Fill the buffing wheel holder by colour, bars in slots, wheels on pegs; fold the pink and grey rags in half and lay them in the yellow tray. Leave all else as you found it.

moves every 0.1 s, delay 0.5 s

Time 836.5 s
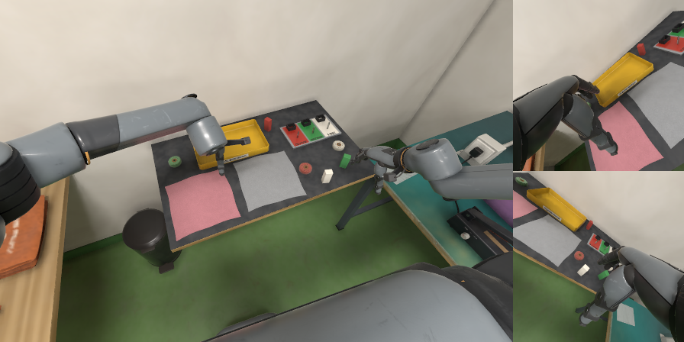C553 R584642355500600501470499595096t517487622i529606624m506607625r482607621e620534273 L468640369501600500529500404096t517513622i529394624m506393625r482393621e414558289

hold
R500499501
R500498506503502500500
R499497514506506501500
R498496522509510501500
R495496528511514501500e505533495
R490497530510516502500e504544495
R484500528508517502500e500549498
R474503524505517501500e494553505
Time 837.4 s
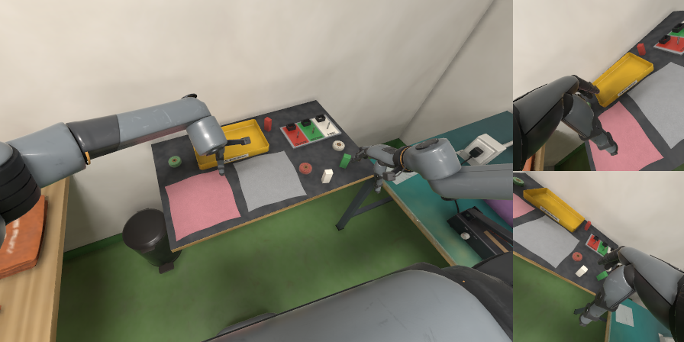C553 R584642357500600504472497596096t517487622i529606624m506607625r482607621e620535273 L468640369501600500529500404096t517513622i529394624m506393625r482393621e415558289

R462506519500516501500e487555512
R450507513496512502500e480553518
R442505506493508502500e475548522
R439503500491504501500e472541524
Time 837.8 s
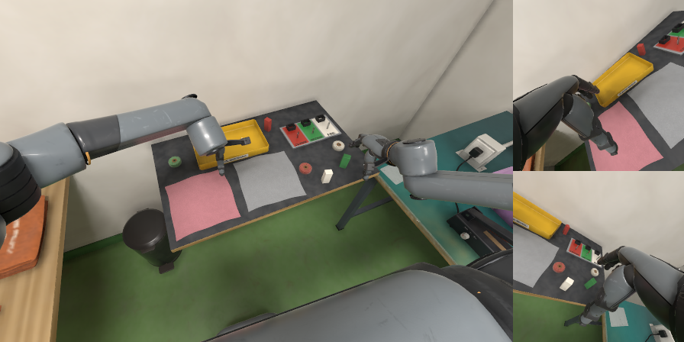C553 R580641371500598519497481598096t517487622i529606623m506607625r482607621e621553271 L468640369501600500529500404096t517513622i529394624m506393625r482393621e414558289

R441500495490500500500e472532523
R449497493491498500500e474523521
R462496493494498500500e481515515
R479497495496498500500e489508509
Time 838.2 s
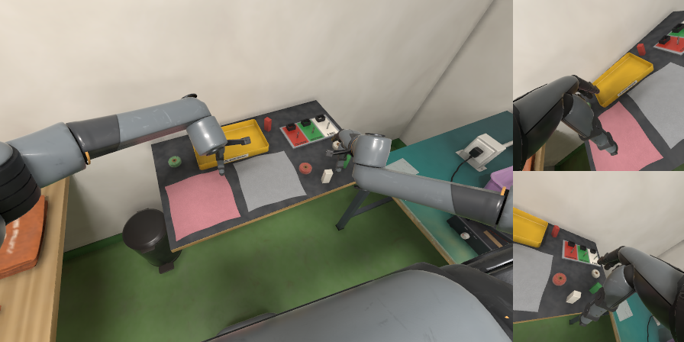C553 R564643377500599516514484598096t517487622i529606623m506607625r482607621e616570276 L468640369501600500529500404096t517513622i529394624m506393625r482393621e414558289

R492499498e496502503
hold
R501500500
hold
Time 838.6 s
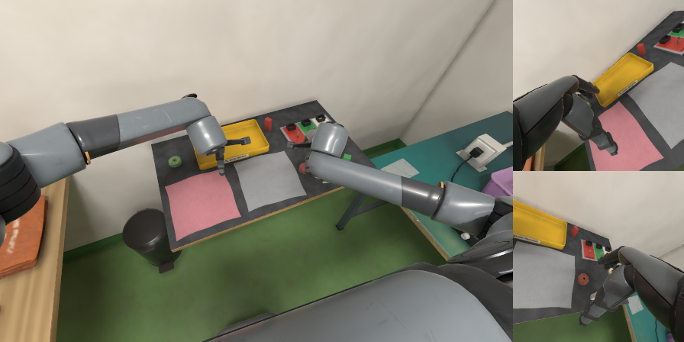C553 R540643374500600502515498599096t517487622i529606623m506607625r482607621e605585286 L468640369501600500529500404096t517513622i529394624m506393625r482393621e415558289

B500500499
B502500492
B507500478
R501500500 B511500461
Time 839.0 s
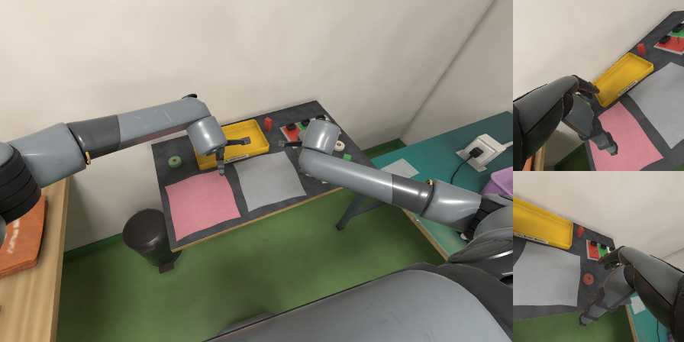C553 R536643373500600500514500599096t517487622i529606623m506607625r482607621e602587288 L468640369501600500529500404096t517513622i529394624m506393625r482393621e414558289

L503501502 B515499447
R503502502 B518499438
R503501501 B520499432
R502500500 B521499429
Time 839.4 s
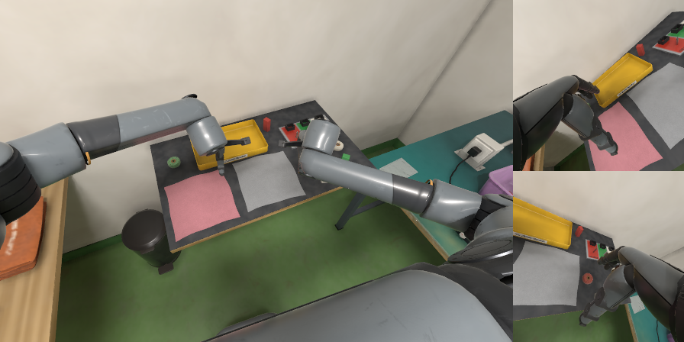C553 R537642374500600500514500599096t517487622i529606623m506607625r482607621e602587289 L468640370501600500529500404096t517513622i529394624m506393625r482393621e415558290

L500499499 B521499428
B520499433
B517499441
B514499453
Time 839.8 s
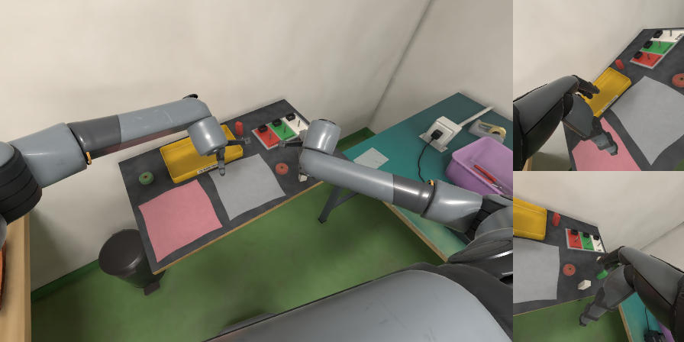C553 R537643373500600500514500599096t517487622i529606623m506607625r482607621e601587289 L469640369501600500529500404096t517513622i529394624m506393625r482393621e413558286

R499499499 B510499467
L498499498 B506500483
R497499498 B506500496
L497499498 B515500502
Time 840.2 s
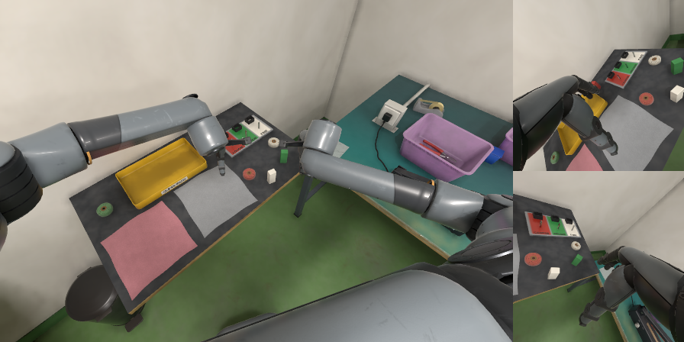C553 R537643373500600500514500599096t517487622i529606623m506607625r482607621e601587289 L469640369501600500529500404096t517513622i529394624m506393625r482393621e414558286

B529500502
R498502505 L498503504 B539500500
B540500500
B532500500
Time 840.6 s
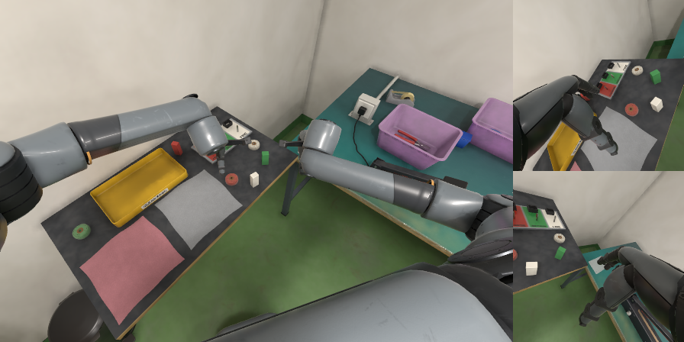C553 R537643373499600500514500599096t517487622i529606623m506607625r482607621e601587287 L468640369500600500529500404096t517513622i529394623m506393625r482393621e414558289

B518500500
B506500504
B503500515
B505500529
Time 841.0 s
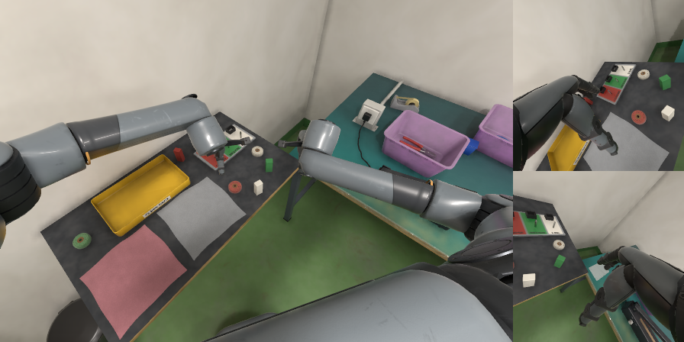C553 R537642374500600500514500599096t517487622i529606623m506607625r482607621e602587287 L468640369501600500529500404096t517513622i529394624m506393625r482393621e415558288

R500497493 L500496493 B509500544
L496502504 B512500555
L493508512 B515501565
R495507513 B517501571
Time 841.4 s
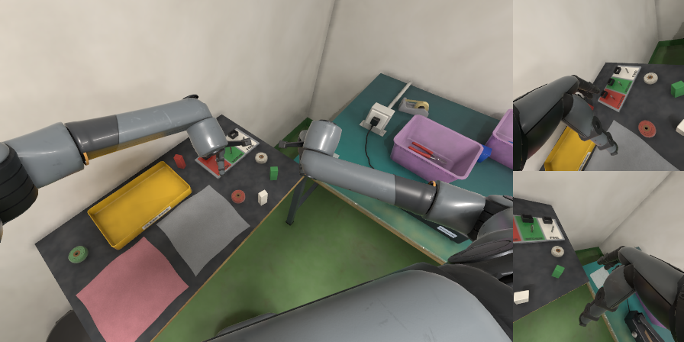C554 R538644369500600499514501599096t517487622i529606623m506607625r482607621e605586280 L469642365501600499529499404096t517513622i529394623m506393625r482393621e416557283

B519501574
B518501575
L500495492 B517501574
B516501570
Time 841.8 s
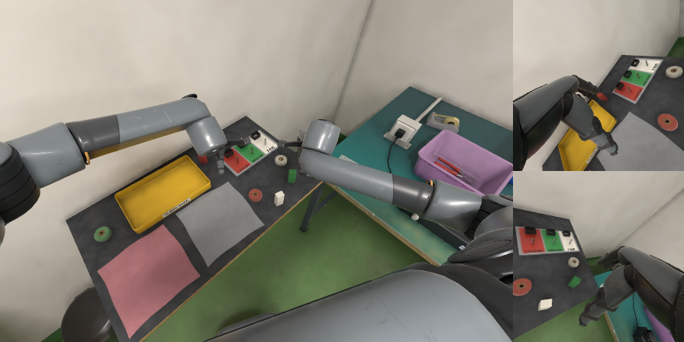C553 R536642374499600501514499599096t517487622i529606623m506607625r482607621e602587288 L467639370500600501529501404096t517513622i529394623m506393625r482393621e415558294

B514501562
B512501553
L502501501 B510500541
R502499497 B508500528
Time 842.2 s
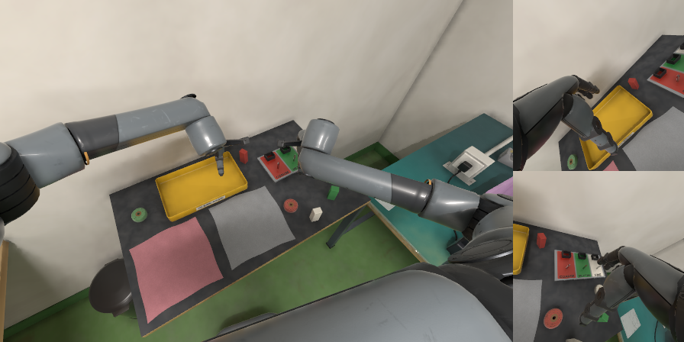C553 R536643373500600499514501599096t517487622i529606623m506607625r482607621e603587284 L468640369501600500529499404096t517513622i529394623m506393625r482393621e416558290

L502497496 B504500514
R503498497 L503498498
hold
hold
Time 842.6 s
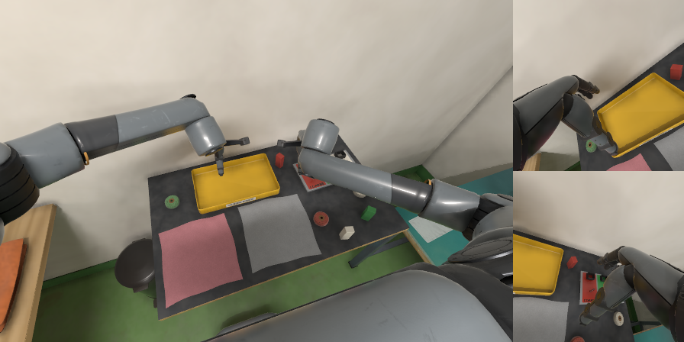C553 R536643373500600499514501599096t517487622i529606623m506607625r482607621e603587285 L468641369501600500529499404096t517513622i529394623m506393625r482393621e416558289

hold
hold
hold
hold
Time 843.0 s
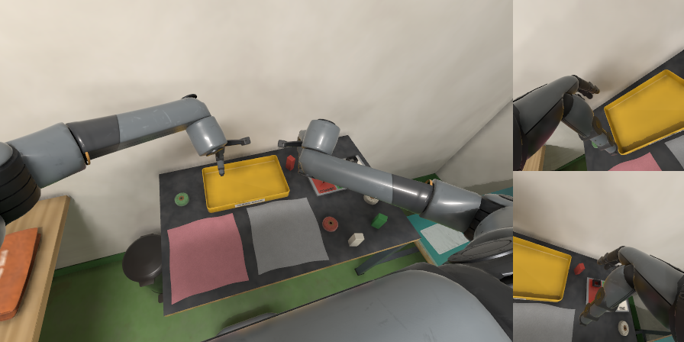C553 R537642374500600500514500599096t517487622i529606623m506607625r482607621e602587289 L468640369501600500529500404096t517513622i529394623m506393625r482393621e415558289

hold
hold
hold
hold
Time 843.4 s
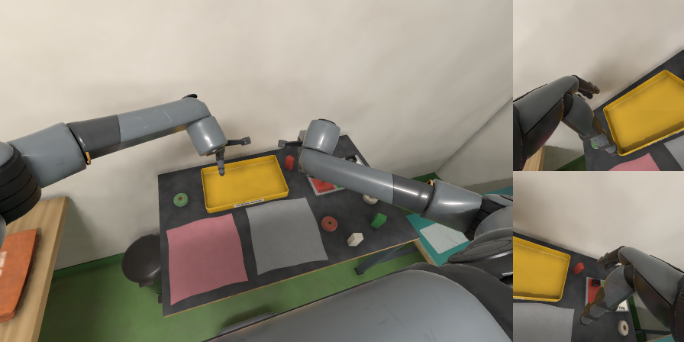C553 R537643373500600500514500599096t517487622i529606623m506607625r482607621e602587288 L468641369501600500529500404096t517513622i529394623m506393625r482393621e415558289

hold
Re501503501 Le499502500
R500499500e502505501 L500499500e498504500
Re502506501 Le497504500
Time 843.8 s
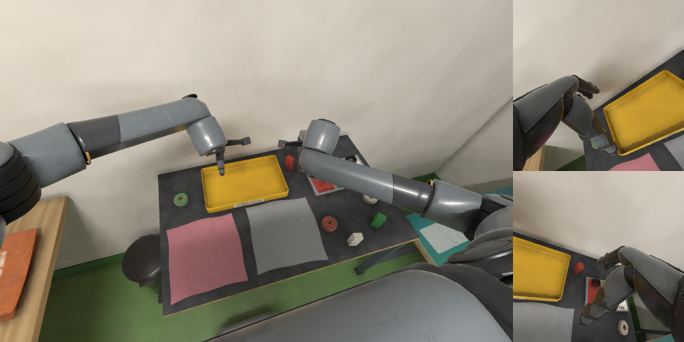C553 R537643373500600500514500599096t517487622i529606623m506607625r482607621e602587288 L468640369501600500529500404096t517513622i529394623m506393625r482393621e414558289

R500499500e502506501 Le497504500
Re502508502 Le497506500
Re503509502 L500499499e496507499
Re503510502 Le496508499
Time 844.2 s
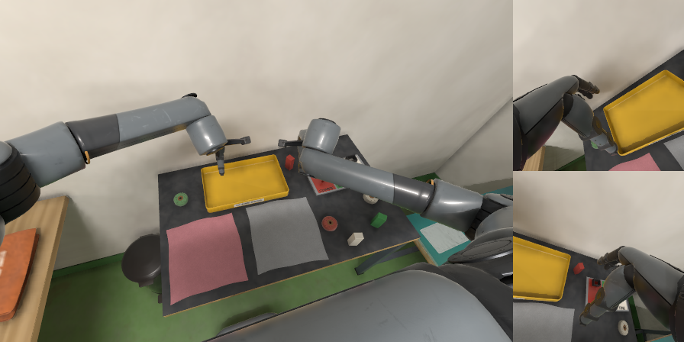C553 R537641373500600500514500599096t517487622i529606623m506607625r482607621e602586288 L468639369501600500529500404096t517513622i529394623m506393625r482393621e415557289

Re503511503 Le496509499
R500499500e502513503 Le496509499
Re502513503 Le497510499
Re502512503 Le497509499
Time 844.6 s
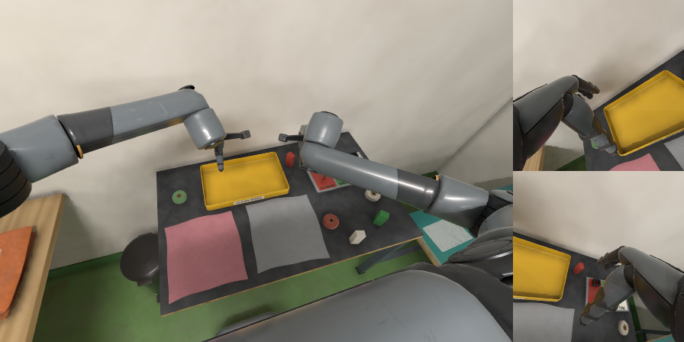C553 R537636373500600500514500599096t517487622i529606623m506607625r482607621e603584289 L468634369501600500529500404096t517513622i529394623m506393625r482393621e413554289

Re502512504 Le497509499
Re502513504 Le497510499
Re501514504 Le497511499
Re501514504 Le497511499
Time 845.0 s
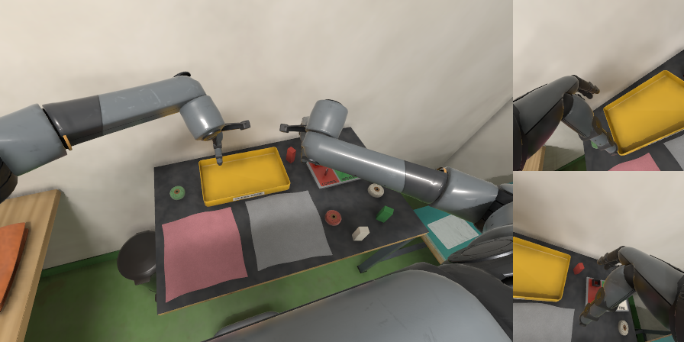C553 R537628373500600500514500599096t517487622i529606623m506607625r482607621e604581290 L468626369501600500529500404096t517513622i529394623m506393625r482393621e411550289

Re501514504 L499500500e498511499
Re501514504 Le498511499
R500500500e501514505 Le498512499
Re500514505 Le498512499
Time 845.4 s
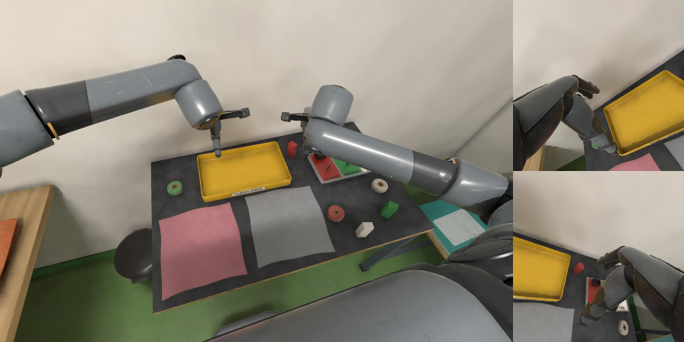C553 R537619373500600500514500599096t517487622i529606623m506607625r482607621e605579292 L468616369501600500529500404096t517513622i529394623m506393625r482393621e410546288

R500500500e500514505 Le499512499
Re500514505 Le499512499
Re499515505 L500501499e499512499
Re499513505 Le500511499
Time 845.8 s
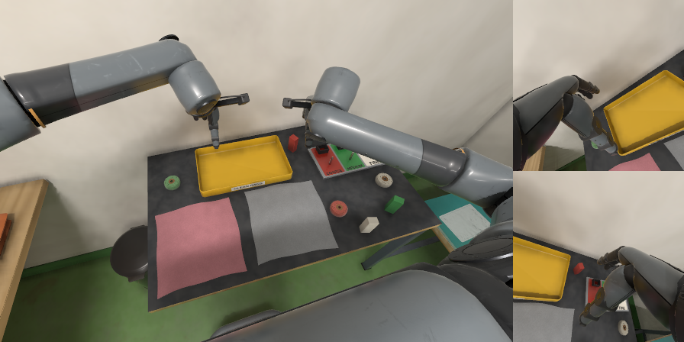C553 R537611373500600500514500599096t517487622i529606623m506607625r482607621e605575293 L468608369501600500529500404096t517513622i529394623m506393625r482393621e409541288

Re499510504 L500500500e500509499
R500500500e499508503 Le500507500
Re499507503 L500500500e500506500
Le500507500
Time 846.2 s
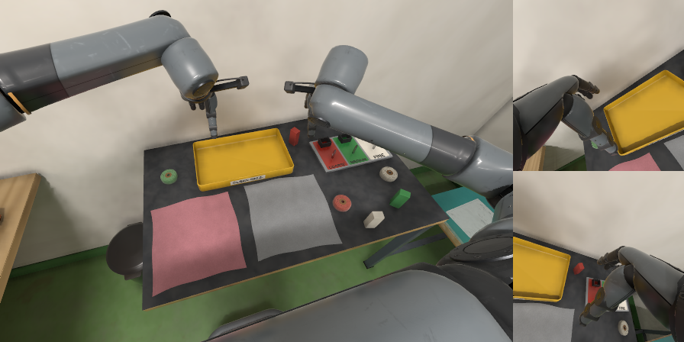C553 R537601373500600500514500599096t517487622i529606623m506607625r482607621e606572295 L468599369501600500529500404096t517513622i529394623m506393625r482393621e408537287

Re499505502 Le500504500
L500501500
hold
hold
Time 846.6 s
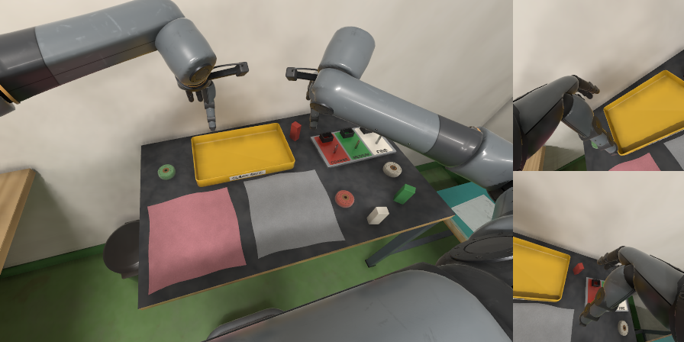C553 R537595373500600500514500599096t517487622i529606623m506607625r482607621e605571296 L468593369501600500529500404096t517513622i529394623m506393625r482393621e408535287

hold
R499506505500504500500t500502501i500498501m500498500r500498500
R499513513500508500500t500507502i499493501m500492500r501492500
R499522523500515500500t500511501i499489501m500488500r501488500
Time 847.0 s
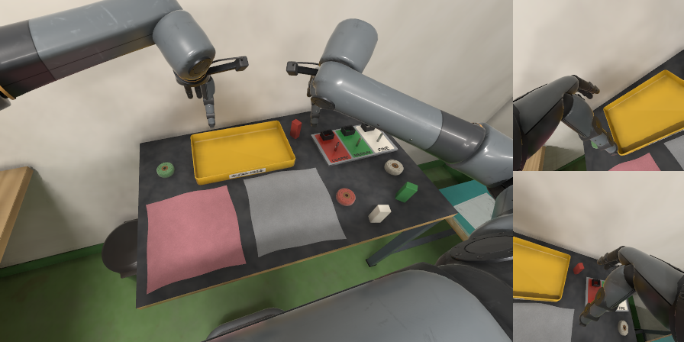C553 R537593373500600500514500599096t517487622i529606623m506607625r482607621e605570297 L468591369501600500529500404096t517513622i529394623m506393625r482393621e408534287

R499530532500521499500t500511501i499488500m500488500r501489500
R498535537500525499500t500512500i499489500m500488500r501488500
R497536538501526500500t500511500i499489500m500488500r501488500
R498536538501526500500t500505500i500495500m500495500r500495500
R499536537501526499500t500504500i500496500m500496500r500496500
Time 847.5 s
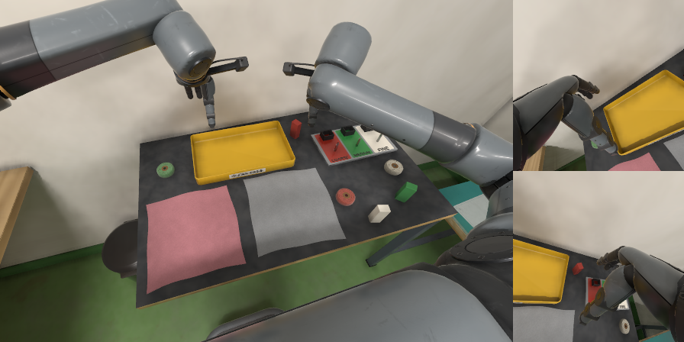C553 R537595376500600500520500598096t517490623i529602625m506604625r482603621e603572299 L468591369501600500529500404096t517513622i529394623m506393625r482393621e408534287

R498536536501525499500t500503500m500499500
R498535533501522500500t500515499i499492499m500495499
R499527521501514500500t500502500i500499500m500499500
R500518509501506500500
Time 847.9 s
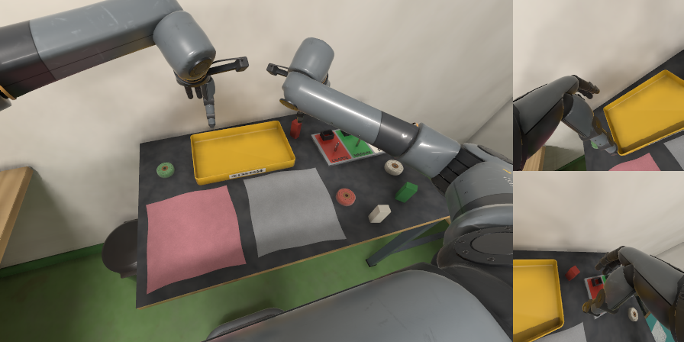C553 R536609391500600499552501585065t517505624i527587625m506587625r484587621e589579308 L468591369501600500529500404096t517513622i529394623m506393625r482393621e408534287

R501509502502502500500
R501504500
hold
hold
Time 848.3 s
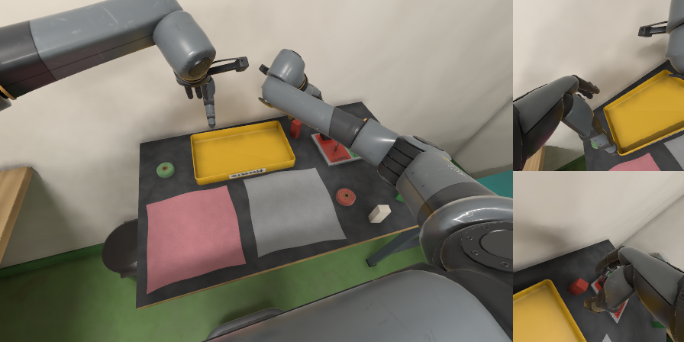C553 R535625406500600499579501561053t517512624i527581625m506583624r484583621e568581317 L468591369501600500529500404096t517513622i529394623m506393625r482393621e408534287

hold
hold
hold
hold
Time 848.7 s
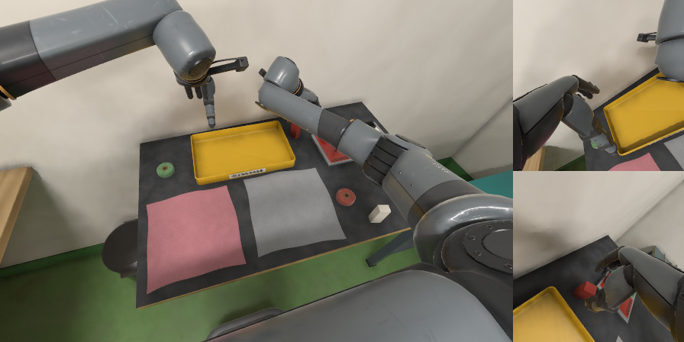C553 R535630409500600500583500556055t517511624i527582625m506583625r484583621e564582318 L468591369501600500529500404096t517513622i529394623m506393625r482393621e408534287

R500506500500498500500t500505500i499494500m500494500r500495500
R500513500499495500500t500510500i499489500m500489500r501489500e505501499
R500519500499493500500t500511500i499488500m500488500r501488500
R500520500500492500500t500510500i499488500m500488500r501488500
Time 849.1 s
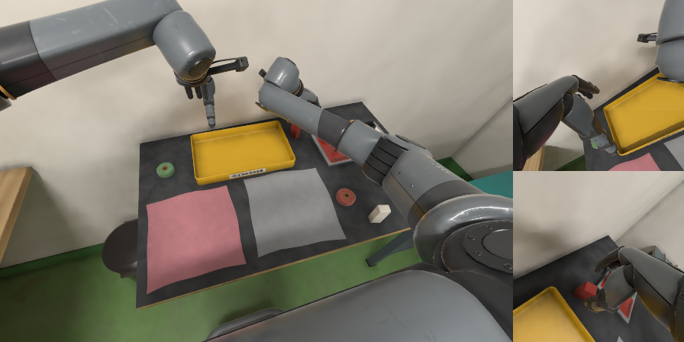C553 R535630409500600500582500557055t517511624i527582625m506583625r484583621e564582317 L468591369501600500529500404096t517513622i529394623m506393625r482393621e408534287

R500517499t500510500i499494500m500495500r500494500
R500510500t500505500i499495500m500495500r501494500
R500505500t500504500m500496500
Rt500503499i500497499m500498499
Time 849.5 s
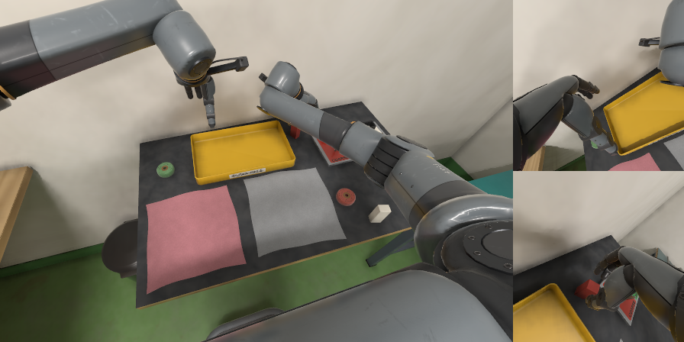C553 R535633409500600499580500561041t517518624i526574625m506575625r485576621e565582317 L468591369501600500529500404096t517513622i529394623m506393625r482393621e408534287

Rt501512497i499492498m500497499r501494500
Rt501518494i499489497m500495498
hold
Rt502516495i499489497m500494498r500498500
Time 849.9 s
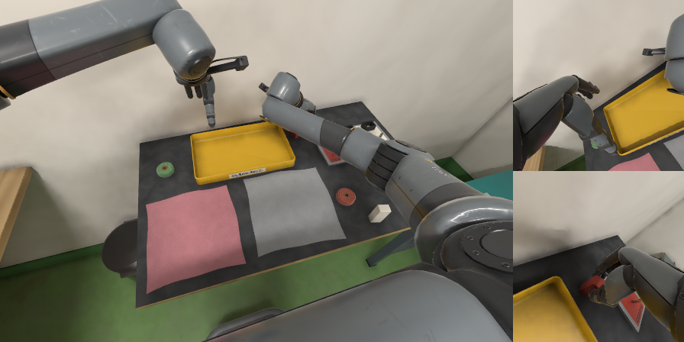C553 R535640409500600499576501565022t517527624i525565625m506566625r486566621e566584316 L468590369501600500529500404096t517513622i529394623m506393625r482393621e408534287

R500499500t502513496i499490497
R500492500t502512497i499491497m500495498
R501483499500499500500t502510498i499492498
R504471499500495500500t502509498i499493498m500496499
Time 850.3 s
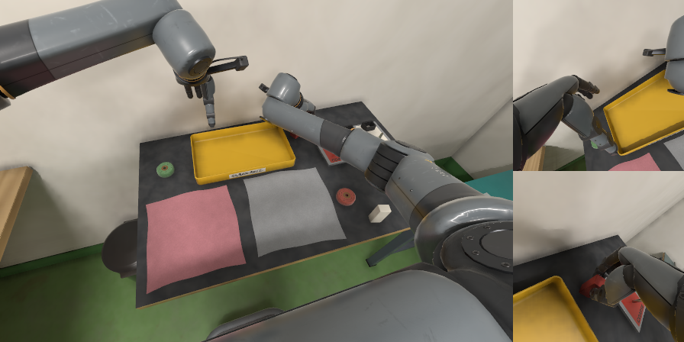C553 R535640409500600499576500565017t516530623i525563625m506565624r486560621e566584316 L468590369501600500529500404096t517513622i529394623m506393625r482393621e408534287

R509464498500490500500t502509498i500494498
R515470497500483500500t502507498i500495498m500498499
R521483496500477500500t501506499i500496499m500498500e541490487
R524493495500474500500t501505499e543489483
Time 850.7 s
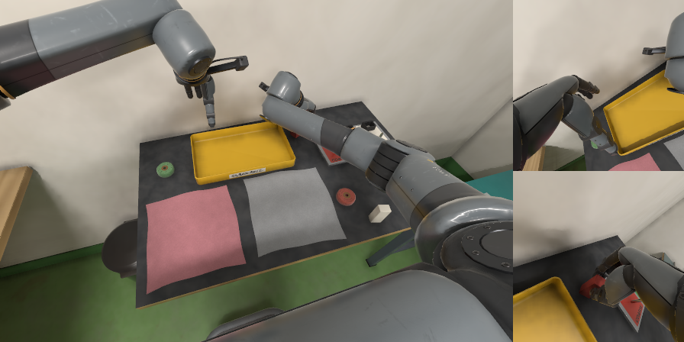C553 R535638409500600499576500565017t516530623i525563625m506565624r486558621e566584316 L468590369501600500529500404096t517513622i529394623m506393625r482393621e408534287

R524497495500474501500t501506498m500498499
R523499495500474501500t501506499
R523499495500474501500t501504499i500497499m500499499
R523499495500474501500t501506499i500496499m500498500
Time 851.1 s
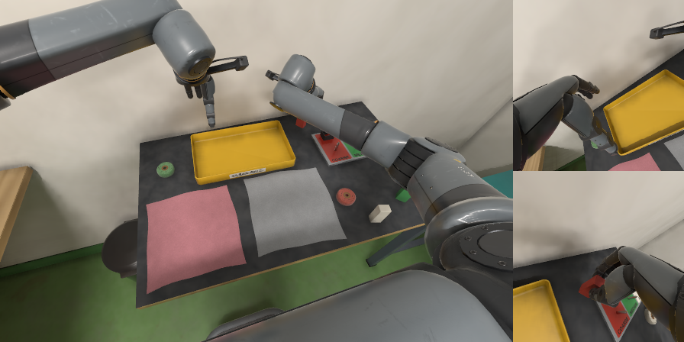C553 R540625408500600500562500579018t517529623i525563624m506564624r486558621e576581314 L468590369501600500529500404096t517513622i529394623m506393625r482393621e408534287

R523500496500474501500
R523502496500474501500t501507498i500495498m500497499r500499500
R522504496500476501500i500495499
R516506497500484500500t501505499i500496499m500498499
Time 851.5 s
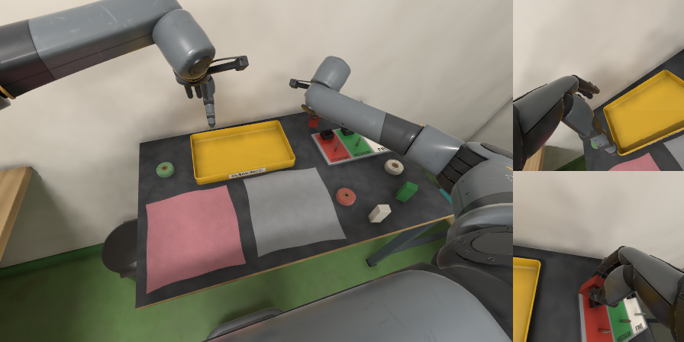C553 R552624406500600500522500598019t517529624i525563625m506564624r486558621e596575304 L468590369501600500529500404096t517513622i529394623m506393625r482393621e408534287

R509508499500491500500t501507498i500495499
R504507499t501508498m500498499
R501504499500498500500
R500501500500499500500
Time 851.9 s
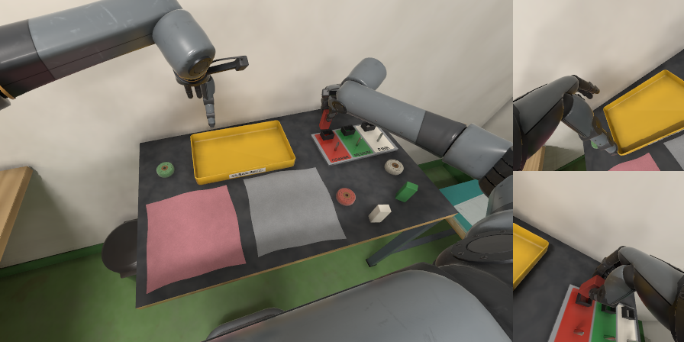C553 R560625404500600500488500599018t517529623i525563624m506564625r486558621e603570299 L468590369501600500529500404096t517513622i529394623m506393625r482393621e408534287

Rm500497499
hold
hold
R500503501501501500500
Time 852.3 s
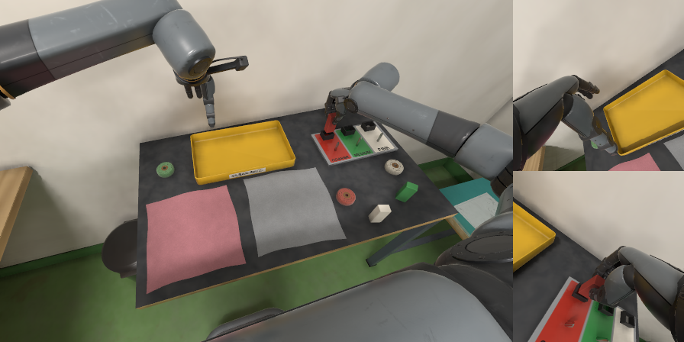C553 R564628404500600500475500597018t517529623i525563625m506564624r486557621e606568297 L468590369501600500529500404096t517513622i529394623m506393625r482393621e408534287

R501508502503501500500
R501511501
R501512501
R500514500
R500514500
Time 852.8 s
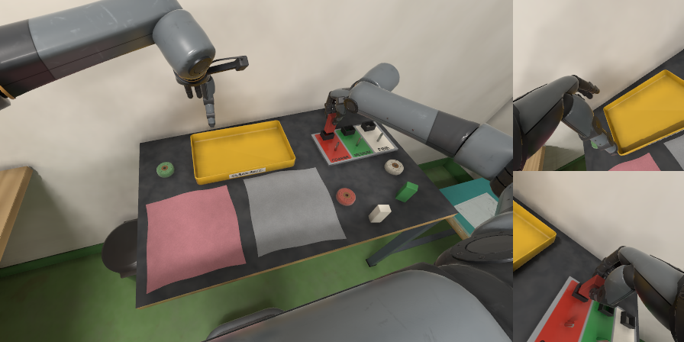C553 R564628404500600500475500597018t517529623i525563625m506564624r487557621e605568298 L468590369501600500529500404096t517513622i529394623m506393625r482393621e408534287

R500509500
hold
R500500499
hold
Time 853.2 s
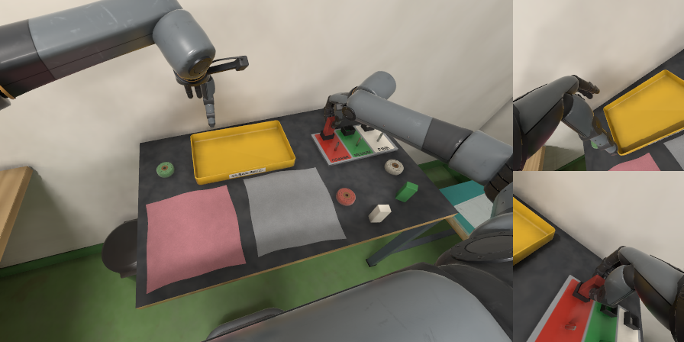C553 R564633405500600502476498597018t517529623i525563625m506564624r487557621e605571297 L468590369501600500529500404096t517513622i529394623m506393625r482393621e408534287

Rt500505499i500496499m500498499
R500499500t500502500i500499500m500499500
R500497500t500499500i500501500m500501500r500501500e501495502
R500490500t500499500i500501500r500502500
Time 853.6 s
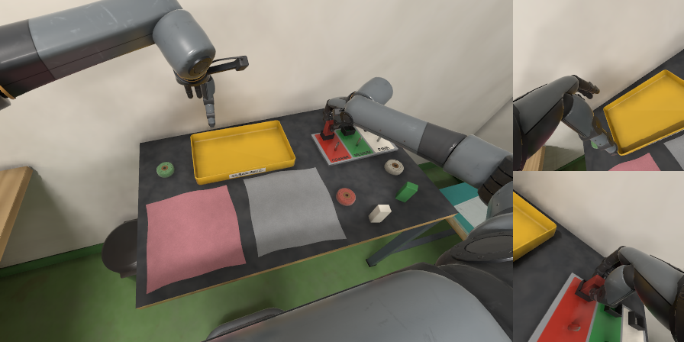C553 R564637405500600502476498597018t517529623i525563625m506564624r487557621e604573297 L468590369501600500529500404096t517513622i529394623m506393625r482393621e408534287

R501482498t500498500i500502500m500502500r500503500
R509477487500505500500t500498500i500503500m500503500r500503500
R519476474500510500500t500495500i501507500m500506500r499507500
R529485461499516500500t500490500i501511500m500510500r499512500
R535494452499519500500t500485500i501515500m500514500r499516500
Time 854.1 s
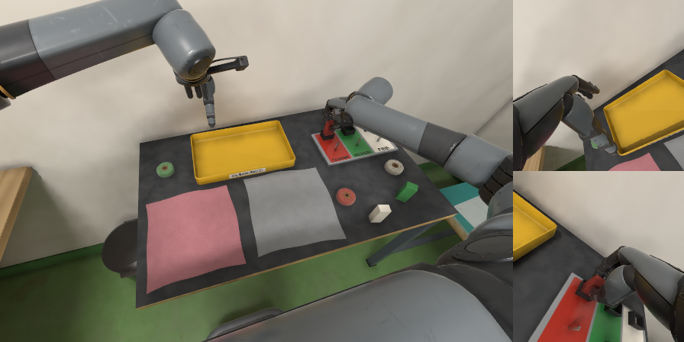C553 R564636404500600502476498597020t517528624i525564625m506565625r486558621e604572297 L468590369501600500529500404096t517513622i529394623m506393625r482393621e408534287

R535500450499519500500t500489500m500511500
R533500454499518500500r499511500e516452469
R528501460499516500500e507450480
R521501468499513500500e502459486
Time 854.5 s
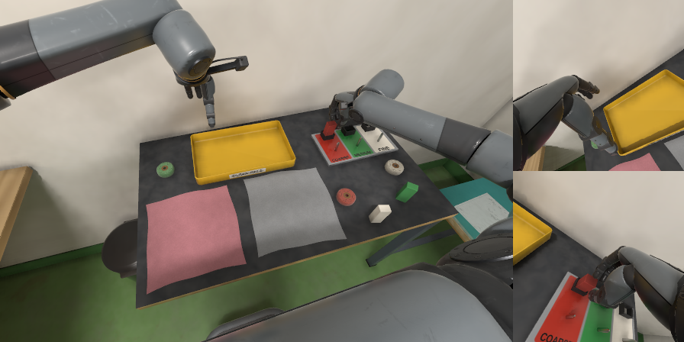C553 R568628399500600503483497598027t517525624i525568625m506568625r486562621e610566292 L468591369501600500529500404096t517513622i529394623m506393625r482393621e408534286

R517502472498511501500e503482483
R517501473498510501500e508508472
R524501466499513500500e511524457
R533500456499518499500e509530446
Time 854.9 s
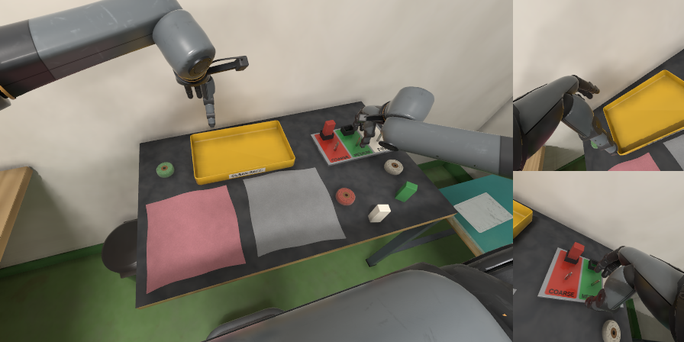C553 R583626379501600502511498599054t517511624i527582625m506582625r485579621e620549277 L468591369501600500529500404096t517513622i529394623m506393625r482393621e408534287

R538500451499520500500e503537437
R536501451499520500500e495543436
R527505463499515499500e490539452
R514510480499508499500e491527476
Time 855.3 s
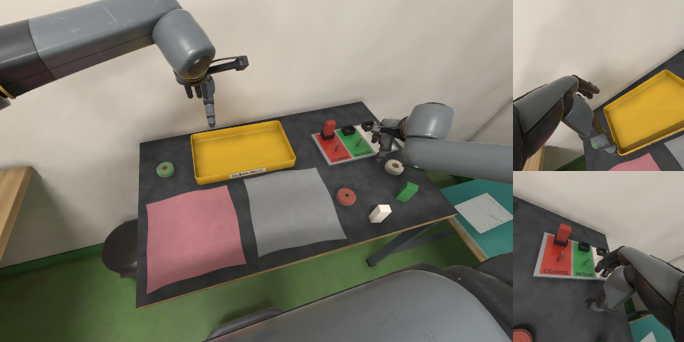C553 R591626366500600501528499596056t517511624i527583625m506583625r484583621e623541267 L468590369501600500529500404096t517513622i529394623m506393625r482393621e408534286

R504511493499503500500e496512493
R502507498
R501503499
R500501499
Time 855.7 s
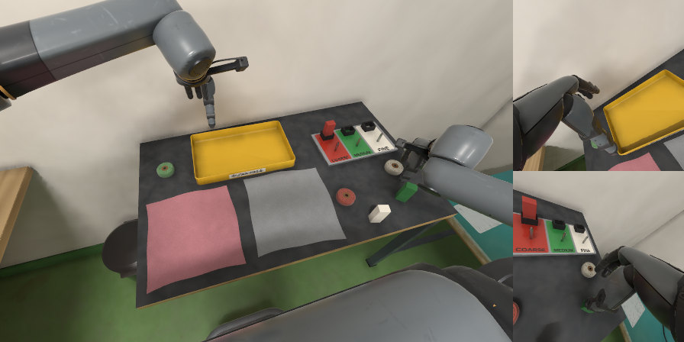C553 R606626347500600501553500585056t517511624i527583625m506583625r484583621e624557242 L468591369501600500529500404096t517513622i529394623m506393625r482393621e408534287

hold
hold
R500501500t500502500m500499500r500499500
R500506501500497500500t500507500i499495500m500494500r501494500
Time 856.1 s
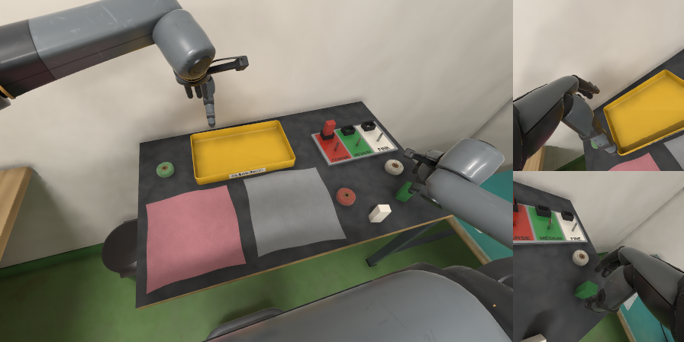C553 R610629341500600500560500580056t517511624i527583625m506583625r484583621e621564235 L468590369501600500529500404096t517513622i529394623m506393625r482393621e408534286

R501512501500495500500t500512500i499489500m500488500r501488500
R502518501501493500500t500512500i499488500m500488500r501488499
R502521501501492500500t500510500i499487500m500488500r501487499
R502517500500494500500t500509500i499493500m500495500r501494500
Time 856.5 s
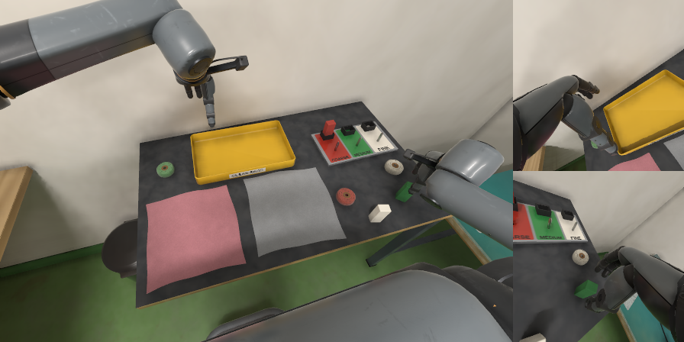C553 R610630341500600500560500580056t517511624i527583625m506583625r484583621e621564235 L468590369501600500529500404096t517513622i529394623m506393625r482393621e408534287

R501511500t500503500i499494500m500495500r500495500
R500505500t500503500
R500502500t500504499i500495499r500496500
Rt501513496i499491497m500496498r501494500
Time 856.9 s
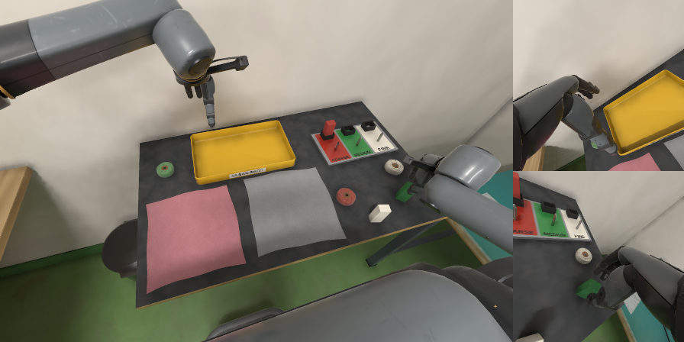C553 R611635341500600500554500584035t517521624i526573625m506572625r485572621e621565235 L468590369501600500529500404096t517513622i529394623m506393625r482393621e408534287

Rt502517495i499489497m500495498
Rt502512496i499492497m500496498
Rt502511497i499492498m500495499r500498500
R500498499t501509498i499493498m500496499
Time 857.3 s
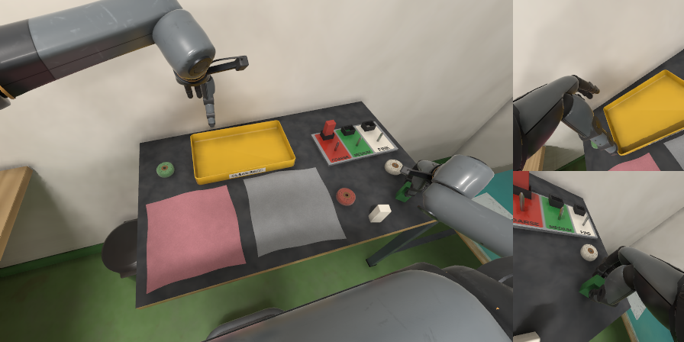C553 R611640341500600500549500587021t517528624i525565625m506565625r486564621e621566235 L468590369501600500529500404096t517513622i529394623m506393625r482393621e408534287

R500490500e502492499
R499480501t501508498e503488499
R497467504500499500500t501507499i500495499m500497499e502491497
R495458511500496500500t501505499i500496499m500498499e498507499
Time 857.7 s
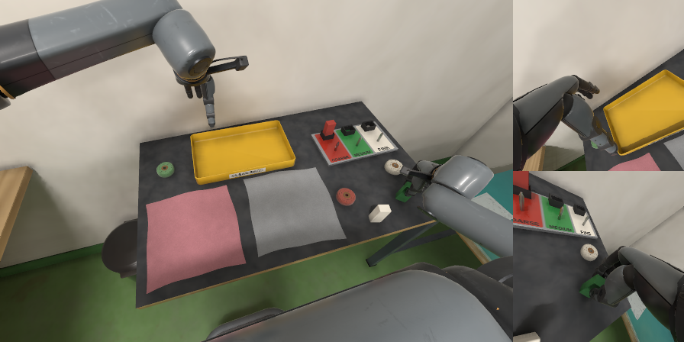C553 R611640341500600500549500587017t517530623i525563625m506564624r486558621e621567235 L468590369501600500529500404096t517513622i529394623m506393625r482393621e408534287

R489466529500490500500t501504499i500497499e500512518
R482480548500484500500t501503499
R477491560500481500500i500498500m500499500
R476497563500480500500
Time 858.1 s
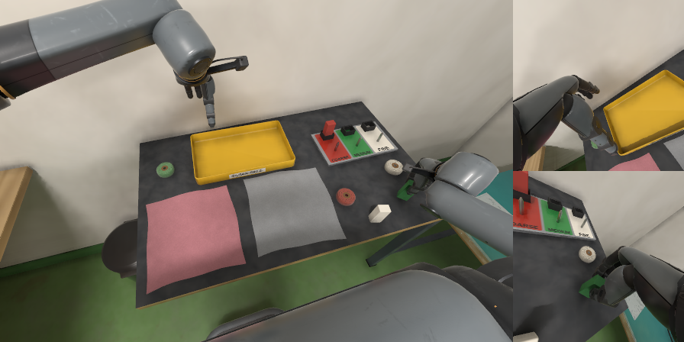C553 R611635342500600500550500587018t516529623i525563625m506564625r487557621e621563234 L468591369501600500529500404096t517513622i529394623m506393625r482393621e408534287

R477499561500480501500t501506499i500496499
R478498558501481501500t501504499
R479498558501482500500i500497499
R480498558501482500500t501502499i500498499e476524552
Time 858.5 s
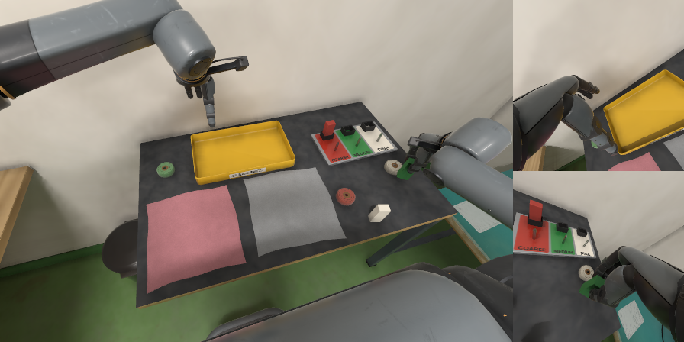C553 R607623354500600500537500593019t517528623i525563625m506564624r487557621e622566244 L468590369501600500529500404096t517513622i529394623m506393625r482393621e408534287

R479501558501481501500e469530550
R478508554501482501500t500505499i500497499m500498499
R483510541501487500500t500510499i500495499m500497499
R490514521501493500500t501514497i499492498m500496498
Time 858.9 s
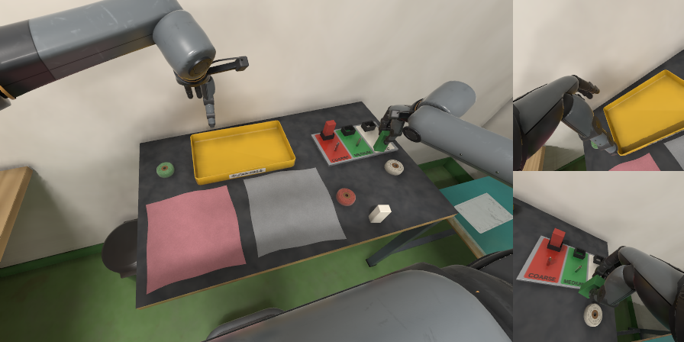C553 R596622380499600499508501600019t517528623i525563625m506564625r487557621e621561269 L468591369501600500529500404096t517513622i529394623m506393625r482393621e408534287

R496513507
R499508500501499500500t501510498i499493498
R500503500t501507498i500495498m500497499
Rt501505499i500496499m500498499
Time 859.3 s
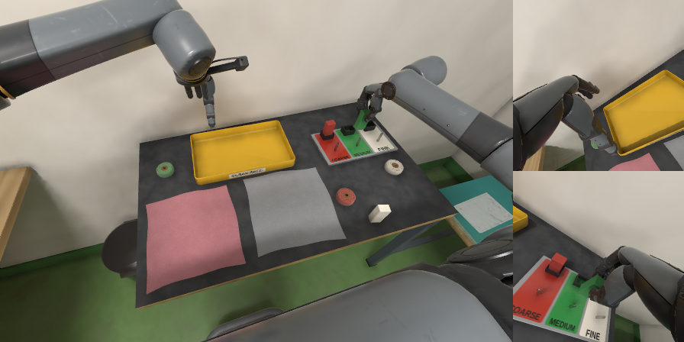C553 R587623404499600498481501598019t517528623i525563625m506564625r487557621e608570292 L468591369501600500529500404096t517513622i529394623m506393625r482393621e408534286

Rt501503499i500497499
Ri500498500m500499500
Rt501503500
Rt501505499i500497499
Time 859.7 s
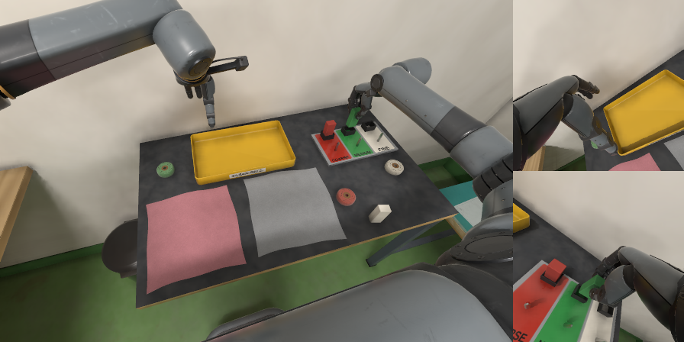C553 R585628410499600499474501597018t516529623i525563625m506564624r487557621e602573298 L468590369501600500529500404096t517513622i529394623m506393625r482393621e408534287

Rm500498499
R500499499t500503499
Ri500498499
Rm500499500
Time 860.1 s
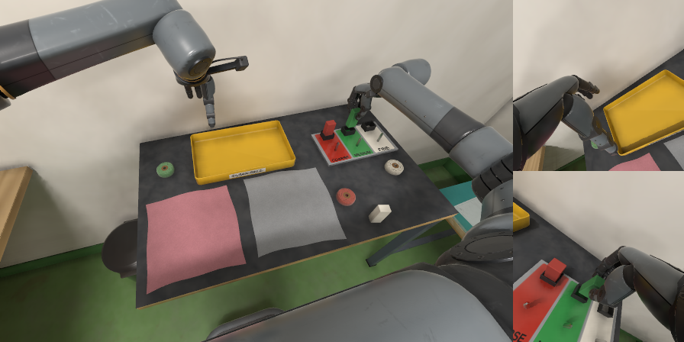C553 R585628410499600499474501597019t517528623i525563625m506564624r487557621e602574298 L468591369501600500529500404096t517513622i529394623m506393625r482393621e408534286

Rt501507499i500497500
Rt501510498i500495499m500498499
R501501500i500494499m500497499
R500506501500501498500t501507499
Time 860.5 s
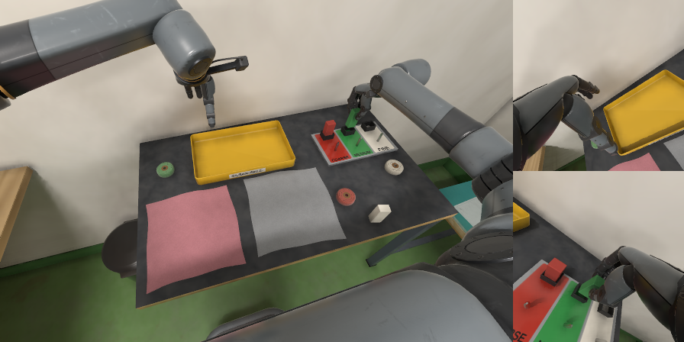C553 R585628410499600499474501597019t517528624i525563625m506564624r487557621e602574298 L468591369501600500529500404096t517513622i529394623m506393625r482393621e408534287

R499510502t501504499i500496499
R499512502500501498500t501503499i500497499m500498499
R500512501t500503499i500498499
R500514500t500503499
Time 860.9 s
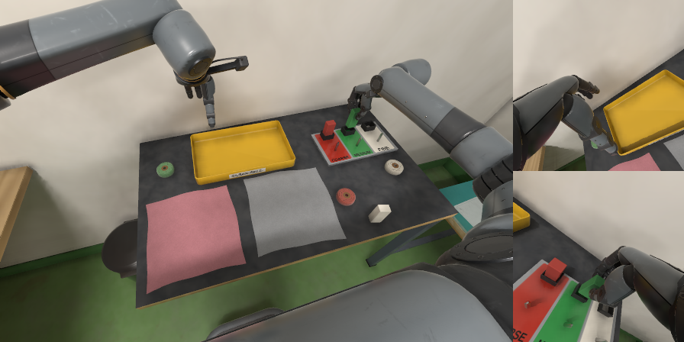C553 R585628410499600499474501597018t517529623i525563625m506564625r487557621e603574298 L468590369501600500529500404096t517513622i529394623m506393625r482393621e408534287

R500514499t500502500m500499500
R500508499t501505499
Rt501507498i500497499
hold
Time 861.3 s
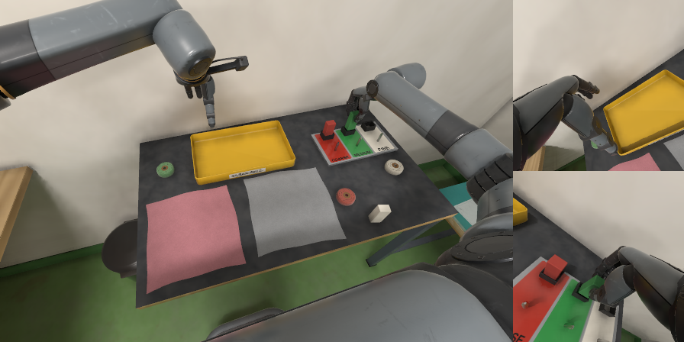C553 R585632411501600499475501597019t517528624i525563625m506564625r487557621e601575299 L468590369501600500529500404096t517513622i529394623m506393625r482393621e408534287

Rt500506499i500496499m500498499
Rt500507499i500495499m500497499
Rt501509498i500494499
Rt501505499i500498500m500499500
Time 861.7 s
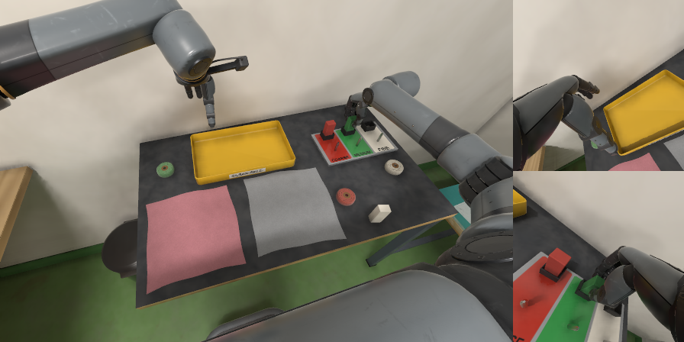C553 R585637411502600499476501597019t517527624i525563625m506564625r487557621e600577299 L468590369501600500529500404096t517513622i529394623m506393625r482393621e408534287

R500499500t500500499i500501500m500501500
R500494500t500499500i500501500m500501500r500501500
R500486500t500498500i500502500m500502500r500502500
R500478495500494500500t500498500i500502500m500502500r500503500
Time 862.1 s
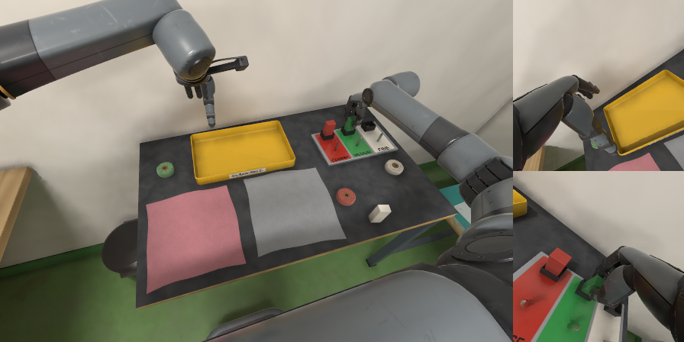C553 R585637410502600499476501597018t517528623i525562625m506564625r487557621e600577299 L468590369501600500529500404096t517513622i529394623m506393625r482393621e408534287

R500473486500486501500t500497500i500504500m500504500r500504500
R500478477500480501500t500492500i501510500m500509500r499510500
R500489473500476500500t500487500i501514500m500514500r498520500
R500498471500473500500t500487500i501514499m500513499r498518500
R500500471499472501500t500492500r499512500
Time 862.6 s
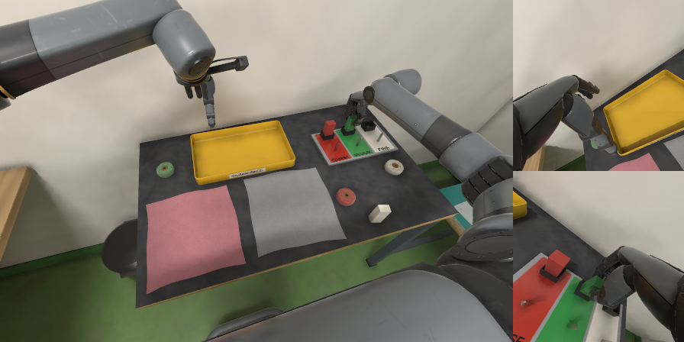C553 R585634410502600499476502597022t517527623i525564625m506565625r486558621e600576299 L468591369501600500529500404096t517513622i529394623m506393625r482393621e408534286

R500500471499472501500m500503500r499506500
R500500471499473501500i500501500
R500500470499473501500r500501500
R500500471499473501500
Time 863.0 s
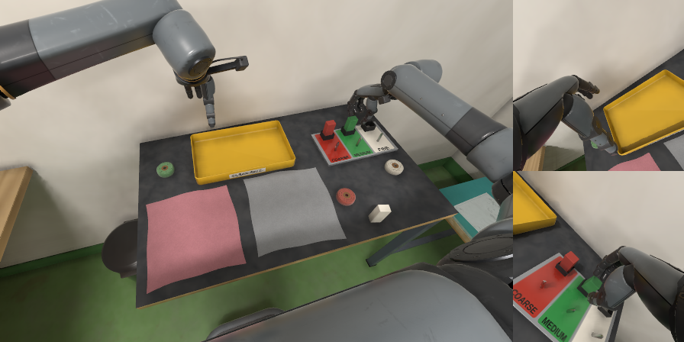C553 R585626402502600500450501587040t517519623i526575625m506575625r485570621e607571294 L468590369501600500529500404096t517513622i529394623m506393625r482393621e408534287

R500500471499472500500
R500501470499472500500e503496497
R500500471499473501500e503495497
R500500471499473501500
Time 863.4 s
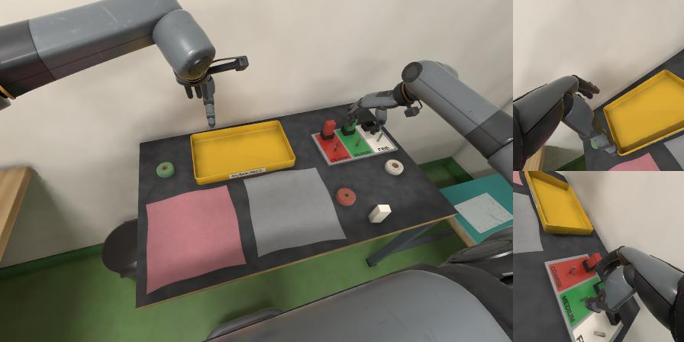C553 R585626388502600501417501556056t516511623i527583624m506583625r484583621e611569288 L468591369501600500529500404096t517513622i529394623m506393625r482393621e408534287

R500500470499473500500
R500501470499472500500
R500500471499472501500
R500500471499473501500
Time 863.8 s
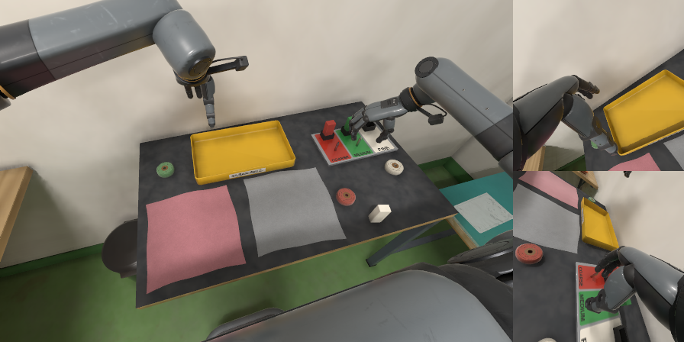C553 R585626377502600501403501523056t516511623i527583624m506583625r484583621e612569287 L468591369501600500529500404096t517513622i529394623m506393625r482393621e408534287

R500500471499473500500
R500500470499473500500
R500500470499472500500
R500501470499472500500e505491494
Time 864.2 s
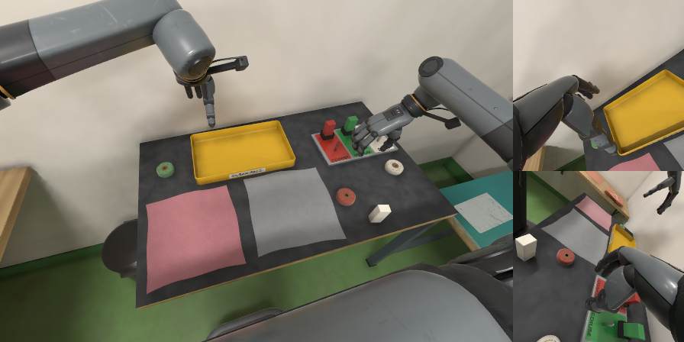C553 R585626365501600502402501482056t516511623i527583624m506583625r484583621e614567285 L468590369501600500529500404096t517513622i529394623m506393625r482393621e408534287

R500501471499473500500e506487493
R500500471499473500500e506480495
R500500471499473500500e506478494
R500500470499473500500e505476495
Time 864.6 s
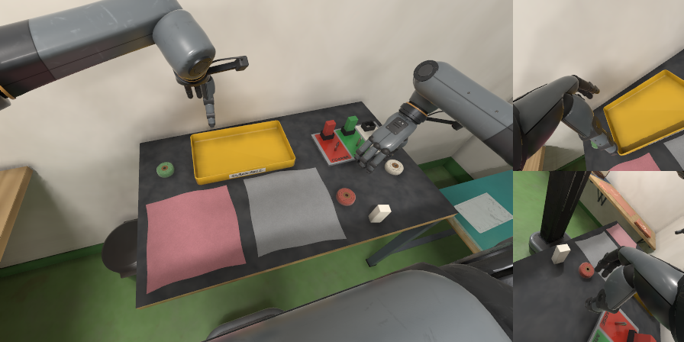C553 R585626352500600501417501445056t516511623i527583624m506583625r484583621e615566283 L468590369501600500529500404096t517513622i529394623m506393625r482393621e408534287

R500501471499473500500e504473496
R500502472499474500500e503474497
R500505477499480500500
R500508486499488500500
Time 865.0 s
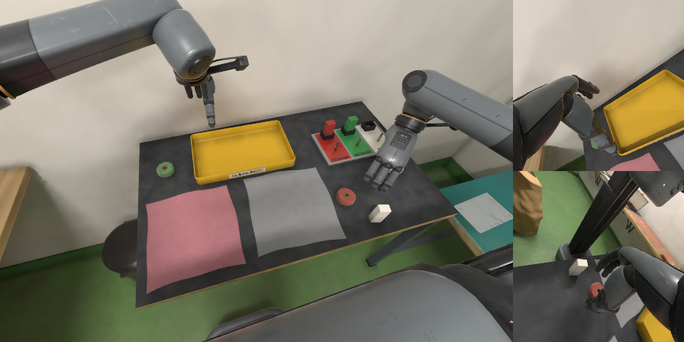C553 R585626340500600501446501416056t516511623i527583624m506583625r484583621e618560280 L468590369501600500529500404096t517513622i529394623m506393625r482393621e408534287

R500508493500493500500
R500505498
R500503499
hold
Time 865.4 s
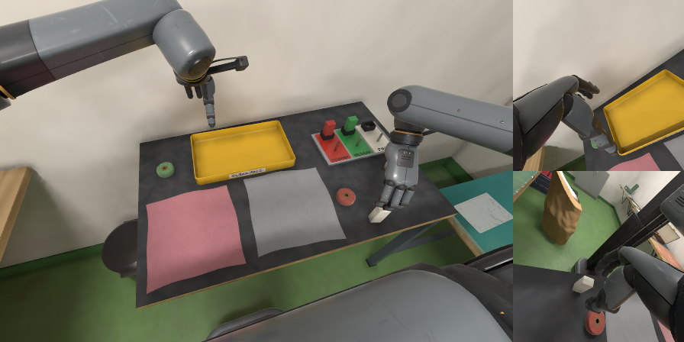C553 R585627327500600501484500401056t516511623i527583624m506583625r484583621e620548278 L468591369501600500529500404096t517513622i529394623m506393625r482393621e408534287

hold
R500500500t500501500i500499500m500499500
R501505501500499500500t500507500i499494500m500494500r501494500
R502512501500498500500t500512500i499488500m500488500r501488500
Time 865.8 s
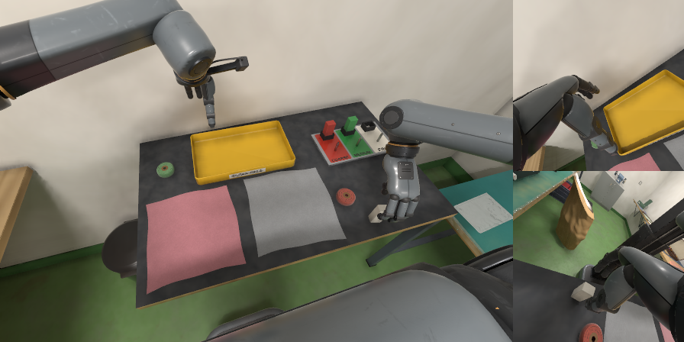C553 R585630323500600500497500400056t516511623i527583624m506583625r484583621e620548277 L468591369501600500529500404096t517513622i529394623m506393625r482393621e408534287

R502518502500498500500t500512500i499488500m500488500r501488500
R502521502500498500500t500510500i499488500m500488500r501488500
R502517501500498500500t500509500i500496500m500495500r500494500
R501511500t500502500i500496500m500495500r500495500
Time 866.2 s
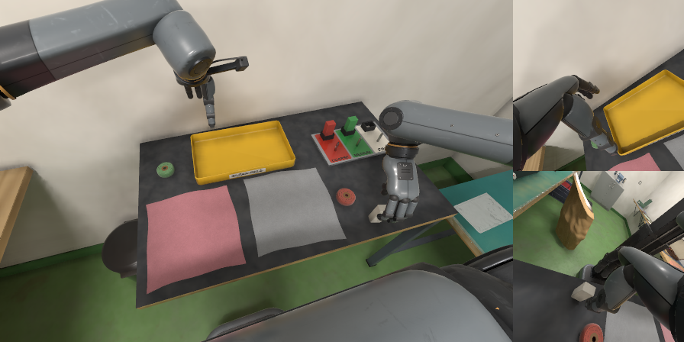C553 R585630323500600500497500400054t516511623i527582624m506582625r484583621e620548277 L468591369501600500529500404096t517513622i529394623m506393625r482393621e408534287

R500505500t500503500i500496500r500497500
Rt501502499i500498499m500498499
Rt502514496i499493498m500496498r500495500
Rt503524492i499488496m500493497
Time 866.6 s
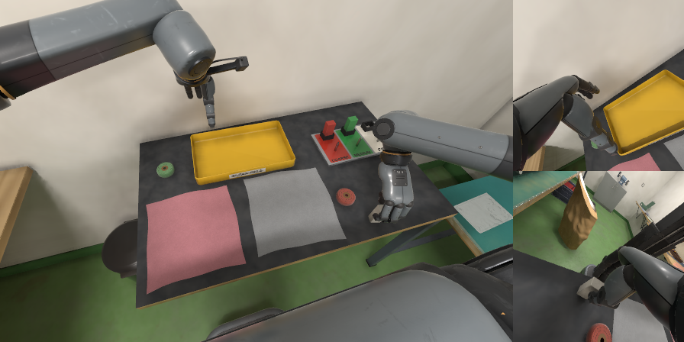C553 R586638324500600500500500400026t516525624i525567625m506567625r486568621e619555278 L468591369501600500529500404096t517513622i529394623m506393625r482393621e408534287

Rt503526490i499485495m500492497
Ri499485495m500491497
R500498499t502522492r500499500
R500491499t502520493i499486496
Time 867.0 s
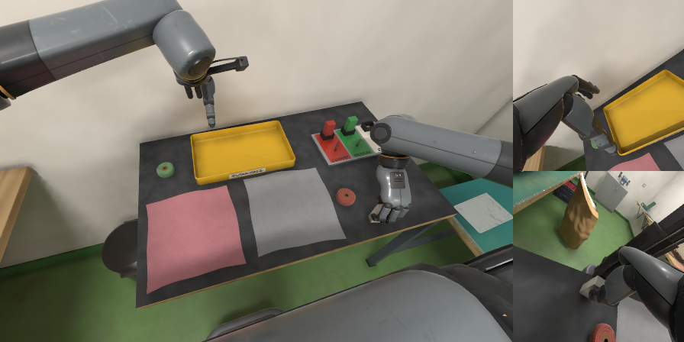C553 R586640324500600500500500400020t517528623i525565624m506564624r486564621e619557278 L468591369501600500529500404096t517513622i529394623m506393625r482393621e408534287

R500482501500501500500t502518494i499488496m500491497
R501470506500505500500t503515495i499491497m500492497
R502463512500511500500t502512497i499492498m500494498
R504471521500519500500t502510498i499494499
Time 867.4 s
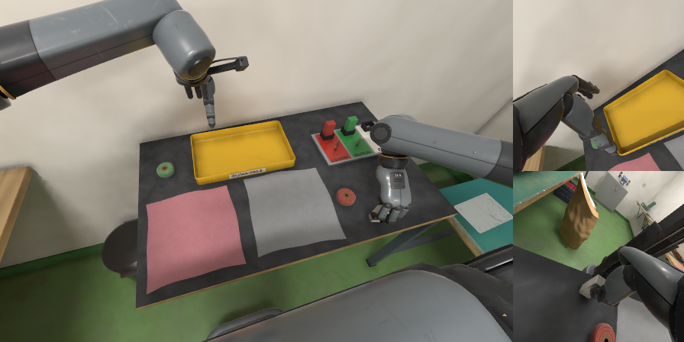C553 R586640324500600500500500400016t517532622i525564624m506565625r486560621e619557278 L468591369501600500529500404096t517513622i529394623m506393625r482393621e408534287

R505485528500525500500t502509498i499493498
R506495531500527500500t502508498i500494498m500495498
R507499531500527500500t501507498i500496499m500497499
R507500531500527500500t501506498i500497499
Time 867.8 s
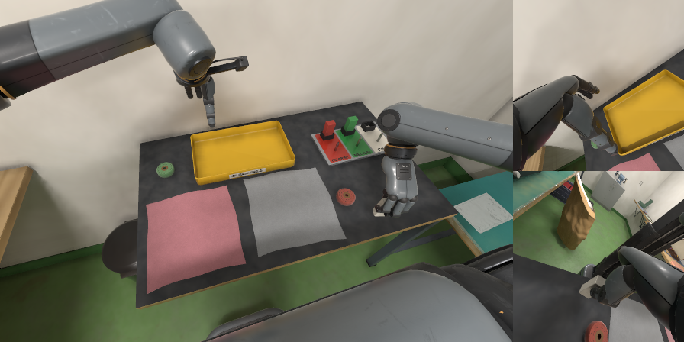C553 R587630326500600500495500400017t516531623i525564624m506565625r486559621e620552278 L468591369501600500529500404096t517513622i529394623m506393625r482393621e408534287

R506500530500528500500
R505500530501527500500t501508498i500496499m500496499
R506499531501527500500t501511497i500494498
R507499531501527500500t501513497i499493498m500495498
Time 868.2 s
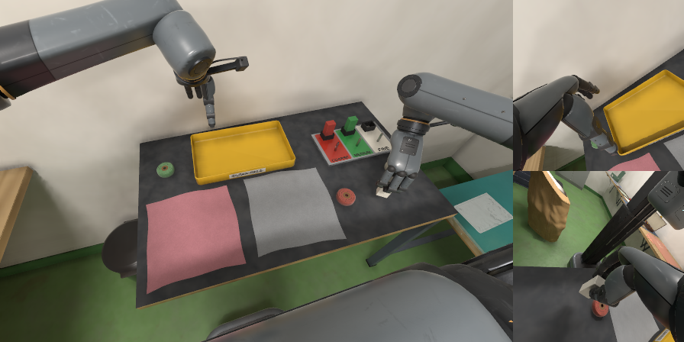C553 R589624337500600500459500409018t517530623i525564624m506564624r486559621e619553280 L468591369501600500529500404096t517513622i529394623m506393625r482393621e408534287

R506500530501528500500
R506500530501528499500i499493498m500494498r500499500
R506499531501527499500t501512497e495501508
R506499531501527500500t501510497
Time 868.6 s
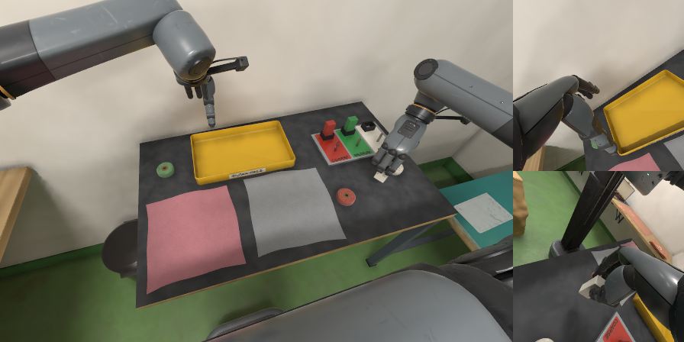C553 R592625351500600500426500433018t517529623i525564624m506564625r486559621e616559285 L468591369501600500529500404096t517513622i529394623m506393625r482393621e408534287

R507499530501527500500t501509498i500494499m500495498
R507500530501527499500t501508498i500495499
R506500531501528499500
R506499531501527499500t501507499i500496499m500496499
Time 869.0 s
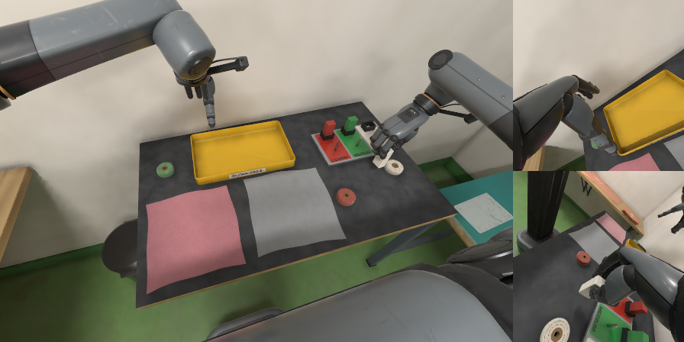C553 R594625364500600500405500469017t517530623i525564624m506564625r486559621e613563289 L468591369501600500529500404096t517513622i529394623m506393625r482393621e408534287

R506499531501527499500t501506499i500497499
R506499531501528499500m500497499
R506499531501528499500t500505499i500498500
R507499530501527499500t500503499i500499500m500498499
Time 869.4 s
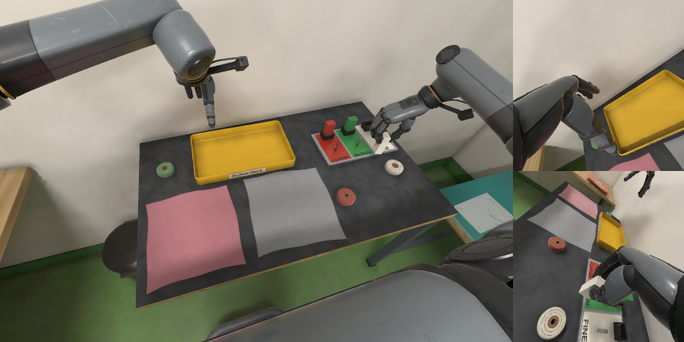C553 R597625377500600500400500510018t516529623i525564624m506564625r486558621e610564292 L468591369501600500529500404096t517513622i529394623m506393625r482393621e408534287

R507500531502527499500t500502499e496498507
R506500531501527499500i500499499
R506499531501528499500
R506500530501527498500t500506499i500498499
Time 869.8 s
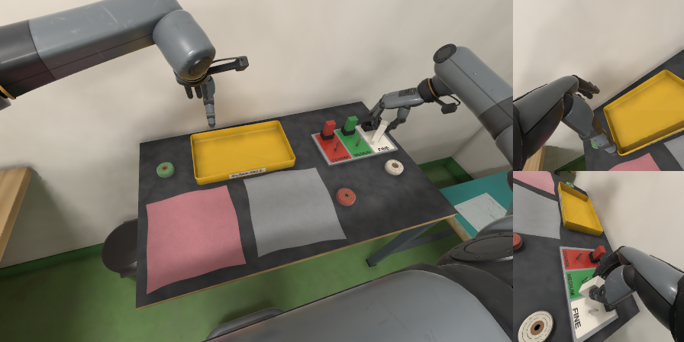C553 R600624391500600499413500549018t517529624i525564624m506564625r486558621e608565296 L468591369501600500529500404096t517513622i529394623m506393625r482393621e408534287

R506503528501525498500t501510498i500496499m500497499
R504506520501518499500t501514496i499493498m500495498
R502509512501511499500
R501507505501505499500t501512497
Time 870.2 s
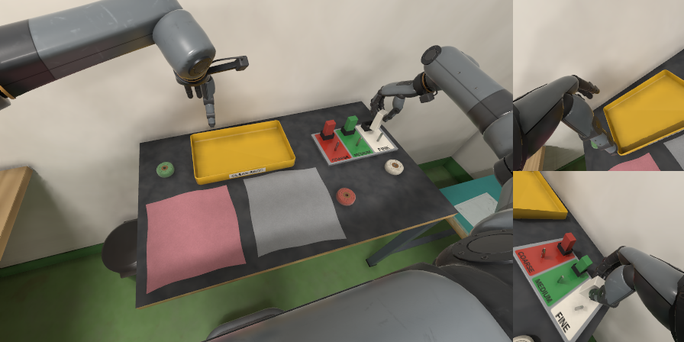C553 R602624404500600499440500580019t516528623i525564624m506564625r486558621e605565300 L468590369501600500529500404096t517513622i529394623m506393625r482393621e408534287

R501503502501502499500t501511498
Rt501510498
Ri500494499
Rt501508498i500496500m500496499
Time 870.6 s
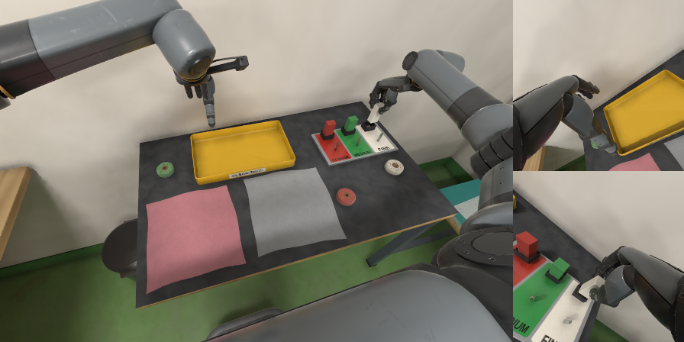C553 R605626414500600499468501595017t516530623i525564624m506564625r486558621e600566305 L468590369501600500529500404096t517513622i529394623m506393625r482393621e408534286

Rt501506499i500497500
R499500500t501503499i500498499m500497499
R498505501500501499500t501502499i500499499
R498510502500502498500t500502499m500498499
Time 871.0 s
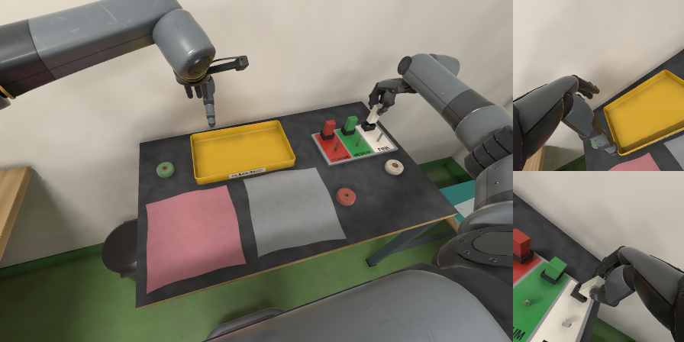C553 R605628416501600500472500596018t516529624i525563624m506564625r486558621e598567306 L468590369501600500529500404096t517513622i529394623m506393625r482393621e408534287

R499511501500501498500
R499512500t500507499i500497500m500497499
R500514500t501511498i500495499m500496499
R500514500t501512497i500494498m500496498
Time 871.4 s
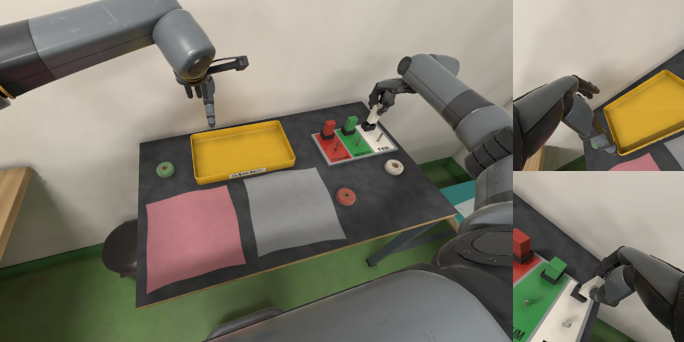C553 R605628416501600500472500596019t517528624i525564625m506564625r486558621e598567306 L468590369501600500529500404096t517513622i529394623m506393625r482393621e408534287

R500508499t501510498i500495499m500495498r500499500
R500503499t501507498i500496499
Rt501506499i500497500m500496499
Rt500505499i500498499m500497499
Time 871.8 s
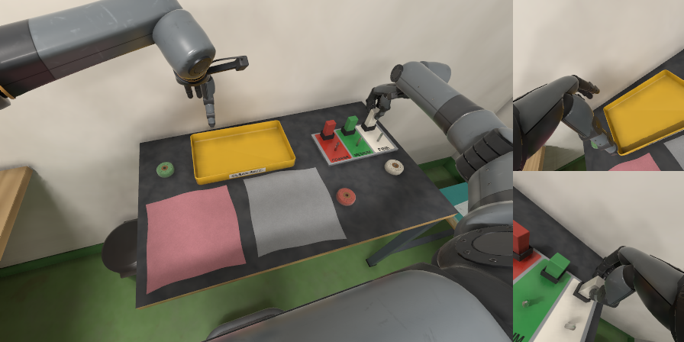C553 R604634416503600500473501596019t516529624i525564625m506564625r486558621e597569307 L468590369501600500529500404096t517513622i529394623m506393625r482393621e408534287

Rt500504499m500498499
R500501500t500502500i500499500m500499500
R500499500t500500499i500501500m500501500r500501500
R501493500t500499500i500502500m500502500r500502500
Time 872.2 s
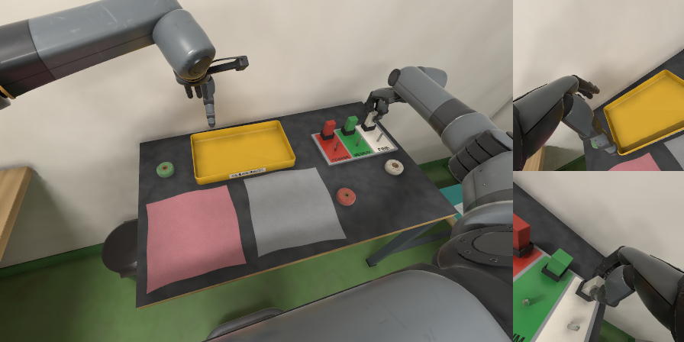C553 R604636416503600500473501596018t516529624i525563624m506563625r486558621e595571308 L468590369501600500529500404096t517513622i529394623m506393625r482393621e408534287

R500485499500501500500t500499500i500502500m500502500r500503500
R496474492500503500500t500498500i500503500m500503500r500503500
R491470481500506500500t500495500i501505500m500506500r499507500
R485479467500511500500t501490500i501510500m500511500r499512500e539477460
R479493455500514501500t501486500i501514500m500514500r498517500e537475457
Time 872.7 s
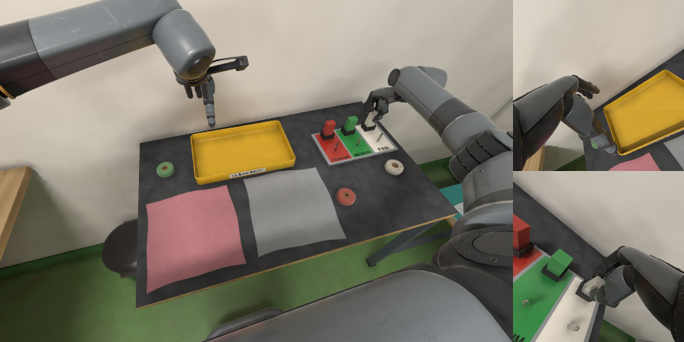C553 R604636416503600500473501596020t516527624i525564624m506564625r486558621e595570308 L468590369501600500529500404096t517513622i529394623m506393625r482393621e408534287

R474501448500516502500t500484500i502517500m500516500r498521500
R472501446500518502500t500483500i502517500m500517500r499516501
R471501444499519501500t500485500i501515500m500515500r498517500
R471501443499519501500r499512499
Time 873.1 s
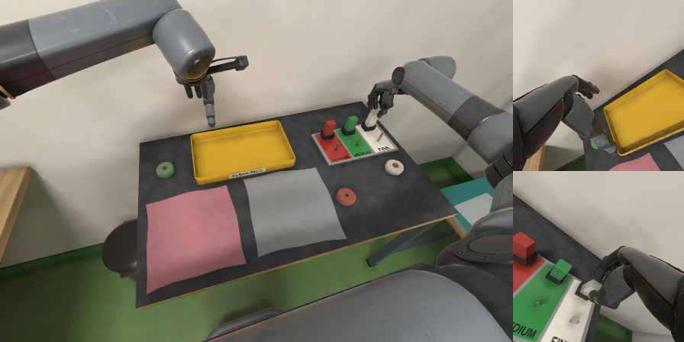C553 R602626411504600500480501598029t516523624i526569624m506569625r486564621e604566300 L468590369501600500529500404096t517513622i529394623m506393625r482393621e408534286

R472500443500518501500e508477478 Le500500500
R472500443500518501500
R473501444499519501500
R473502444499519501500
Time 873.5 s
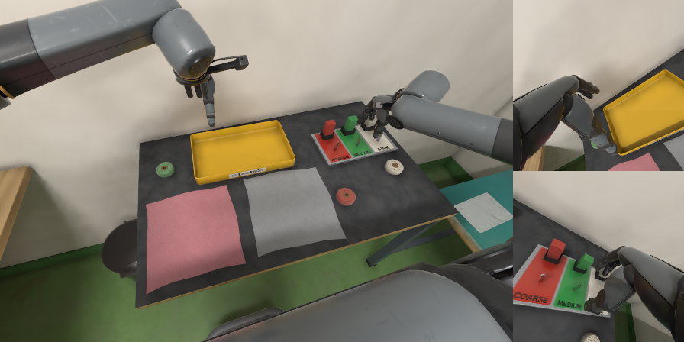C553 R591625389503600500505500600070t517504624i528590625m506590625r484587622e617555283 L468590369501600500529500404096t517513622i529394623m506393625r482393621e408534287

R476508450500517501500
R481517459500514500500
R487526472499510500500
R493533484499506500500
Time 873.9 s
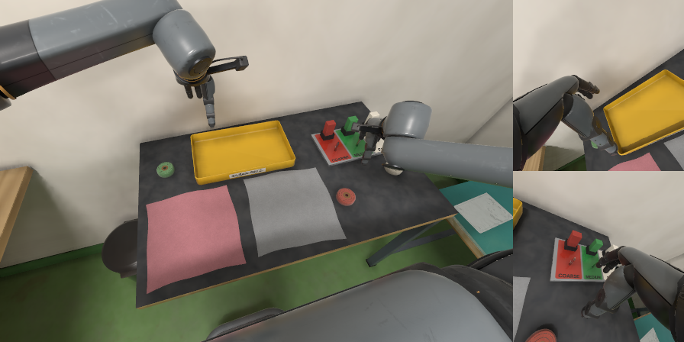C553 R577625361501600500536500593083t517497624i528596625m506596625r483597621e622545271 L468590369501600500529500404096t517513622i529394623m506393625r482393621e408534287

R497531492499503500500
R498522497
R499512499
R500506499e499502501
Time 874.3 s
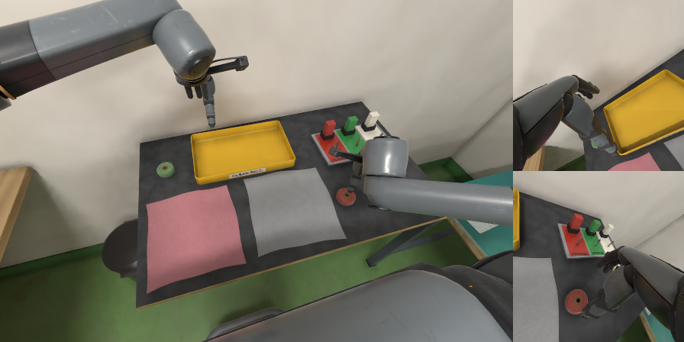C553 R569630344500600501553499585083t517497624i528596625m506596625r483597621e623550268 L468590369501600500529500404096t517513622i529394623m506393625r482393621e408534287

hold
R500501500
hold
hold
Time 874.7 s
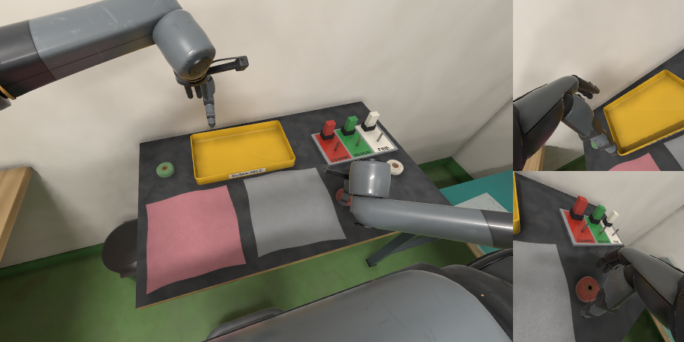C553 R567642341500600500557500582083t517497624i528596625m506596625r483597621e621562268 L468591369501600500529500404096t517513622i529394623m506393625r482393621e408534287

R500507501i500498500m500499500r500498500
R500514502t500506500i499493500m500494500r501493500
R501517502t500511500i499488500m500489500r501488500
R501515501500500501500t500511500i499488500m500488500r501488500
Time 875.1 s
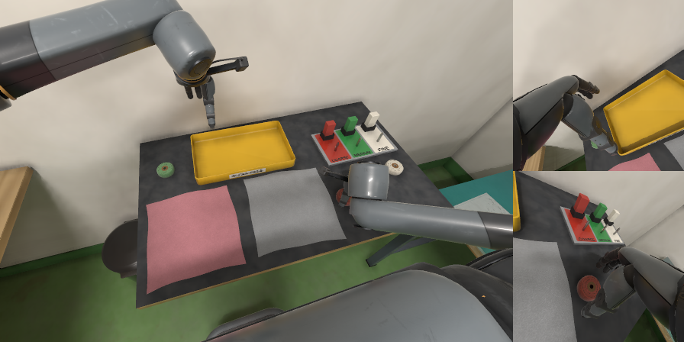C553 R567643341500600500556500583083t517497624i528596625m506596625r483597621e621563268 L468591369501600500529500404096t517513622i529394623m506393625r482393621e408534287

R500509500t500510500i500495500m500489500r501490500
Rt500503500i500495500m500495500
R500500500t500502500m500497500
Rt500502500
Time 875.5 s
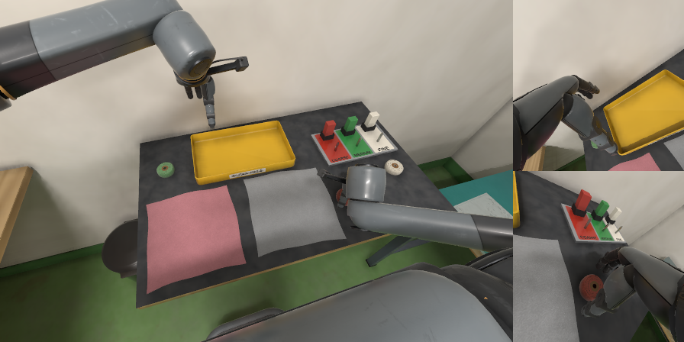C553 R568647341500600500556500583075t517500624i528591625m506593625r483592621e620566268 L468591369501600500529500404096t517513622i529394623m506393625r482393621e408535287

Rt500503500
Rt500504500i500497500m500498500
R500499500t501515498i499491499m500495499r501494500
R500493500t502524496i499486498m500492498
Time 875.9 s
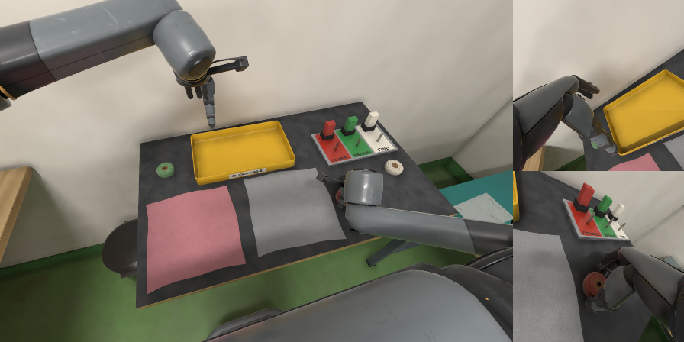C553 R567650341500600500556501583054t517510624i527581625m506581625r484581621e620569267 L468591369501600500529500404096t517513622i529394623m506393625r482393621e408535287

R500484500t501519497i499489498m500493498
R500472501t501514498i499490499m500493499r500496500e505477504
R500463504t501510499i499492499m500494499e505470506
R500463516t501507499i500494499m500495499e502476510
R500469530500500500500t501505500i500495500m500496500r500499500e498490514
R501481545t501504500i500497500e493508520
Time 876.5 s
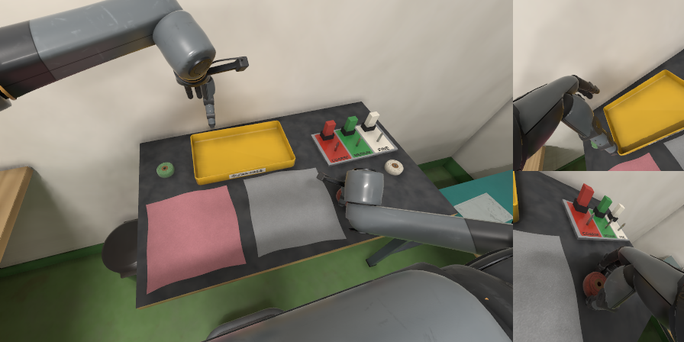C553 R568649341500600500556500583048t517514624i526579625m506579625r485576621e620568267 L468591369501600500529500404096t517513622i529394623m506393625r482393621e408535287

R502492555501500500500t501504500m500498500e488522525
R502499560t500504500i500498500e484528528
R502500559t500503500e480528530
R501501555e479522530
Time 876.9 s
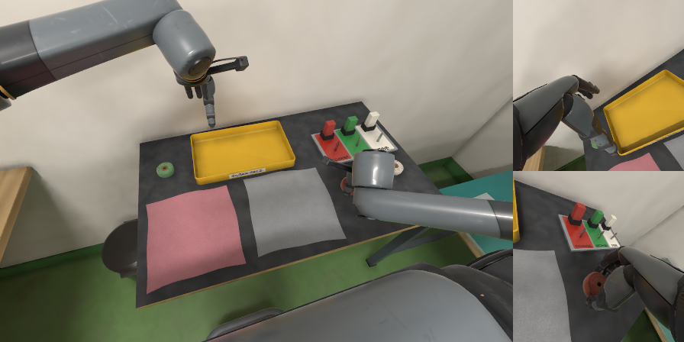C553 R568635345499600500557500582049t517513624i526578624m506579625r485572621e622557270 L468590369501600500529500404096t517513622i529394623m506393625r482393621e408534287

R500504547t500503500i500498500
R500507531t500502500
R501510514i500499500
R501508504
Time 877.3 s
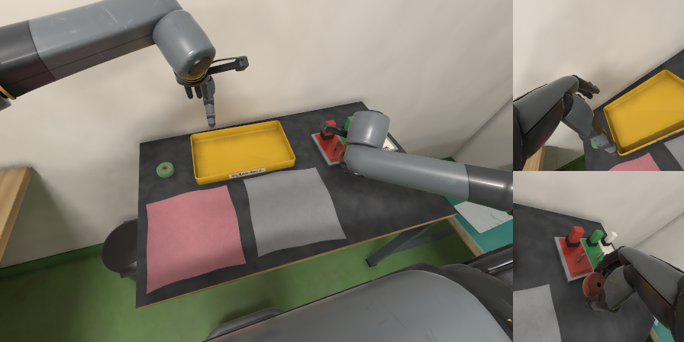C553 R568630367499600500557500582050t517512624i526578625m506578625r485572621e617565280 L468591369501600500529500404096t517513622i529394623m506393625r482393621e408534287

R500504501501500501500
hold
R500500500501500500500
R500500500
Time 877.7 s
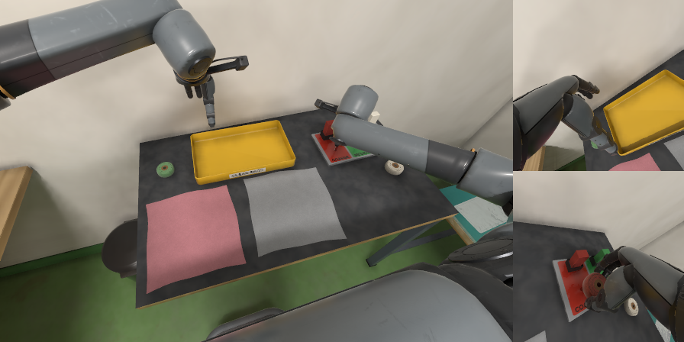C553 R569631386499600500557501582050t517511624i526578625m506578625r485571621e608573291 L468590369501600500529500404096t517513622i529394623m506393625r482393621e408534286

hold
R501501500
R501504501
R501508502
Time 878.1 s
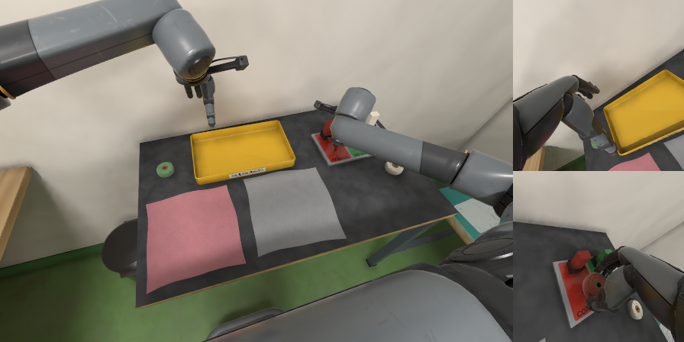C553 R569633388498600501557500582051t517511624i526578625m506578625r485571621e607574292 L468590369501600500529500404096t517513622i529394623m506393625r482393621e408534287

R501511502
R500513500
R500517499
R501520500
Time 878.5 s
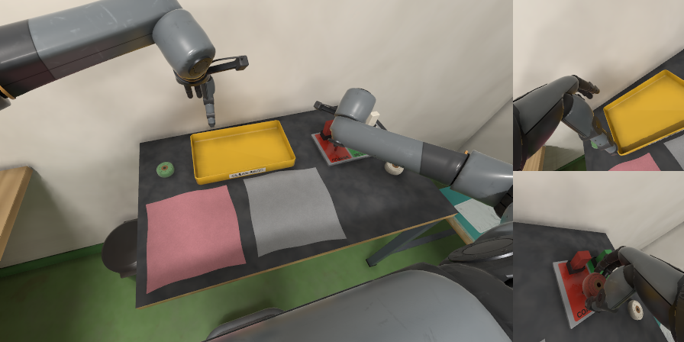C553 R569634388499600501557500582051t517511624i526578625m506578625r485571621e607574291 L468590369501600500529500404096t517513622i529394623m506393625r482393621e408534287

R501520500
R501517500
R500510500
hold
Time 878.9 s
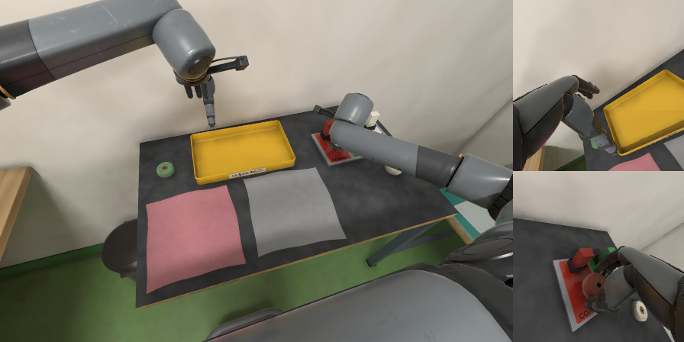C553 R569638388499600501556500583051t517510624i526578625m506578625r485571621e606576291 L468590369501600500529500404096t517513622i529394623m506393625r482393621e408534287

hold
L500500500
Rt500502500
R501500500t500501500m500499500 L500497500
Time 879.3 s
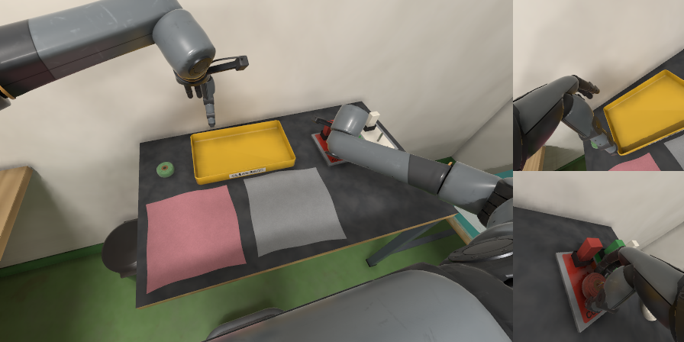C553 R569646388499600501556500583051t517510624i526578625m506577625r485571621e605580291 L468590369501600500529500404096t517513622i529394623m506393625r482393621e408534287

R501497500t500499500i500501500m500501500r500501500 L499493499
R500490500t500499500i500502500m500502500r500502500 L494491497
R499479500t500498500i500503500m500503500r500503500e506488501 L486491493500499500500
R496465499t500498500i500503500m500503500r500503500 L476494488
R490457498500499500500t500495500i501507500m500507500r499507500 L468498484500498500500
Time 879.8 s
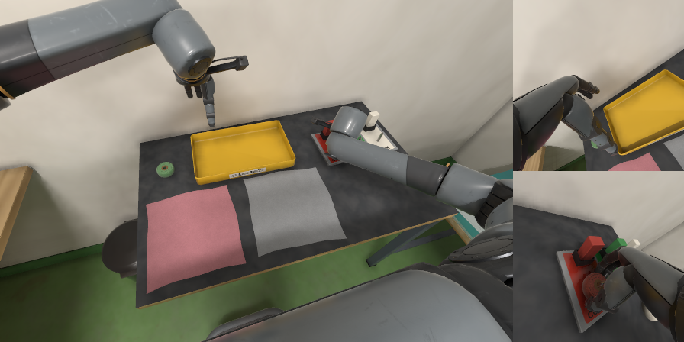C553 R569647388499600501556500583051t517510624i526578625m506577625r485571621e604580291 L468590369501600500529500404096t517513622i529394623m506393625r482393621e408534287

R472462496500496500500t500490500i501512500m500512500r499516500 L464500482
R453474494500494500500t500488500i501514500m500515500r498520500 L463500482499498500500
R440488492499492500500t500493500r499515500e482509518 L463500483499498500500
R435496491499491500500e476512520 L463500483
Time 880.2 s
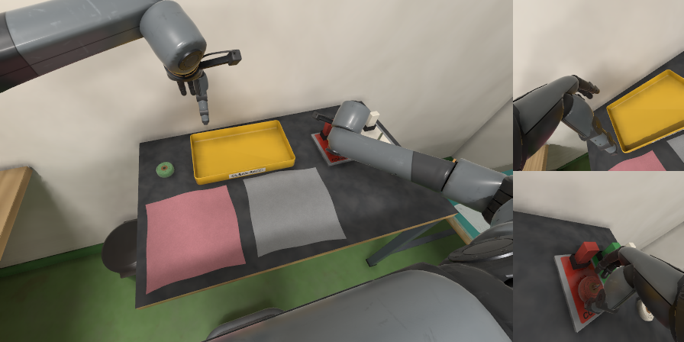C553 R569641388499600502557500582055t517508624i527580625m506580625r485574621e605578291 L464587367501600500530500405096t517513622i529394623m506393625r482393621e405533284

R433499491500490500500e472515520 L463500482500498500500
R433500490500490500500e468516520 L464500481500498500500
R434500490500491500500e465515520 L464501480499498500500
R434500491500491500500e462512520 L464499481499498500500
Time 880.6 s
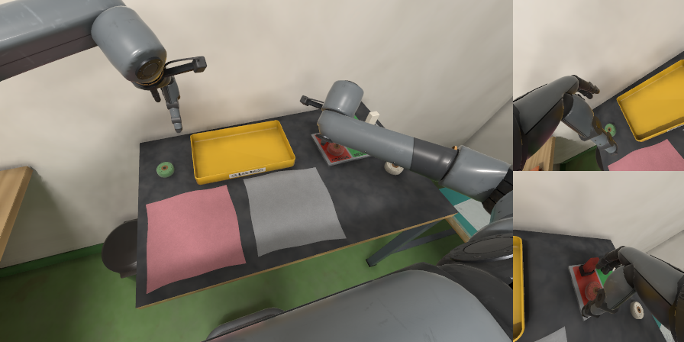C553 R555627386498600502551499586081t517496624i528594625m506594625r483593621e605575295 L449586360501600500532500405096t517513622i529394623m506393625r482393621e394532275

R433501491500491500500e459510519 L464500481
R433500490500491500500e457508518 L465500481500498500500
R434500490500490500500e456505516 L465500480
R434499490500490500500e454502514 L466499479500498500500
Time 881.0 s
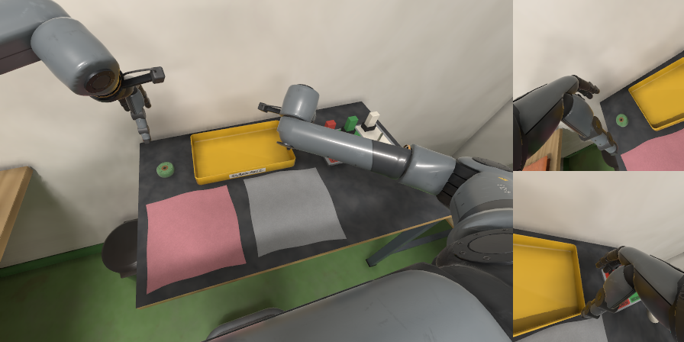C553 R526626382499600501538500592084t517496624i528596625m506597625r483597621e593581303 L433587351501600500535500406096t517513622i529394623m506393625r482393621e384531262

R434499490500491500500e452500511 L466500478499498500500
R433500490500491500500e449498509 L466500477499498500500
R434500490500491501500e449495506 L467500476500498500500
R434500490500491501500 L467500475500497500500
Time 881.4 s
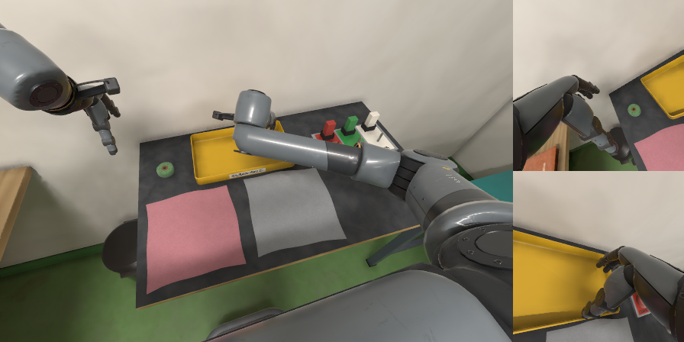C553 R497626378499600501525500597084t517496624i528596625m506597625r483597621e575585312 L418587343500600500538500407096t517513622i529394623m506393625r482393621e378529248

R434499490500490500500 L469500473
R434501491500490500500 L471500472499498500500
R438507491500491501500 L472500472499498500500
R445514492501493501500e451487485 L474501474500498500500
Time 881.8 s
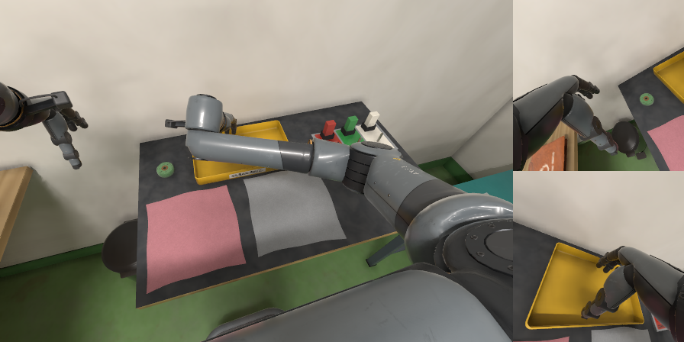C553 R468627373500600500512500599084t517496624i528596625m506597625r483597621e554586317 L403587333500600500540500408096t517513622i529394623m506393625r482393621e375527232

R461524495501495501500 L479505479500498500500
R478531497500497501500e474497485 L485507485
R491530499e486499491 L492508492
R498522502e495498497 L498506497
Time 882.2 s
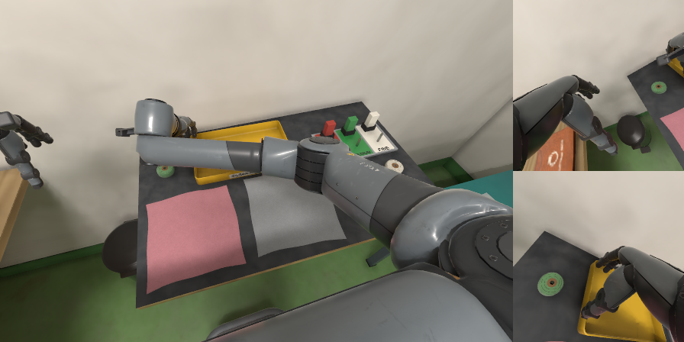C553 R439627369501600499497501600084t517496624i528596625m506597625r483597621e529582316 L390587321500600500543500410096t517513622i529394623m506393625r482393621e375524217

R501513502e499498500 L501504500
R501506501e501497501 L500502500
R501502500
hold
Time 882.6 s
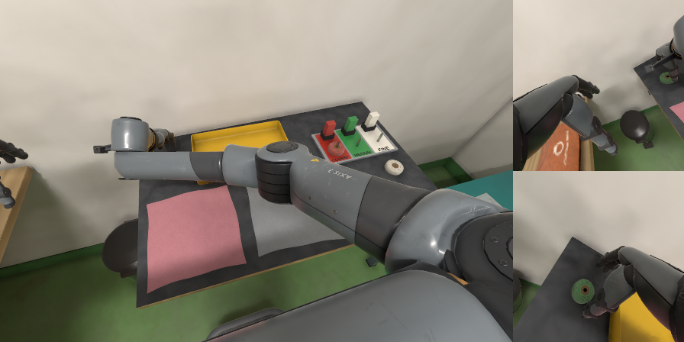C553 R424638367501600499490501600084t517496624i528596625m506597625r483597621e512578309 L381589313500600500545500411096t517513622i529394623m506393625r482393621e379522206

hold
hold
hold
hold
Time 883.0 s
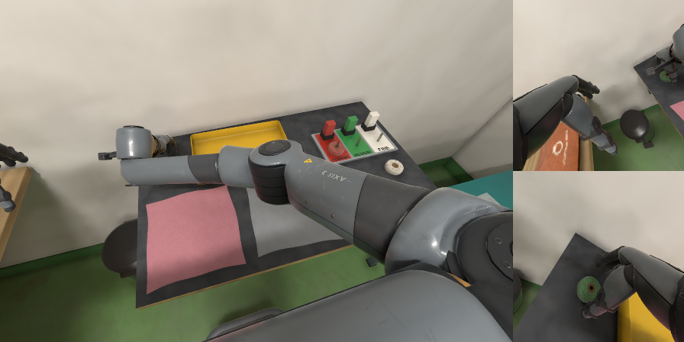C553 R424643367500600500490500600084t517496624i528596625m506597625r483597621e509576308 L381590313500600500545500411096t517513622i529394623m506393625r482393621e378522205

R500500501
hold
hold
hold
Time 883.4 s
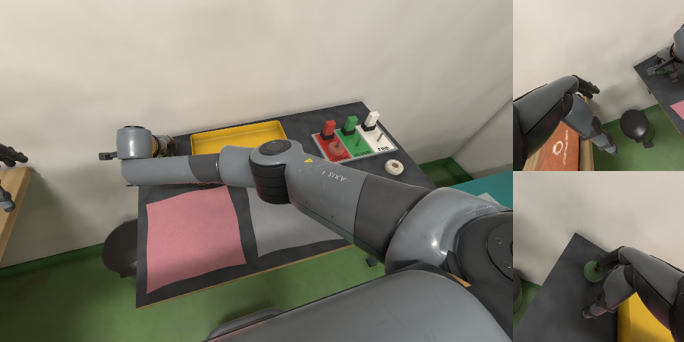C553 R424643367500600500490500600084t517496624i528596625m506597625r483597621e510576308 L381590313500600500545500411096t517513622i529394623m506393625r482393621e378522205

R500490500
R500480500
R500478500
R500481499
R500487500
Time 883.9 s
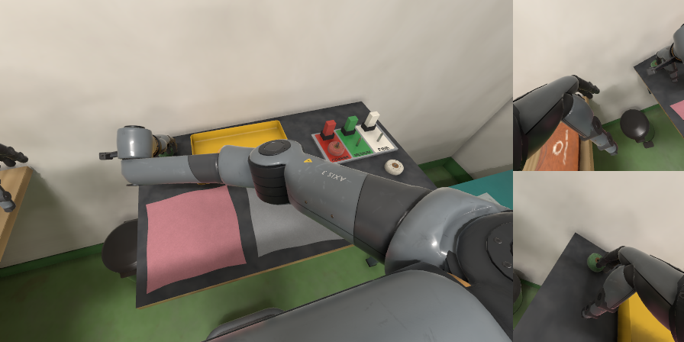C553 R424643367500600500491500600084t517496624i528596625m506597625r483597621e509576308 L381590313500600500545500411096t517513622i529394623m506393625r482393621e379522205

R500493500
hold
hold
hold
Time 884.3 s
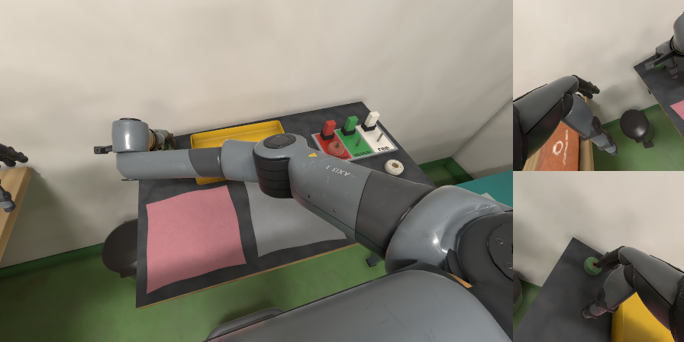C553 R424636367500600500491500600084t517496624i528596625m506597625r483597621e511575311 L381590313500600500545500411096t517513622i529394623m506393625r482393621e378522205

B501500504
B505500518
B510500538
R498501500500499500500 L498501499500499500500 B513501555
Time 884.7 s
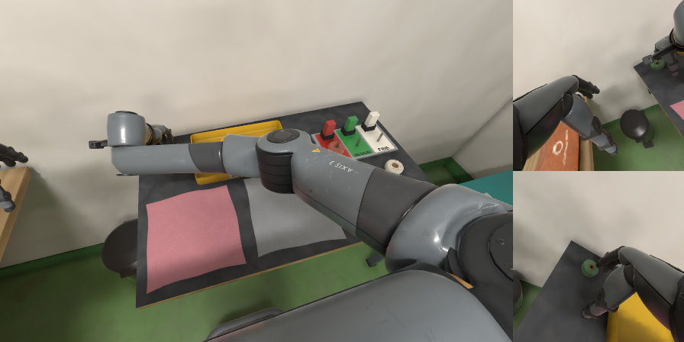C553 R424633367500600500491500600084t517496624i528596625m506597625r483597621e512574312 L381590313500600500545500411096t517513622i529394623m506393625r482393621e379522205

B515501563
R498500498 B516501561
B514501554
B510500539
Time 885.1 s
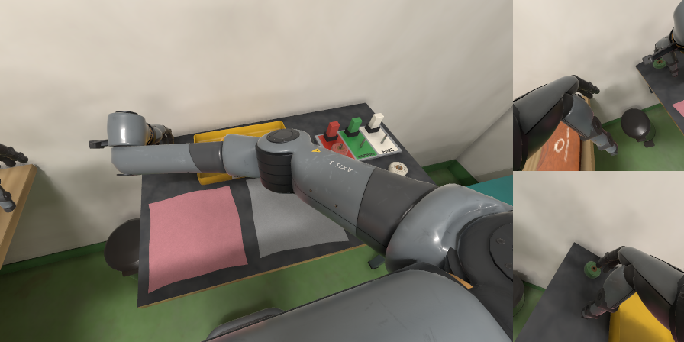C553 R423632367500600500491500600084t517496624i528596625m506597625r483597621e513574311 L381590313500600500545500411096t517513622i529394623m506393625r482393621e378522207

R502499501 B505500520
R502499501 L502499500
R503499501 L503499501
L502499501
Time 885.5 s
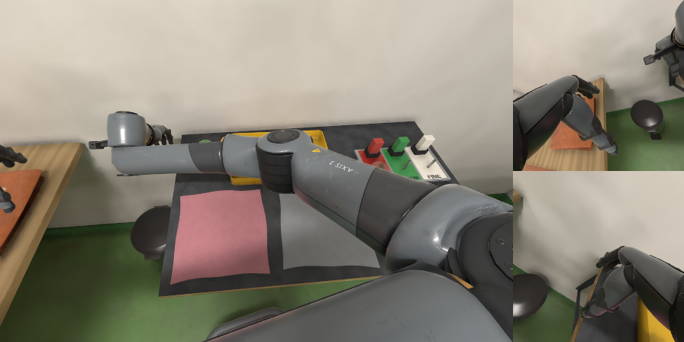C553 R423633367500600500490500599084t517496624i528596625m506597625r483597621e515574311 L381591312500600500546500411096t517513622i529394623m506393625r482393621e379522207

hold
hold
hold
R500500499
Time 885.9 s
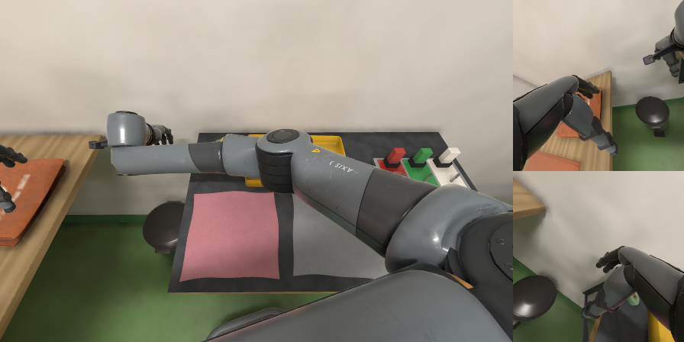C553 R423633367500600500490500599084t517496624i528596625m506597625r483597621e512574312 L381591312500600500546500411096t517513622i529394623m506393625r482393621e379522205

hold
hold
R500492500
R503485502500502500500
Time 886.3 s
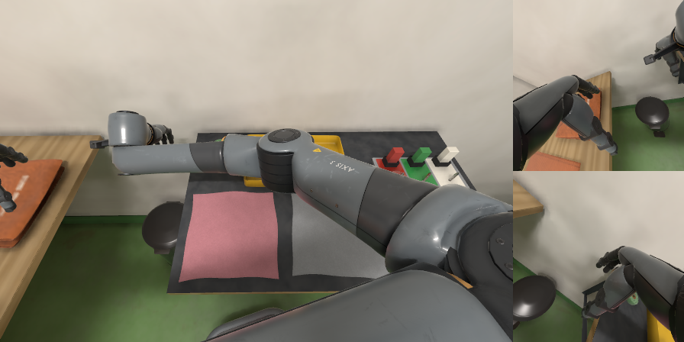C553 R424633367500600500490500599084t517496624i528596625m506597625r483597621e513574312 L381590313500600500546500411096t517513622i529394623m506393625r482393621e379522205

R518484511500510500500
R535489520500518500500
R546494527500523500500
R549498530500525500500e517501508
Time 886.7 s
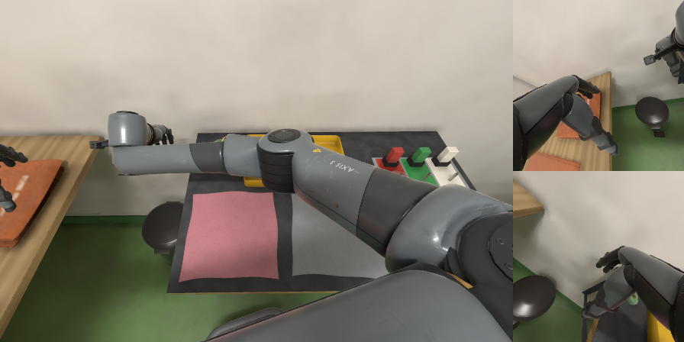C553 R424633367500600500490500599084t517496624i528596625m506597625r483597621e512574312 L381590313500600500546500411096t517513622i529394623m506393625r482393621e378522205

R550500530500526499500e514499507
R549501530500526499500e510499505
R547508528500525500500e506501503
R542516524500522500500e501503500
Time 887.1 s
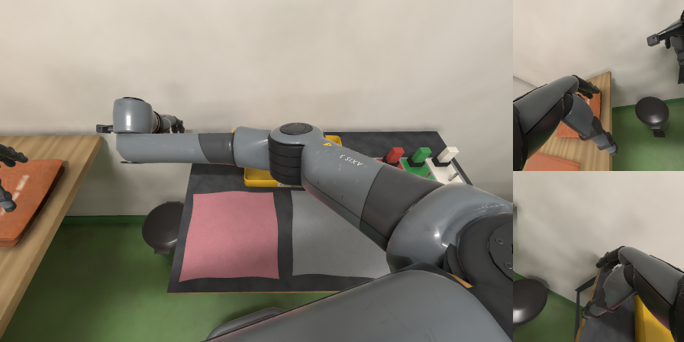C553 R434627373500600500508500600084t517496624i528596625m506597625r483597621e517573315 L381590313500600500546500411096t517513622i529394623m506393625r482393621e379522206

R530525517500516499500e494505495
R517530510500509499500e489506492
R507526505501504500500
R502518501
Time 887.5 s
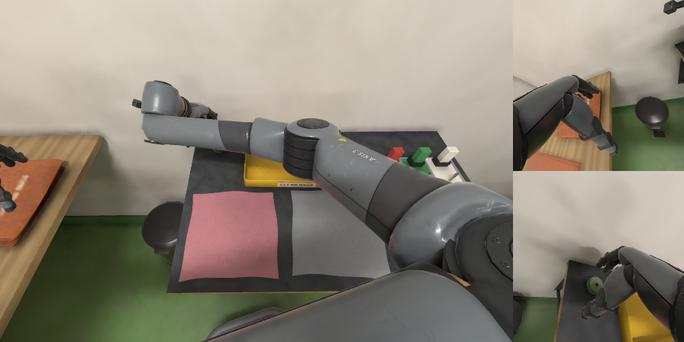C553 R455627386500600500545500589084t517496624i528596625m506597625r483597621e523573318 L381590313500600500546500411096t517513622i529394623m506393625r482393621e378522206

R501510500
R500505500500500500500
R500502500
hold
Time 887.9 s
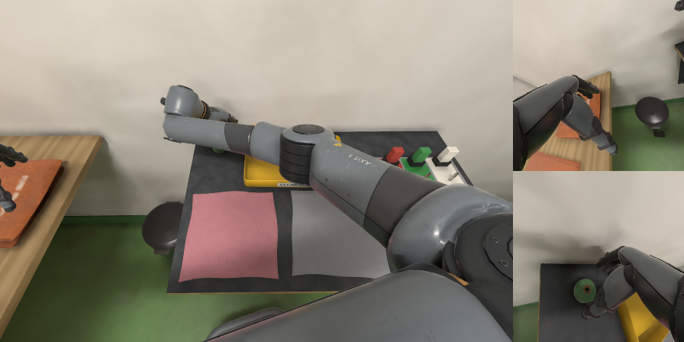C553 R466638393500600499563501578084t517496624i528596625m506597625r483597621e521575316 L381590313500600500546500411096t517513622i529394623m506393625r482393621e378522205

hold
hold
R501508500t500502500i500498500m500498500r500498500
R501515500t500507500i499493500m500492500r501492500
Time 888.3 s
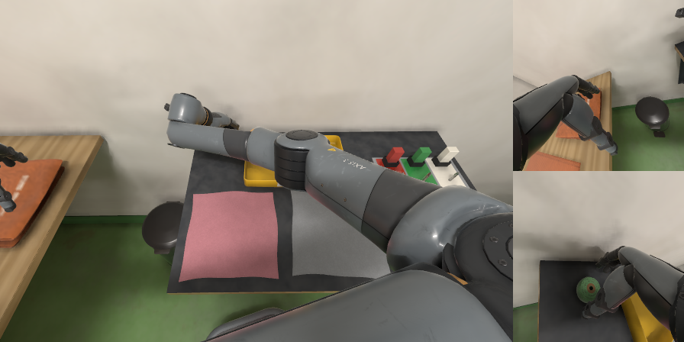C553 R467642393500600500563500577084t517496624i528596625m506597625r483597621e519576315 L381590313500600500546500411096t517513622i529394623m506393625r482393621e378522205

R500518499t500511500i499489500m500489500r501489500
R499515499t500510500i499489500m500488500r501489500
R499509499t500510500i499490500m500490500r500495500
R500503500t500508500i500496500m500495500r500495500
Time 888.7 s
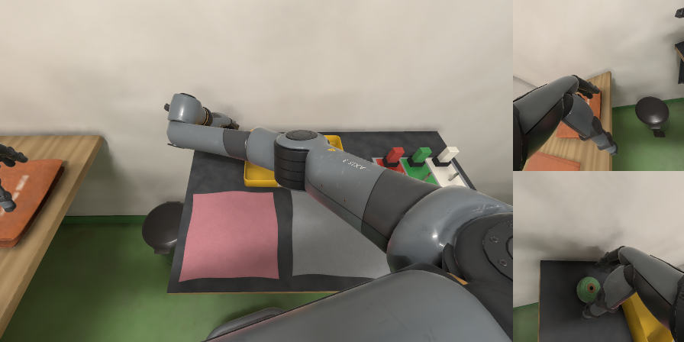C553 R467642393500600500563500577084t517496624i528596625m506597625r483597621e519576315 L381590313500600500546500411096t517513622i529394623m506393625r482393621e378522206

Rt500502500i500497500m500497500r500496500
Rt500502500
Rt500508499i500494499m500496499r501493500
Rt501521497i499488498m500493498
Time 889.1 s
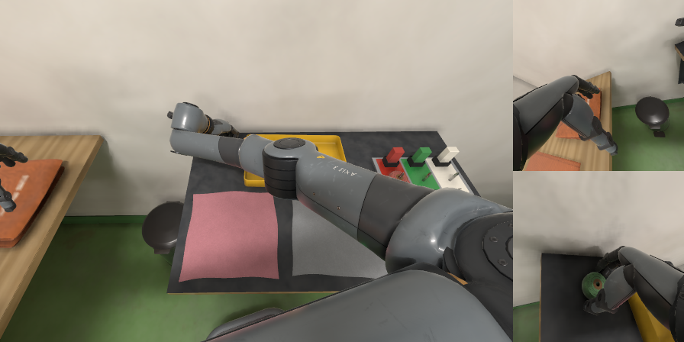C553 R467649393500600500563500577060t517507624i527584625m506584625r484584621e515578311 L381590313500600500546500411096t517513622i529394623m506393625r482393621e379522205

R500499500t502524496i499486498m500492498
R500492500t502516498i499490499m500495499
R500482500t501513498m500493499r500497500
R502468500t501509499i499493499m500494499
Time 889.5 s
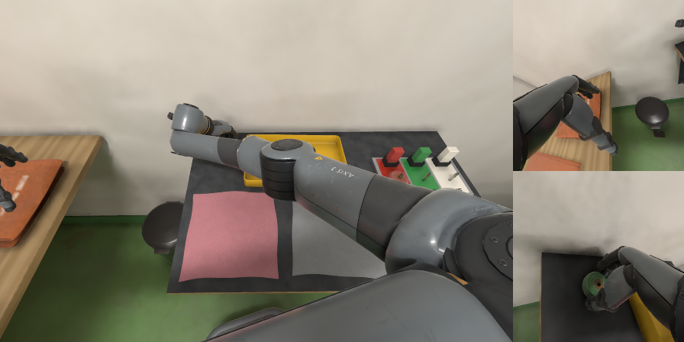C553 R467650393500600500563500577052t517512624i527580625m506580625r484580621e513578310 L381590313500600500546500411096t517513622i529394623m506393625r482393621e378522205

R504458499t501506499i500494499m500495499
R512455498500501500500t501505500i500496500m500496500e532492518
R523458495t501504500i500498500m500497500e540495517
R540471491499501499500t501504500m500498500e553501513
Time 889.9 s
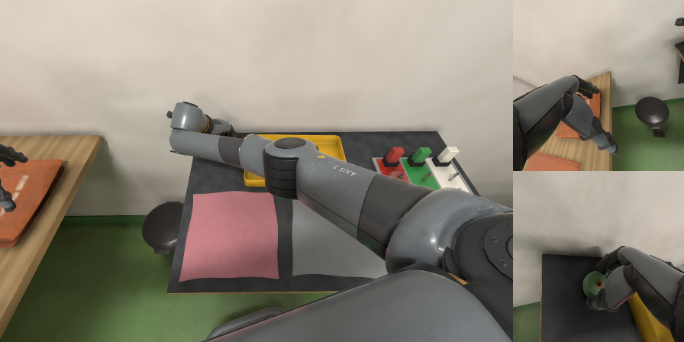C553 R467646393500600500563500577048t516514624i526578625m506579624r485574621e517577313 L381590313500600500546500411096t517513622i529394623m506393625r482393621e379522205

R555485488499502499500t500503500
R563494486499502500500i500499500
R565498485499502500500t500503500
R565500485499502500500t500502500
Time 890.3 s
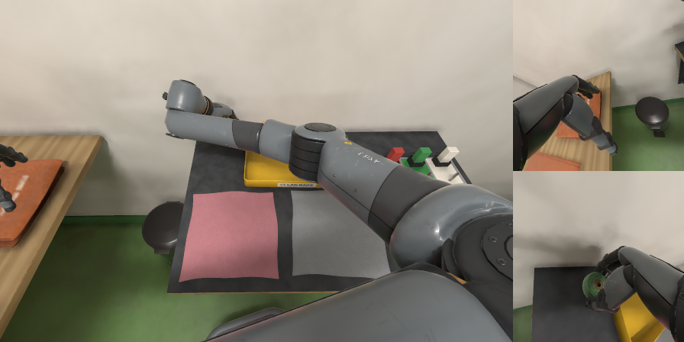C553 R470630392499600501564500577049t517512624i526578625m506578625r485572621e527576318 L381590313500600500546500411096t517513622i529394623m506393625r482393621e379522205

R564501485499502500500m500499500e559501484
R564501485499502499500e557496481
R564501486499502499500e555493476
R565501486499502500500e553489472
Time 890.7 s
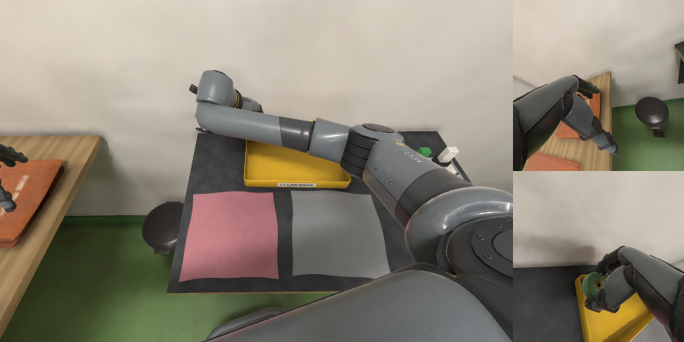C553 R493623387499600501566500576050t517511624i526578625m506578625r485572621e552578321 L381590313500600500546500411096t517513622i529394623m506393625r482393621e378522205

R564501485499503500500e550484470
R564500485
R563500486500502500500
R563500485500502500500
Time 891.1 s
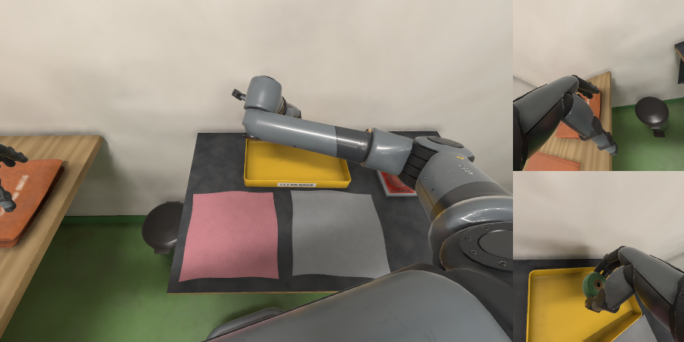C553 R521623381500600501568500574051t517511624i526578625m506579625r485572621e578580314 L381590313500600500546500411096t517513622i529394623m506393625r482393621e378522205

R564500485499502499500e535460465
R564500486499503499500e529450467
R564499486e522443469
R564499486500502500500
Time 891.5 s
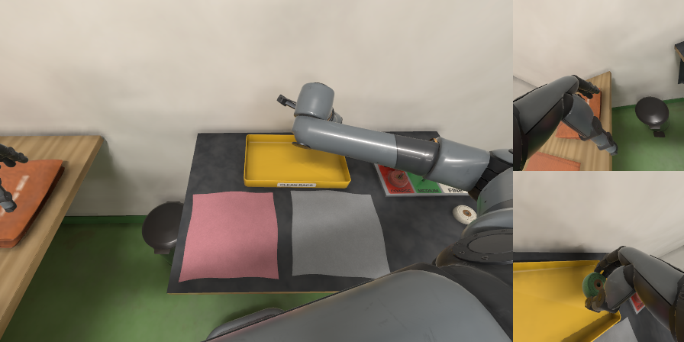C553 R549624375499600501570500572051t517511624i526578625m506579625r485572621e601573301 L381591313500600500546500411096t517513622i529394623m506393625r482393621e378522205

R563499485500502500500
R562499486500502500500e480416497
R562499486500502500500e473432503
R564498486500503499500e477454501
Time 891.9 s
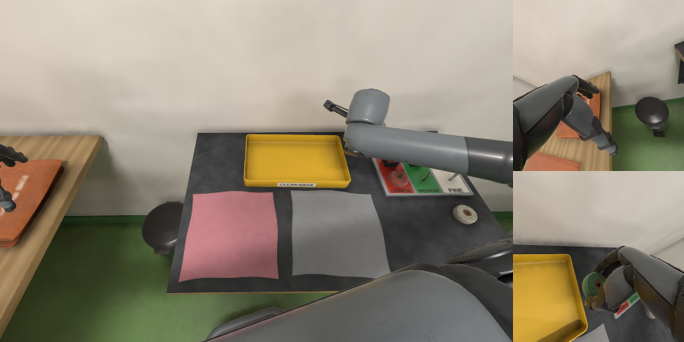C553 R576624369499600500572500569051t517511624i526578625m506579625r485572621e616556286 L381590313500600500546500411096t517513622i529394623m506393625r482393621e378522205

R563500487500503500500
R554508488500502500500
R543515490
R525519493
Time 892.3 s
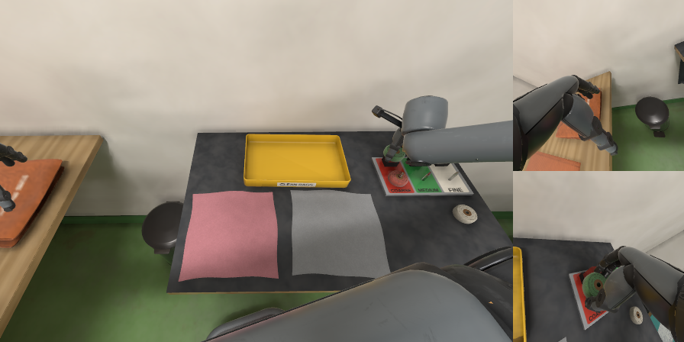C553 R604624363499600500574500568051t517511624i526578625m506579625r485572621e615524279 L381590313500600500546500411096t517513622i529394623m506393625r482393621e378522206

R510517498
R501510500
R499504500
hold
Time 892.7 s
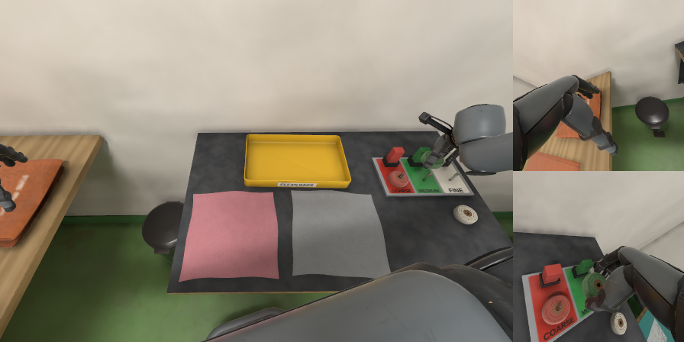C553 R630627357499600500576501565051t517511624i526578625m506579625r485572621e610513278 L381590313500600500546500411096t517513622i529394623m506393625r482393621e378522206

R500500500501501500500
hold
R500500500500500500500
hold
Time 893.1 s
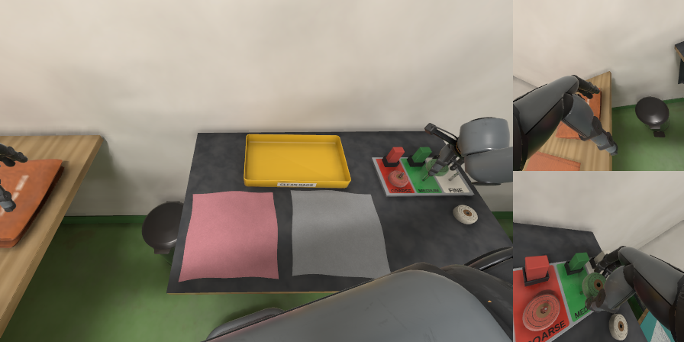C553 R633632356499600500576500565051t517511624i526578625m506579625r485572621e613518278 L381590313500600500546500411096t517513622i529394623m506393625r482393621e378522205

hold
R500504500500499499500
R500509500
R500512500
R500511501500499500500
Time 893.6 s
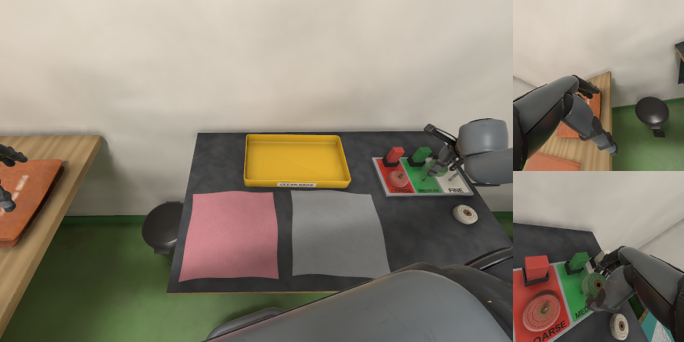C553 R633632356499600501576500565051t517511624i526578625m506579625r485572621e613518278 L381590313500600500546500411096t517513622i529394623m506393625r482393621e378522205

R500511500
R500513500
R500516500
R501518500
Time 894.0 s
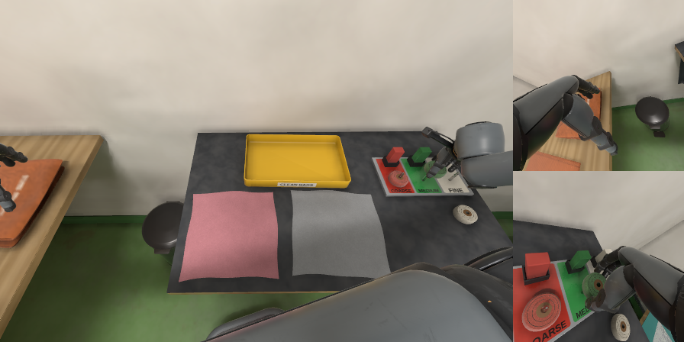C553 R633635356500600501576499565051t517511624i526578625m506579625r485572621e614520278 L381590313500600500546500411096t517513622i529394623m506393625r482393621e378522205

R501517500
R500514499
R500508499
hold
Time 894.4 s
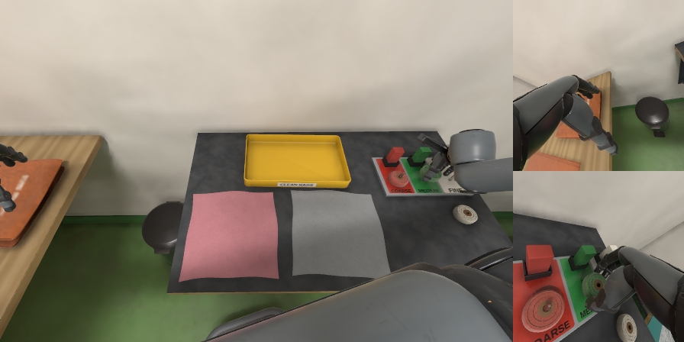C553 R633640356500600501575499566051t517511624i526578625m506579625r485572621e617526277 L381590313500600500546500411096t517513622i529394623m506393625r482393621e379522206

hold
hold
R501500500t500502500
R501498500t500501500i500499500
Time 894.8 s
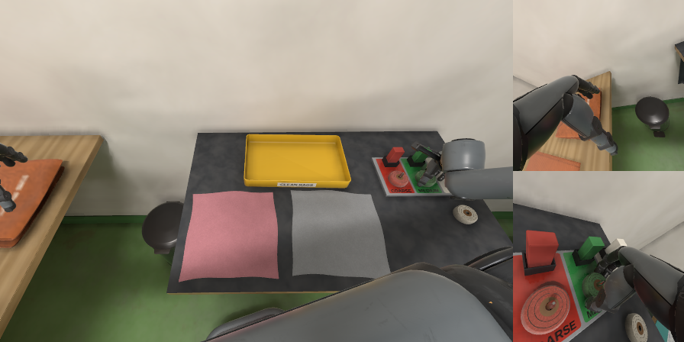C553 R633647356500600501575499566051t517511624i526578625m506578625r485572621e619534276 L381590313500600500546500411096t517513622i529394623m506393625r482393621e378522205

R500494500t500499500i500501500m500501500r500501500
R501487499t500499500i500502500m500502500r500502500
R502475496t500498500i500503500m500503500r500503500
R505467490t500498500i500503500m500503500r500503500
R514473475t500495500i501507500m500507500r499508500
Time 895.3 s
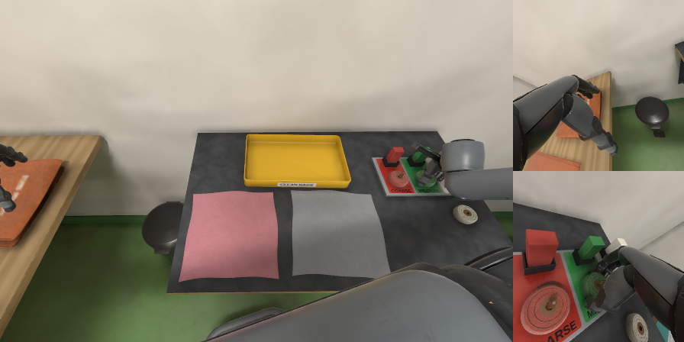C553 R633646356500600501575499566051t517510624i526578625m506578625r485572621e619534276 L381590313500600500546500411096t517513622i529394623m506393625r482393621e378522205

R523485460t500490500i501512500m500512500r499516500
R529495451t500487500i501514500m500514500r498518500
R530501450t500492500r499514500
R525510458
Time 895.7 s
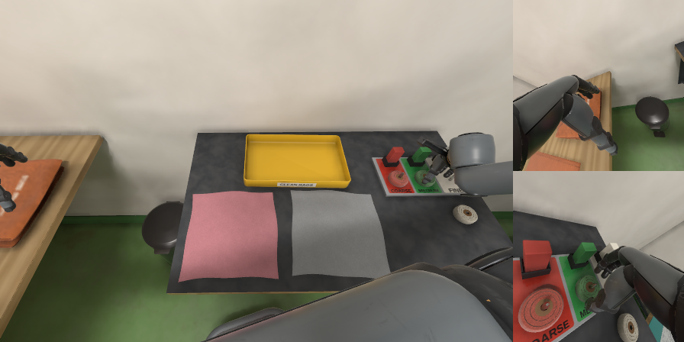C553 R634639355500600501575499566055t517509624i527580625m506581625r485574621e617527277 L381590313500600500546500411096t517513622i529394623m506393625r482393621e378522205

R517517468499501501500
R509519482t500501500
R504516493
R501511498
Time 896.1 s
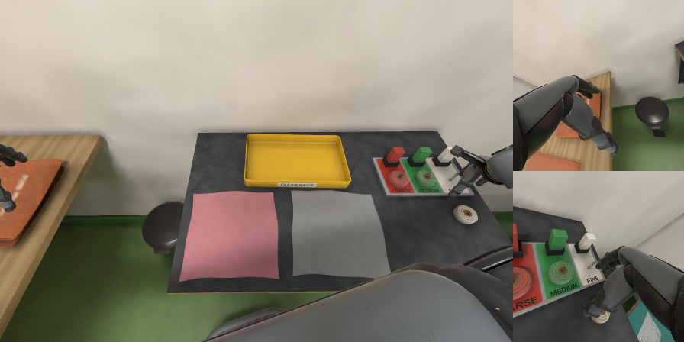C553 R644633338501600501575499566081t517497624i528594625m506594625r483592622e611512275 L381590313500600500546500411096t517513622i529394623m506393625r482393621e379522205

R500505500
R500502500
hold
hold
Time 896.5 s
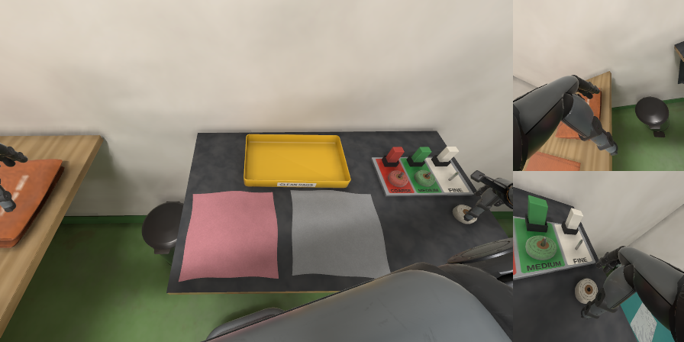C553 R651641326500600500576500565084t517497624i528596625m506597625r483596622e615516270 L381590313500600500546500411096t517513622i529394623m506393625r482393621e378522205

R500507501500499500500i500499500m500499500
R500516501t500506500i499494500m500494500r501494499
R500519500t500511500i499489500m500489500r501490499
R501517500t500510500i499489500m500489500r501489500
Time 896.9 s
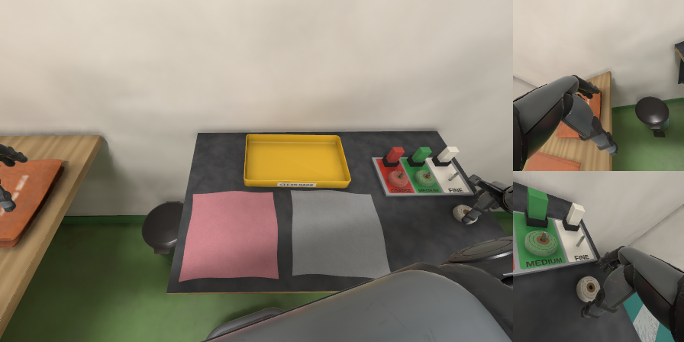C553 R651642326500600500576500565083t517497624i528596625m506597625r483596622e615517270 L381590313500600500546500411096t517513622i529394623m506393625r482393621e378522206

R501510500t500510500i499490500m500489500r501489500
Rt500508500i500496500m500495500r500495500
Rt500502500i500496500m500496500r500496500
Rt500502500
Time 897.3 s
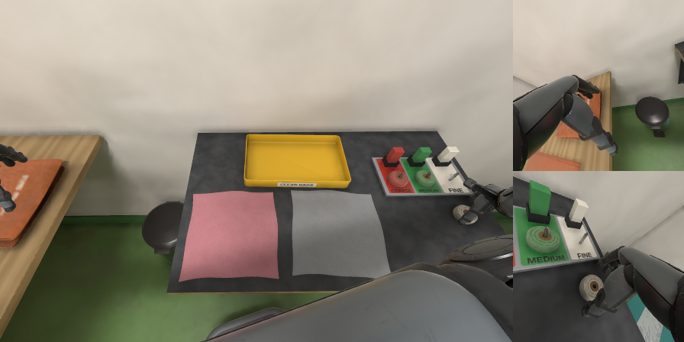C553 R651647327500600500575500566076t517500624i528592625m506593625r483593621e616520271 L381590313500600500546500411096t517513622i529394623m506393625r482393621e378522206

Rt500504499i500496499m500497499
R500500500t501518497i499490498m500494498r500495500
Rt502529494i499484497m500491498
Rt501522497i499488499m500493499
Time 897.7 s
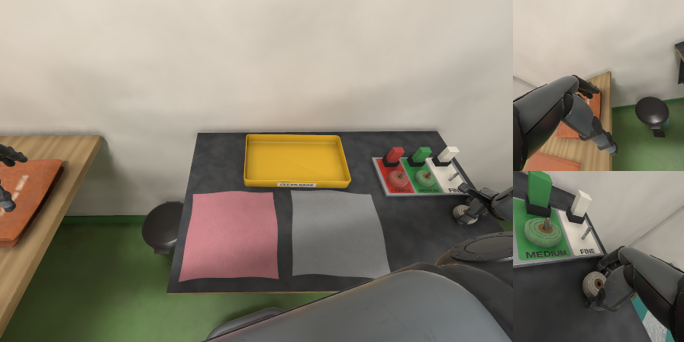C553 R651650327500600500575500566053t517512624i527581625m506582625r484581621e618524272 L381590313500600500546500411096t517513622i529394623m506393625r482393621e378522205

R500499500t501513499i499492500m500496500
R500493500t501506500i500496500m500497500e500496493
R500485500t502503500i500497500m500498500
R499474501t501502500i500498500
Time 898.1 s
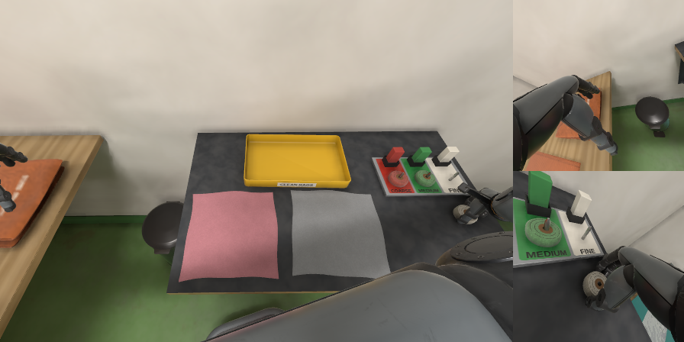C553 R651650327500600500575500566048t517514623i526579624m506579624r485577621e617524272 L381590313500600500546500411096t517513622i529394623m506393625r482393621e378522205

R500465502t501501500i500499500
R501461512t500500499m500499500
R503465523i500500499
R504477539t500501500
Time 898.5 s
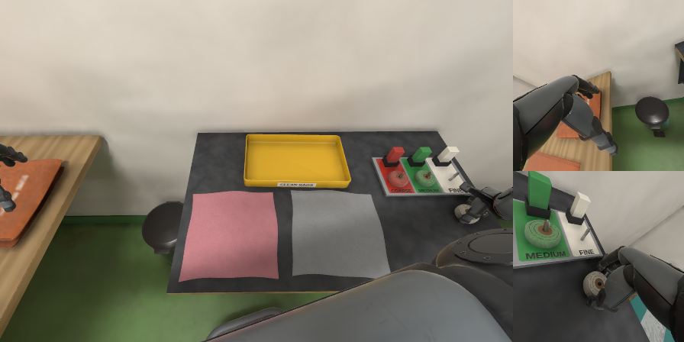C553 R651648327500600500575500566049t516514624i527579625m506580625r485575621e617523270 L381590313500600500546500411096t517513622i529394623m506393625r482393621e378522205

R506490551
R506500553t500503500i500498500m500499499
R505504546t500505500i500497500
R503507529t500506500
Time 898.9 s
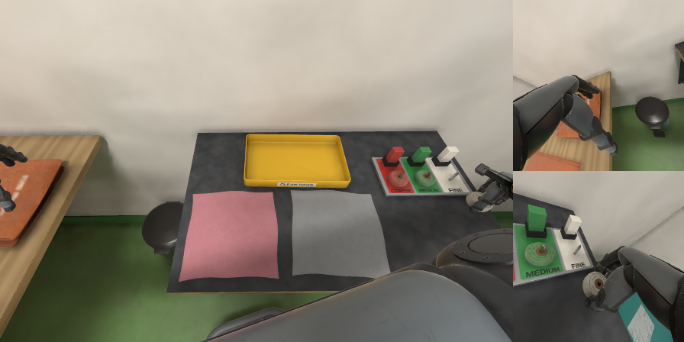C553 R651633330500600500575500566051t517512623i527580625m506580625r485575621e615514265 L381590313500600500546500411096t517513622i529394623m506393625r482393621e379522206

R502509513t500507500i500495500m500496500r500498500
R501506504r500497500
R500503502t500505500
Rt501504500i500497500m500497500
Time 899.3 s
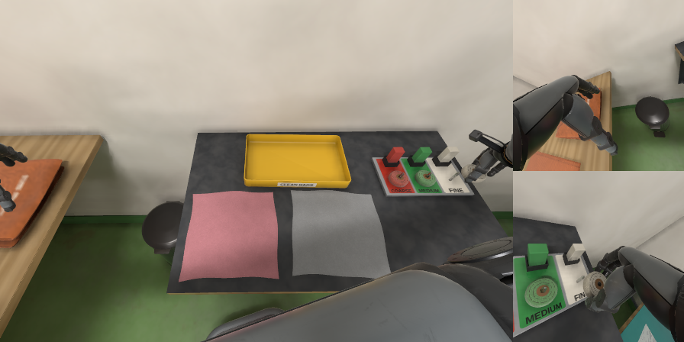C553 R653629350499600500575501566051t517512623i527580624m506580625r485575621e614517272 L381590313500600500546500411096t517513622i529394623m506393625r482393621e378522205

R500500501500500500500t501503500i500498500m500498500
Ri500499500
Rt500502499m500499499
R500501500i500499500
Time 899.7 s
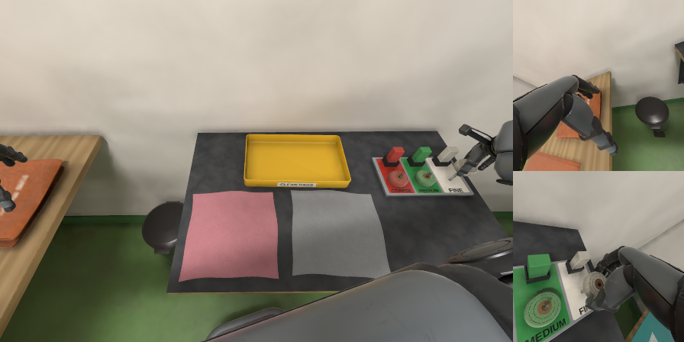C553 R654632356500600500575500566049t517513624i526579624m506579625r485573621e616524275 L381590313500600500546500411096t517513622i529394623m506393625r482393621e378522206

R500506500499501500500t500502500
R500510500m500499500
R500512501499500500500t500503500
R501514500t500504500i500498500
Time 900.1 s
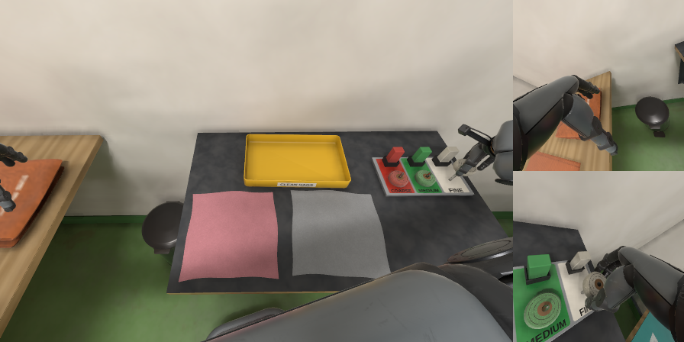C553 R654633356500600500575500566050t517512624i526579625m506579625r485573621e616524275 L381590313500600500546500411096t517513622i529394623m506393625r482393621e378522205

R501517500t500505500m500498500
R500521499t500504500
R500520499t500503500
R500517500t500502500i500499500m500499500
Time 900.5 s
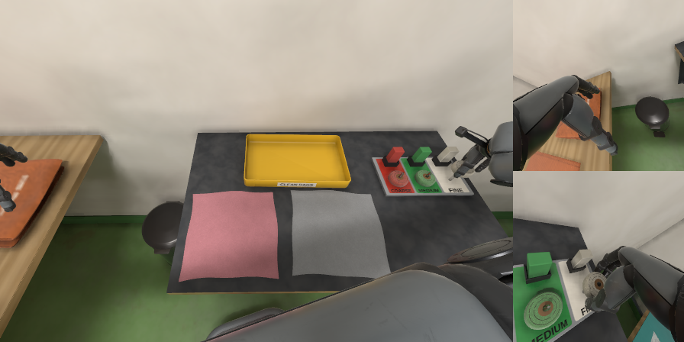C553 R654635357500600499576501565051t517511624i526579625m506579625r485573621e617526276 L381590313500600500546500411096t517513622i529394623m506393625r482393621e378522205

R500510500
hold
Rt500502500
hold
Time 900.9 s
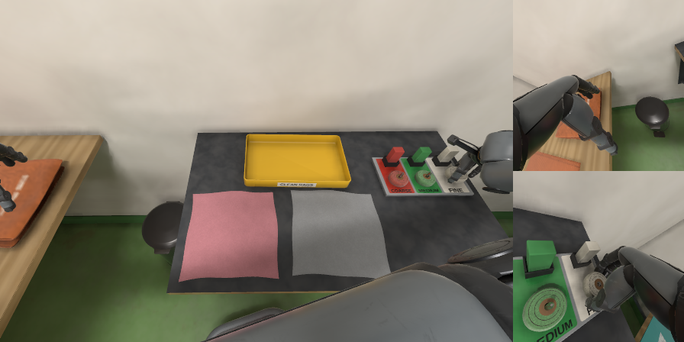C553 R654643357500600498576501566050t517512624i526579625m506579625r485573621e618532277 L381590313500600500546500411096t517513622i529394623m506393625r482393621e378522205

Rt500501500 L501500501t500498501i500502501m500503500r500503500
R500499500i500499500 L507502505t500492502i499508501m500508500r501508500
R500497500t500499500i500501500m500501500r500501500 L516506512500501500500t500489501i499511501m500512500r501512500
R500492501i500502500m500502500r500502500 L530511522500503500500t500489501i499512500m500512500r501512500
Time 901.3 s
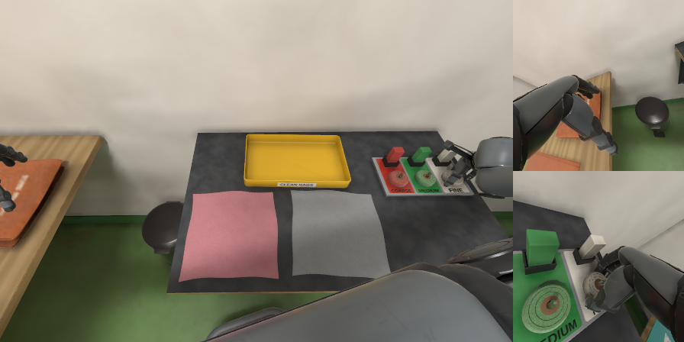C553 R654647356500600498576501565051t517512624i526579625m506579625r485573621e619536278 L381590313500600500546500411096t517513622i529394623m506393625r482393621e378522205

R500484501t500498500i500502500m500503500r500503500 L542516531500504500500t500496500i500501500m500499500r501506500
R500471500t500497500i500503500m500503500r500503500 L551519533500504500500t500489501i500505501m500503500r500505500
R498461499t500494500i501506500m500507500r499508500 L556520529501504501500t500498500i500503500r500502500
R493458495500496500500i501507500m500508500r499514500 L557519516501504501500t500497500m500505500r500503500e500514545
R488462491501493500500 L555518504501504500500t500502499i500499499m500501500e503511537
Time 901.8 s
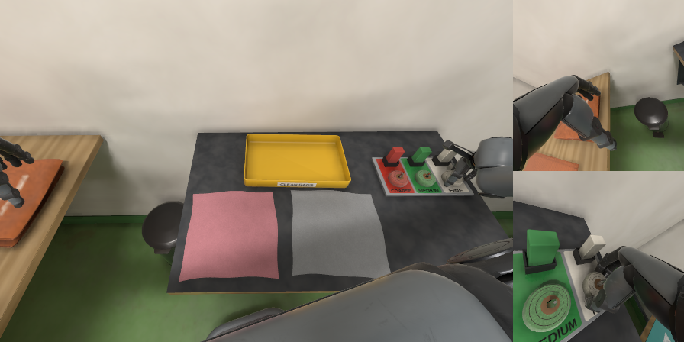C553 R654646356500600498576501566052t517511624i526579625m506579625r485573621e619535278 L384591315500600500545500411087t517505624i528403625m506401625r483401621e377523209

R487477489501492500500m500502500 L541513497t500485500i500507501m500505500r500501500
R488493490501492501500i500501500 L525508496500502500500t500500499i500501500m500502500
R491500494500494501500 L512504498t500492500i500506500m500504500
R496501497 L505501499t500507500i500498500m500500499
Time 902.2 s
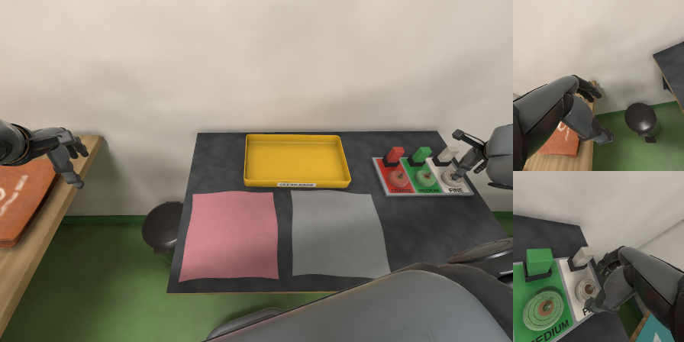C553 R654635356500600499576501566059t517508624i527583625m506584625r485578621e617526276 L405599328500600500540500408071t517495624i528410625m506407625r483409621e374530229

L502500500t500505500i500498500m500499500
L500500500m500499500
hold
hold
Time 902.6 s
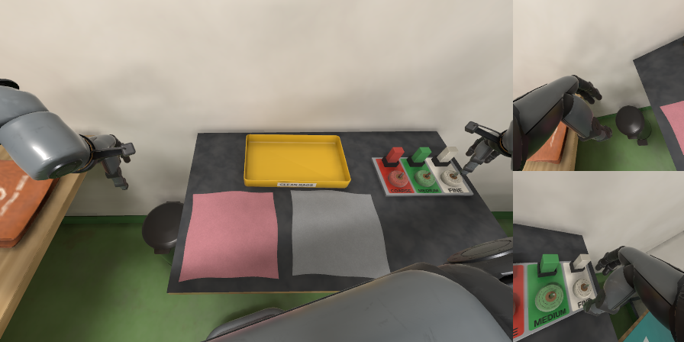C553 R648625353501600500567499574068t517504624i527588625m506589625r484589621e613514271 L424606329500600500536500407062t517491624i527413625m506411625r484411621e375535242

R499500500
R498500502 L501500500 B499500498
R498500504500499500500 L501500501 B499500496
R497500505 L503500501500501500500 B498500494
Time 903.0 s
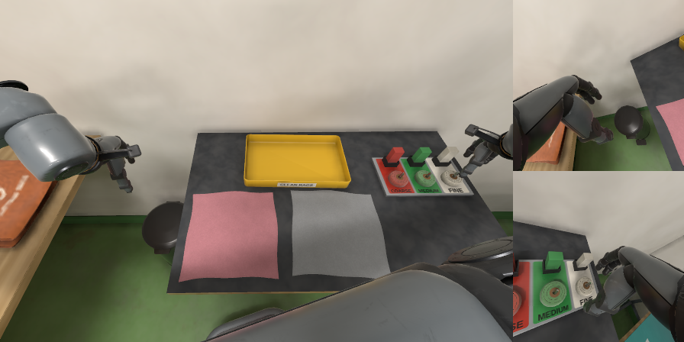C553 R648625352500600500566500575068t517504624i527588625m506589625r484589621e613514271 L424606329500600500536500407067t517495624i527412625m506411624r484411621e375535242

R496500507 L504500502 B496500491
R494500509500499500500 L505499503500501500500 B495500488
R492500512 L505499503501501500500 B494500486
R489500516500498500500 L504500503500501500500 B493500485
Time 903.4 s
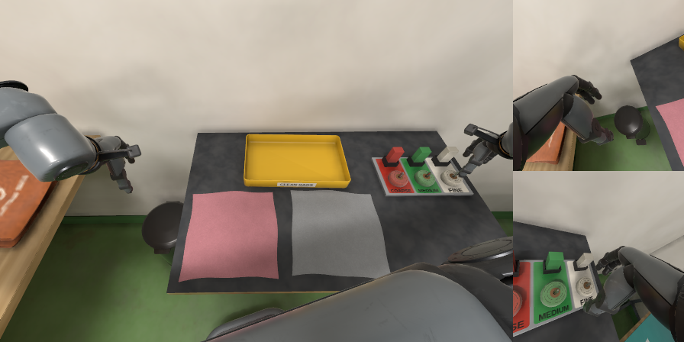C553 R647625352500600500566500575068t517504624i527588625m506589625r484589621e613514271 L425606329500600500536500407068t517495624i527412625m506411624r484411621e375535242

R486500519500497500500 L503500502500501500500 B493500483
R483500521500497500500 L503500502500501500500 B492500481
R482500524500497500500 L503500502500501500500 B491500480
R479500526500496500500 L503500501 B490500479
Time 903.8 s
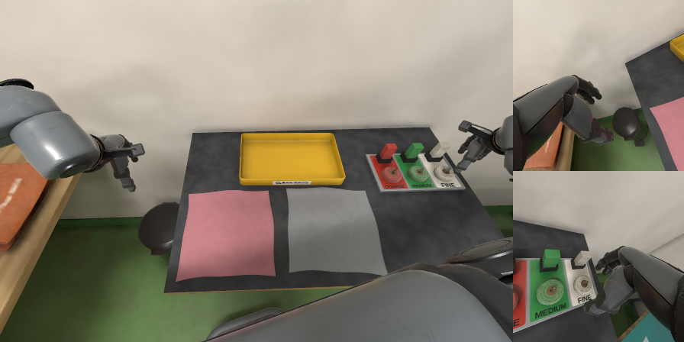C553 R645625356500600500565500576068t517504624i527588625m506589625r484589621e613515273 L426606330500600500534500406068t517495624i527412625m506411624r484411621e375535243

R477500527501496500500 L503499501 B490500477
R476500528501496500500 L502499501500501500500 B490500477
R474499529500496500500 L502500501 B490500476
R472500529500496500500 B489500477
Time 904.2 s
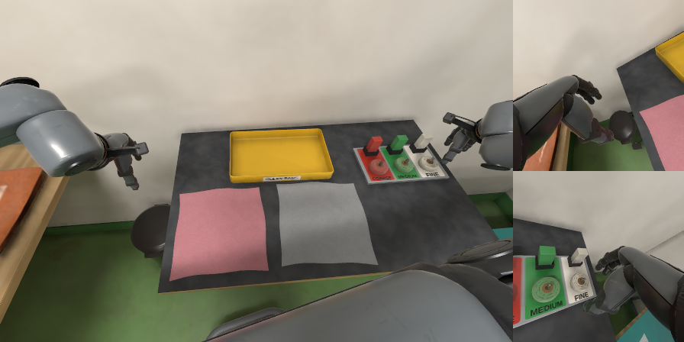C553 R639625364500600500562500579068t517504624i527589625m506589625r484589621e614519276 L428606331500600500533500405068t517495624i527412625m506411624r484411621e375536244

R471500530500495500500 B489500476
R471500529500495500500 B489500476
R471499528501495500500 B490500476
R470500527501495500500 B490500478
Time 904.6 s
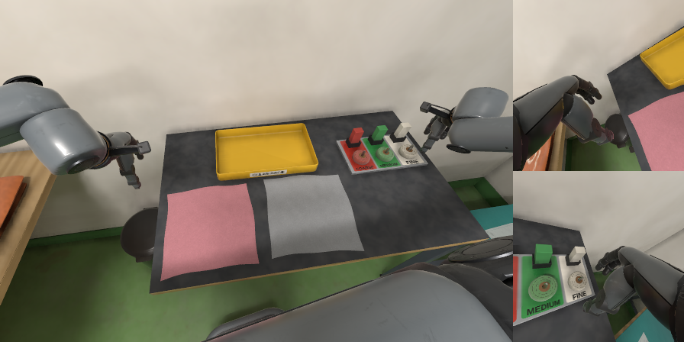C553 R628625377500600500557500582068t517504624i527589625m506589625r484589621e616528280 L429606332500600500532500405068t517495624i527412625m506411624r484411621e375536246

R470500527500495500500 L499500500 B490500479
R469500525500496500500 L498500499 B491500480
R471499523501496500500 L497500498500499500500 B492500481
R472499521501496500500 B492500483
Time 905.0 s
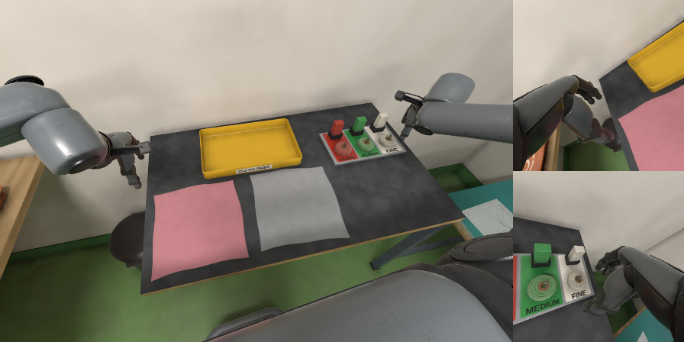C553 R614625391500600500550500586068t517504624i527589625m506589625r484589621e616541286 L429606332500600500532500405068t517495624i527412625m506411624r484411621e376536246

R474500519500496499500 L497500499 B493500485
R476500517500497499500 L496500498500499500500 B494500487
R478500514500497500500 L496500497 B495500489
R481500512500497500500 L496500497 B496500491
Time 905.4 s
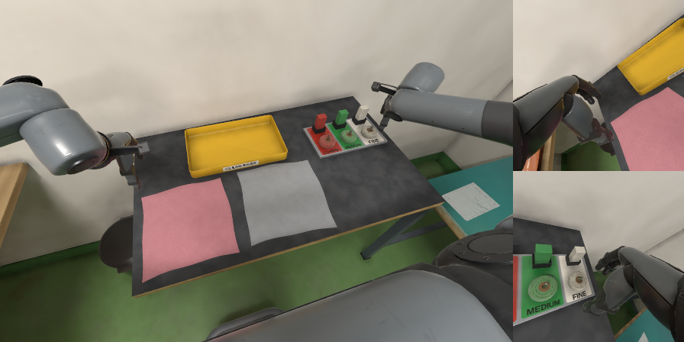C553 R603625401499600500545501589068t517504624i527589625m506589625r484589621e612549294 L429606331500600500532500405068t517495624i527412625m506411624r484411621e375536245

R484500510501498500500 L496500497500499500500 B497500493
R487500507501498500500 L496500497 B498500496
R490500505500498500500 L496500497500499500500
R492499504 L496500497
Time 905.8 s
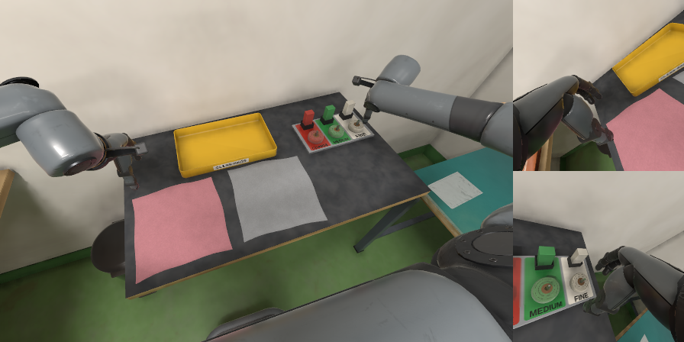C553 R592625408500600500541500591068t517504624i527589625m506589625r484589621e607555300 L427606331500600500533500406068t517495624i527412625m506411624r484411621e375536245

R492500503500499500500 L496500498500499500500
hold
R499500500 L499500499
hold
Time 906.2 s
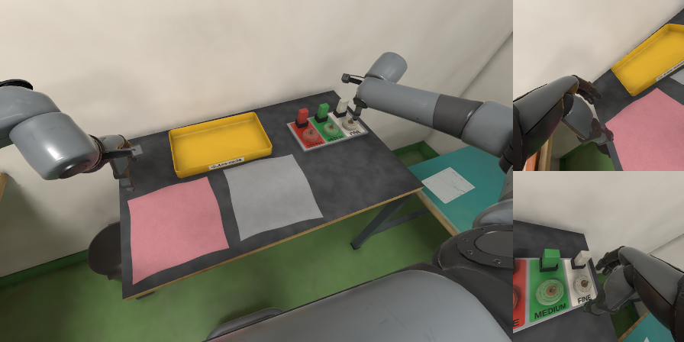C553 R585625412500600500537500593068t517504624i527589625m506589625r484589621e604559303 L425606329499600500534500406068t517495624i527412625m506411624r484411621e375535243

R501500499
hold
hold
R495501494500498500500 L506503501
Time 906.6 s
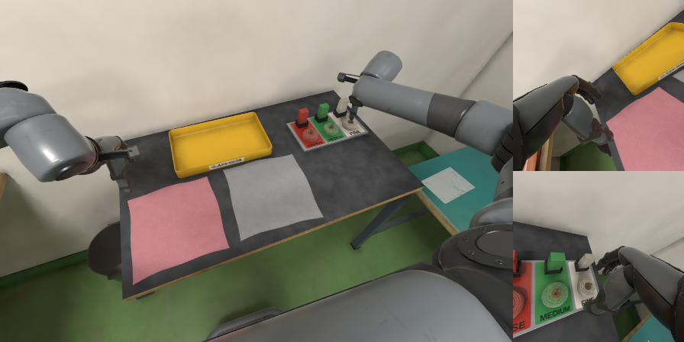C553 R583625413500600500536500593068t517504624i527589625m506589625r484589621e602559305 L424606329500600500535500406068t517495624i527412625m506411624r484411621e375535242

R489503487500496500500 L513506502
R481506477500493500500 L524512504500501500500
R473508467500490500500 L534518507500502500500
R466509460500488500500 L543522508500502500500
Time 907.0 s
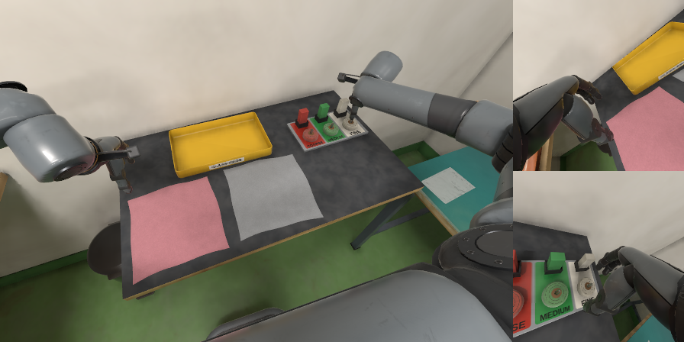C553 R583625413500600500536500593068t517504624i527589625m506589625r484589621e602559305 L424606328500600500535500406068t517495624i527412625m506411624r484411621e375535241

R463510456499486501500 L548524509501502500500
R462511455499486501500 L549525510501502500500
R461511454499486501500 L550526509500502500500
R461511454500486500500e507493490 L550525509500502500500
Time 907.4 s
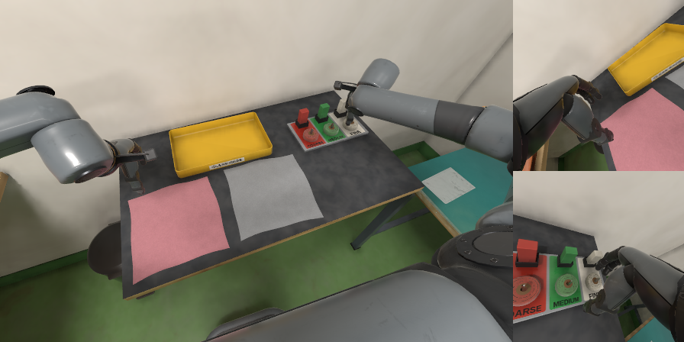C553 R577627406500600500529500596068t517504624i527589625m506589625r484589621e606558301 L432610330500600500534500406068t517495624i527412625m506411624r484411621e376537247

R461511454500486500500e505497492 L550525509501502500500
R461510455499486501500e503502494 L549525509501502500500
R462510456499486501500 L548525509501502499500
R464512458499486500500 L544525508501502499500
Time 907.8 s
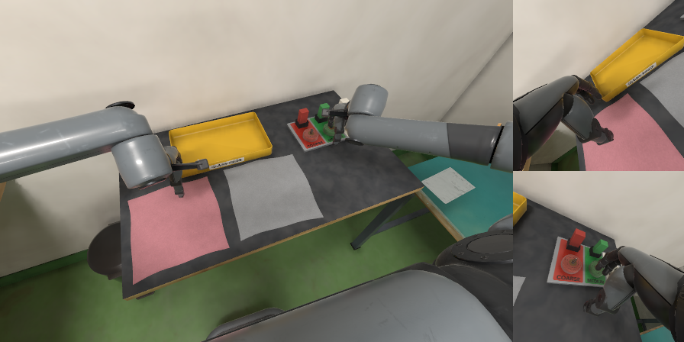C553 R561631387500600501509499600068t517504624i527589625m506589625r484589621e612555294 L452621334500600500532500405068t517495624i527412625m506411624r484411621e384547264

R469513463499488500500 L536523507501502500500
R480512477500493501500 L522518504
R490511489500497501500 L509513501500501499500
R497508496 L502507501
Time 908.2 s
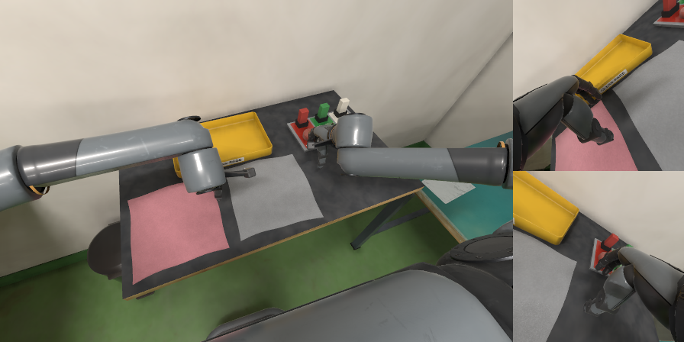C553 R544635367500600501488499599068t517504624i527589625m506589625r484589621e614554290 L474632338499600500529500404068t517495624i527412625m506411624r484411621e400558280

R499504499 L500503500
R500502500 L500501500
hold
hold
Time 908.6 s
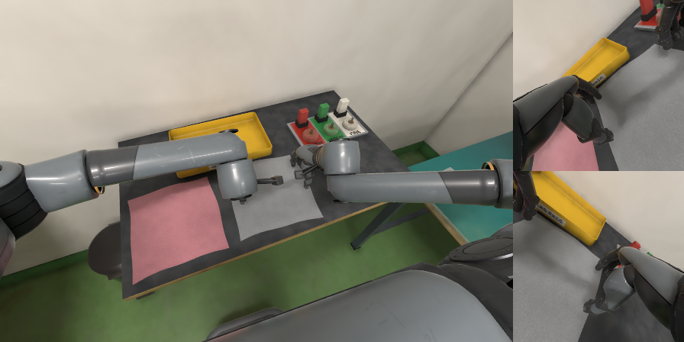C553 R533641354500600501474499597068t517504624i527589625m506589625r484589621e614559289 L487641341499600500527500404068t517495624i527412625m506411624r484411621e413565287

hold
R500505500t500502500i500498500m500497500r500497500 L500506499t500497500i500501500m500503500r500503500
R501511501t500505500i500496500m500495500r500495500 L501512498501501501500t500495500i500503500m500505500r500505500
R501516501501501500500i500495500m500495500r500495500 L502515498i500503500m500505500r500505500
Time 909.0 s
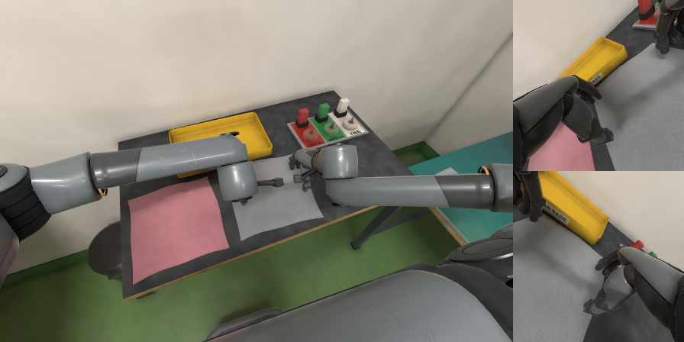C553 R533643354500600500474500597068t517504624i527589625m506589625r484589621e614561288 L487643341500600500526500404068t517495624i527412625m506411624r484411621e414566287

R501516501t500504500i500495500m500495500r500495500 L503515498502501501500t500496500i500504500m500505500r500505500
R501514500t500504500i500495500m500495500r500495500 L502513498501500500500t500496500i500504500m500505500r500505500
R500510500t500504500i500495500m500494500r500495500 L500510499t500496500i500504500m500505500r500505500
R500505500t500504500i500495500m500495500r500495500 L500505500t500496500i500504500m500505500r500505500
Ri500495500m500495500r500495500 Lt500496500i500505500m500505500r500505500
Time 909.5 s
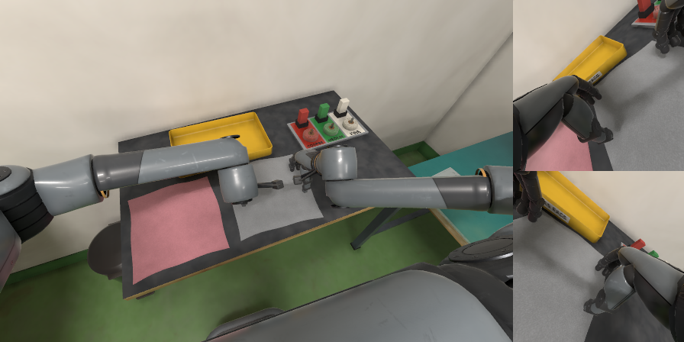C553 R533645354500600500474500597064t517506624i527587625m506586625r484587621e613563288 L487645341500600500526500403063t517493624i527413625m506414624r484414621e415567287

Rt500505500i500495500m500494500r500495500 Lt500496500i500505500m500505500r500505500
Ri499495500r500495500 L500501501t500496500i500505500m500505500r500505500
Ri499495500m500494500r500495500 Lt500496500i499506500m500505500r500505500
Rt500506500i499495500m500494500r500495500 Lt500495500i499506500m500505500r500505500
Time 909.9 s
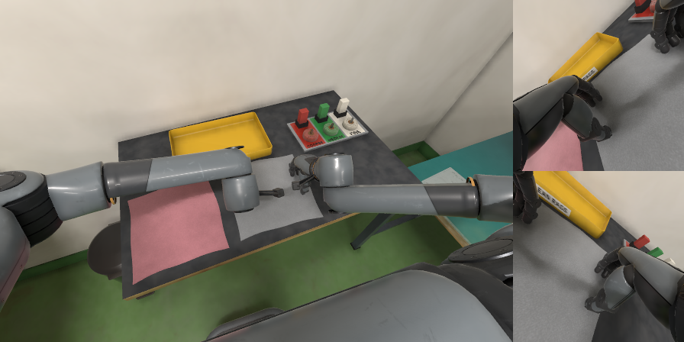C553 R533650355500600502475498597054t517510624i527580625m506580625r484580621e612567288 L488651340499600502526502403053t517488624i527418625m506420624r484420621e416570286

Ri499494500m500494500r500495500 Lt500495500i499506500m500505500r500505500
Rt500506500i499494500m500494500r500495500 L500502501t500495500i499507500m500505500r500505500
Rt501506500i499494500m500494500r500495500 L500505501t500494500i499507500m500505500r500505500
Rt501507500i499493500m500494500r500495500 Li499507499m500505500r500505500
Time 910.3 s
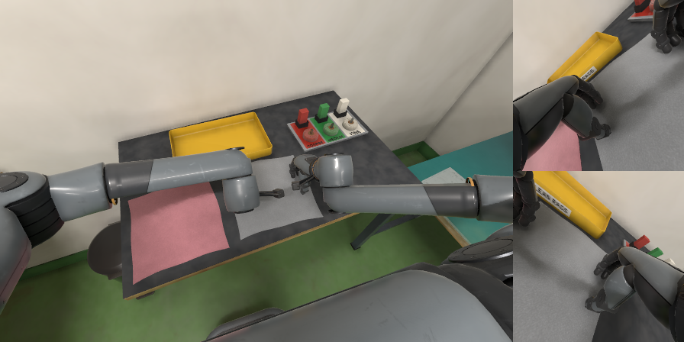C553 R533650355500600502475498597048t516511624i526574625m506577625r485574621e612568288 L488651340499600502525502403044t517485624i526424625m506426624r485426621e417570287

Rt501507500i499492500m500494500r500495500 Lt501498499i499507499m500505500r500505500
R500504500t500507500i500496499m500494500r500495500 Li499506500m500505500r500505500
Rt500507500m500494500r500495500 Lt501499500m500505500r500505500
Rt500507500m500494500r500495500 L499505501i500505500m500505500r500505500
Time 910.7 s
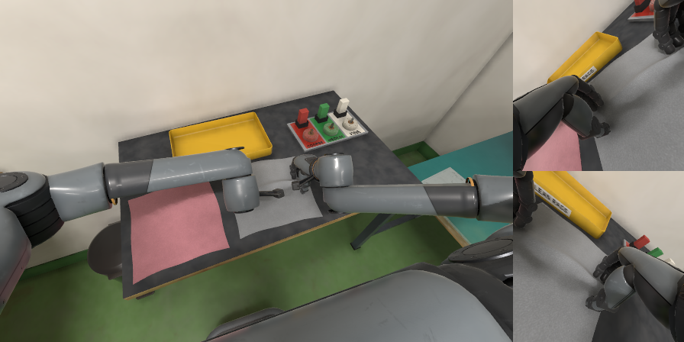C553 R533650355500600502475498597040t516513624i525568625m506571625r486568621e612568288 L488651340499600502526502403034t517482624i525432625m506433624r486432621e417570287

Rt500508500m500494500r500495500 Li499506500m500505500r500505500
Rt500508499m500494499r500495500 L499505500i499507500m500505500r500505500
Rt501504499m500494499r500495500 Li499507499m500505500r500506500
Rm500494500r500495500 Li500502499m500505500r500506500
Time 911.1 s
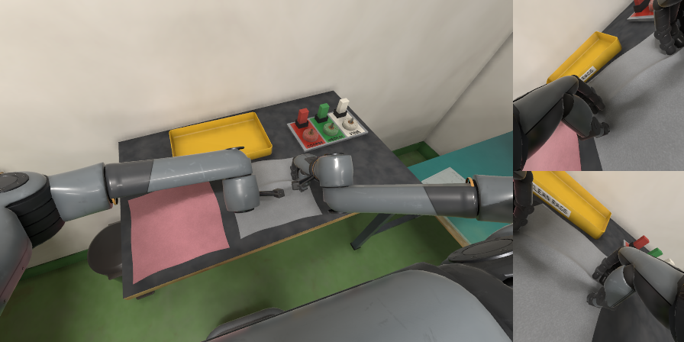C553 R533650355499600502475498597028t517520624i525564626m506564625r486561621e612568288 L488651340500600501525501403026t516482623i525440625m506439625r486439621e417570287

R501503502m500495500r500494500 Lm500506500r501506500
Rm500495500 Lt501492499i500503499m500501499
Rt501513497i500494498m500498498r500501500 L499504500t502475495i499513496m500504497
Rt503528491i499486495m500494496 Lt504461488i498521491m500508495
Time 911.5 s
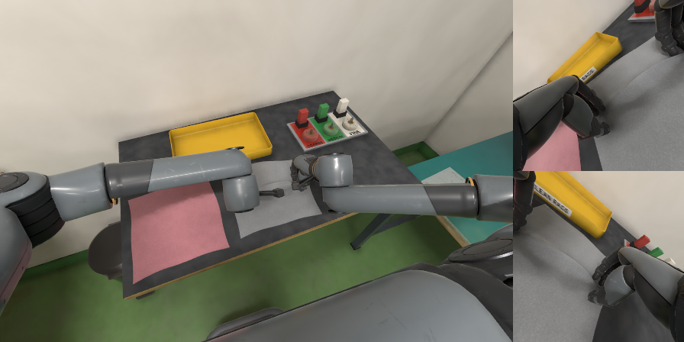C553 R533650355500600501475499597019t516523624i525562625m506556625r487555621e612568289 L488651341500600502526502403021t516482624i524445626m506445625r487445621e417570287

R501502500t504538484i498480492m500491494r500502500 Lt505460484i498521489m500510495
Rt504531485i499485493m500490495 Lt505466484i498520488m500509496
Ri499486494m500489495r500499500 Lt505466484i498520489m500509496
Rt504529485i499485493m500488494r500498500 Lt505466484m500509496
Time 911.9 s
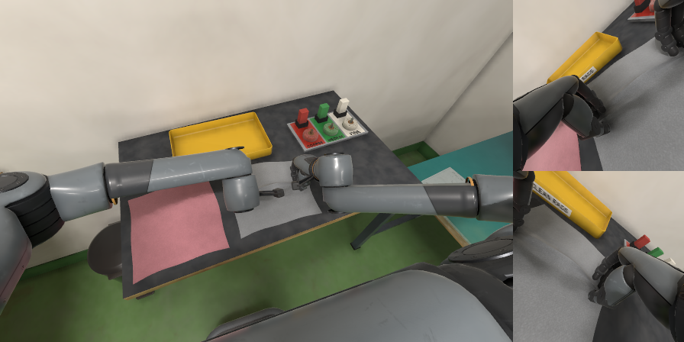C553 R533650355500600501475499597015t517525624i525562625m506550625r487549621e612567288 L488651341500600501525501403016t516482624i524448625m506450625r487452621e417570287

Ri499484493m500487494r500497500
Rt504530485i499483493 Lt505465483m500509495
Rm500486494
R500501500t504531484i499483492 L499502501
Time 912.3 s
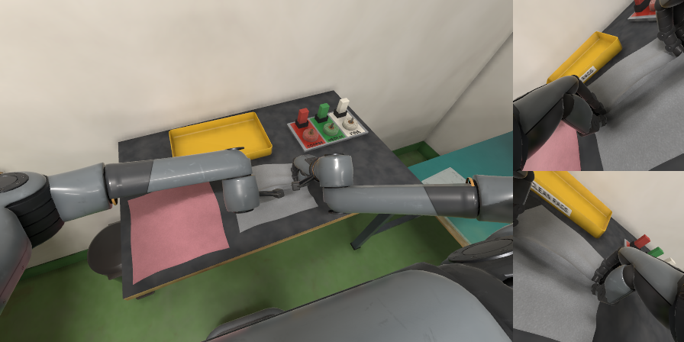C553 R533651354500600501475499597000t518539621i524554622m506550624r487551621e612568288 L488651340500600502526502403000t517467622i523454623m506455622r487453621e417570287

R501500500t504532484i499482492m500487493 L499501501
R501498501t504533483 L499499501t505465483
R500495500i498481491 L500496500
R499490500 L500490500t505465483
R499484500 L501484500
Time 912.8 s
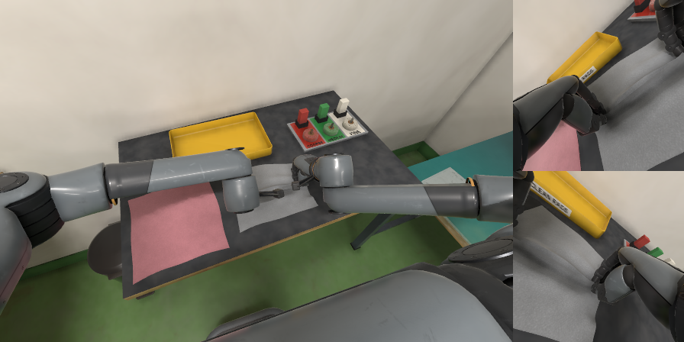C553 R533650354500600502475498597000t518539621i524553623m506549625r487548621e612567288 L488651340500600502525502403000t517466622i523454624m506455623r487453621e417570287

R499476500e503481503 L501477500499500500500
R498470499499500500500e503476504 L501470500e494489501
R498473499 L502472500
R498480500t504533482 L502480500499500499500
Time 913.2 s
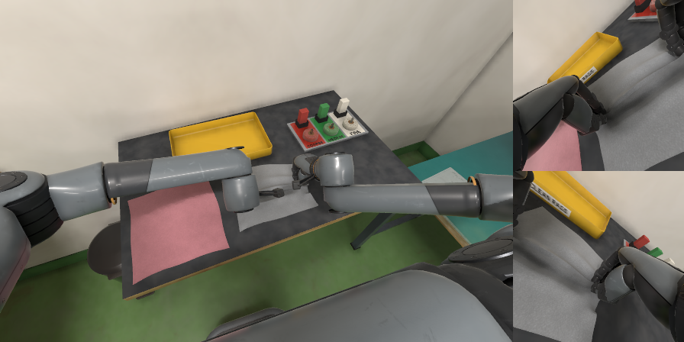C553 R533649354500600501475499597000t518539622i524553623m506549625r487548621e613566288 L488650340499600502526502403000t517466622i523453624m506455623r487453621e417569286

R498488500 L501488501
R499494500 L500495500
R500498500 L500498500
R500499500
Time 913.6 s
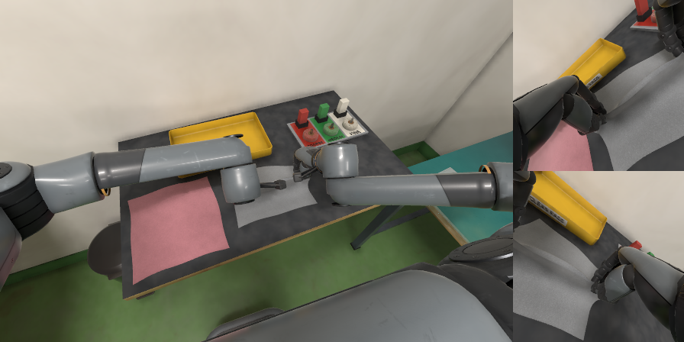C553 R533640354500600501475499597000t518539622i524553624m506549625r487548621e614559289 L489641340499600501526501403000t517466622i523453624m506455623r487453621e415565287

hold
hold
hold
R497492500 L497492500
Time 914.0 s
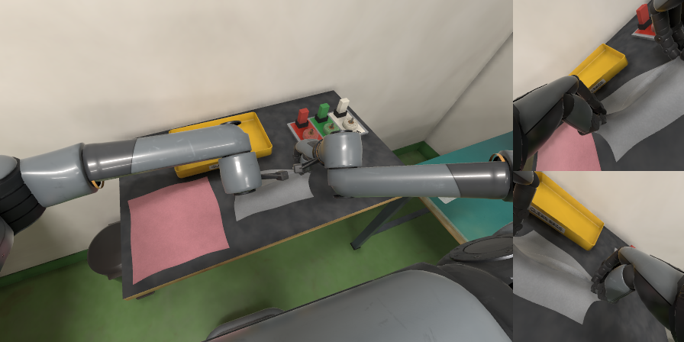C553 R532634354500600500475499597000t518539622i524553624m506549625r487548621e614555289 L489635340500600500525500403000t517466622i523453624m506455623r487453621e414563288

R493482501 L493482501
R485469504 L485470503
R476462506500499500500 L477462505
R465466509500498500500 L465467507500498500500
R455478513499497499500 L457478509499497500500
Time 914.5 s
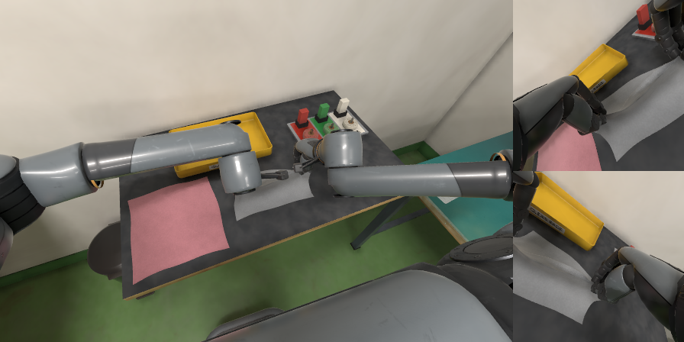C553 R532633354500600500475500597000t518539622i524553624m506549625r487548621e614555289 L489634340500600500525500403000t517466622i523453624m506455623r487453621e413562287

R450489518500496499500e466527537 L453490512499496500500
R452498522500496500500 L453499517499496500500
R461504528 L461504524
R470506534 L471505531500499500500
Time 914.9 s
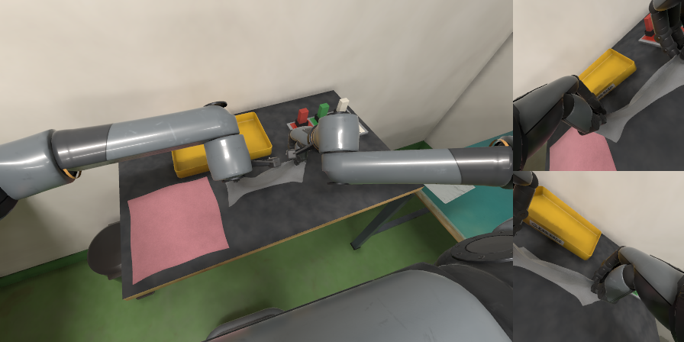C553 R526621356499600501474499597000t518539622i524553624m506549625r487548621e613553292 L483623342500600501526500403000t517466622i523453624m506455623r487453621e407556286

R480508538501499500500 L480507536
R486510540 L486510539
R489512538 L489512538e514513510
R490513535 L489512534e514511510
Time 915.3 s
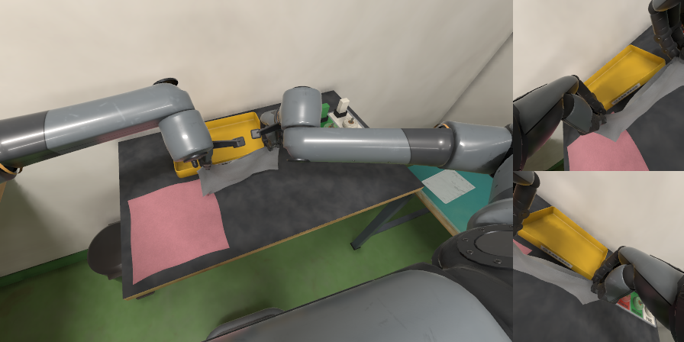C553 R506616363500600500469500595000t518539622i524553624m506549625r487548621e600563306 L464617347500600500531500405000t517466622i523453624m506455623r487453621e396550278

R491513533e478503510 L489513531e516510510
R491513531 L490514531
R492516529 L492517529
R493519527 L493518526
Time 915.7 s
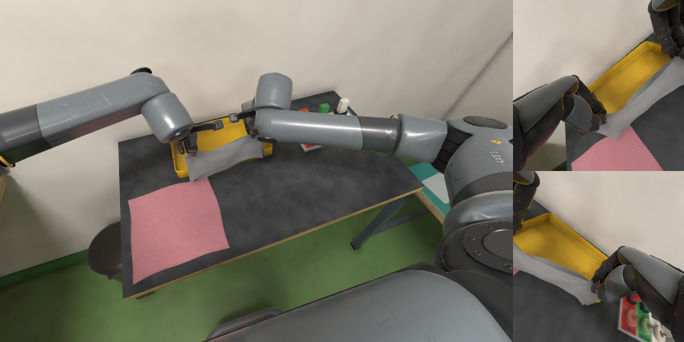C553 R496619378501600500468501595000t518539622i524553624m506549625r487548621e586569315 L454620362501600499531499405000t517466622i523453624m506455623r487453621e397552279

R494521525 L493520523
R496522521 L494521520
R497523519 L495522518
R497523518 L495523517
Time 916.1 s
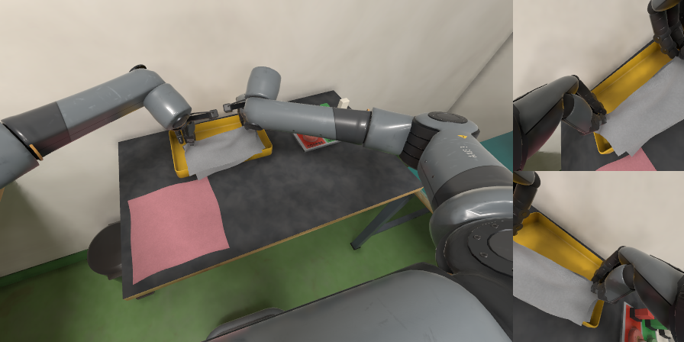C553 R491624393501600499468501595000t518539622i524553624m506549625r487548621e575571320 L449626376500600499531499405000t517466622i523453624m506455623r487453621e404557283

R498523516 L496523515
R499522513 L496522512
R499519510 L497519508
R500515507 L498516505
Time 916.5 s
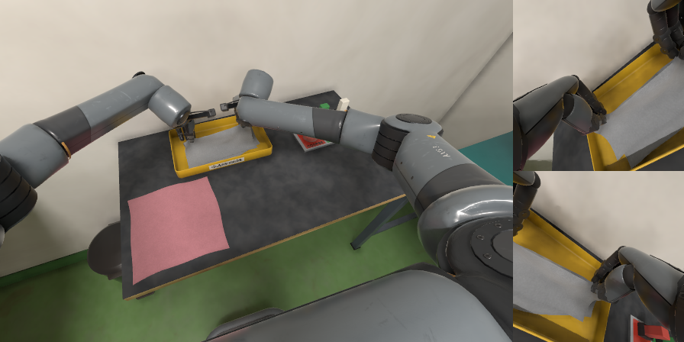C553 R487633403501600499468501595000t518539622i524553624m506549625r487548621e564574322 L445634387500600500531499405000t517466622i523453624m506455623r487453621e413561287

R500508503 L500509502
R501503501
hold
L499502500
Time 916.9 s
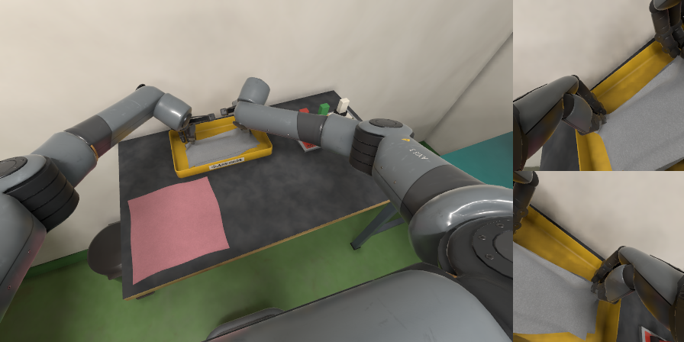C553 R486643410501600499468501595000t518539622i524553624m506549625r487548621e555577322 L442644393500600500531500405000t517466622i523453624m506455623r487453621e423566290

hold
hold
Rt504532484m500488493 L500501499t505466484r500499500
R500499500t502518493i500493497m500500498r499510502 L500500499t503478492i499507496m500497499r499490502
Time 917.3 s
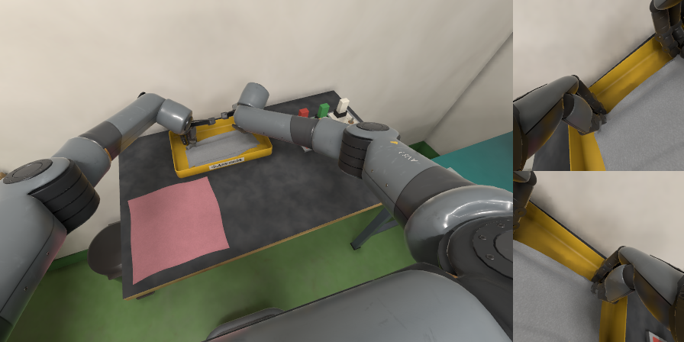C553 R485647412500600500468500595000t518539622i524553624m506549625r487548621e551578322 L442648395500600500532500405000t517466622i523453624m506455623r487453621e428568291

R500498499t499489502i502517502m500525502r498523502 L500499499t500507501i502480503m500473503r498472503
R501495498t499467502i503531501m500534500r497538500 L501496498t500529502i503463502m500462503r497464500
R502487494500500501500t499463502i503530501m500534499e515494502 L502487494t500535502i504462500m500464501
R503477490t500476500i502521499m500518498 L503477490t500523500i502477498m500480498r499488498
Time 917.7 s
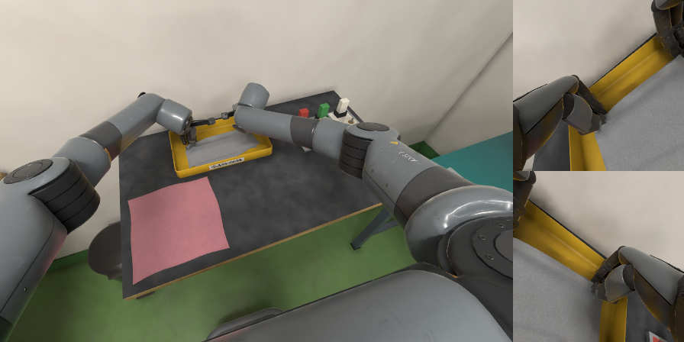C553 R485647412500600500468500595000t518539622i524553624m506549625r487548621e551578321 L442648395500600501532500405000t517466622i523453624m506455623r487453621e428568291

R503466490t500491499i501509499m500508499r499506498 L503466490r499493498
R501461490i500503500 L502461489
R496467479 L496466479
R489479463 L489478464499499500500r500499500
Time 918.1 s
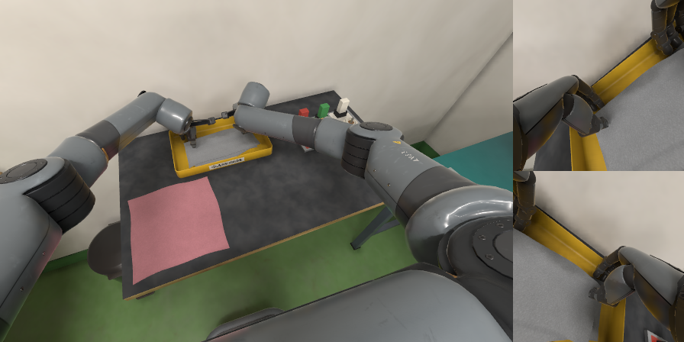C553 R486645411500600500468500595040t517520625i526576625m506576626r485578623e552578321 L442646394500600500532500405040t517481624i526426627m506424627r485421623e427568290

R484489450499499499500e518501495 L483489450e452491470
R481496442e515504494 L481496441
R480500438e511508493 L480499438
R480501437499499500500e506511493 L480500438499499500500
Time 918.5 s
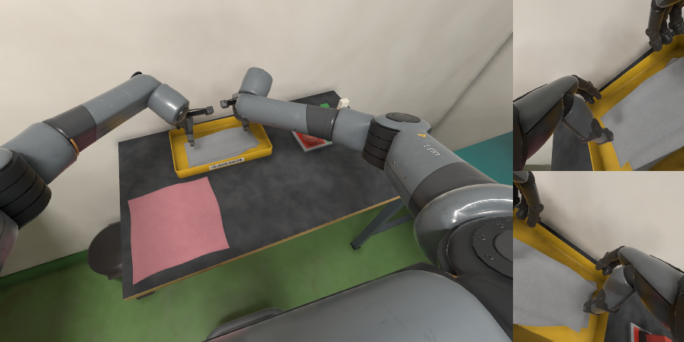C553 R486631406499600501468499595068t517504624i527589625m506589625r484589621e561573322 L443632389500600501532501405068t517496624i527412625m506411624r484411621e415561289

R480501437e502511494 L480501439
R480501438499499500500e497512495 L481501438
R480501438e492513496 L481501438499499499500
R480502438500499499500 L481501439
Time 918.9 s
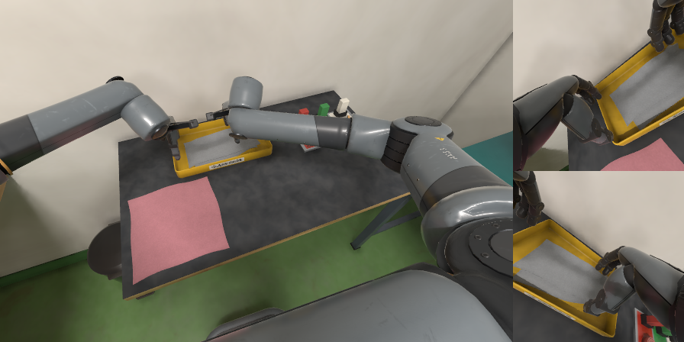C553 R480627384500600501468499595068t517504624i527589625m506589625r484589621e570574320 L436628367500600501532501405068t517496624i527411625m506411624r484411621e396556277

R481507443 L482506442499499500500
R484515451499499500500 L483513448
R489526466 L488523462
R494532480e493512493 L493529477
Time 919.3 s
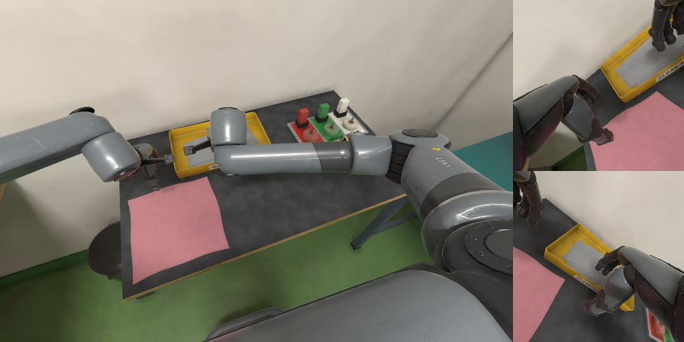C553 R471627358500600500467499594068t517504624i527589625m506589625r484589621e571578318 L428628340500600501533501406068t517496624i527411625m506411624r484411621e380551257

R497528491 L497526490
R499520498 L499520497
R501511500 L500511499
R500505500 L500505499
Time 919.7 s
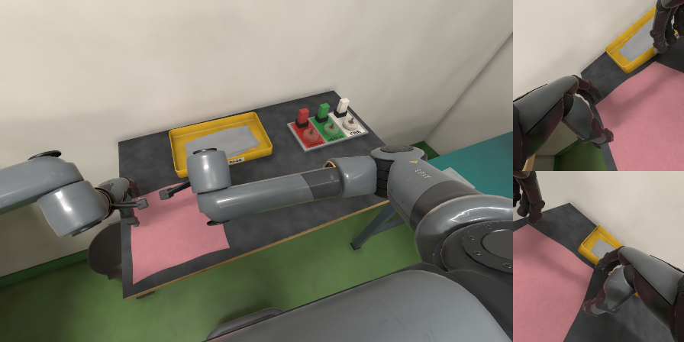C553 R464633334500600500466500594068t517504624i527589625m506589625r484589621e564588314 L420633316500600501535501406068t517496624i527411625m506411624r484411621e373545236

L500501500
hold
hold
hold
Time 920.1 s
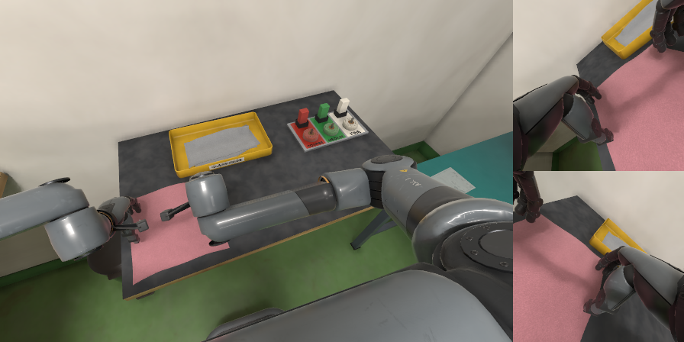C553 R463642331500600500466500594068t517504624i527589625m506589625r484589621e563590312 L419642312500600500535500406068t517496624i527411625m506411624r484411621e373548234

R501505498501500500500t500503500i500498500m500497500r500497500 L500506500t500497500i500503500m500503500r500503500
R502510497t500505500i500496500m500495500r500495500 L500513500501500500500t500495500i499505500m500505500r500505500
R501515498501500500500t500505500m500495500r501495500 L500517499t500495500i499506500m500505500r500505500
R500516499t500504500i500496500m500495500r500495500 L501517499501501501500t500495500i499505500m500505500r500505500
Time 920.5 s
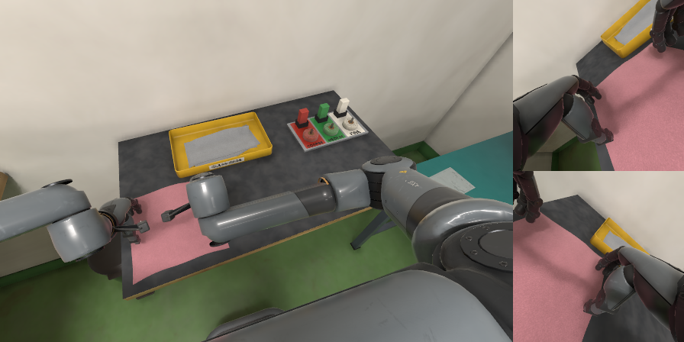C553 R463643331500600500465500594068t517504624i527589625m506589625r484589621e563591312 L419643312500600500535500406068t517496624i527411625m506411624r484411621e373549235

R501514499501501500500t500504500i500496500m500495500r500495500 L500515500t500496500i500505500m500505500r500505500
R501510499t500504500i500496500m500495500r500495500 L500511500t500496500i500505500m500505500r500505500
R500506499t500504500i500496500m500495500r500495500 L500505500t500496500i500505500m500505500r500505500
Rt500504500i500495500m500495500r500495500 L500504499i500505500m500505500r500505500
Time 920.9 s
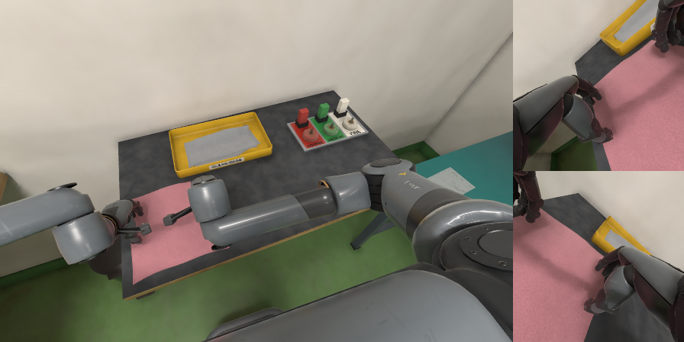C553 R463645330500600501465499594062t517508624i527586625m506585625r484585621e563591311 L419646313500600501535501406061t517493624i527415625m506414624r484415621e373551236

Rt500504500i500495500m500495500r500495500 Lt501495500i500505500m500505500r500505500
Rt501505500i499494500m500495500r500495500 Lt501495500i500505500m500505500r500505500
Rt501505500i499494500m500495500r500495500 L499504501501500500500t501495500i500505500m500505500r500505500
Ri499494500m500495500r500495500 Lt501494500i500505500m500505500r500505500
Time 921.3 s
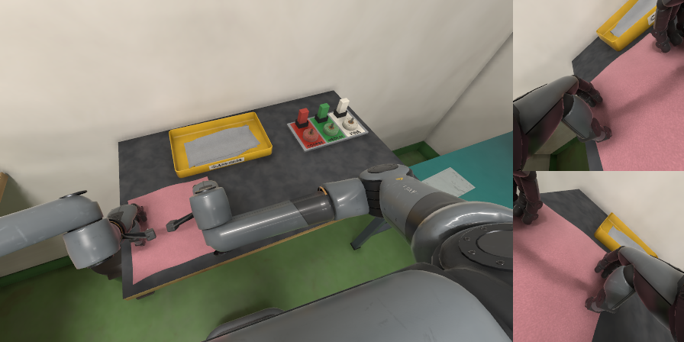C553 R463650330500600502466498594052t516511624i527581625m506580625r485579621e563594310 L419651313499600501534501406051t516489623i526422625m506420625r485421621e373554237

Rt501506500i499493500m500495500r500496500 Li500505500m500505500r500505500
R500503502500500500500i499493500m500495500r500496500 L498504501t501494500i500505500m500505500r500505500
Rt501506500i499493499m500494500r500496500 Lt501493500i500505500m500505500r500505500
R501504501t501506500i499492499m500494500r500496500 Lt501498500i500505500m500505500r500505500
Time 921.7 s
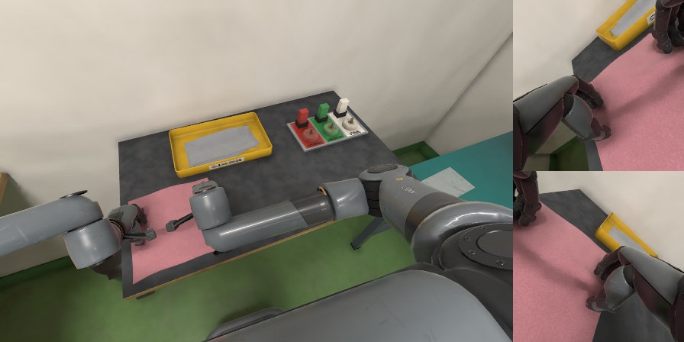C553 R463650330500600502466498594046t516513624i526575625m506574625r485573621e562594310 L419651313499600501534501406044t516487623i526428625m506426625r485427621e373555238

Rt500507500i499493500m500494500r500496500 Li499505500m500505500r500505500
Ri500495500m500494500r500496500 Li499506500m500505500r500505500
Rt500508500i499494500m500494500r500496500 Lt501497500i499506500m500505500r500505500
Rt500503500i499493500m500494500r500496500 Li499507500m500506500r500505500
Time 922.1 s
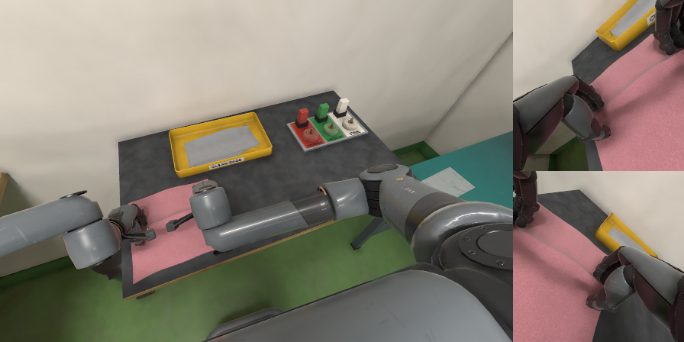C553 R463650330500600502466498594037t516515624i526569625m506568625r486567621e562594310 L419651313500600501534501406038t515487624i525434625m506432625r486433621e373555237

Ri499494500m500494500r500496500 L499504499i499508499m500506500r500505500
Ri499493499m500494499r500496500 Li500503499m500506500r500505500
Ri499493499m500494499r500495500 Lm500506499r500505500
R501503502m500495500r500495500 Lm500506499r500505500
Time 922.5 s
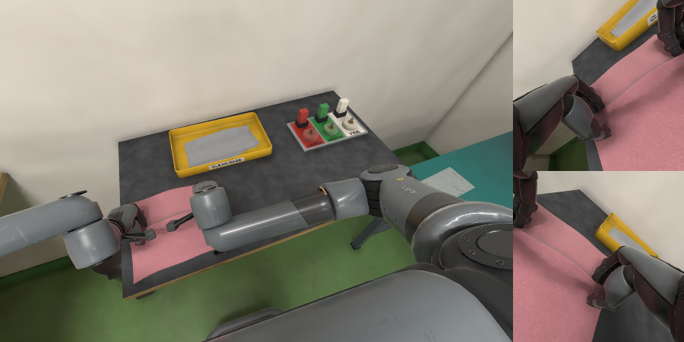C553 R463650330500600502466498594026t516517624i525560625m506560625r486562621e563594310 L419651313499600502534502406033t516488624i525439625m506438625r486440621e373555237

Ri500496499m500495500r500495500 L499503499m500506500r500505500
Rt501516498i500495499m500498499r501493500 Lm500505500r500504500
Rt503532492i499487495m500494496 Lt500493500i500501500m500501500
Rt505544484i498480490m500491494 L500503499t501476496i499510496m500503497
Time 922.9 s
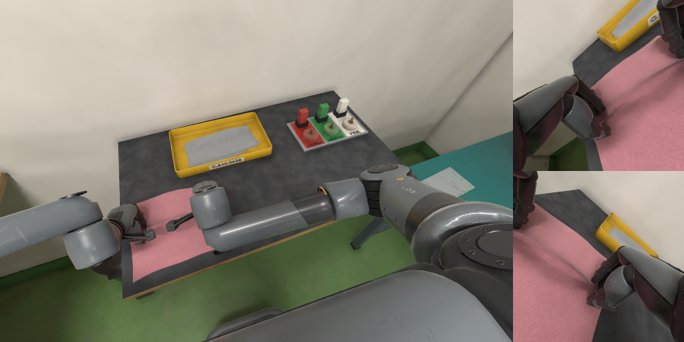C553 R463650330500600501466498594019t516517624i524553625m506553624r487557621e563594310 L419651313499600502534502406025t516486623i524444625m506444625r487446621e373555237

Rt505538483i498481489m500490495 Lt503462490i499518492m500508495
Rm500491496 Lt505457484i498521490m500511494
Rt505536483 Lt504470487m500510496
R501503500t505536483 Lt504469486i499518492m500510496
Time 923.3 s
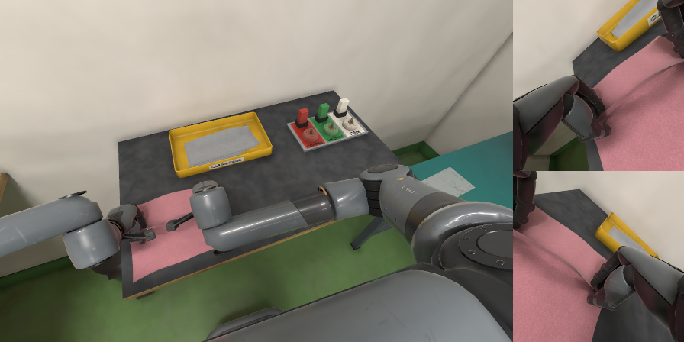C553 R463650330500600501466499594008t516523624i523547624m506548624r487550621e563594310 L419651313499600502534502406022t517486624i524444625m506451625r487452621e373554237

R501502500 Lt504468485i498520491m500510495
R501501500t505536483 L499500500t505466484i498521490
R501500501 L499498500t505465484
R501498501 L499497500i498521489
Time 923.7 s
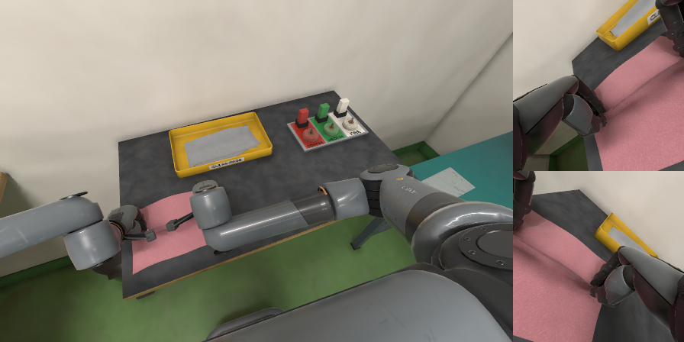C553 R463650330500600502466498594000t516532622i523546623m506545623r487548621e563594310 L419651313499600502534502406000t517467621i524452622m506454623r487452621e374555237

R500494500i498478488 L499494500t505464483
R500488500500500500500e500494505 L500488500t505464483
R499482500m500490494 L500482500499500500500t505463482
R499475500499500500500t505536482 L501474500
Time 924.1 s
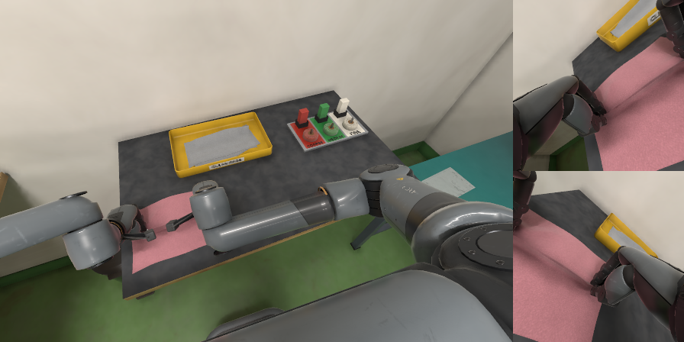C553 R463650330500600502466498594000t516533622i523547624m506546623r487548621e563594310 L419651313500600502534502406000t517468622i523453623m506455623r487452621e374554237

R498470500 L501470500499500500500
R498474499499500500500 L501475500
R498482499 L501483500499500499500
R499490500 L501490500
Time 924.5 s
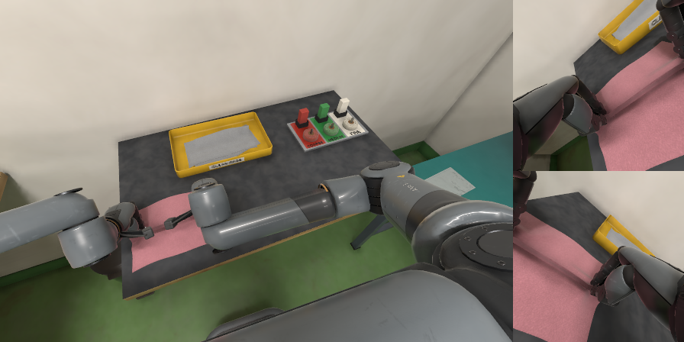C553 R463646330500600502466498594000t516534622i523547624m506546624r487548621e563593310 L420647313500600502534502406000t517468623i523454624m506455623r487452621e373553236

R499495500 L500495501
hold
hold
hold
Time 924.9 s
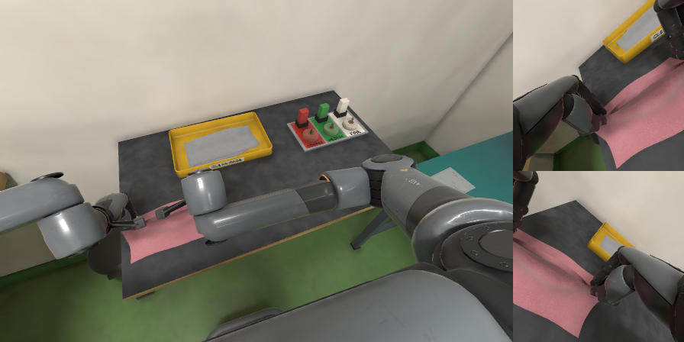C553 R463635330499600500466499594000t516534622i523547624m506546623r487548621e563590313 L420636313500600501534501406000t516467622i523453624m506455623r487452621e373546234

hold
R503492503e503493504 L504493502
R508483507 L508483506
R516471513 L515471513
R523464518 L523463518
R530467525 L531467525e507499532
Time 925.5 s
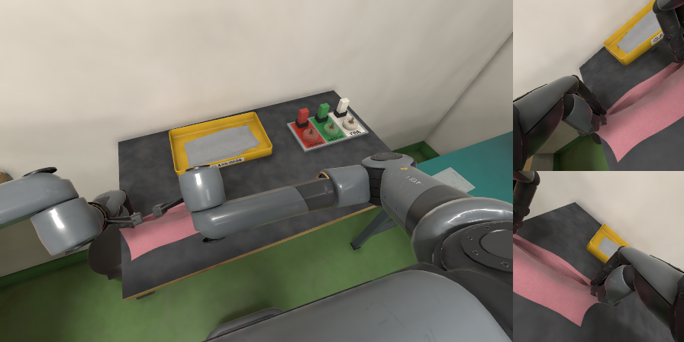C553 R462633330500600500466500594000t516534622i523547624m506546623r487548621e562589313 L420634313500600500534500406000t516467622i523453624m506455623r487452621e372544233

R536477530 L537477531e512506545
R540488534499501499500 L541488535500501500500
R543496536e538481490 L542495536
R542500536500501500500e536480488 L542499537500501500500
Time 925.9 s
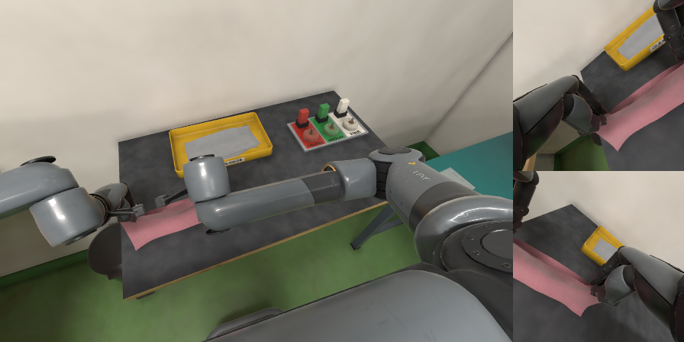C553 R466626333499600500466499594000t516534622i523547624m506546623r487548621e566586315 L423627316500600500534500406000t516467622i523453624m506455623r487452621e373543235

R539501536e529482489 L539501537
R530502539e517486494 L530502540
R519504543500501500500 L518504543501501500500
R503507544 L503507544
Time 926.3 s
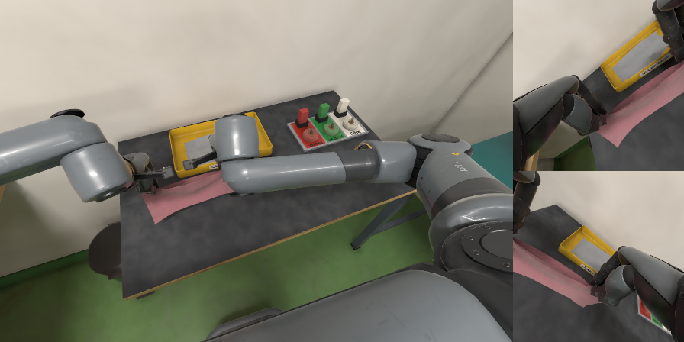C553 R481615345500600500467500594000t516534622i523547624m506546623r487548621e580577314 L438616328500600500533500406000t516467622i523453624m506455623r487452621e378545252

R491509543 L491510543
R487510539 L486511540
R487511535 L486511536501500500500
R488512532 L488512533
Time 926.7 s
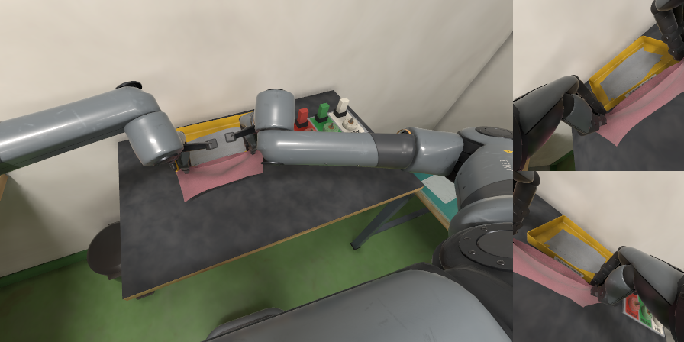C553 R496616362500600500467500595000t516534622i523547624m506546623r487548621e592570310 L454617345500600499533499405000t516467622i523453624m506455623r487452621e390551272

R489513531 L489513532
R489515531e475503509 L488515531
R489517529e475502508 L488517530
R490518525 L489519526
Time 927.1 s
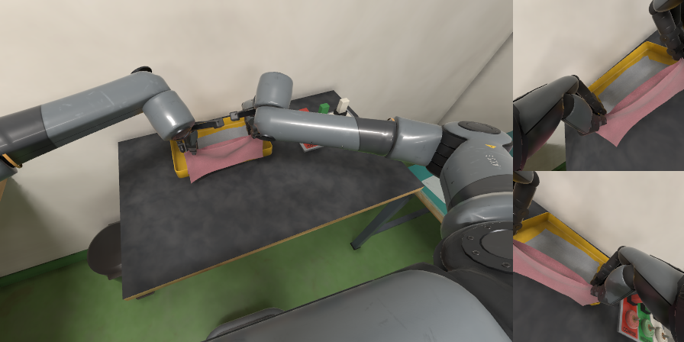C553 R496620380500600499468501595000t516534622i523547624m506546623r487548621e585571314 L453621364500600499532499405000t516467622i523453624m506455623r487452621e398554279

R491519522 L490520523
R493521520 L491520521501500500500
R493522519 L491521519
R494522516 L492522516
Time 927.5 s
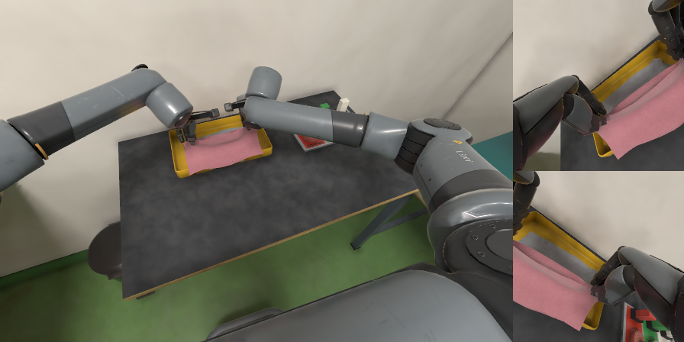C553 R491625394500600499468501595000t516534622i523547624m506546623r487548621e574573319 L449626378500600499532499405000t516467622i523453624m506455623r487452621e405557284

R495521513 L493522513
R497519509 L493520509
R498516506 L494516506
R499509503501500500500 L497509503
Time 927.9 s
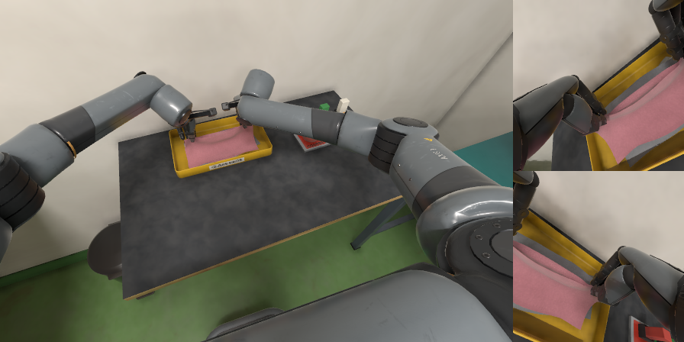C553 R488634405500600499468501595000t516534622i523547624m506546623r487548621e563575321 L445635388500600499532499405000t516467622i523453624m506455623r487452621e415562288

hold
hold
hold
L499500500
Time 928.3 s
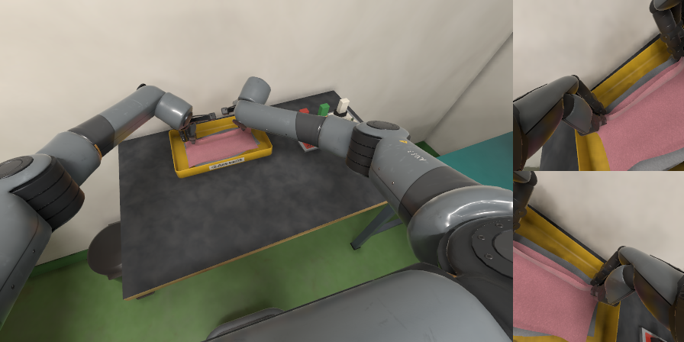C553 R486643411500600499468501595000t516534622i523547624m506546623r487548621e554578321 L443644394500600500532500405000t516467622i523453624m506455623r487452621e424566290

R500499500t504528488i499486493m500498497r500506501 L499499500t504471488i499513493m500502497r500494501
R501497499t502503499i501511502m500519503r498523503 L500497499t502497499i501488502m500481503r498478503
R501494497t501477502i503535502m500535503r497533502 L500494498t500522502i503464503m500465503r497468501
R502485493t500468502i503535501m500535501r497530499 L502485494t500531501i503464501m500465501r497470499
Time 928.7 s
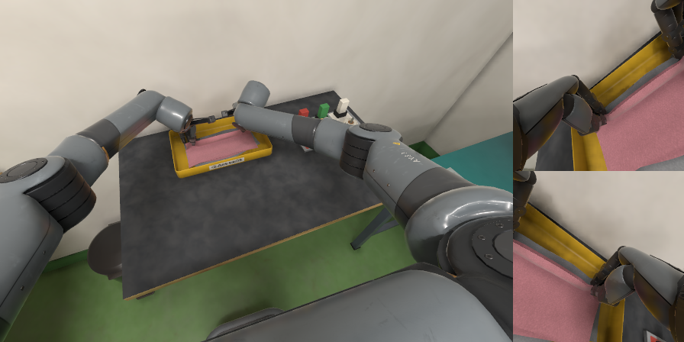C553 R486645412500600500468500595000t516534622i523547624m506546623r487548621e552578321 L442646395500600500532500405000t516467622i523453624m506455623r487452621e427568291

R503475490i502524499 L503475490i502477499
R503465490t500487499i501513498m500512498r499510498e522487504 L503463490t500513499i501488497m500488498r499490498
R505458491e523483504 L501457489t500504500i501494499
R516460485t500499500m500503500e533485499 L497459478
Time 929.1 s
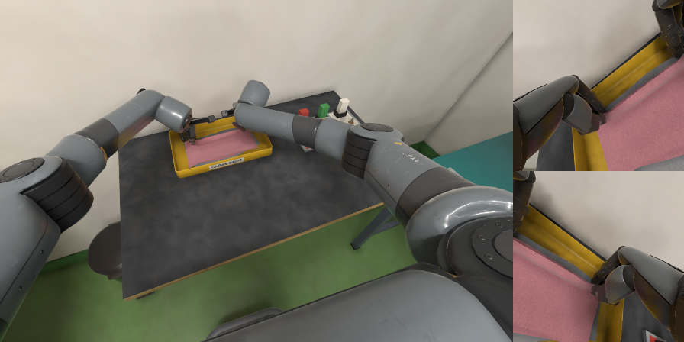C553 R486644411500600500468500595003t517536622i524554625m506557625r486563623e552578321 L442645395500600500532500405003t517465622i524446625m506443625r486438624e426567291

R528466476i500501500e544488492 L492464464m500499500r500499500
R535471470e549487487 L489470455e456485473
R534474470 L490473455
R526482477 L492481466
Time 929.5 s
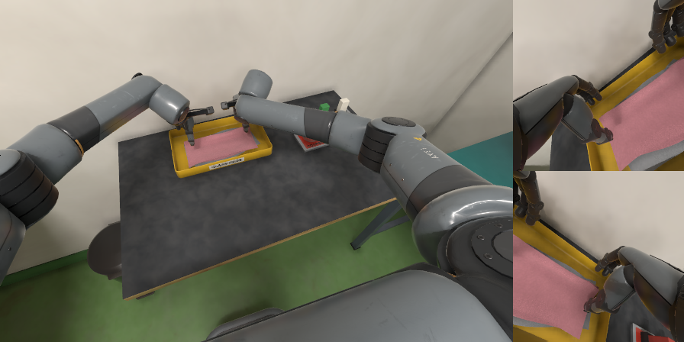C553 R487632408500600501468500595066t517505624i527587625m506587625r484588621e560575322 L443633391500600501532501405066t517495623i527414625m506413625r484413621e417562289

R516489487 L495488480
R508495494 L497495491
R503499498 L499498497
L500499499
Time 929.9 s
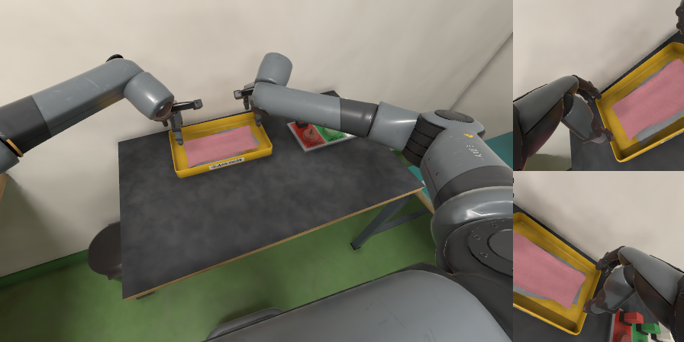C553 R501617396500600501468499595069t517504624i527589625m506589625r484589621e582568318 L439617373500600501532501405068t517496624i527411625m506411624r484411621e396553278

hold
hold
hold
hold
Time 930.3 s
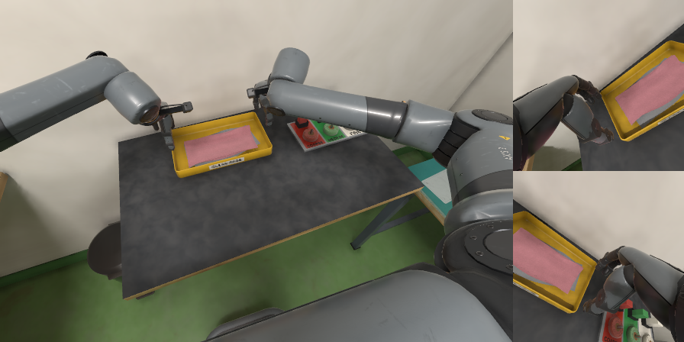C553 R505614392500600500468500595069t517504624i527589625m506589625r484589621e588566315 L438614367500600501532501405068t517496624i527411625m506411624r484411621e392550274

hold
hold
hold
hold
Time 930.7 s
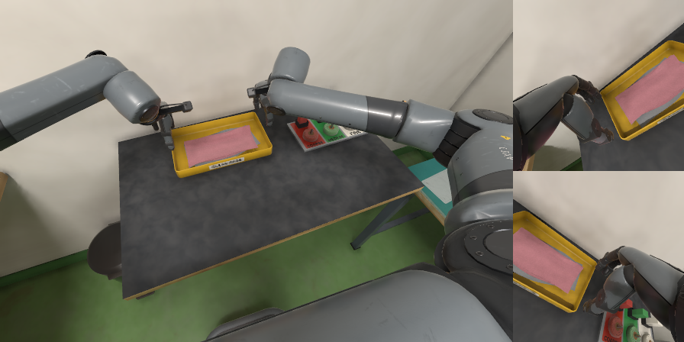C553 R505613392500600500468500595069t517504624i527589625m506589625r484589621e588566315 L438613367500600500532500405068t517496624i527411625m506411624r484411621e392550274

hold
hold
hold
hold
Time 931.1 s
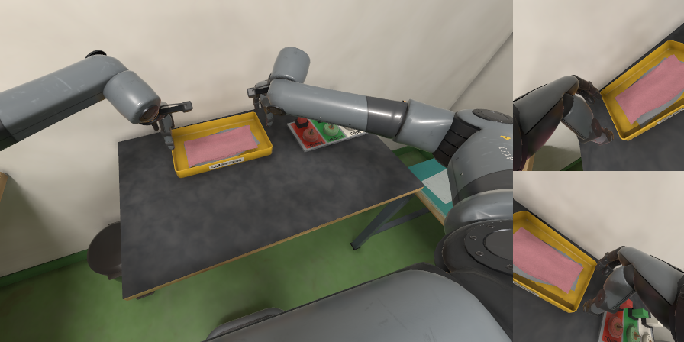C553 R505613392500600500468500595069t517504624i527589625m506589625r484589621e588566315 L438613367500600500532500405068t517496624i527411625m506411624r484411621e392550274

hold
hold
hold
hold
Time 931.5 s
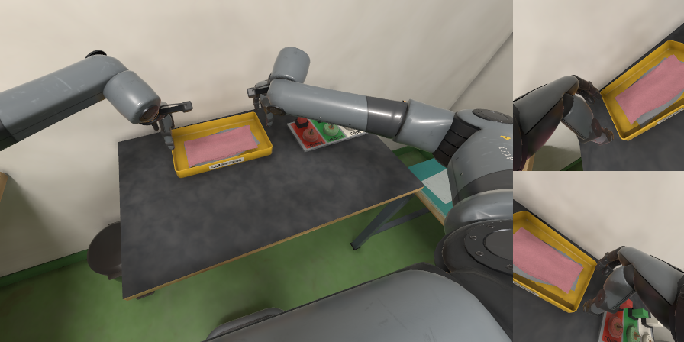C553 R505613392500600500468500595069t517504624i527589625m506589625r484589621e588566315 L438613367500600500532500405068t517496624i527411625m506411624r484411621e392550274

done
